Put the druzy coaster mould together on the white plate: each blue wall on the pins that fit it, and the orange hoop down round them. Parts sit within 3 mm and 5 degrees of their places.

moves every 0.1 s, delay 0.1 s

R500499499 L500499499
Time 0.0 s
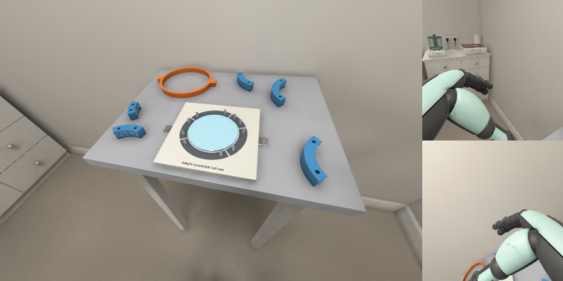C550 R543499275421509561562503579081t513490603i518589604m503590605e627519206 L421508261517564575594512468081t513510603i518411604m503411605e373518208 E508525

R500496498 L500496498
R500491497501500500500e499492496 L499491497501500500500e501493488
R499485496e499483492 L499486496e501485480
R499479494e498475489 L500481494e501477479
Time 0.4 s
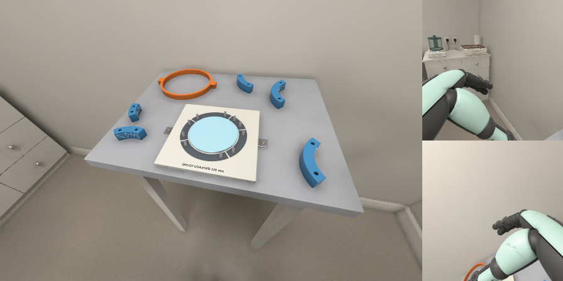C549 R543499275421508561562502579081t513490603i518589604m503590605e627521206 L421508262517564575594513468081t513510603i518411604m503411605e373519206 E508525

R500476495e498472488 L499473490502500500500e501474481
R500473498500500500500e497470488 L498463483504500499500e500474481
R500475500e497470489 L497462481505500499500e499476483
R500478500e497471489 L497465481505500499500e498477486
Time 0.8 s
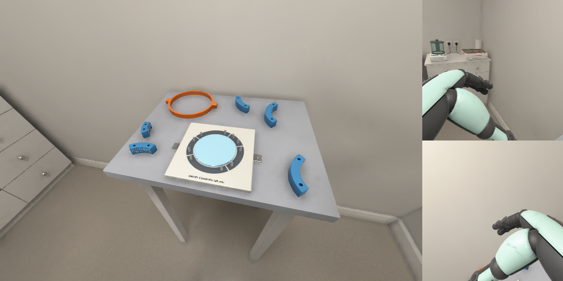C545 R544502282422508561562502579081t513490603i518589604m503590605e627522209 L422508265518560578594513468081t513510603i518411604m503411605e375523205 E508525

R500479499e497470488 L498467483505500499500e498477488
R500479499e497470488 L498469484504500500500e498477489
R500480499e496471489 L498472485503500500500e497479490
R500480499e496471489 L498472484504500499500e498480489
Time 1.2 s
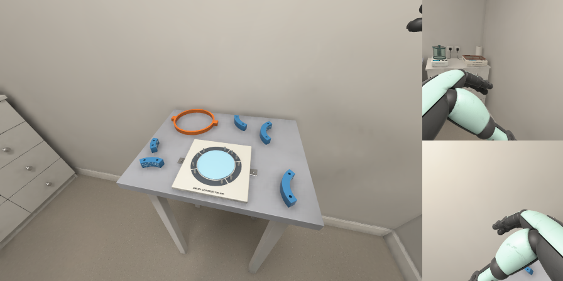C542 R545506290422508562562502579081t513490603i518589604m503590605e627523211 L422507266518555582594515469081t513510603i518411604m503411605e375526207 E508525

R500480499e496471490 L498472485504500499500e498480489
R500480500e496471490 L498472485503500500500e498479489
R500479500e495470490 L498472485503500500500e498480489
R501480499e495471490 L498474486503500500500e498481490
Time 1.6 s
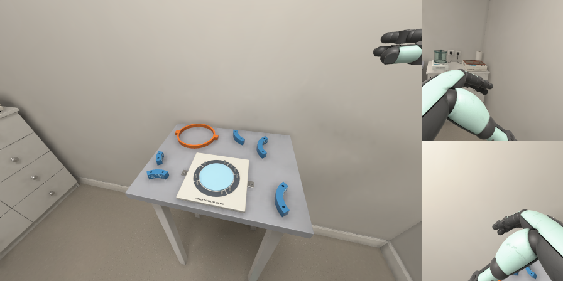C538 R546510297422508562562502578081t513490603i518589604m503590605e626522214 L422507267519550584594516470081t513510603i518411604m503411605e375529209 E508525

R501482499e495471490 L498475487503500500500e497481491
R500481500e494469491 L498473486503500499500e498480491
R500479500e494469491 L498473486503500499500e498480490
R500479500e493469491 L498473486503500500500e498481490
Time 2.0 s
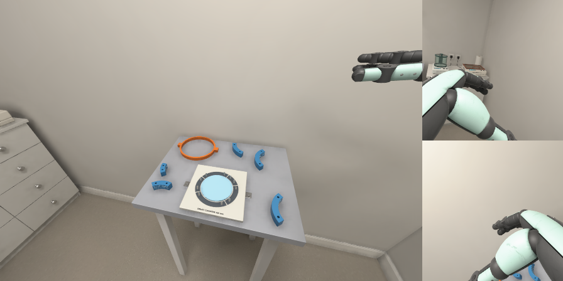C536 R547513304422508562562502578081t513490603i518589604m503590605e624520215 L422507268519546587594516470081t513510603i518411604m503411605e375532211 E508525

R500480500e493470492 L498474487503500500500e498481491
R500482500e493470492 L499476489503500499500e498482492
R501485501499500500500e493471493 L499480491e497483493
R500489501e494475495 L499486493501500500500e497486496
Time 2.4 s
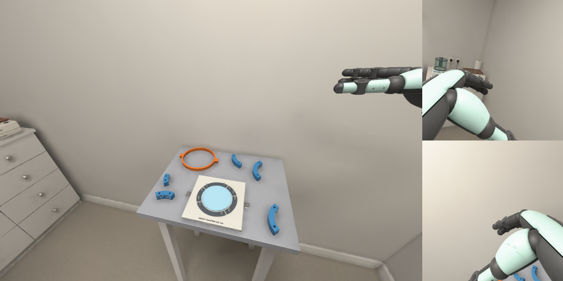C533 R548516310422508562562502578081t513490603i518589604m503590605e622518217 L422507269520542589594517471081t513510603i518411604m503411605e376534213 E508525

R500495501e496485498 L500492496e498493498
hold
hold
hold
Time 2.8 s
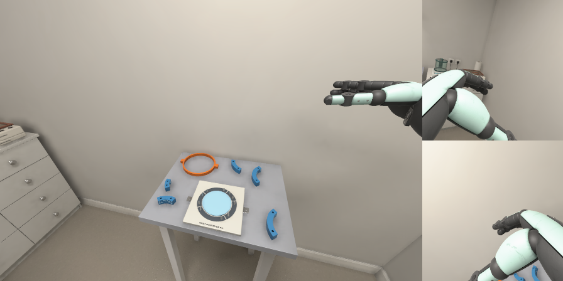C532 R548519313422509562562503578081t513490603i518589604m503590605e621515218 L423509270520542589594517471081t513510603i518411604m503411605e375535214 E508525

R500497500
hold
B505499500
B517496500
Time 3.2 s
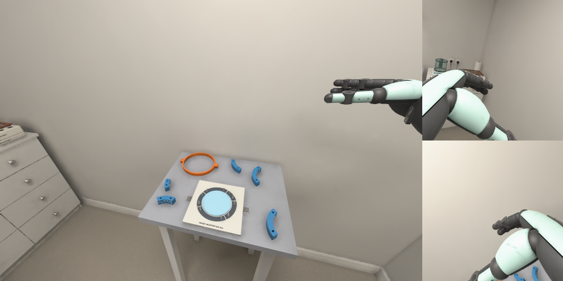C532 R548518313422509562562502578081t513490603i518589604m503590605e621515218 L423509269520542589594517471081t513510603i518411604m503411605e375534214 E508525

B532493500
B543491500
B549490500
B549490500
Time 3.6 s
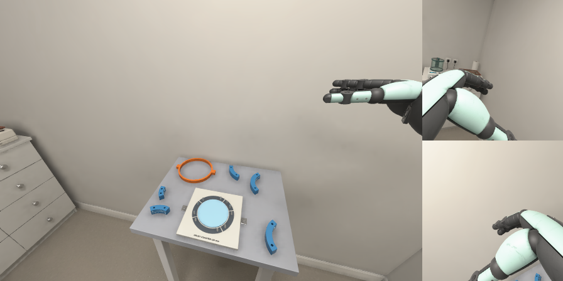C532 R549518314422509562562502578081t513490603i518589604m503590605e620514217 L423509271520542589594517471081t513510603i518411604m503411605e375534214 E508525

B541492501
B528494501
B513497500
hold
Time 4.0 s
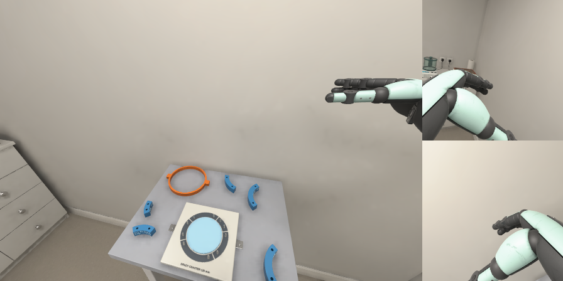C533 R548519312422509562562503578081t513490603i518589604m503590605e620515214 L422509268519542588594517471081t513510603i518411604m503411605e374534209 E508525

hold
hold
hold
hold
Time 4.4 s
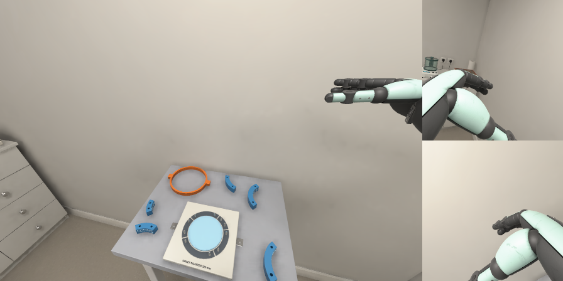C532 R548518313422508562562502578081t513490603i518589604m503590605e621515219 L423509269520541589594517471081t513510603i518411604m503411605e376535215 E508525

hold
hold
hold
hold
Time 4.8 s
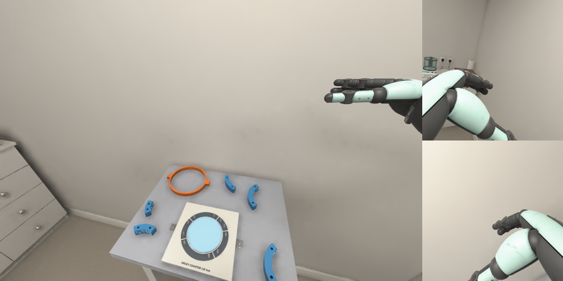C532 R548518313422509562562503578081t513490603i518589604m503590605e621515218 L423509269519542589594517471081t513510603i518411604m503411605e375534214 E508525

E500501
E502516
E506541
E510565
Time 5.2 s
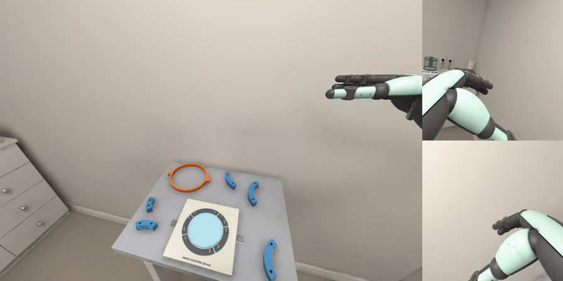C534 R549517313422509562563502578081t513490603i518589604m503590605e621514218 L423508270520542589594517471081t513510603i518411604m503411605e375534215 E508527

E511572
E509557
hold
hold
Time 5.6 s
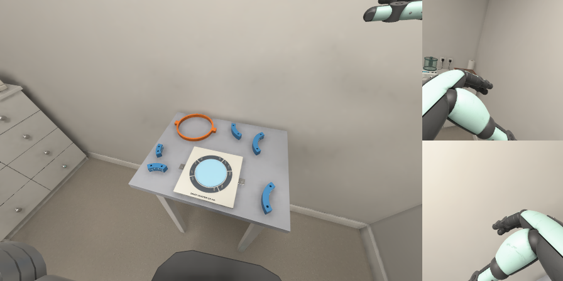C550 R552511313425509566566502575081t513490603i518589604m503590605e620508215 L425502276524542588593517467081t513510603i518411604m503411605e375528223 E511543

hold
hold
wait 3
R500499499500500501500
R502499499498499504500
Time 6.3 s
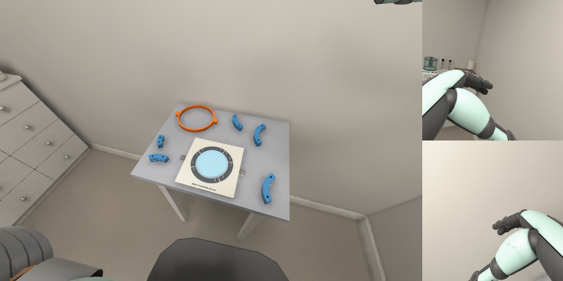C552 R553511313425508566566503575081t513490603i518589604m503590605e620508215 L425502276524542588593517466081t513510603i518411604m503411605e375527224 E511545

R504499499496498510500
R506498498494497517500
R509497497492496525500e510516495
R509496495490493532500e513521495
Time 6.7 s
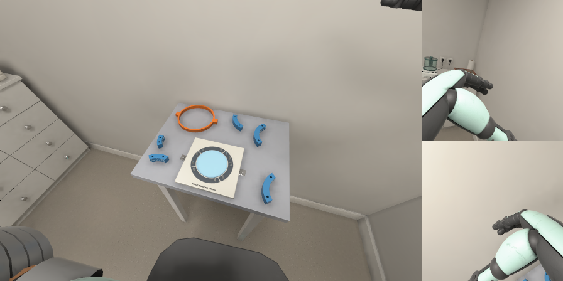C552 R555511313422498563561521576081t513490603i518589604m503590605e623511214 L425502276524542588593517466081t513510603i518411604m503411605e375527224 E511545

R508495494488491539500
R509492494486488546500
R508488494485484553500e516539505
R509483494484481559500e516544509
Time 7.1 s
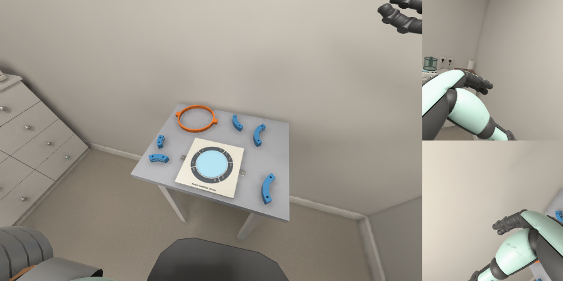C552 R559507310427459555519565574081t513490603i518589604m503590605e629523213 L425502276524542588593517466081t513510603i518411604m503411605e375527224 E511545

R510480496483476564500e514548516
R514478498482472568500e509551522
R517478502480468572500e505550529
R519482509478464574500e500550536
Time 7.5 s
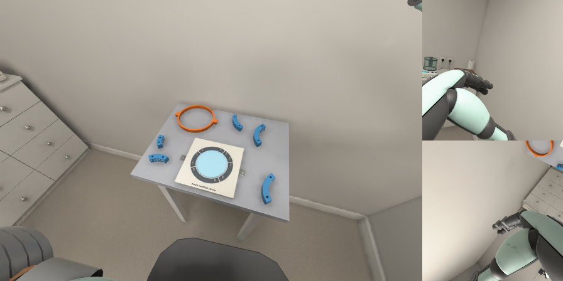C552 R566497309473419553427553543081t513490603i518589604m503590605e635544220 L425502276524542588593517466081t513510603i518411604m503411605e374528224 E511545

R520488518477461575500
R516497529475459575500e486547551
R505509540472457573500e478541556
R488522548470457570500e471535558
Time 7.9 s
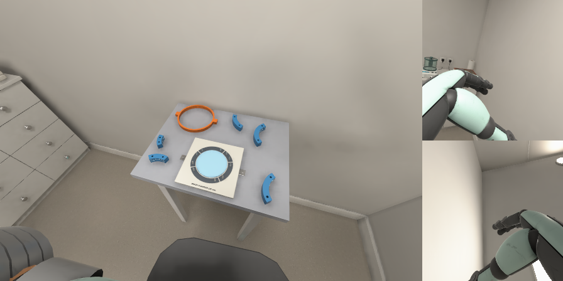C552 R575495320518445581415450485081t513490603i518589604m503590605e632565239 L425502276524542588593517466081t513510603i518411604m503411605e374527224 E511545

R471538554465461565500e465529556
R454558555460467559500e460526550
R439577548455475550500e457523543
R437592533452485537500e459522532
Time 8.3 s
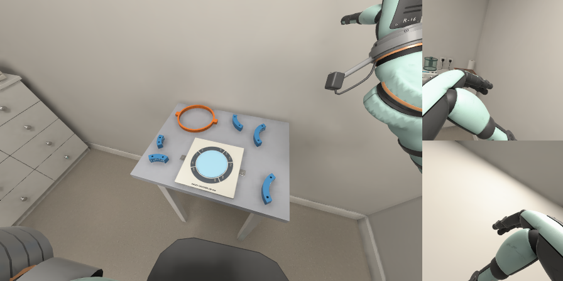C552 R559518345490508599502400508081t513490603i518589604m503590605e616579263 L425502276524542588593517466081t513510603i518411604m503411605e375527223 E511545

R452602515454496522500e467525516
R474605499457503518500e477528500
R493594489462508524500e485529489
R503574484470512528500e491526485
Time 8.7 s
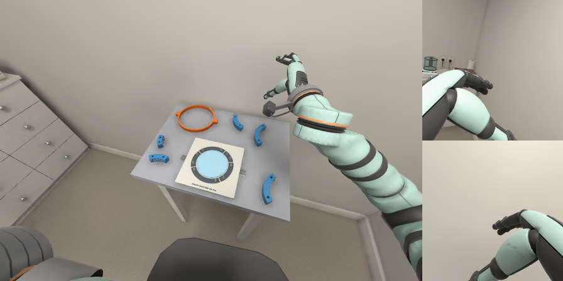C552 R540565349471560575537435566081t513490603i518589604m503590605e602591270 L425502276524542588593517466081t513510603i518411604m503411605e375527223 E511545

R506558482476514527500e494521484
R505547482481514523500e495518485
R504539483485512518500e495516487
R503531485487511514500e495513489
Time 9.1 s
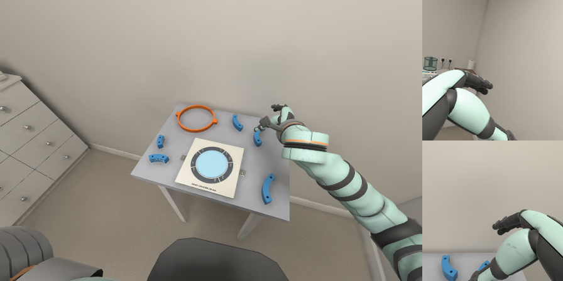C552 R542591342459569559568479571081t513490603i518589604m503590605e598601264 L425502276524542588593517466081t513510603i518411604m503411605e375527223 E511545

R503523488490509511500e496509492
R502515491493506507500e497506494
R501508494496504504500e498504497
R501501497e499501499
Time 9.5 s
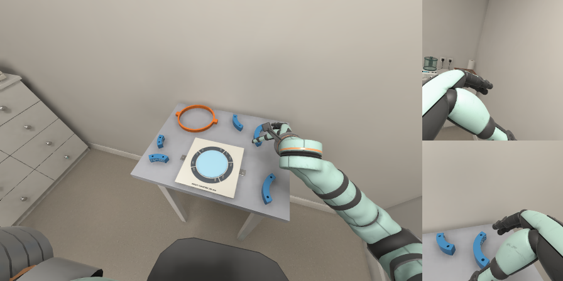C552 R542601337455571555577499564081t513490603i518589604m503590605e597606259 L425502276524542588593517466081t513510603i518411604m503411605e375527224 E511545

hold
hold
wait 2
R501497498
hold
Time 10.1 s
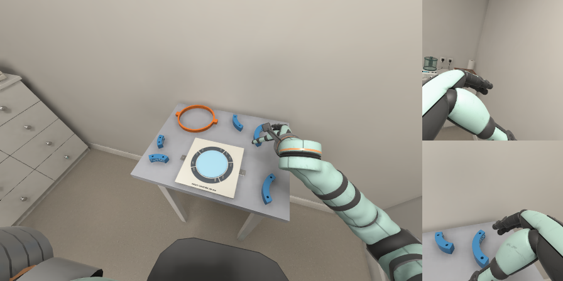C552 R543601337455571555578500563081t513490603i518589604m503590605e597606259 L425502276524542588593517466081t513510603i518411604m503411605e375527224 E511545

hold
R495501512500502500500t500501501i500499501m500498500
R490505526500504500500t500507501i500493501m500493500
R486509536500505500500t500511501i500488501m500488500
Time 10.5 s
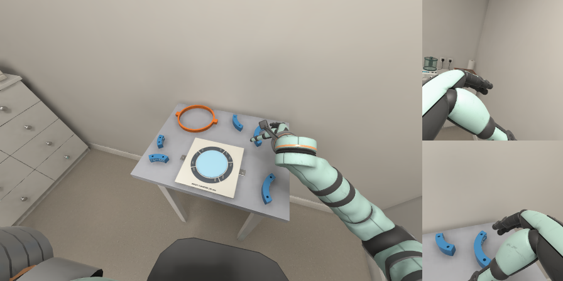C552 R541602341457571556579500561081t513491604i518588605m503589605e595606261 L425502276524542588593517466081t513510603i518411604m503411605e375527224 E511545

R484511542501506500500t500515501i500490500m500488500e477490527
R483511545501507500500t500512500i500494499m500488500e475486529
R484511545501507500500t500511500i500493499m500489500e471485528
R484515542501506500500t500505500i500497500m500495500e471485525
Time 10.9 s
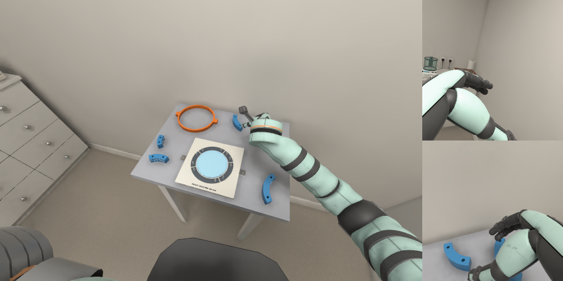C552 R534607360462571560585500553056t513506605i518575606m503574605e585602272 L425502276524542588593517466081t513510603i518411604m503411605e375527223 E511545

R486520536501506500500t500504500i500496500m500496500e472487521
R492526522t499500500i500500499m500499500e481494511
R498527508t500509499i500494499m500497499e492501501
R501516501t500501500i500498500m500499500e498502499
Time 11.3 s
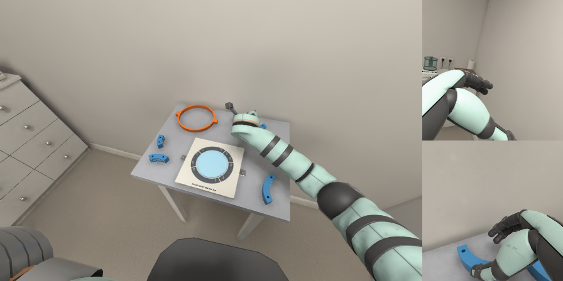C552 R529618373466571562588500548047t512510605i518571605m504569605e574597280 L425502276524542588593517466081t513510603i518411604m503411605e375527223 E511545

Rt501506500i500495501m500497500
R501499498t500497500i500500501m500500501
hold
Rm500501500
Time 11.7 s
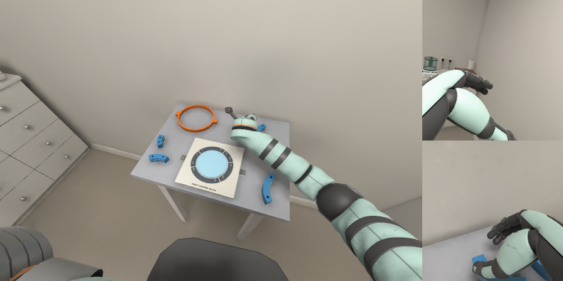C552 R529621373466570563588500548041t513514604i518567606m504567605e573597280 L425502276524542588593517466081t513510603i518411604m503411605e375527223 E511545

hold
hold
R502498489500502500500e498510492
R503499477499504500500e496521483
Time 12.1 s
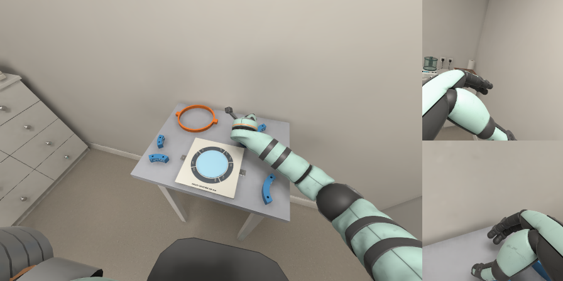C552 R529621372467570563588500547044t512511604i518568606m504567605e573597280 L425502276524542588593517466081t513510603i518411604m503411605e375527223 E511545

R503499469499504500500
R503499465499505500500
R504499468500505500500
R503499474500503500500
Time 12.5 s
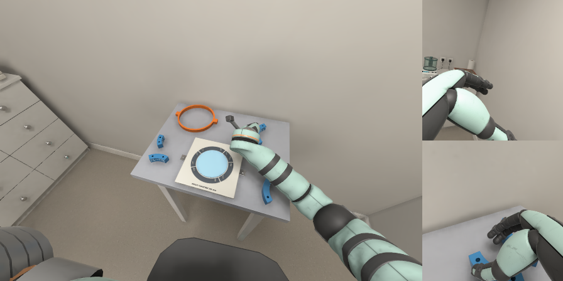C552 R530621359471571564591500541044t512511604i518568606m504568605e572607271 L425502276524542588593517466081t513510603i518411604m503411605e375527223 E511545

R501499486499502500500
hold
R501499499
hold
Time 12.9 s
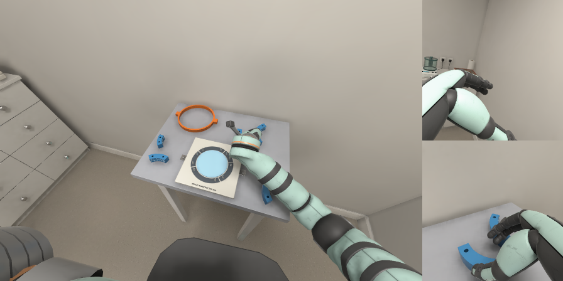C552 R531621354472572564592501539044t512511604i518568606m504568605e571611266 L425502276524542588593517466081t513510603i518411604m503411605e375527223 E511545

R501499498t500503500i500497499m500497500
R500503497501499500500t500505500i500495499m500495500
R500508497t500505500i500495500m500495500e505499499
R499511501500499499500t500505500i500496500m500495500
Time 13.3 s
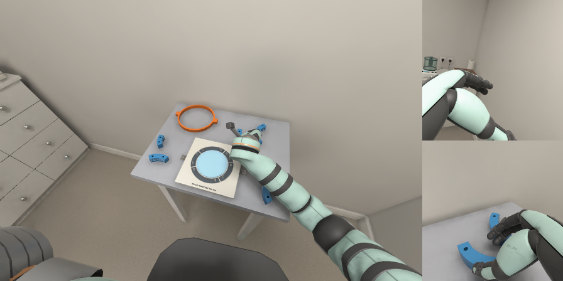C552 R531623354472571564592500540037t513514604i518564605m504564605e572612266 L425502276524542588593517466081t513510603i518411604m503411605e375527223 E511545

R497512506t500504500i500495500m500495500
R498510504t500504500i500495500m500495500
R500505500t500504500i500495500m500495500
Rt500504500i500495500m500495500
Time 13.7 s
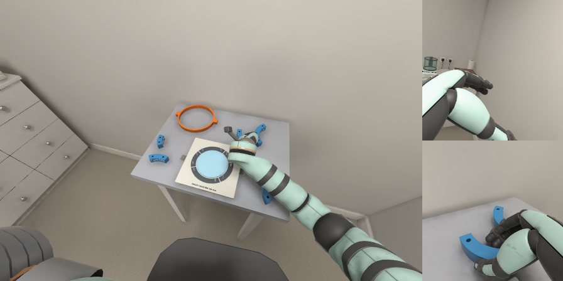C552 R530628356472572564591499540027t513519604i517559605m504558605e572611266 L425502276524542588593517466081t513510603i518411604m503411605e375527223 E511545

Rt500504500i500495500m500495500
Rt500504500i500495500m500495500
Rt500504500i500495500m500495500
Rt500499500i500495500m500499500
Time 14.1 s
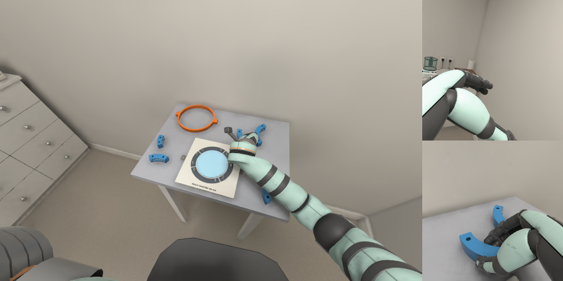C552 R530628356472572564591499541018t513522605i517553605m504553606e572611266 L425502276524542588593517466081t513510603i518411604m503411605e375527223 E511545

Rt500508498i500496499m500498499
Rt501517495i500492497m500496498
Rt502524492i499488495m500493497
Rt502521493
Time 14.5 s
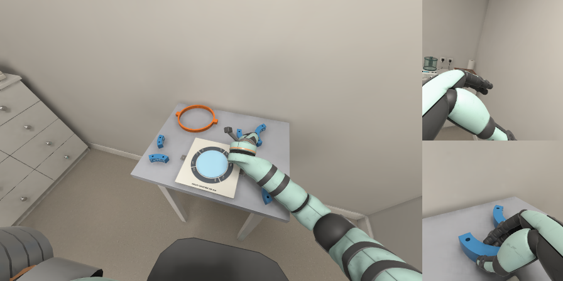C552 R530628356472572564591499541015t513524604i518551605m504552606e572611266 L425502276524542588593517466081t513510603i518411604m503411605e375527223 E511545

Rt502522492i499486494m500491496
R501497499
R501485499i500486495
R500472498500498501500e501496505
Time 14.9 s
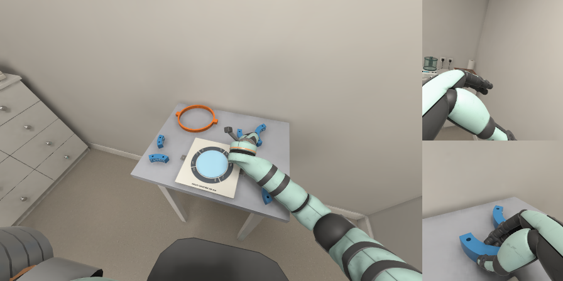C552 R530627356472572564591499540014t512524604i517551605m503552605e572611266 L425502276524542588593517466081t513510603i518411604m503411605e375527223 E511545

R499473495500492500500
R499480492501486500500
R498489491501484500500
R498495490500483500500
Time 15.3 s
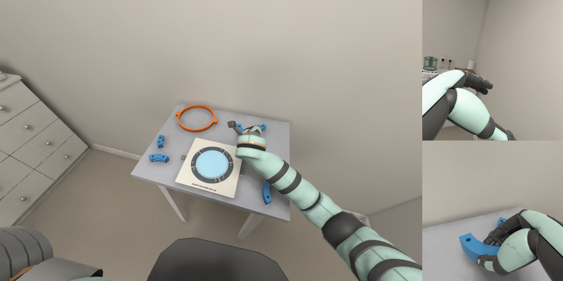C552 R529617353463571559584500554014t512524604i517551605m503552605e577609267 L425502276524542588593517466081t513510603i518411604m503411605e375527223 E511545

R498498490500482500500e530490498
R498498491500482500500e530487498
R498498491500482500500e527487497
R497499490500482501500e525487497
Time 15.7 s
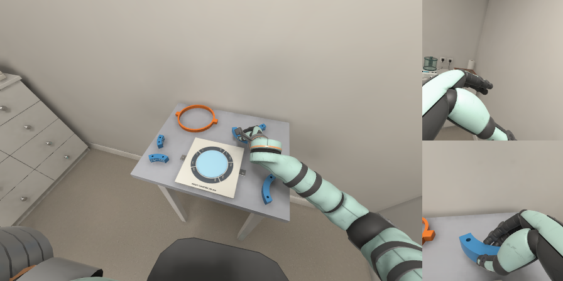C552 R527617349449572547567499574014t512524604i517551605m503552605e589605266 L425502276524542588593517466081t513510603i518411604m503411605e375527223 E511545

R497499490500483501500e524486498
R498498491500483500500
R497498491500482500500
R497498491500482500500
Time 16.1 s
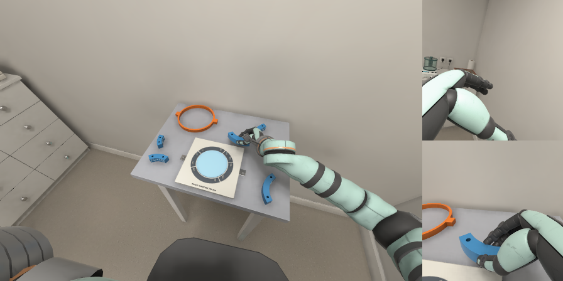C552 R525617345438572532545499589014t512524604i517551605m503552605e599599265 L425502276524542588593517466081t513510603i518411604m503411605e375527223 E511545

R497498491500482500500
R497498492500482500500
R497499492500482500500
R497498491500483500500
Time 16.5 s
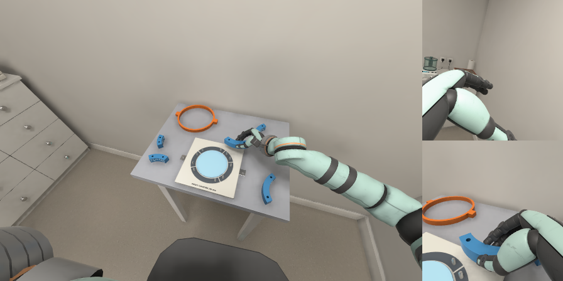C552 R523617341432572514519499598014t512524604i517551605m503552605e606592265 L425502276524542588593517466081t513510603i518411604m503411605e375527223 E511545

R497498491500483500500
R497499491499482500500
R496498491499482500500
R496498492500482500500e504469514
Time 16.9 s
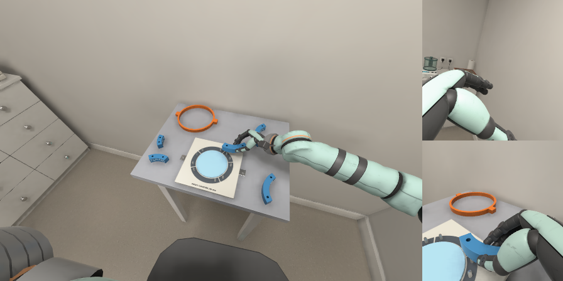C552 R521617336431572495492499600014t512524604i517551605m503552605e611582268 L425502276524542588593517466081t513510603i518411604m503411605e375527223 E511545

R496498492500483500500
R496498492500483500500
R496498492500482500500
R496498491500482500500
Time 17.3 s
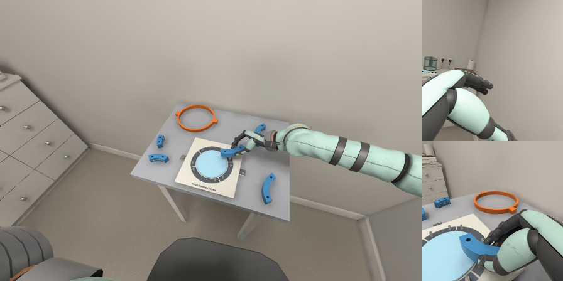C552 R519617332434572477466499594014t512524604i517551605m503552605e611571273 L425502276524542588593517466081t513510603i518411604m503411605e375527223 E511545

R495498490500482500500
R494498490500482500500
R495498491500483500500
R495498491500483500500
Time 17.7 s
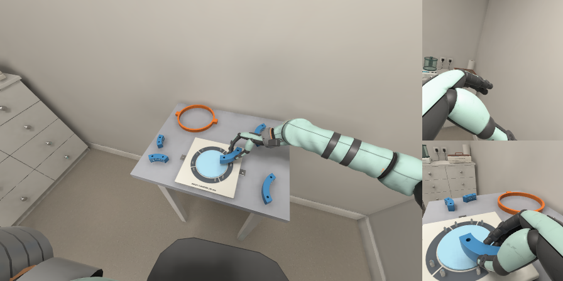C552 R517617328443572460442499581014t512524604i517551605m503552605e608575275 L425501276524542588593517466081t513510603i518411604m503411605e375527223 E511545

R494498490500482500500
R495498490500482500500
R495498491500483500500
R495499491500484500500
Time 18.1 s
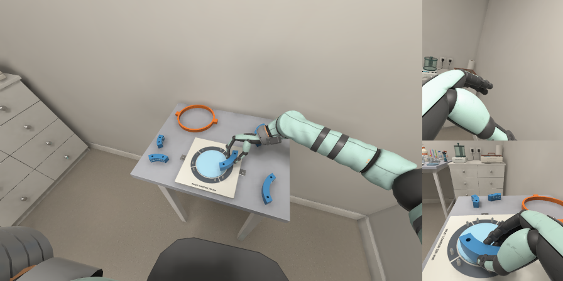C552 R515616323456572446422499563014t512524604i517551605m503552605e602578278 L425502276524542588593517466081t513510603i518411604m503411605e375527223 E511545

R496504492500487500500
R497509495500491500500
R499506497
R501501498500499500500
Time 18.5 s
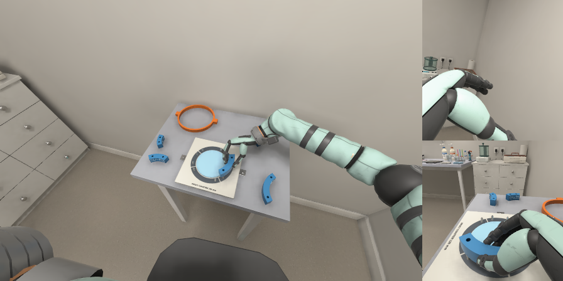C552 R514619321466572439412499548014t512524604i517551605m503552605e596580282 L425502276524542588593517466081t513510603i518411604m503411605e375527223 E511545

hold
R500498499
hold
R500500498
R500502496499500501500
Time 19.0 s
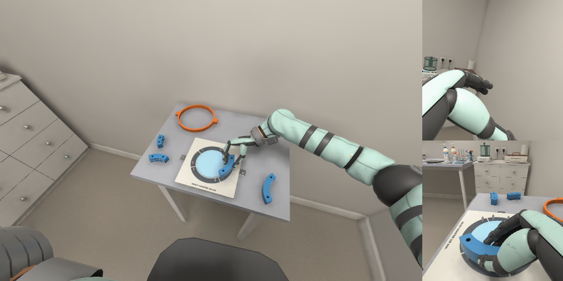C552 R514619321466572439412499548014t512524604i517551605m503552605e595580282 L425502276524542588593517466081t513510603i518411604m503411605e375527223 E511545

R500503496499500502500
R500504498
R500504499
R500504499
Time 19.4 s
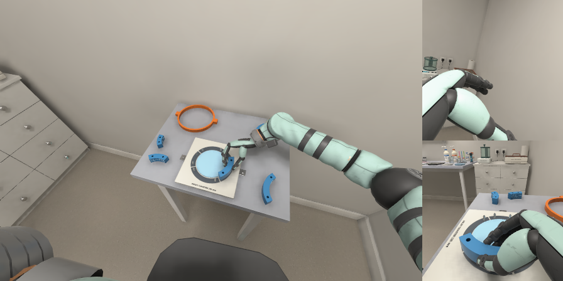C552 R514622320465570438412498548014t512524604i517551605m503552605e595582281 L425502276524542588593517466081t513510603i518411604m503411605e375527223 E511545

R500504499
R500504499
R500504499
R500503499
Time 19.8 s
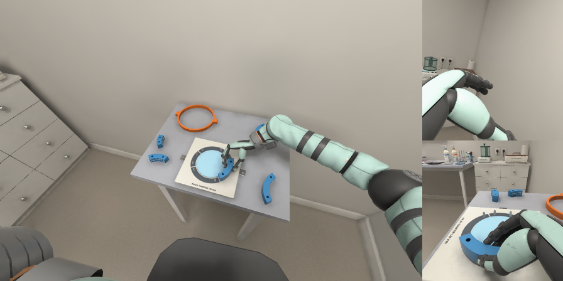C552 R513624320465570438412498548014t512524604i517551605m503551605e594583281 L425501276524542588593517466081t513510603i518411604m503411605e375527223 E511545

R500502499
hold
hold
hold
R498499500t501515495i500490496m501495498
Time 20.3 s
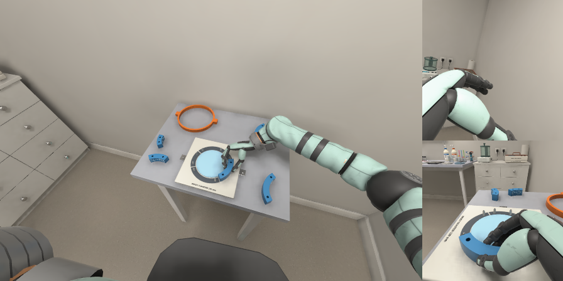C552 R514625320465570438412498548014t513524604i517551605m503551605e594584281 L425502276524542588593517466081t513510603i518411604m503411605e375527223 E511545

Rt500505499i500497499m500498499
R498499500t500501500i500501500m500501500
Rt500499500i500502500m499502500
Ri500503500m500503500
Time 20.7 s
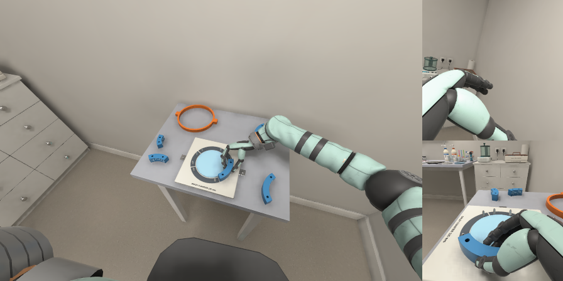C552 R513625320465570438412498548018t513521605i518551605m503552605e593584281 L425501276524542588593517466081t513510603i518411604m503411605e375527223 E511545

Rt500500499i500504500m500504500
Rt500497499i500508500m500507500
Rt500491499i500512500m500512500
R500499499t500488499i500512500m500512500
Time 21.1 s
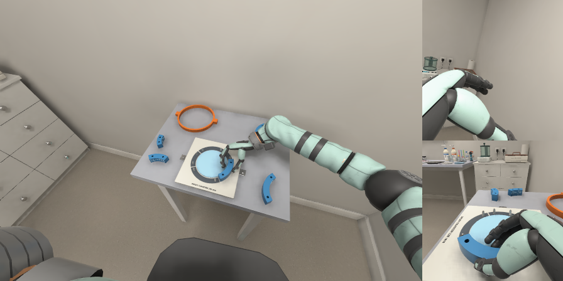C552 R513625320465570438412498548027t513518604i518558605m503558605e593584281 L425502276524542588593517466081t513510603i518411604m503411605e375527223 E511545

Rt500492500 L502499500
Rt500498500 L504500503498502502500
Rt500501501 L507501507496504504500e500495503
L511503512494506506500e501493503
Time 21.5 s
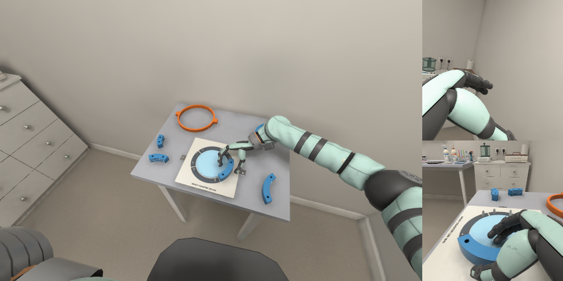C552 R513625320465570438412498548045t513509604i518567605m503568605e593584281 L426502278525544586591518464081t513510603i518411604m503411605e375527224 E511545

L515506516492509507500e501491507
Rt500501500 L520509520490512508500e501489510
L524513524488515507500e502487513
L529519526486518506500e502487516
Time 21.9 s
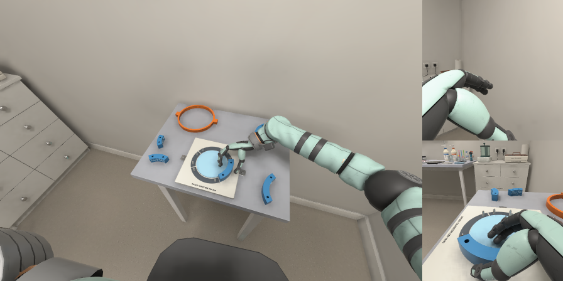C552 R513625320465570438412498548044t513511605i518568605m503568605e593584281 L433507286532559575582522448081t513510603i518411604m503411605e376522227 E511545

L535525525484521504500e502487519
L540531523482524500500e502488522
L544534519480525495500e501490525
L547537514478526489500e502493527
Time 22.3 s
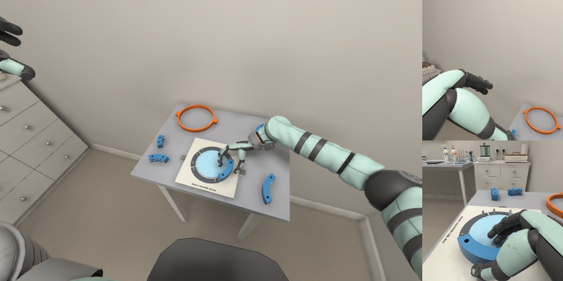C552 R513625320465570438412498548044t513511604i518568605m503568605e593584281 L450520296549576543560507420081t513510603i518411604m503410605e377516234 E511545

L549537509476525482500e501497529
L549533504474522474500e500501531
L547526501473516468500e499505531
L542517503471509462500e499510530
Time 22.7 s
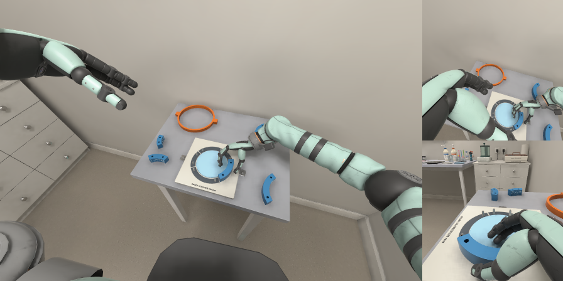C552 R513625320465570438412498548044t513511604i518568605m503568605e593584281 L472536299578562494524461411081t513510603i518411604m503410605e377514247 E511545

L535507511466499456500e497516529
L525496524456486449500e496523528
L510489541440472444500e493531525
L493491556426464443500
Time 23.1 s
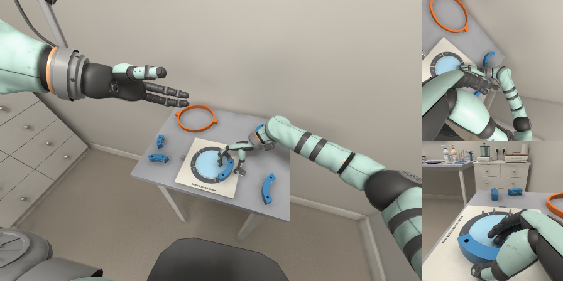C552 R513625320465570438412498548044t513511604i518568605m503568605e593584280 L486535307598487489483415451081t513510603i518411604m503410605e376521260 E511545

L479501560419465446500
L471514556418469449500
L468526549420473450500
L469536540424476450500e496538505
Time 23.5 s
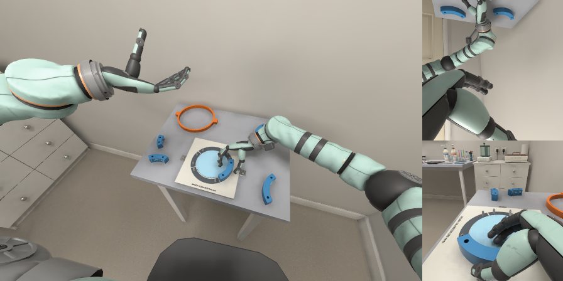C552 R513625320465570438412498548044t513511604i518568605m503568605e593584280 L474537335551462577420446527081t513510603i518411604m503410605e373537267 E511545

L471544530427477451500e497532503
L474549521430478452500e500530501
L478552513434478453500e500532499
L482550505440478456500e500528497
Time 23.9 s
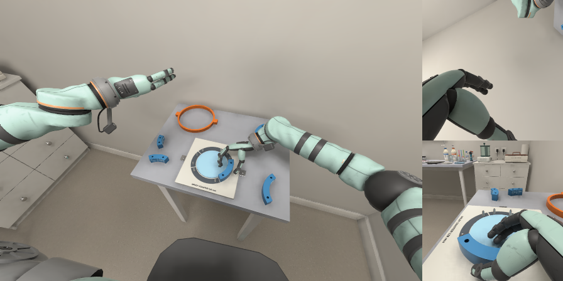C552 R513626320465570438412498548044t513511604i518568605m503568605e593584281 L461561349518540590409541500081t513510603i518411604m503410605e372552268 E511545

L486548498444478459500
L489544494449479463500
L492539490454480467500
L495534488458481471500
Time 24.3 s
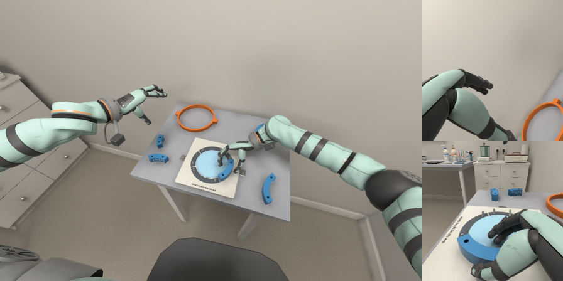C552 R513625320465570438412498548044t513511604i518568605m503568605e594584280 L455584346536582544455556431081t513510603i518411604m503410605e371564265 E511545

L497529487463482475500e502518494
L498524487469484479500e503518494
L499519489474487483500e502513495
L499514491479490487500e501509497
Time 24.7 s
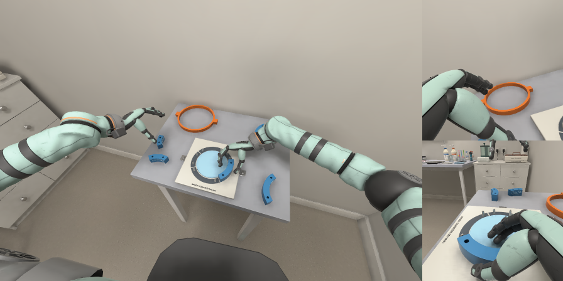C552 R513625320465570438412498548044t513511604i518568605m503568605e593584280 L454597340560579512493520402081t513510603i518411604m503410605e372572262 E511545

L500509493485493491500
L500505495491495495500
L500501497
L501499498
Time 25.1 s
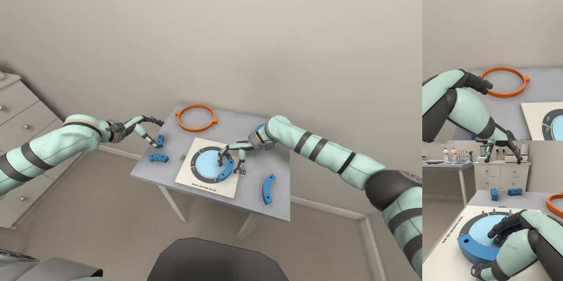C552 R513625320465570438412498548044t513511604i518568605m503568605e593584280 L454601338569572503504500400081t513510603i518411604m503410605e372574260 E511545

L501498498500500500500
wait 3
L501498499
L502497498
hold
hold
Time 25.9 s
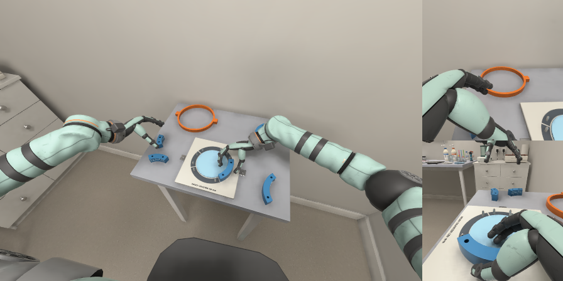C552 R513625320465570438412498548044t513511604i518568605m503568605e593584280 L454601337569572503504500400081t513510603i518411604m503410605e372574260 E511545

L500498499
hold
L500499499500501500500t500498501i500502501m500503500
L497505498500504500500t500492501i500508501m500508500
L493511496500507501500t500489501i500511501m500512500
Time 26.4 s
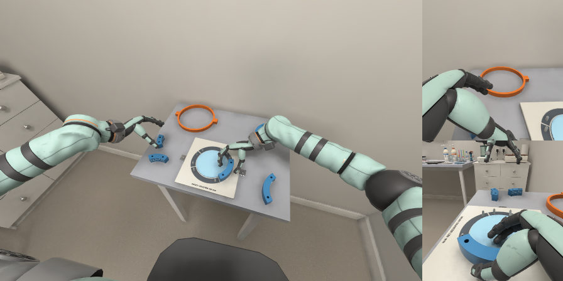C552 R513625320465570438412498548044t513511604i518568605m503568605e593584280 L454601337569572502503500400081t513509604i518412605m503412605e372574260 E511545

L489517495501510502500t500488500i500512500m500512500
L486521495501512502500t500489500i500511500m500512500e499498496
L486524495501513502500i500505500m500507500e501506496
L487526495501513502500t500487500i500508500m500505500e503513497
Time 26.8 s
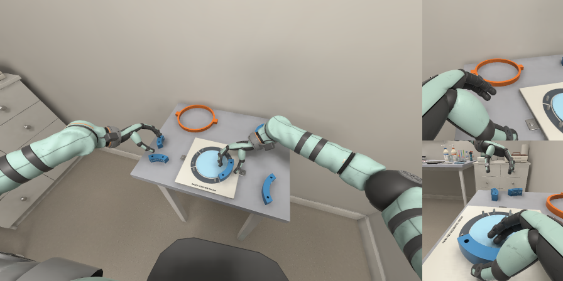C552 R513625320465570438412498548044t513511604i518568605m503568605e593584281 L448610336567574491487500401055t513495604i518427605m503427605e371572258 E511545

L492526496500508502500t500497500i500501500m500502500e505517498
L497522498500503502500t500495500i500503500m500502500
L500512498t501481496i500513498m500509498
Lt500501500i500502500m500502500
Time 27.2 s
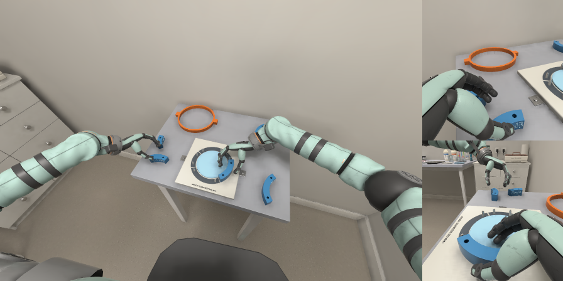C552 R513626320465570438412498548044t513511604i518568605m503568605e593584280 L445622335564575485477500403044t513487605i518432606m504431605e373578257 E511545

L501498499500500500500
Lt499510501
hold
R501496499 L501499499t500497500i500503500m500503500
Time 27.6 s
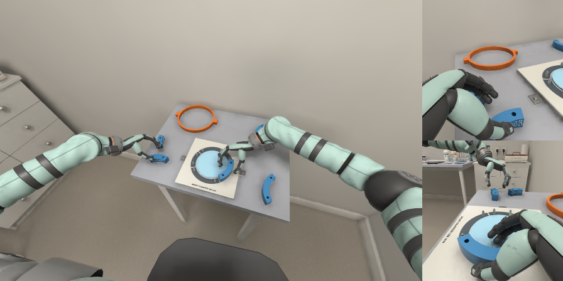C552 R513626320465570438412498548044t513511604i518568605m503568605e593584280 L445622335564575485477500403043t513488604i518433606m503432605e373579257 E511545

R501484499 L504503499t500494500i500505500m500505500
R501471499501500499500e509482505 L508507499i500505500m500505500
R505468504506500497500e510476506 L510510498t500495500i500506500m500505500
R509470509511500495500 L510512498t500496500i500506500m500505500
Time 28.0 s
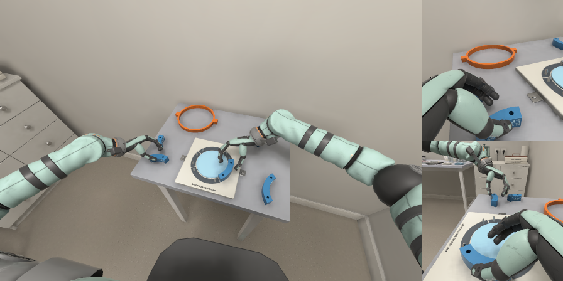C552 R513617320466572440412499548044t513511604i518568605m503568605e595580281 L447624334564575485477500403033t513483605i518438606m504437605e374581257 E511545

R511480512513499493500 L506509498t500496500i500506500m500505500
R513492513514498492500 L502505498t500496500i500506500m500505500
R513496513515499491500 Lt500496500i500506500m500505500
R513497513516499492500 Lt500496500i500506500m500505500
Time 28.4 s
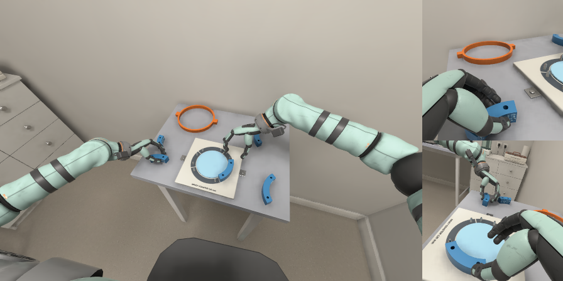C552 R518611327476586456411499546044t513511604i518568605m503568605e599571283 L449629334564575485477500403022t513479605i518445606m504443605e376585258 E511545

R511498512515498493500 Lt500495500i500506500m500505500
R510498510513499493500 Lt500501500i500501500m500505500
R509498508510499494500 Lt500501500m500505500
R506498506508499496500 Lt500493498i500506498m500501499
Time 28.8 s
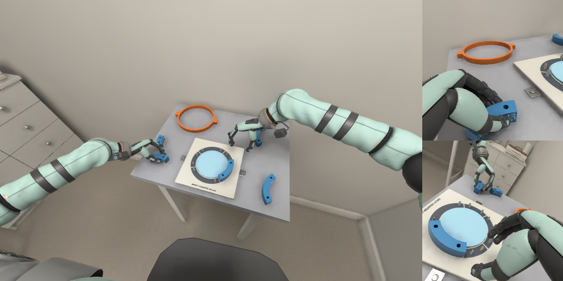C552 R523611333487596475410499544044t513511604i518568605m503568605e601567283 L449629334564575485477500403018t513479605i518448606m504448606e376585258 E511545

R503498503 Lt501483495i499512496m500502498
Lt502476492i499515494m500504497
Lt503476492i499516494m500506497
R501499498 Lt503477492
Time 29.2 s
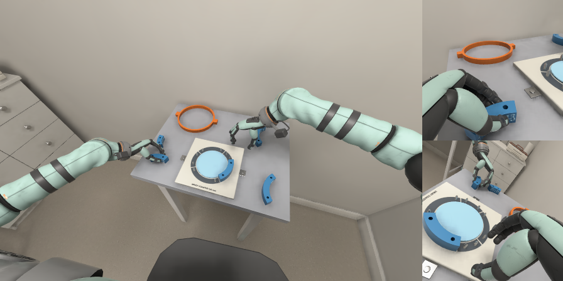C552 R524611335489597480410499544044t513511604i518568605m503568605e601566283 L449629334564575485477500403014t512476604i518450606m503449605e376585257 E511545

hold
hold
R501499499
R501500498
hold
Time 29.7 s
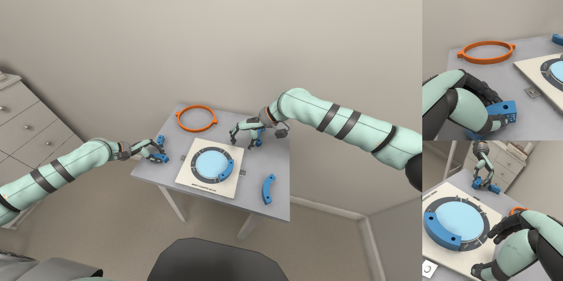C552 R525611335489597480410499544044t513511604i518568605m503568605e602566283 L449629334564575485477500403014t512476604i518450606m503449605e376585257 E511545

hold
R501498499
hold
R503498502503500499500 L501491499
R506498506508500496500 L501477499
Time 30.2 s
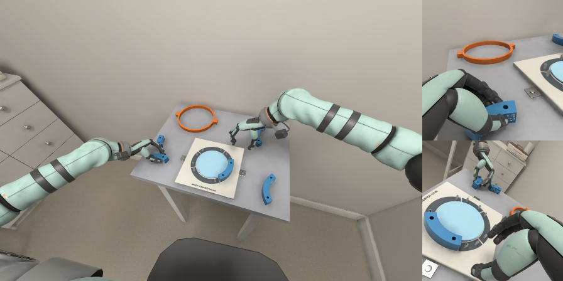C552 R525611335489597480410499544044t513511604i518568605m503568605e602566282 L449629334564575485477500403014t512476604i518450606m503449605e376585257 E511545

R510498509512499494500 L503469498500496501500
R512498511514499493500 L508470498500490501500
R512498512515499493500 L513478498500486500500e500500500
R513498513516499492500 L514489500500484499500
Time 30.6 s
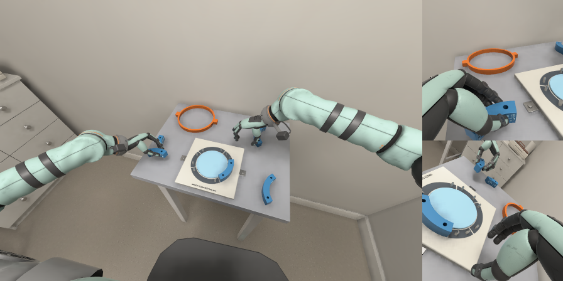C552 R529611339497600496410499543044t513511604i518568605m503568605e603565282 L451618334564576489484500401014t512476604i518450606m503449605e373577259 E511545

R513499513517498492500 L514496502500482499500
R512499513517498493500 L515498501500482500500
R512499513516499493500 L515498501501482500500
R513498514516499493500 L516498501501482500500
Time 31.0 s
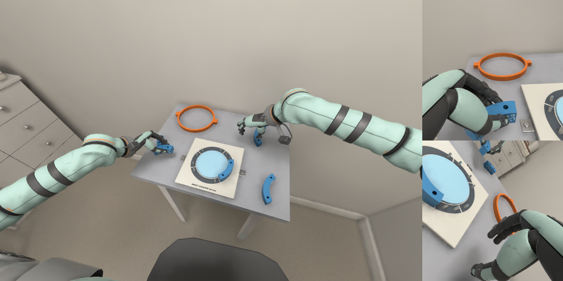C552 R534611347508597521408499540044t513511604i518568605m503568605e606565280 L457616336565576506510500400014t512476604i518450606m503449605e378589257 E511545

R513499513517499493500 L517498501500482500500
R513500513517499492500 L517498500500482500500t504478492i498517493
R513503514516498493500 L517498500500482500500
R513508513516498493500 L517499500500483500500
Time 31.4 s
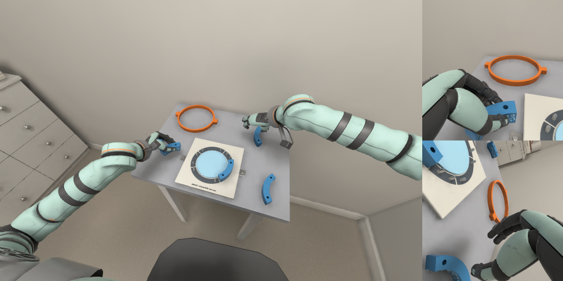C552 R540611354518588545408500539044t513511604i518568605m503568605e607567278 L464615337561575525537500407014t512476604i518450606m503449605e390605259 E511545

R510516510513499494500 L518499498500483500500
R504525504507500497500 L518498496500482500500e546526506
R501523500 L517498496500482501500e547522504
R500511499 L516499496500482501500e549519500
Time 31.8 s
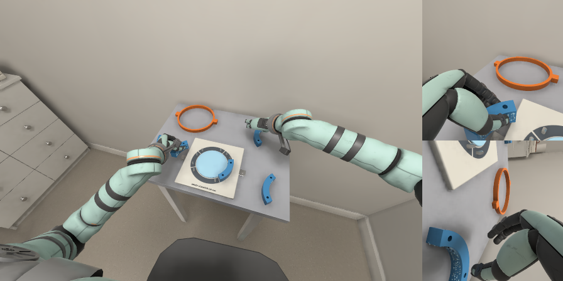C552 R544619359524577560407500537044t513511604i518568605m503568605e607575275 L471615337553575540561500421014t513476604i515450606m503449604e409618261 E511545

L515499495500482500500e549516498
L515499495500483500500
L515499495500483500500
L513499494500483500500t501478492m501504499
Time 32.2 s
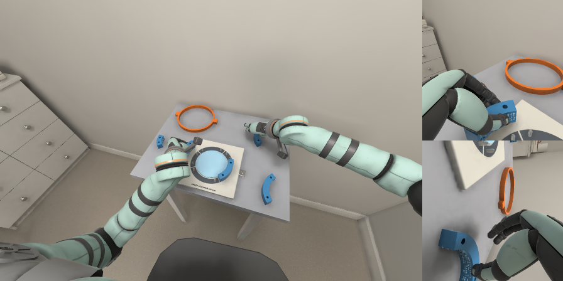C552 R544622359524576560407500537044t513511604i518568605m503568605e606577275 L477615336540575553580500440014t514476604i515450606m503450604e431625261 E511545

R500498499 L510504494500485500500
L506513496500490500500
L502513498500495500500e500500498
L500506499e497500501
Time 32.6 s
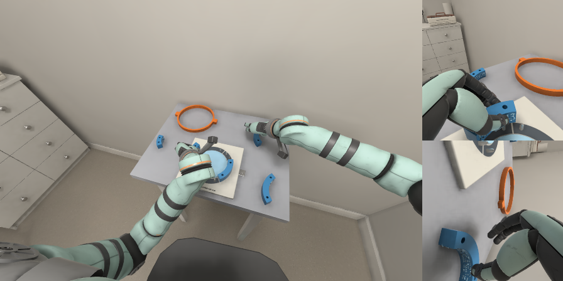C552 R544622359524576560407500537044t513511604i518568605m503568605e606577275 L481618335527575560591500459014t512476604i515450606m504449605e444627257 E511545

hold
L499499499
hold
hold
hold
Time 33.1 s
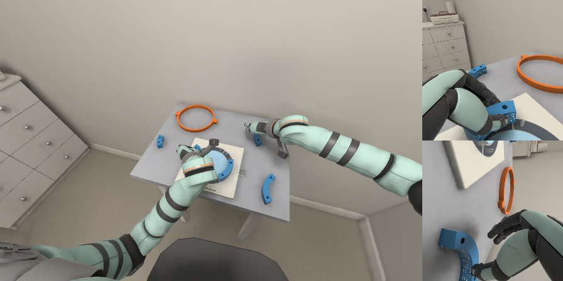C552 R544622359524576560407500537044t513511604i518568605m503568605e606577275 L482620334527575560592500460014t512476604i515450606m504449605e444627257 E511545

R498498500 L498499499
hold
R499498499
hold
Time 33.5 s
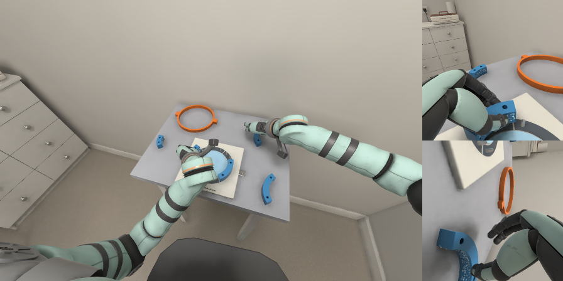C552 R544621360524576560407500537044t513511604i518568605m503568605e606577275 L482620334527575560592500460014t512476604i515450606m504449605e444627257 E511545

hold
L499499500500501501500
L499501500501504503500
L499503500502506504500
L499504499501505503500
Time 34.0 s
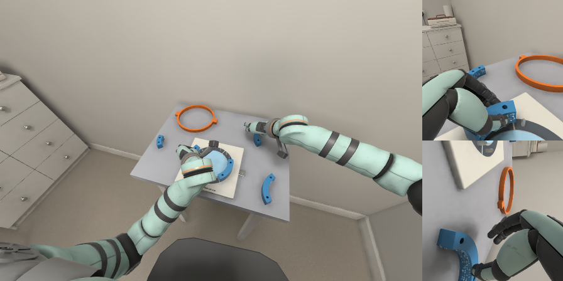C552 R544622360524576560407500537044t513511604i518568605m503568605e606577275 L481621335527575560590503456014t512476604i515450606m504449605e442627257 E511545

L499504499
L499504499
L500504499t501478492i502518492
L500504499
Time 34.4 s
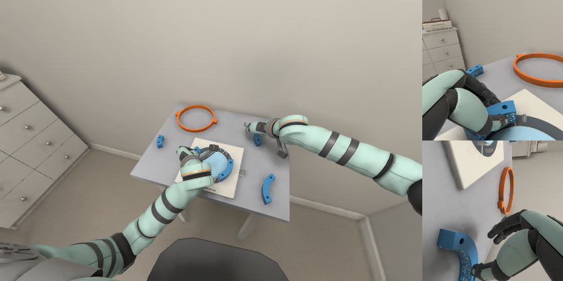C552 R544621360524576560407500537044t513511604i518568605m503568605e606577275 L481623335527576560588505453014t512476604i515450606m504449605e438626258 E511545

L500503499i500517493m500505497
L499503500i496513495m499505498
L500504500
hold
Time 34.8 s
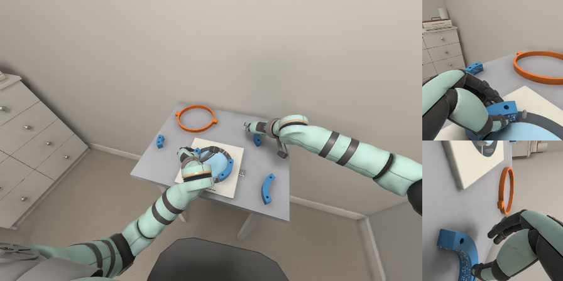C552 R544621360524576560407500537044t513511604i518568605m503568605e606577275 L481625335527576560589505454014t513477605i519451606m503449605e437626257 E511545

Li498516493
L500500500
hold
Lt501483495i500513495m501504498
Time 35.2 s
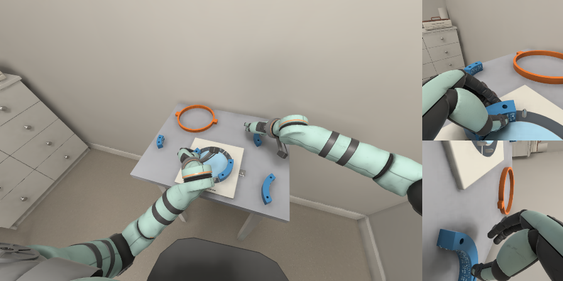C552 R544622360524576560407500537044t513511604i518568605m503568605e606577275 L482626335527576560588505454014t512476604i516449606m503449605e437626257 E511545

L501500499t500494499i501505499m500501500
L502500498t500501500i501500500m500499500
Lt500501500i500499500m500499500
Lt500502500i499499500m500499500
Lt500503500i499499500m500498500
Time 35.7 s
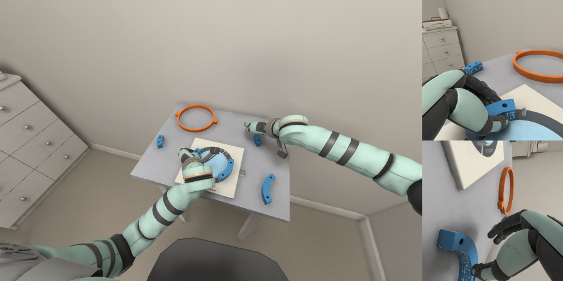C552 R544622360524576560407500537044t513511604i518568605m503568605e606577275 L482626334527576560588505454018t513477604i517447606m503447606e438627257 E511545

Lt500506500i500494499m500494499
Lt500510500i500487498m500488499
Lt500511500i501485498m501487499
R500501501t500505500i500495500m500495500 L499492499t500507500i501491500m501491500e500499505
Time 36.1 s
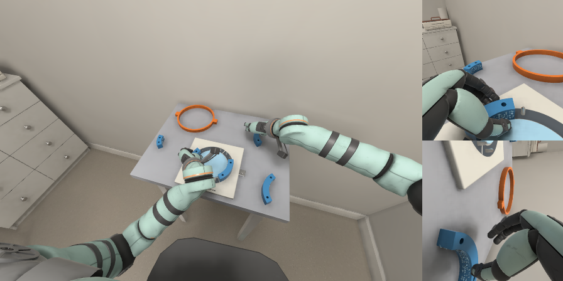C552 R544621360524576560407500537044t513511604i518568605m503568605e606577275 L482626334527576560588505453034t512484604i517438605m503438605e437627257 E511545

R500507504 L499478499t500503500m501497500
R500512507500499500500t500505500i500495500m500495500 L492469502501498499500
R502514508t500504500i500495500m500495500 L479469507501493499500i500501500
R502512506t500504500i500495500m500495500 L466476511500489499500e507498507
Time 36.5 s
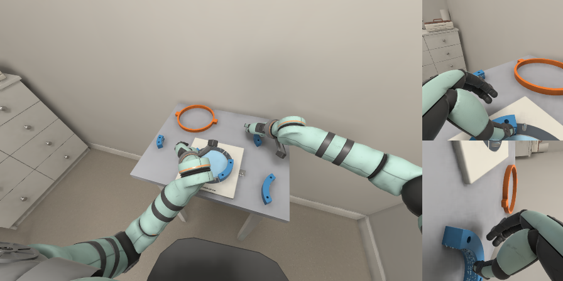C552 R544626362523577560407500536034t513516605i518562605m503563605e604578276 L479617335526575561590504456045t512489604i518432605m504432605e440626258 E511545

R501507502t500504500i500495500m500495500 L456487514500486499500e497498507
R499503500t500504500i500495500m500495500 L452496515501485498500e491499505
Rt500504500i500496500m500495500 L451500516502484498500e489499505
Rt500505500i500495500m500495500 L451501516501484499500e489498507
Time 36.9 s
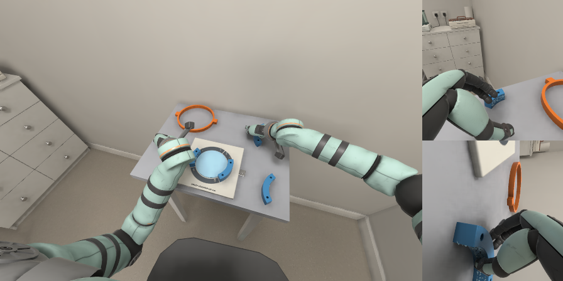C552 R545629364523577560407500536024t513520605i518556605m503556605e603580276 L460612342515574565597502475044t512489604i518432605m504433605e441626260 E511545

Rt500505500i500495500m500495500 L452501516501484499500e489496509
Rt500505500i500495500m500495500 L455500515501485499500e490496509
Rt500501500i500499500m500499500 L461500512501487499500e492496509
Rt500509497i500495498m501498499 L472500508501491500500
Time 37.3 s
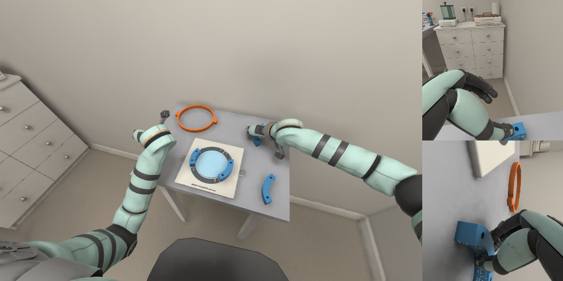C552 R545629364523576560407500536017t513523605i518552606m503552606e603580276 L439613349502574568600499498044t512489604i518432605m504433605e436625264 E511545

Rt501517494i500491496m501496497 L487499504
Rt502523492i499487495m501493497 L497498500501498500500
Ri499487495
Rm500493497 L500499499
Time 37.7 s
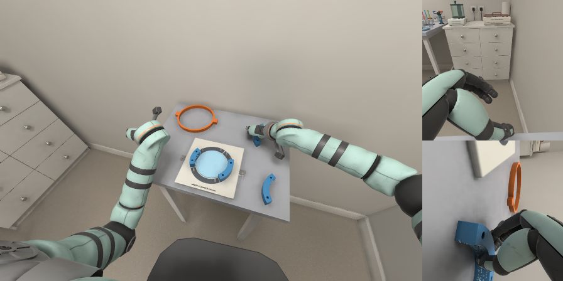C552 R545629364523576560407500536014t513525604i518552605m504552605e603580276 L434613351498573569600499504044t512489604i518432605m504433605e435624265 E511545

R500491498i500486495
R500478498
R496469495501497500500e508479504
R488469487500491501500e509476503
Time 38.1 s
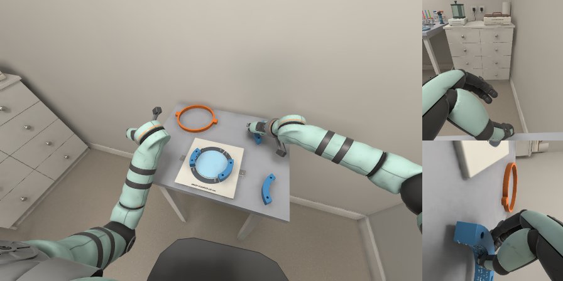C552 R544623363523576560407500535014t513525604i519552605m504552605e604578276 L434613351498573569600499504044t512489604i518432605m504433605e435624265 E511545

R482476481500486500500e508479502
R479486478500484500500
R478495477500483500500
R477498477500482500500
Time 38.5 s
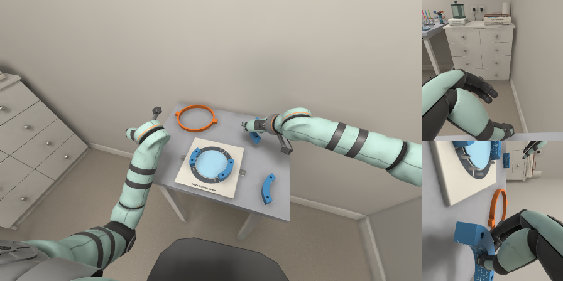C552 R536615355510576564401500515014t513525604i519552605m504552605e608568277 L434613351498573569600499504044t512489604i518432605m504433605e435624265 E511545

R477499476499481500500
R477499476499481500500
R477499476500482500500
R477499476500482500500
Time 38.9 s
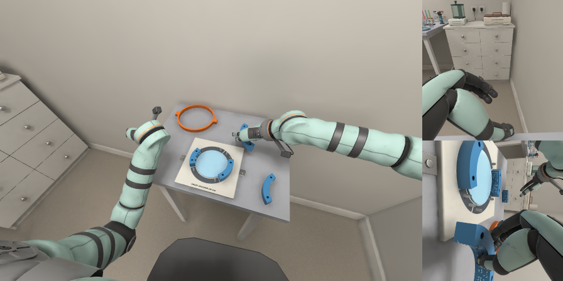C552 R526615345492576564401500487014t513525604i519551605m504552605e608564278 L434613351498573569600499504044t512489604i518432605m504433605e435624265 E511545

R477499476500482500500
R477499477500482500500
R477499477499482500500t503521492i498487495
R477498477499482500500
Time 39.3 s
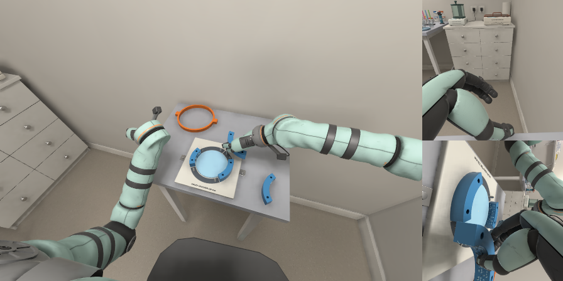C552 R515615335475576560408500461014t513525604i519552605m504552605e606565279 L434613351498573569600499504044t512489604i518432605m504433605e435624265 E511545

R477498478500483500500
R477498478500483501500
R477499478500482500500
R478499478500482500500
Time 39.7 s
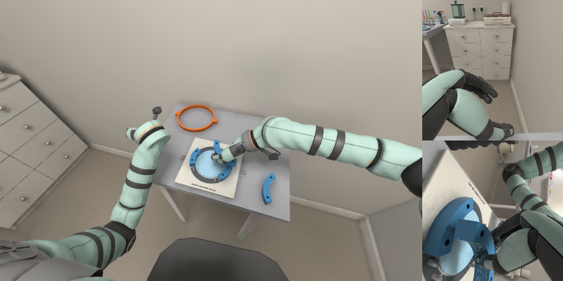C552 R504615325459576550422500437014t514525604i517552605m504552605e601569282 L434613351498573569600499504044t512489604i518432605m504433605e435624265 E511545

R479498479500484500500
R481499481500486500500
R483499483500487500500
R485498485500488500500
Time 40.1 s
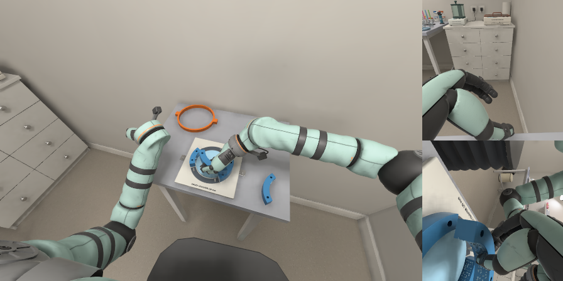C552 R495615316449576539439500421014t514525604i517552605m504552605e594572285 L434613351498573569600499504044t512489604i518432605m504433605e435624265 E511545

R487501487500490500500
R490507490500492500500
R494508494500495500500
R498504496
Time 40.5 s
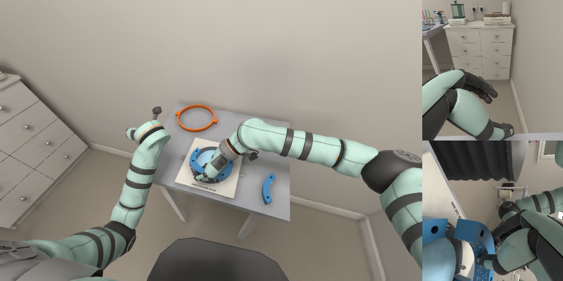C552 R490617311443576531451500413014t514525604i517552605m504552605e589575287 L434613351498573569600499504044t512489604i518432605m504433605e435624265 E511545

hold
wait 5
R501498499
hold
hold
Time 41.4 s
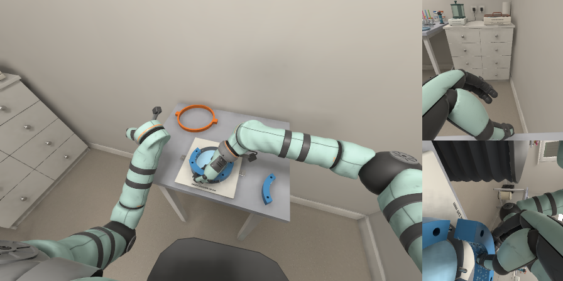C552 R490618311443576531452500412014t514525604i517552605m504552605e588576287 L434613351498573569600499504044t512489604i518432605m504433605e435624265 E511545

R500499499
R500501499500499498500t501520493
R499503498501497496500
R499503498
R500503499
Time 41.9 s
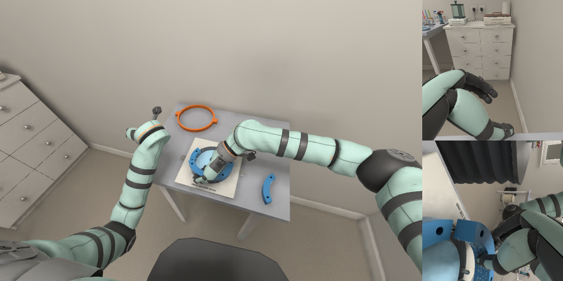C552 R489620311445578530454502411014t514525604i517552605m504552605e587575288 L434613351498573569600499504044t512489604i518432605m504433605e435624265 E511545

R501503500
R502502500e498499501
R501502500
R501503500
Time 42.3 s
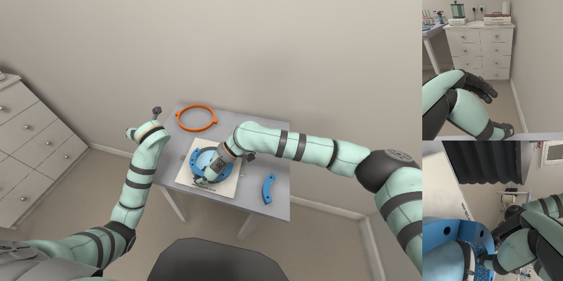C552 R490621311445578530454502411014t514525604i517552605m504552605e586576288 L434613351498573569600499504044t512489604i518432605m504433605e435624265 E511545

R501504499
R501504499
R500504499
R500504500
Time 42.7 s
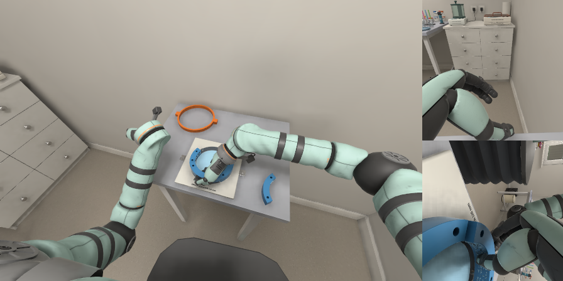C552 R490624311445578530454502411014t514525604i517552605m504552605e586577287 L434613351498573569600499504044t512489604i518432605m504433605e435624265 E511545

R501504500
R501504500
hold
R501500500
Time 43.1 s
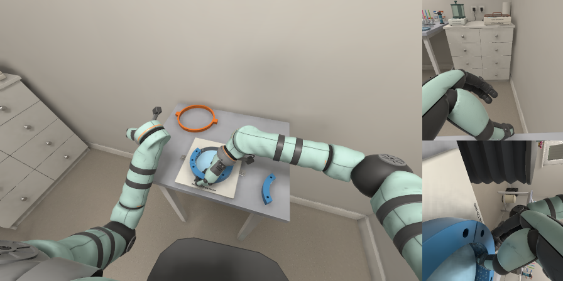C552 R490626312445578530454502411014t514525604i517552605m504552605e586579287 L434613351498573569600499504044t512489604i518432605m504433605e435624266 E511545

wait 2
R501499501t500512496i500491497m500496498
R502499502t500502500i500498500m500499500
Rt500499500i500501500m500501500
Rt500498500
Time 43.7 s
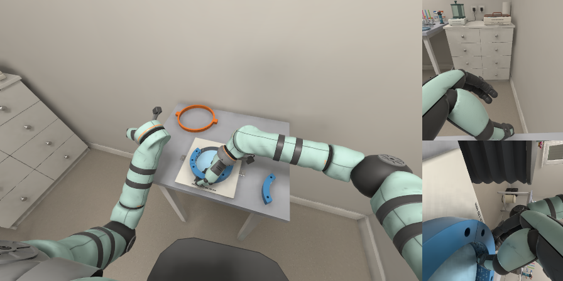C552 R490626312445578530454502411016t513525604i518554606m503554605e586579287 L434613351498573569600499504044t512489604i518432605m504433605e435624266 E511545

Rt500497500i500501499m500501499
Rt500497500i500501499m500501499
Rt500493500i500506500m500507500
Rt500488500i500512500m500513500
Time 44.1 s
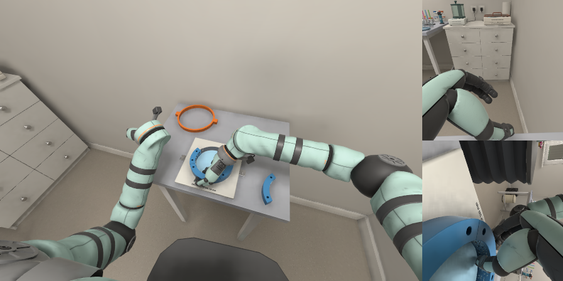C552 R490626312445578530454502411022t513522604i517557605m503556605e585579287 L434613351498573569600499504044t512489604i518432605m504433605e435624266 E511545

R500491498i500512500m500513500
R499476497i500506500m500506500
R502467497499502498500i500501500
R509467497497507494500
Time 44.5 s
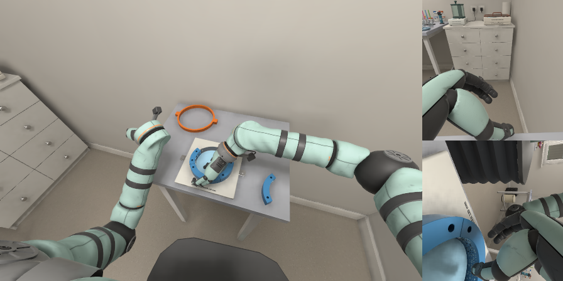C552 R490620312446578531454502411044t513512604i518569605m503569605e586576287 L434613351498573569600499504044t512489604i518432605m504433605e435624265 E511545

R514474498495511492500e512467504
R516487498493513491500
R517495498492514491500 L508501497
R518498498492514491500 L520507495500500501500
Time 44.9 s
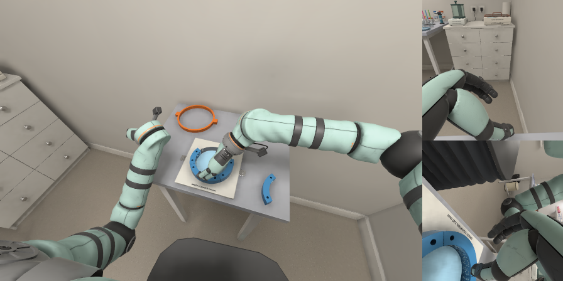C552 R497612311462587532439502421044t513511604i518568605m503568605e591563289 L434613351498573569600499504044t512489604i518432605m504433605e435624265 E511545

R518499498493513492500 L525514494
R516498499493512493500 L521520495e503503493
R513498499493510494500 L512518497499501500500
R509499499495508496500 L504508498
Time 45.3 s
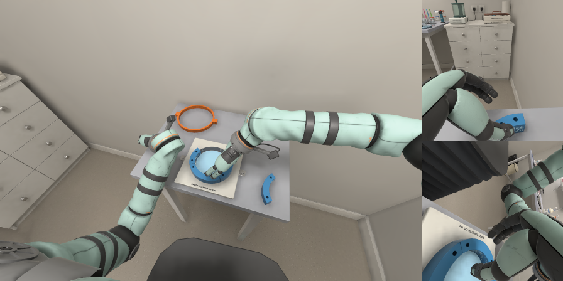C552 R505612311478594527425502434044t513511604i518568605m503568605e594556289 L443621349497573568600500504044t512489604i518432605m504433605e438625263 E511545

R506499499497505497500
hold
hold
hold
L499503504501499500500t500497500i500503500m500502500
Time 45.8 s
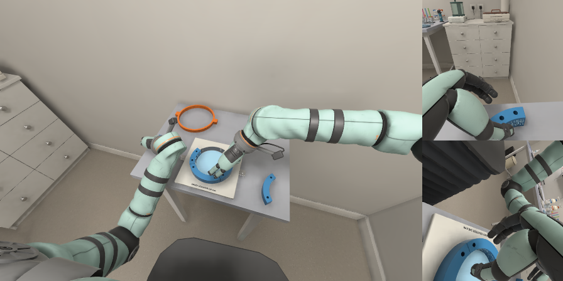C552 R507612311483595525421502439044t513511604i518568605m503568605e596553288 L444622349497573568600500504044t512489604i518432605m504433605e438625262 E511545

L498508508t500495500i500505500m500505500
L498511509500499500500i500505500
L499512508500499500500t500495500i500505500m500504500
L500509505t500496500i500505500m500504500
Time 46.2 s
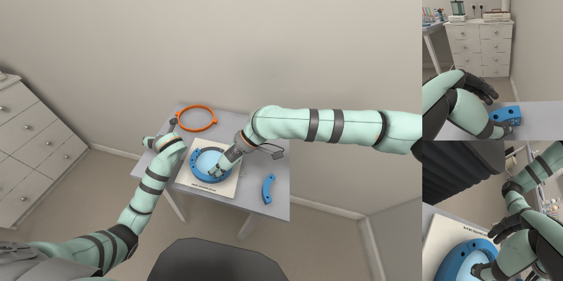C552 R507612311483595525421502439044t513511604i518568605m503568605e596553288 L443626352496573568600500505036t512486604i518436605m504436605e437625263 E511545

L500505501t500496500i500505500m500504500
Lt500496500i500505500m500504500
Lt500496500i500505500m500504500
Lt500496500i500505500m500504500
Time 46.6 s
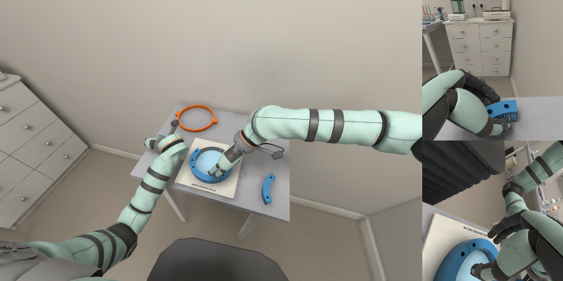C552 R507612311483595525421502439044t513511604i518568605m503568605e596553288 L443629353496573568600500506027t513481604i518442605m504441605e436625263 E511545

Lt500496500i500505500m500504500
Lt500495500i500505500m500504500
Lt500495500i500505500m500504500
Lt500501500i500500499m500504501
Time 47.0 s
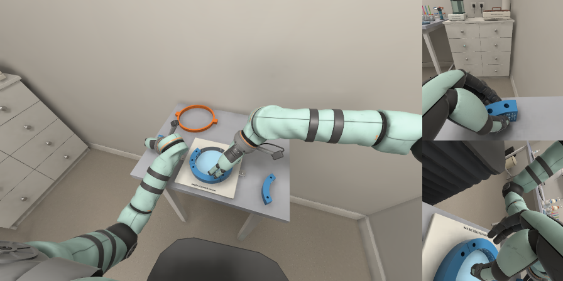C552 R507612311483595525421502439044t513511604i518568605m503568605e596553288 L443629353496573568600500505018t513477605i518447606m504446605e436625263 E511545

Lt500497499i500503499m499500500
Lt501489497i500508498m500501499
Lt502480493i499512496m500504497
Lt502476491i499515494m500506497
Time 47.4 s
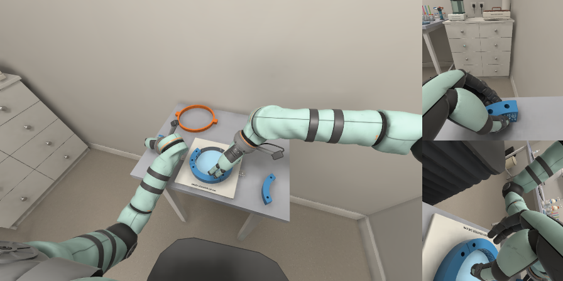C552 R507612311483595525421502439044t513511604i518568605m503568605e596553288 L443629353496573568600500505016t513477605i518449606m503447605e436625263 E511545

Lt502478492i499515494
Lm500506497
hold
hold
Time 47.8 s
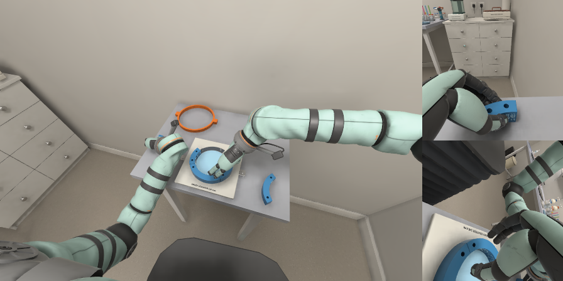C552 R507612311483595525421502439044t513511604i518568605m503568605e596553288 L443629353496573568600500505014t512475604i518449606m503448605e436625263 E511545

R506498499497505498500 L500484499
R512498499493509496500 L501469499500501500500e507497510
R515499498491512495500 L506467497500507500500e501497509
R517499499491514494500 L511473496500513500500e494498504
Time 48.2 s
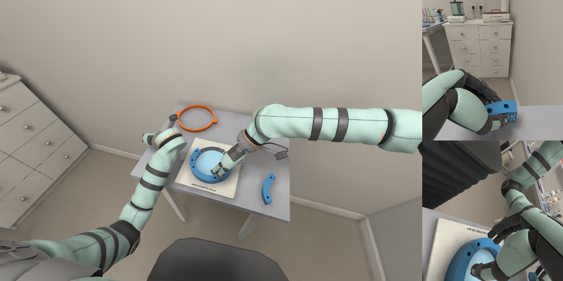C552 R511612311489598519416501446044t513511604i518568605m503568605e597552287 L444621353498573568600500503014t512475604i518449606m503448604e438624265 E511545

R518499499490514495500 L514484495501516500500e487499500
R518498499489514496500 L515494495501518500500e480499497
R518499499489513496500 L514498495500518500500e478498496
R519499500489513496500 L514498495500518500500e477497497
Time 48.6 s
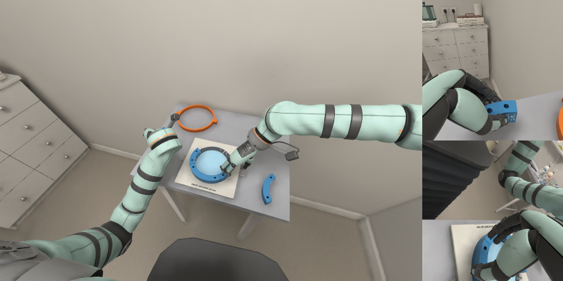C552 R519612310499600505406501466044t513511604i518568605m503568605e601548285 L451615351515573567598501478014t512475604i518449606m503448604e433624265 E511545

R519499500488514497500 L515499495500518500500e476496499
R519499500488514497500 L515499495500518500500e476495500
R519499499489514498500 L515498495500518499500e477493501
R520500499489514499500 L514498496500518499500
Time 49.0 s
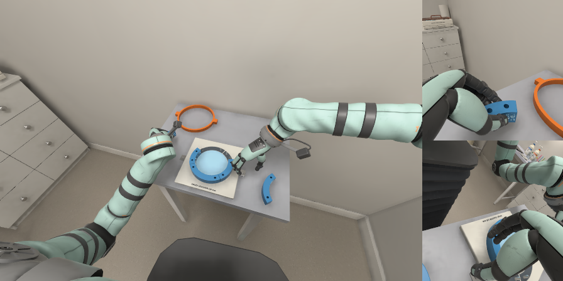C552 R528612310503599486401501486044t513511604i518568605m503568605e605546282 L458615349532573560588501452014t512475604i518449606m503448604e422622264 E511545

R520500499488514500500 L515498496500518500500
R519499500488514500500 L515498495500518500500
R520500500488514501500 L514498495500518500500
R520500499488513502500e513514487 L514499496500518500500e476485507
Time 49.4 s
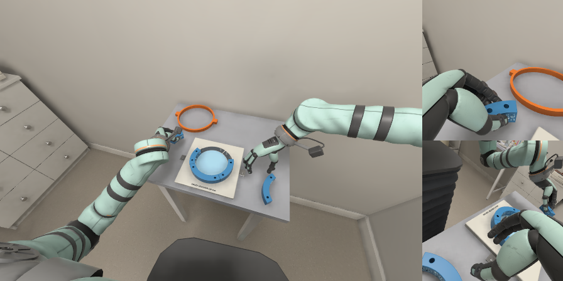C552 R537612310498595468400500508044t513511604i518568605m503568605e610546278 L465615348547573549571501430014t512475604i518449606m503447604e413619264 E511545

R520499499489513502500e514520486 L515498496500519500500
R520500499489514502500e514520484 L515498496500519499500
R520501499489514503500e513520483 L515498496500518499500
R521500499489514504500e512520482 L515498497500518500500
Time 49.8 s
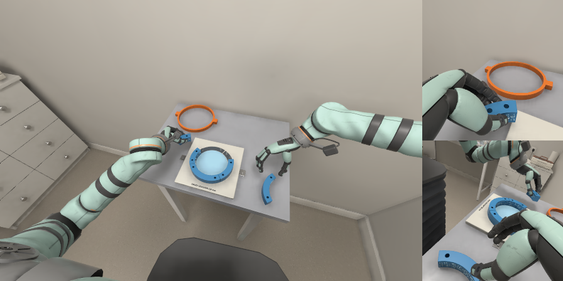C552 R545613309486587454404500529044t513511604i518568605m503568605e616553271 L473615346560573534549500413014t512475604i518449606m503447604e404612267 E511545

R521500498489514505500e512519481 L516498497500518500500
R520500498490513505500e510519482 L516498497500518500500
R518500499491512505500e508517483 L515498497500518500500
R515500499492510505500e506513486 L515498497500518500500
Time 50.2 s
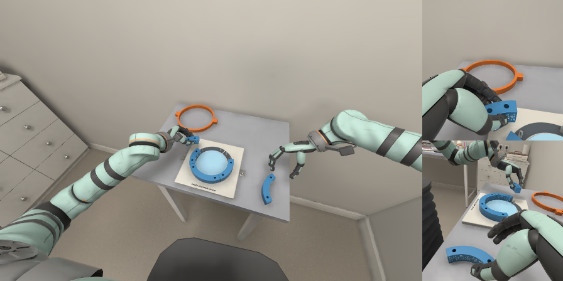C552 R554613309469577445412500548044t513511604i518568605m503568605e622561263 L480616344566573516523501403014t512475604i518449606m503447604e398606272 E511545

R509500498496506503500e503508493 L516498497500518499500t504479493i499516494
L516498497500518499500
L515498497500518500500
L516498497500519500500
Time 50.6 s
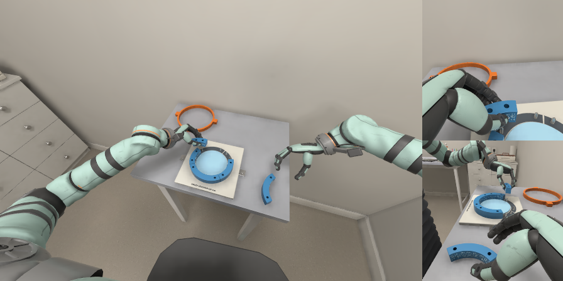C552 R557613309462573443417499555044t513511604i518568605m503568605e624565259 L487615342568573497496500400014t513475604i517449606m503448604e395599278 E511545

L516498496500519500500
L516498496500518500500
L517498497500518500500
L517498497500518500500
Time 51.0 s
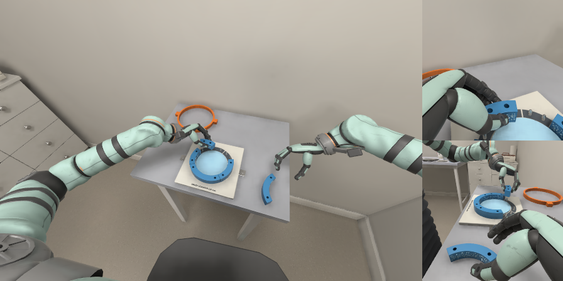C552 R557613309462573443416499555044t513511604i518568605m503568605e624565259 L495615340565573478468500405014t513475604i517449606m503448604e396593286 E511545

L517498496500518500500
L517498496500518500500
L516498496500518500500
L517498496500518500500
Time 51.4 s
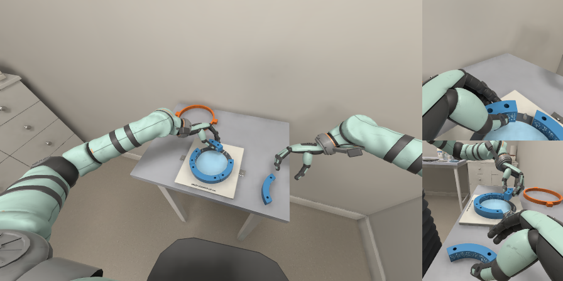C552 R557613309462573443416499555044t513511604i518568605m503568605e624564259 L502615338556573461443500418014t513475604i517449606m503448604e402589294 E511545

L517498496500518500500
L517498496500518500500
L518498496501517500500t502478492m501506498
L517499495501517500500
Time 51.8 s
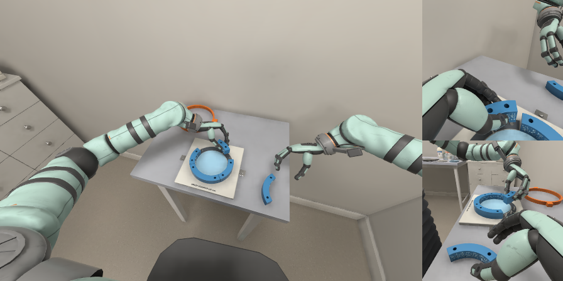C552 R557613309462573443416499555044t513511604i518568605m503568605e624564258 L509615337543573447422500437014t513475604i517449606m503448604e412589301 E511545

L513504495500514500500
L508508497500509500500
L503505498
L500501499
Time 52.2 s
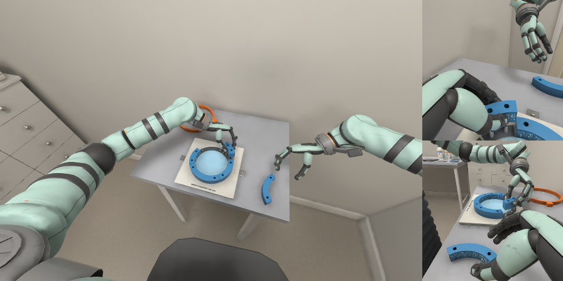C552 R557613309462573443416499555044t513511604i518568605m503568605e624564258 L514618335533573440412500452014t512475604i517449606m504448605e422589305 E511545

L499499499
hold
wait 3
R498498499
hold
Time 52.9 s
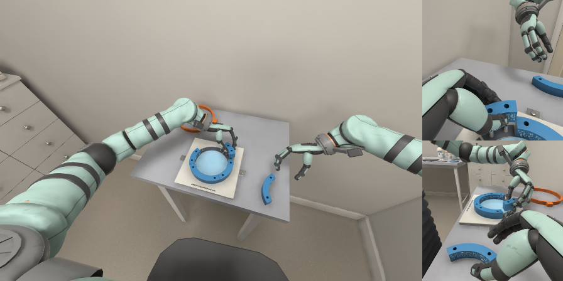C552 R557613309462573443416499555044t513511604i518568605m503568605e624564258 L514618335533573440412500452014t512475604i517449606m504448605e422590305 E511545

hold
hold
L499500499499501500500
L498502500497502500500
L498503500497502500500
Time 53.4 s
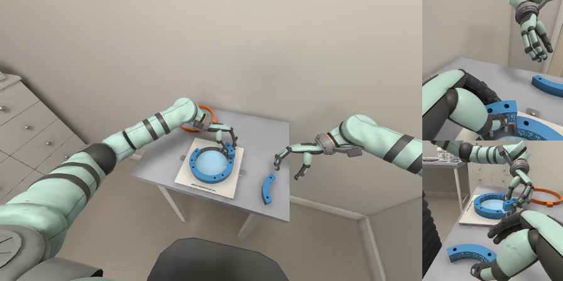C552 R556613309462573443416499555044t513511604i518568605m503568605e624564258 L514618335533573440412500452014t512475604i517449606m504448605e423590305 E511545

L499503499
L499503499
L498503498
L498503497
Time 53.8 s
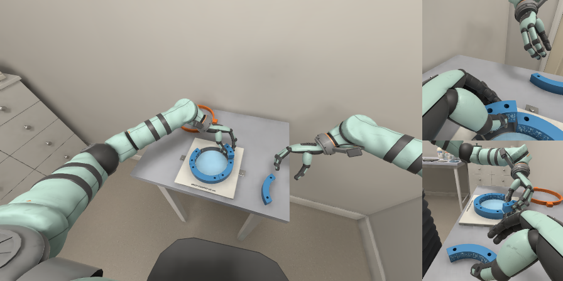C552 R556613309462573443416499555044t513511604i518568605m503568605e624564258 L514620335531571437411499454014t512475604i517449606m504448605e424590305 E511545

L498503498
L498503499
L499503499
L500504499
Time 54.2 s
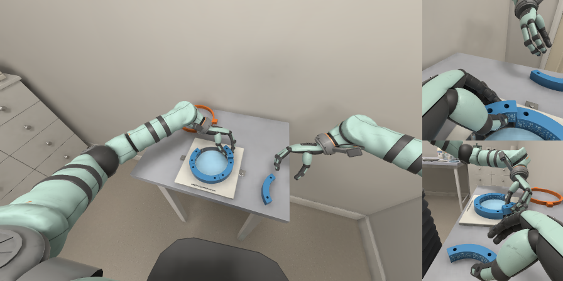C552 R556613309462573443416499555044t513511604i518568605m503568605e624564258 L513623335531571437411499454014t512475604i517449606m504448605e424592304 E511545

L499504499
L498504499
L499504498
L499503498
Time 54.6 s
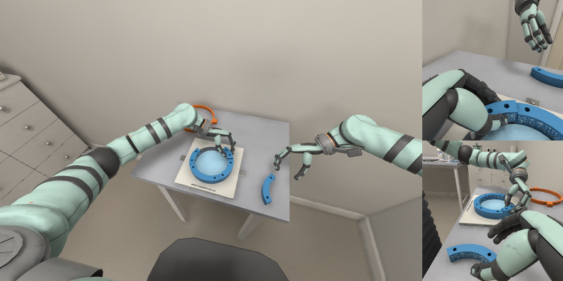C552 R556613309462573443416499555044t513511604i518568605m503568605e624564258 L513625335531571437411499454014t512475604i517449606m504448605e424593303 E511545

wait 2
L498500499t502482494i500514495m500505498
L497500498t501492498i500506498m500502499
L497499498t500501500i499500500m500499500
Li499499500
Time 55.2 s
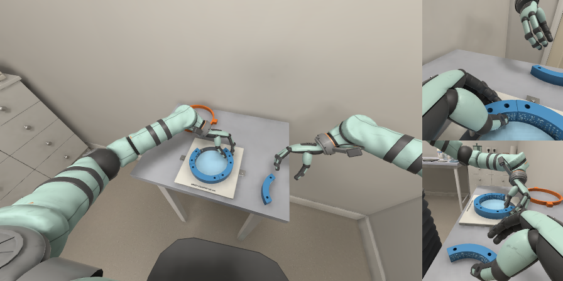C552 R556613309462573443416499555044t513511604i518568605m503568605e623564259 L513626335532571437411499454015t512475604i518448606m504447605e424593303 E511545

Lt500502500i500499500m500499500
Lt500503500i500499500m500498500
Lt500505500i500497499m500496500
R499499499 Lt500509500i500489499m500490500
R492502502500502500500e496508504 Lt500511500i500484498m500487500
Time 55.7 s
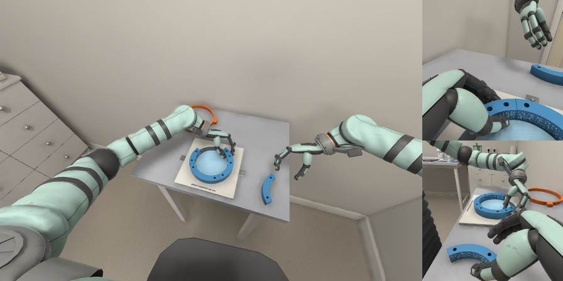C552 R556613309462573443416499555044t513511604i518568605m503568605e624564258 L513626334531571437411499454022t512478604i517444606m504443605e424593303 E511545

R481508506499506499500e494516504 Li501489499m500492500
R479514507499508499500 Li501496500
R484521505500506500500 Li500501501
R491517502501503500500
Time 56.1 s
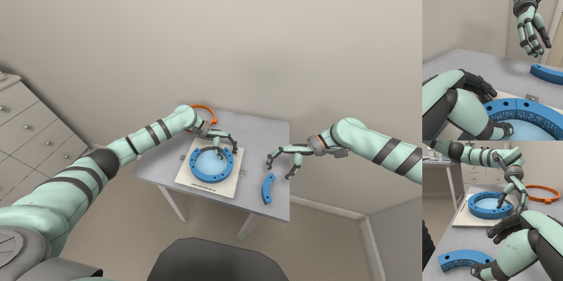C552 R550617311459573445421501561044t513511604i518568605m503568605e622569260 L513626334531571437411499454044t512489604i518431605m504432605e424593303 E511545

Li500501500
hold
hold
R499499499t500501500 L499496499
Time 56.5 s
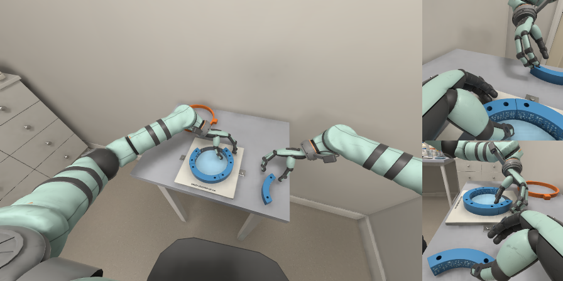C552 R548622312457573447422500563044t513511604i518568605m503568605e620572260 L513626334531571437411499454045t512489604i518432605m504432605e424593303 E511545

R496504497500501500500t500505500i500495500m500495500 L499484499
R493508495 L497471501500499500500
R493511492t499505500i500495500m500495500 L488467510502496501500
R493512492t499504500i500495500m500495500 L478470521503492501500
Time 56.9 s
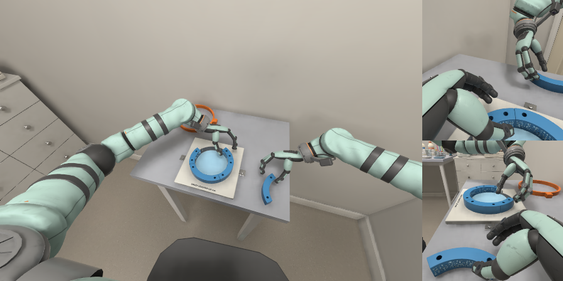C552 R546625310457573447423500563036t513515604i517564605m503564605e620574260 L511618335532572438412499453045t512489604i518432605m504432605e422590304 E511545

R495509495t500504500i500495500m500495500 L471481530504489502500
R498505498t500504500i500495500m500495500 L466491535505487503500
R500502499t500504500i500495500m500495500 L464496536505486504500
Rt500504500i500495500m500495500 L465498535505486504500
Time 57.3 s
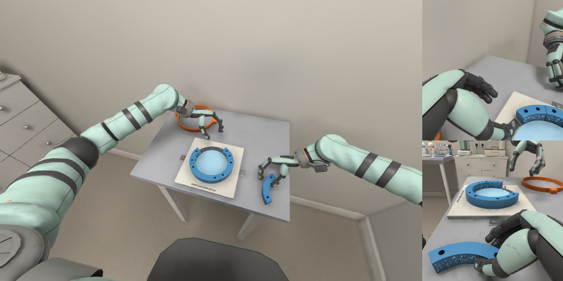C552 R545629309457573447423500563026t513519604i517558605m503558605e620576259 L498611350539577449422499438045t512489604i518432605m504432605e414584305 E511545

R500498499501500500500t500504500i500495500m500495500 L468499533505488504500
Rt500504500i500494500m500495500 L471499529505489504500
Rt500504500i500494500m500495500 L477498523504491503500
Rt500499500i500496500m500500499 L484498516502493502500
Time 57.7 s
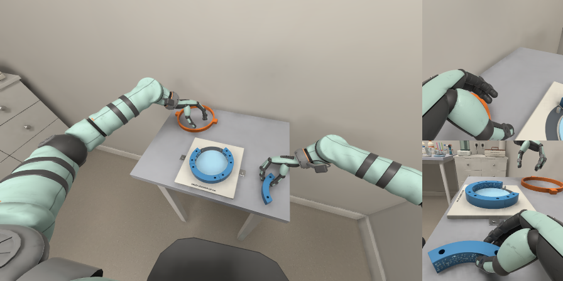C552 R545629309457573448423500564017t513522605i517552606m503553606e620577259 L485611364543582462434499424045t512489604i518432605m504432605e409580304 E511545

Rt501509498i500495498m500498499 L491498508501496502500
Rt501517495i500491496m500496498
Rt502524491i499488494m500493497
Rt502522492i499487495
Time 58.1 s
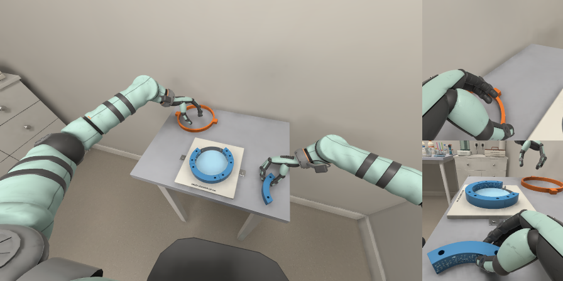C552 R545629309457573448423500563015t513524604i518551605m503552605e620577259 L481611368543583465438499421045t512489604i518432605m504432605e408579304 E511545

Ri499486495m501492497
hold
hold
L501499498
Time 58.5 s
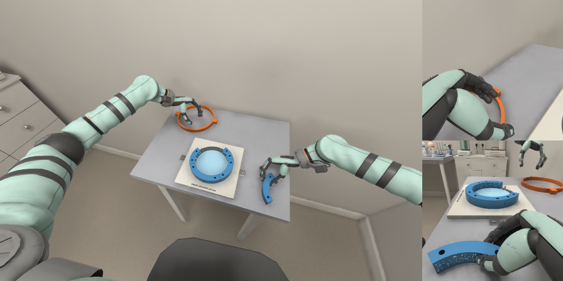C552 R545629309457573448423500563014t513525604i517551605m504552605e620577259 L481611368543584465438499421045t512489604i518432605m504432605e408579304 E511545

hold
hold
hold
R499485499 L490498510502496501500
R498471500500501500500 L479498522503492503500
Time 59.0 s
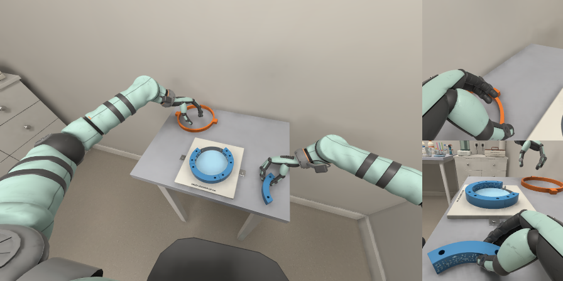C552 R545629309457573448423500563014t513525604i517551605m504552605e620577259 L482611368543584465438499421045t512489604i518432605m504432605e408579304 E511545

R493468505500506500500 L471497530503489504500
R487472510500512500500 L466498535504487505500
R483483513500516500500 L465498537504486506500
R481493515500517500500 L466500536504486507500
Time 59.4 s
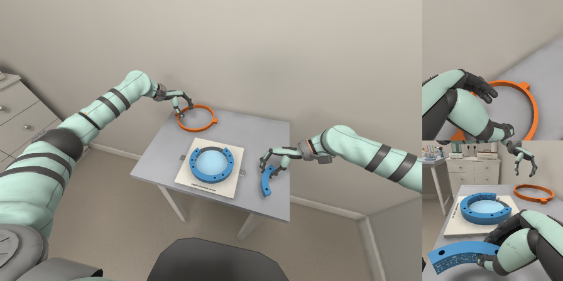C552 R542617312452574452429500571014t513525604i517551605m504552605e622570259 L470611381543587476451500413045t512489604i518432605m504432605e408576305 E511545

R481498515500518500500e495492510 L468508534503487506500
R481499515500518500500e494489512 L472517530503488505500
R480499515500518500500e492484517 L483525517502492504500
R480499515500518500500e490479521 L495529505
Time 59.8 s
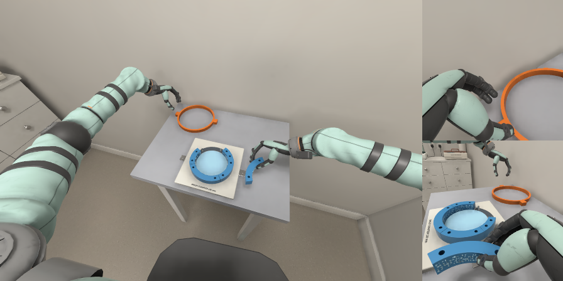C552 R533616319442574466450501587014t513525604i517551605m504552605e620566263 L456616397539591487469500405045t512489604i518432605m504432605e414574309 E511545

R481498514501518500500e487480521 L499519500
R480498513500517500500e487499515
R479498513500517501500e488526507
R480499514501518500500
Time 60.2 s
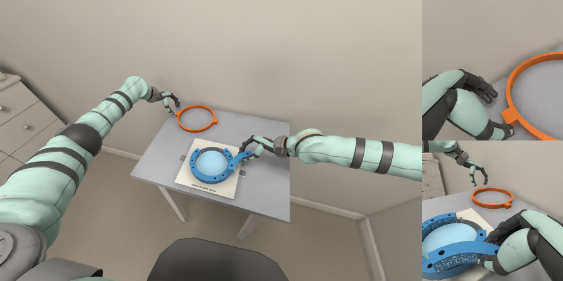C552 R524616327435574482475501597014t513525604i517551605m504552605e616560271 L454625399538592489471500404045t512489604i518432605m504432605e418576309 E511545

R481498516501518500500 L501498498
R481498516501519500500
R481499516500519500500
R481499516500519500500
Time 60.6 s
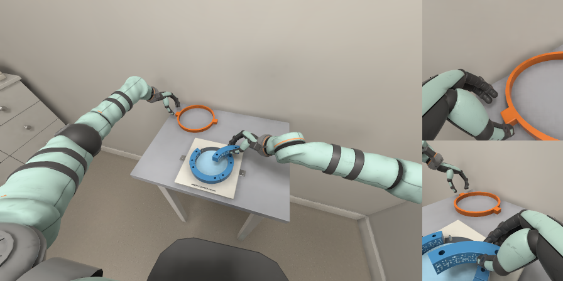C552 R515615334432574500501500600014t513525604i517551605m504552605e608576273 L454625399537592489471500404045t512489604i518432605m504432605e417576310 E511545

R480499515500518500500
R481500513500517500500
R486505510501514499500
R492509507500510499500e480512504
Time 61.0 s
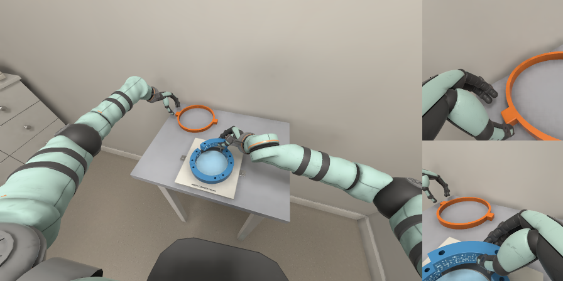C552 R506615342434573518527501596014t513525604i517551605m504552605e595587277 L454625398538592489471500404045t512489604i518432605m504432605e418576309 E511545

R497507503500505500500e490505502
hold
R501499498
hold
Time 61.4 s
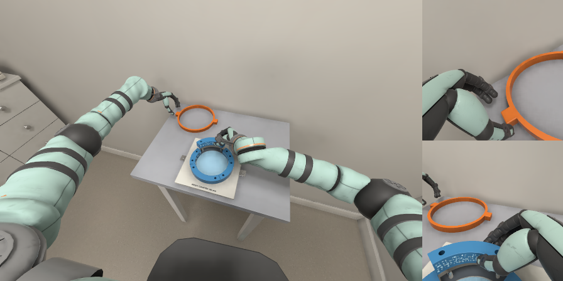C552 R504618344436573524536500593014t513525604i517551605m504552605e590590278 L454625398538592489471500404045t512489604i518432605m504432605e418576309 E511545

hold
hold
R502499499 L501497498
hold
R502498499
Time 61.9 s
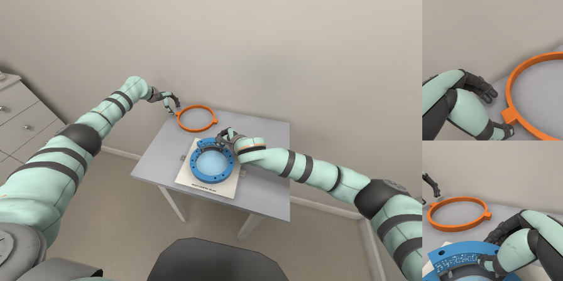C552 R504618344437573524536500593014t513525604i517551605m504552605e590590278 L454624398538592489471500404045t512489604i518432605m504432605e418576309 E511545

hold
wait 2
R501499499
R501502498500501501500
R501504498
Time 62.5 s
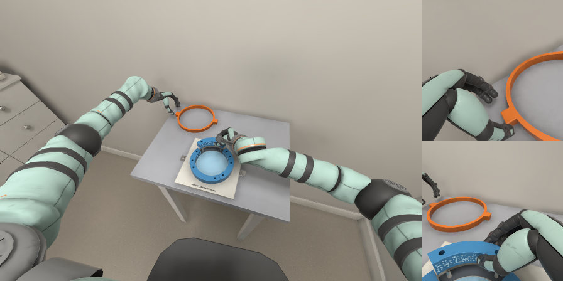C552 R504618344437573524536500593014t513525604i517551605m504552605e590590278 L454624398538592489471500404045t512489604i518432605m504432605e418576309 E511545

R501503498
R501503498501500500500t503520493m500491496
R501503497
R500503496
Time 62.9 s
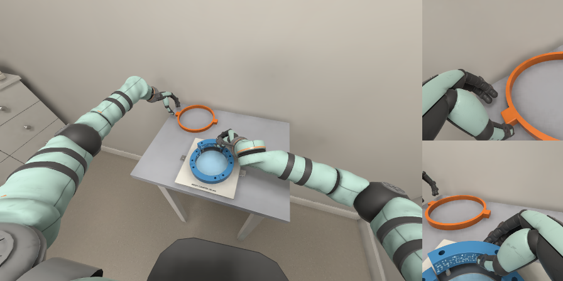C552 R504621344436573525537500593014t513525604i517551605m504552605e590592277 L454624398538592489471500404045t512489604i518432605m504432605e418576309 E511545

R500503497
R501503498
R501503499
R501504499
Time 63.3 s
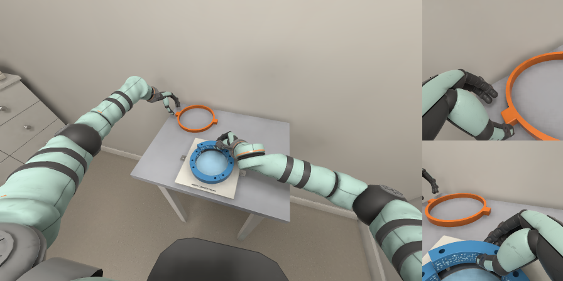C552 R504623343436573525536500593014t514524604i517551605m503551605e590593276 L454624398538592489471500404045t512489604i518432605m504432605e418576309 E511545

R501505498
R500504498
R500503498
R500502497
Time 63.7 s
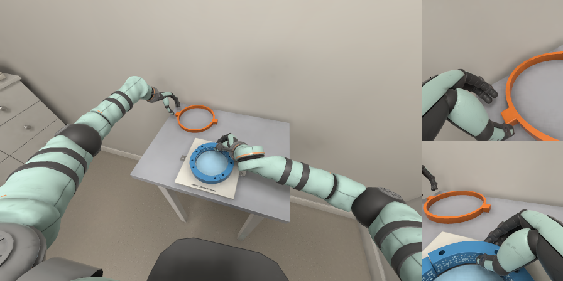C552 R504625343436573525536500593014t513524604i517551605m503551605e589594275 L454624398538592489471500404045t512489604i518432605m504432605e418576309 E511545

hold
R500499498
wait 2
R500499497t501512497i500492497m500495498
R500499496t500501500i500499500m500499500
Rt500499500i500501500m500501500
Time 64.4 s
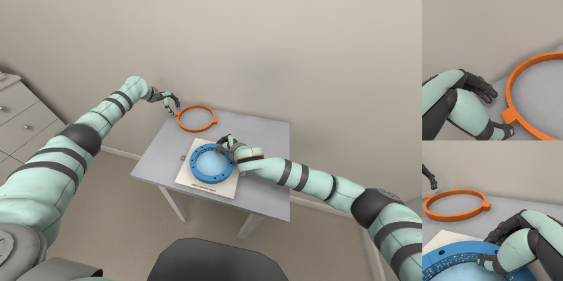C552 R504626343436573525536500593014t513525604i517551606m503552605e589595275 L454625398538592489471500404045t512489604i518432605m504432605e418576309 E511545

Rt500498500i500501500m500501500
Rt500497499i500501499m500501499
R500497498t500497500i499501499m500501499
R500489498t500492500i499508499m500507499e501494505
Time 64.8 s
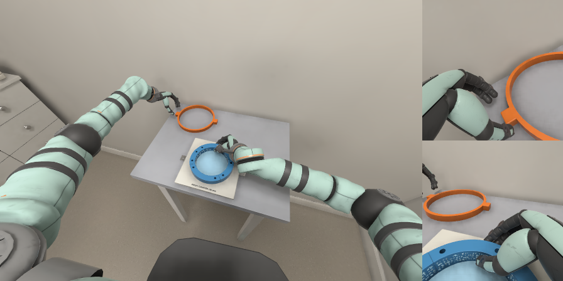C552 R504626343436573525536500593019t513523604i518555606m503555605e589595274 L454624398538592489471500404045t512489604i518432605m504432605e418576309 E511545

R500480499t500488500i500515499m500514499e502490507
R501475499t500491500i500513500m500512500e502489507
R501475499i501506500m500506500e502489507
R500483499
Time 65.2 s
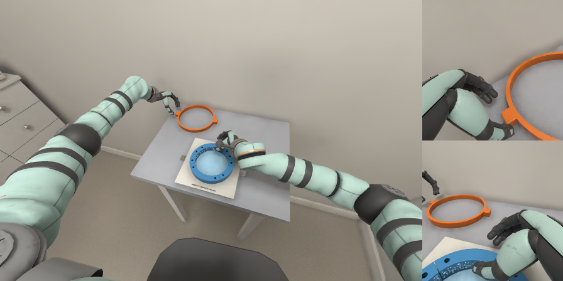C552 R504619342436573525537500593042t513513604i517567605m503567605e590592276 L454624398538592489471500404045t512489604i518432605m504432605e418576309 E511545

R500493499
Ri500499500
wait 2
Lt500502501i499497501m500504499
Lt500508501i498490501m500515491
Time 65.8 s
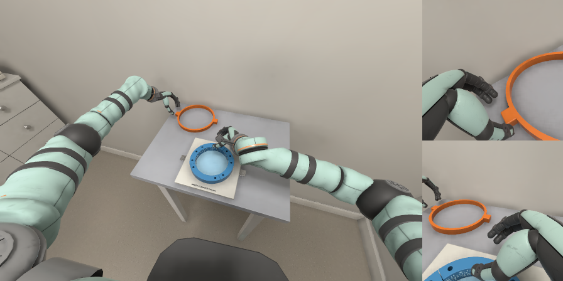C552 R504615342436573525537500593044t513511604i518568605m503568605e591590278 L454624398538592489471500404045t512489604i518432605m504432605e418576309 E511545

Lt500515500i496483500m501526476
Lt501518498i496483498m501526464
Lm502514470
Lm501505482
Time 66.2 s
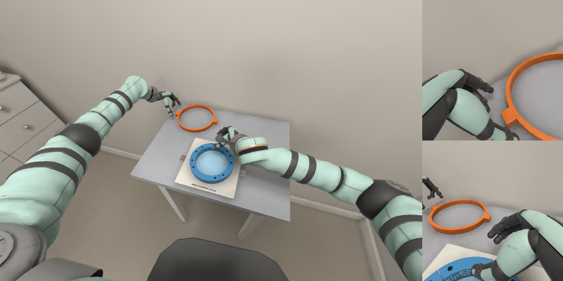C552 R504615342436573525536500593044t513511604i518568605m503568605e591590278 L454624398538592489471500404053t512503605i514415605m504459582e418576309 E511545

Lm500501493
Lm500501497
Lt500501500m500500498
hold
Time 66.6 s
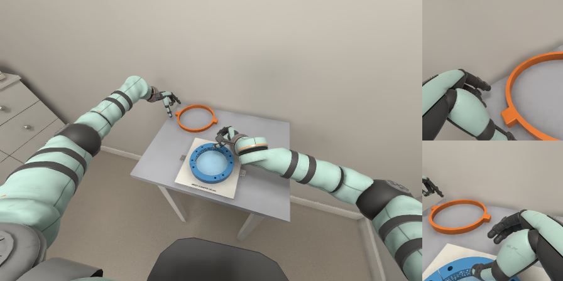C552 R504615342436573525536500593044t513511604i518568605m503568605e591590278 L454624398538592489471500404061t513511603i513411604m505463563e418576309 E511545

Rt500499501i500501501m500498500
Rt500494501i499507501m500490497
Rt500487501i497515501m501476483
Rt500482499i496518498m502472467
Rt500485498i496513497m502481464
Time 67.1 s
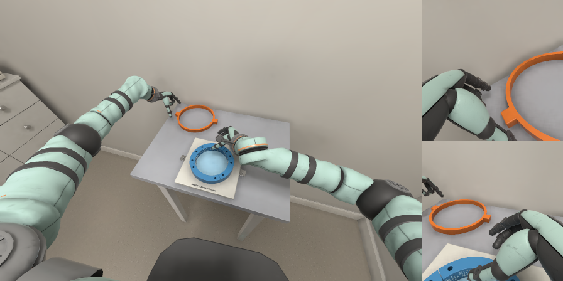C552 R504615342436573525536500593050t513502605i516580607m504550594e591590278 L454624398538592489471500404061t513511603i513411604m505463562e418576309 E511545

Rt500491498m501492476
hold
Rm500499496
Ri500499500m500500498 Lt500499500i500502501
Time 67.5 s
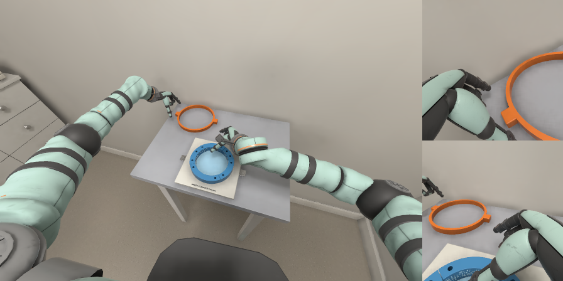C552 R504615342436573525536500593058t513490603i513586605m505536564e591590278 L454624398538592489471500404061t513511603i513411604m505463562e418576309 E511545

R501498505t500505501i500493500 Lt500494501i500510501
R502497516500499501500t500511501i500489500 Lt500489501i500511501
R503496524t500513501i500490500 Lt500485501i500511500
R503496528501499502500t500512500i500490500 Lt500487500i500511500
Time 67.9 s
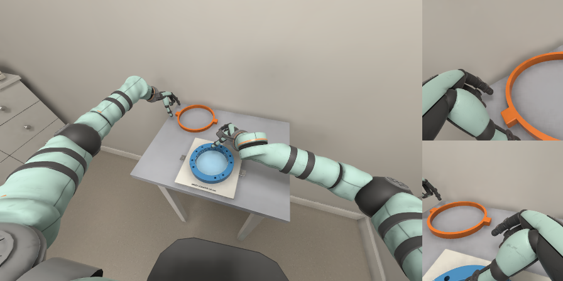C552 R504615348435572524536500593046t513497605i513576606m505536562e590589279 L454624398538592489471500404047t513503604i513422605m505463562e418576310 E511545

R503495532501498502500t500511500i500495500e493485512 L501498498t500489500i500506500
R504495534501498501500t500504500i500497500e491482514 Lt500494500i500506500
R504495535501498501500t500504500i500498500e488484513 Lt500496500
R503495535501498502500t500503500e484485513 Lt500490499i500511499m500500498
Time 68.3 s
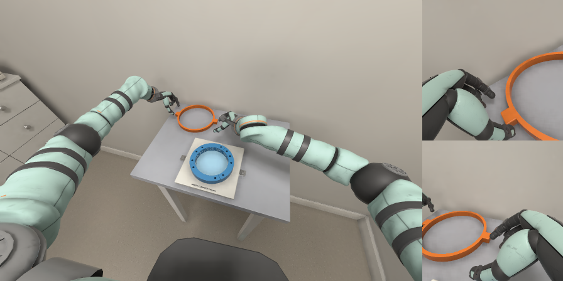C552 R505614362433571523533500594033t513508605i513570606m505537562e587583284 L454624398538592489472500404031t513490605i513431605m505463562e417576309 E511545

R503499534501498502500t500499500i500501500e482486513 Lt500499500i500502500m500501500
R503505532501498502500t500505499i500494499 Lt500491499i500509499m500500499
R503510527t500501500i500499500 L501498497t500504500i500496500m500500501
R503514521501499501500t500508499i500492499m500500499
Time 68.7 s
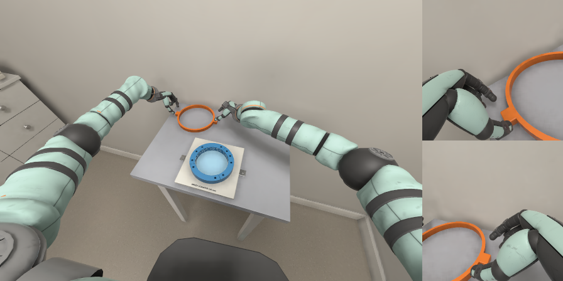C552 R506615378430569521529501596028t513511604i513566605m505537562e579577289 L454624398538592489472500404020t513484604i513438605m505464561e417576309 E511545

R502517513t500499500i500502500m500500501 Li500494501
R501520504m500500501
R501516499
hold
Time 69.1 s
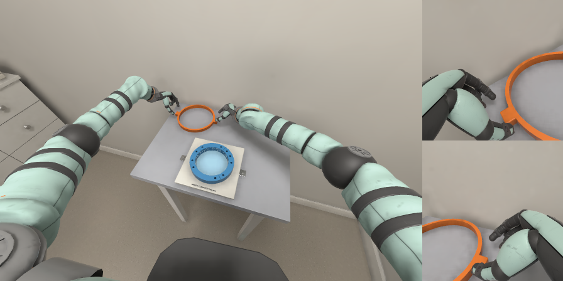C552 R506623383430568521529500596027t513512604i513567605m505536563e571577291 L454624398538592489472500404028t513489604i513432606m505463562e417576309 E511545

hold
hold
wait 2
R500498496
hold
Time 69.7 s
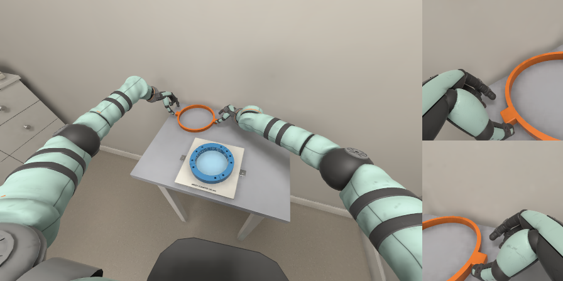C552 R506624383430568521529500596028t513511604i513567605m505537563e570578290 L454624398538592489471500404029t513489604i513432606m505463562e417576309 E511545

hold
R500499498t500501500 L501498498t500499501
R498502499t500505500i500495500 L502502498t500494501i500505500
R496506500 L503506497501499501500t500494500
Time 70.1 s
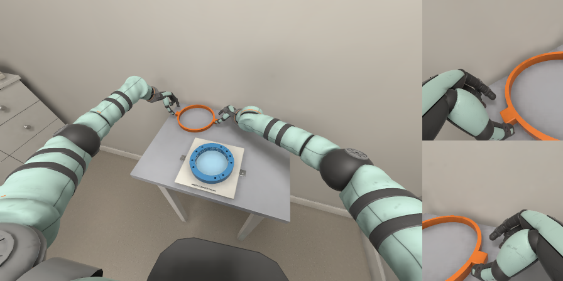C552 R506625383430568521529500596028t513511604i513567605m505537563e570579290 L455624398538592489471500404028t513489605i513432606m505463562e417576309 E511545

R496509500500499500500t500505500i500495500 L503508496i500505500
R496508500t500504500i500495500 L503508497t500495500i500506500
R498505499t500504500i500495500 L502505498i500506500
R499503497t500504500i500495500 L501502498t500496500i500506500
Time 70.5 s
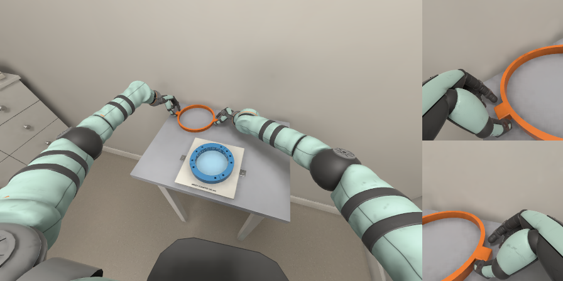C552 R504629384429568520528500596019t513517604i513561605m505537563e565579291 L456629397537592490472500404018t513482605i513439606m505463562e418578308 E511545

Rt500504500i500495500 L502500498t500495500i500506500
R501499497t500504500i500495500 Lt500495500i500506500
Rt500504500i500495500 Lt500495500i500506500
Rt500504500i500495500 Lt500499499i500503499
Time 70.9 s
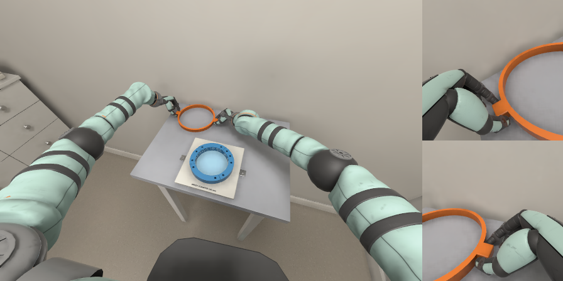C552 R504630384430568520528500596012t513521604i513555605m505537563e564580291 L456630398537592490472500404011t513478605i513445606m505463562e418579309 E511545

Rt499500500i500498500 Lt500492498i501509497m500500499
Rt500506499i501493498m500500499 Lt501485495i502516494m500500497
Rt501514496i502486495m500500497 Lt501480493i503519493
Rt502519494i503482493 Li503518493m500500497
Rm500500497 Lm500500497
Rt502519494i503482493m500500497 Lt502481494
Rt501519494 Lm500500497
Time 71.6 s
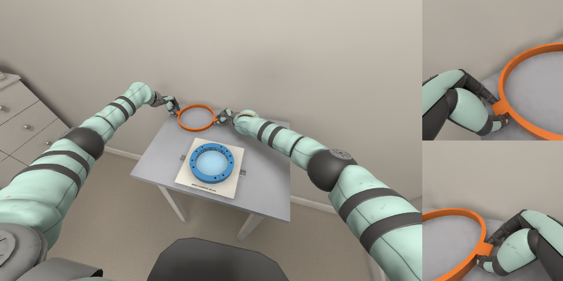C552 R504630384430568520528500596008t513523604i514552605m505537559e564580290 L456630398537592490472500404008t513476604i513447605m505463558e419579308 E511545

Rm500500497
R501497496
Lm500500498
Rm500500498
hold
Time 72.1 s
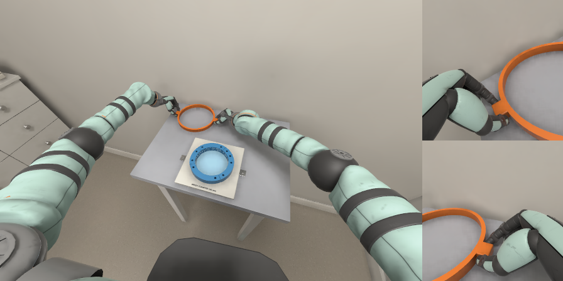C552 R504630384430568520528500596008t514523604i515552605m505537556e564580290 L456630398537592490472501404008t513476604i513448605m505463555e418579308 E511545

Li503519493m500499498
Rm500501498
R501489497 L500489497
R501474496 L500475497
R503467488e524490501 L503466490
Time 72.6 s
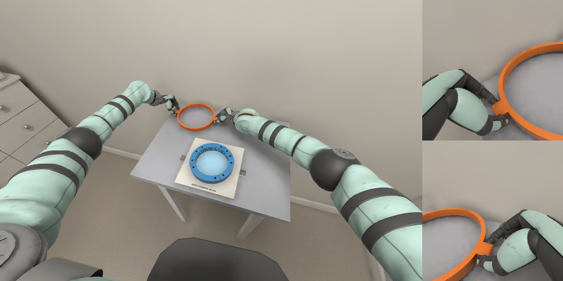C552 R504627383430568520528500596009t514523604i515552605m505538553e565579290 L456627397537592490472500404009t513476604i513448605m505462553e417578308 E511545

R507469474 L507466476
R511476462 L510475463
R513486454 L513487454
R514495451 L514495452
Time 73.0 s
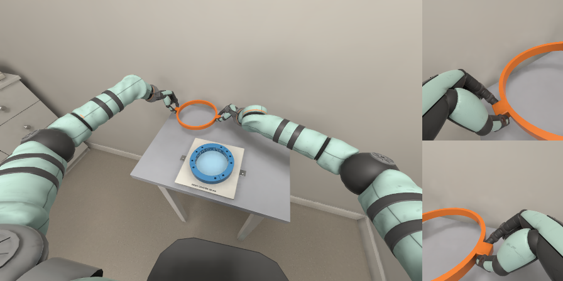C552 R507616372430568521529500596009t514523604i515552605m505538553e581579288 L459616386536593491473501404009t513477604i513448605m505462553e405575303 E511545

R514499451e535512477 L514498451
R514500452e532509477 L514499451
R514500451 L514499451
R514500451 L514498451
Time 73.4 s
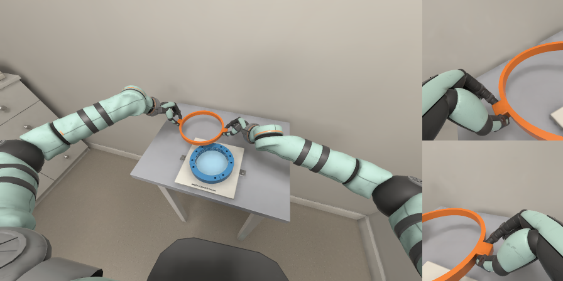C552 R513615351430568521529500596009t514523604i515552605m505538553e597585277 L465615365537593491473501404009t513477604i513448605m505462553e392573294 E511545

R514500451t502519494 L513498451
R514500451e524506471 L514499451
R514500451e523503471 L514499451
R512504458 L511503458
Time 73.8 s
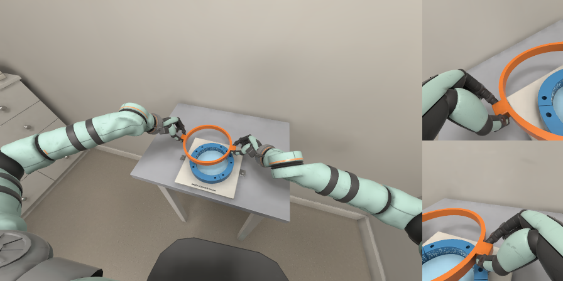C552 R519615330430568521529500596009t514524604i515552605m505538553e608590265 L471615344537593491473501404009t513477604i513448605m505462553e386573288 E511545

R508512471 L508511471
R504512484 L505511484499500500500
R502506494 L502505493
L500501498
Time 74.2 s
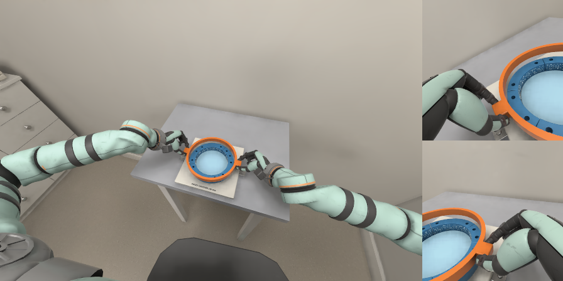C552 R522619320430568521528500596009t514524604i515552605m505538553e613593255 L474619334537593490473501404009t513476604i513448605m505462553e384576284 E511545

hold
hold
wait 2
R500499500 L500499500
R500499501
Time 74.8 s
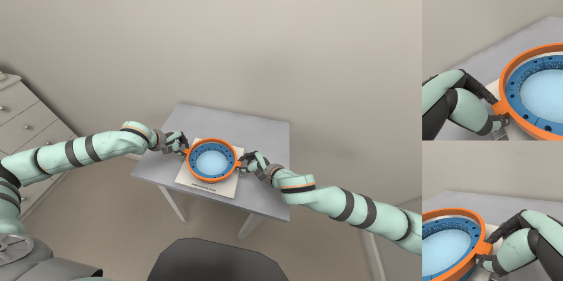C552 R522620320430568520528500596009t514524604i515552605m505538553e613593255 L474619334537592490473500404009t513476604i513448605m505462553e384576284 E511545

hold
hold
hold
R500499499 L500499498
R500500499 L500500498
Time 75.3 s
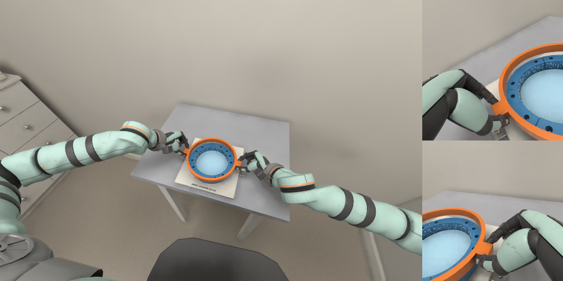C552 R522620320430568520528500596009t514524604i515552605m505538553e613593255 L474619334537592490473500404009t513476604i513448605m505462553e384576284 E511545

R500501499501500499500 L500501499
R500502499 L500502499
R501503498500500500500 L500503499
R501504498 L500503499
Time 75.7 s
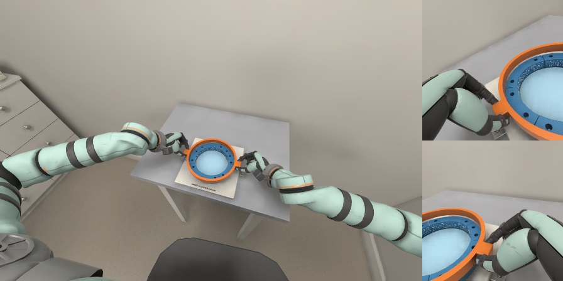C552 R522621320430569521528499596009t514524604i515552605m505538553e613594255 L474621334537592490473500404009t513476604i513448605m505462553e384577283 E511545

R500504499 L500503499
R500503499 L500504499
R500503499 L500504499
R500503499 L500503499
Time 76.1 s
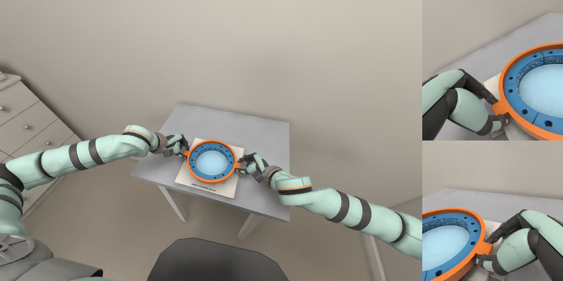C552 R522623320430568521528500596009t514524604i515552605m505538553e612595254 L474623334537592490472500404009t513476604i513448605m505462553e385578283 E511545

R501503499 L500503499
R501503499 L501503499
R500503499 L501503499
R500503499 L500503499
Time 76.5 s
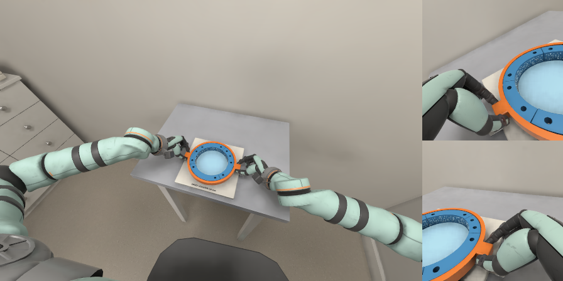C552 R522626320430569521528500596009t514524604i515552605m505538553e612596253 L474625334537592490473500404009t513476604i513448605m505462553e385580283 E511545

R500504499 L500503499
R500504499e500500501 L500503499
R501502499 L500502499
hold
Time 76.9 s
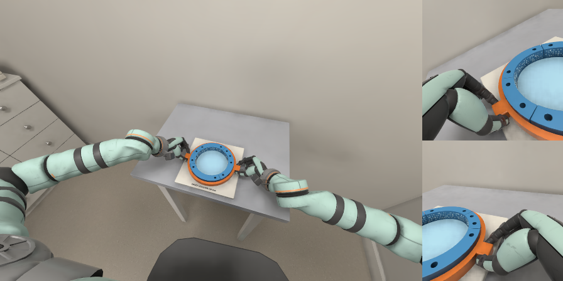C552 R522628320430568521528500596009t514524604i515552605m505538553e612596253 L474627334537592490473500404009t513476604i513448605m505462553e385581282 E511545

hold
R500500499500500501500t502515496i501485495 L500499499500500499500t501484495i503515494
Rt501506499i500494499 Lt500494499i501506499
Rt500499500i500501500 L500499499500500499500t500501500i500499500
Ri500501500 Lt500501500
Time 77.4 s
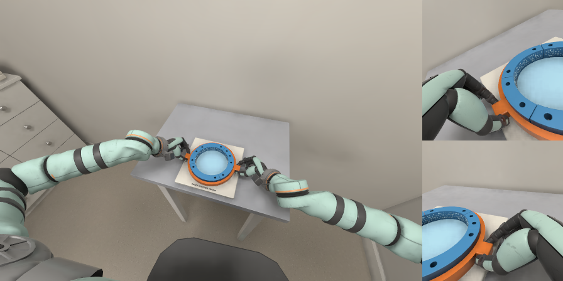C552 R522628320429568521528500596009t515523605i515553606m505538553e612596253 L474627334538592490472501404009t513477604i513447605m505462553e385581282 E511545

R500499499t499498500i500502500 Lt500502500i500499500
R501498498i500502500 L499498500t500502500i500498500
R507492497t499495500i500506500m500500501 L494492501t500505500i500494500m500500501
R514484495t499490500i499511500m500499504 L487484503t500510500i500489500m500501504
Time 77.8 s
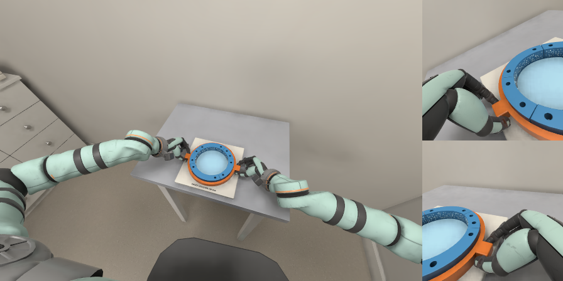C552 R523628320430568520528500596013t514521605i515555606m505538553e612596252 L474627334538592490472501404013t513479605i513445606m505462553e385581282 E511545

R521477493t499486500i499515500m500498506 L480477504500500501500t500514500i500485500m500500505
R526472491m500499506 L474472506t500510500i500488500m500500505
R530470490500500499500m500500505e526464488 L471470507m500500505
R531470490e526459486 L469470508m500501504
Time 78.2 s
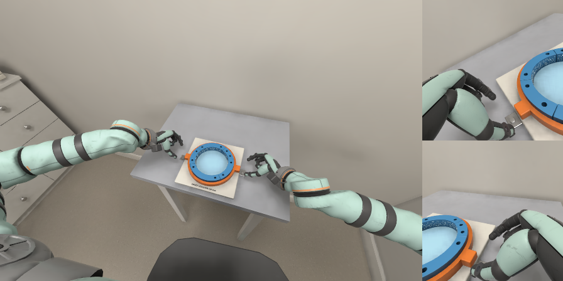C552 R531619317430568521528500596031t513509605i514570606m505536559e620588249 L465618336537592490473500404032t513491605i513431606m505462557e379570280 E511545

R531470490i499501500e523458482 L469470508m500501503
R530472490m500500501e520459479 L470471508
R524476492e514464482 L475476507m500500501
R518482494t500501500 L482482505
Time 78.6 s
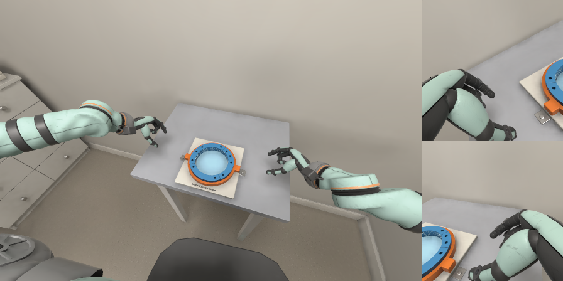C552 R545606313430569521528500596035t513506605i513572606m505536562e631569241 L452606340537592490473500404035t513493605i513428606m505464562e374552274 E511545

R510490497 L490490502
R503497499
hold
hold
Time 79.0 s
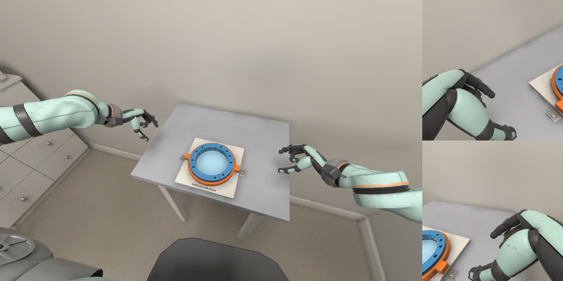C552 R550602312430568521528500596035t513507605i513572606m505536562e633562237 L447601342537592490473500404035t513493605i513428606m505463562e373547272 E511545

hold
hold
hold
L500498499
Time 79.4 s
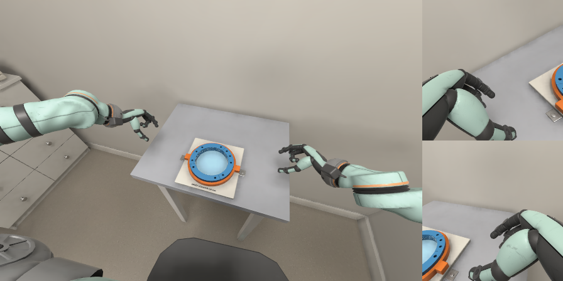C552 R550602312430569521528500596035t513507605i513572606m505536562e633562237 L447601342537592490473500404035t513493605i513428606m505463562e373547272 E511545

hold
hold
hold
hold
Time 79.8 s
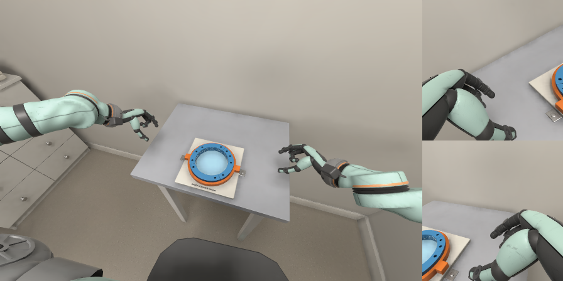C552 R550602312430569521528500596035t513507605i513572606m505536562e633562237 L447601342537592490473500404035t513493605i513428606m505463562e373547272 E511545

done
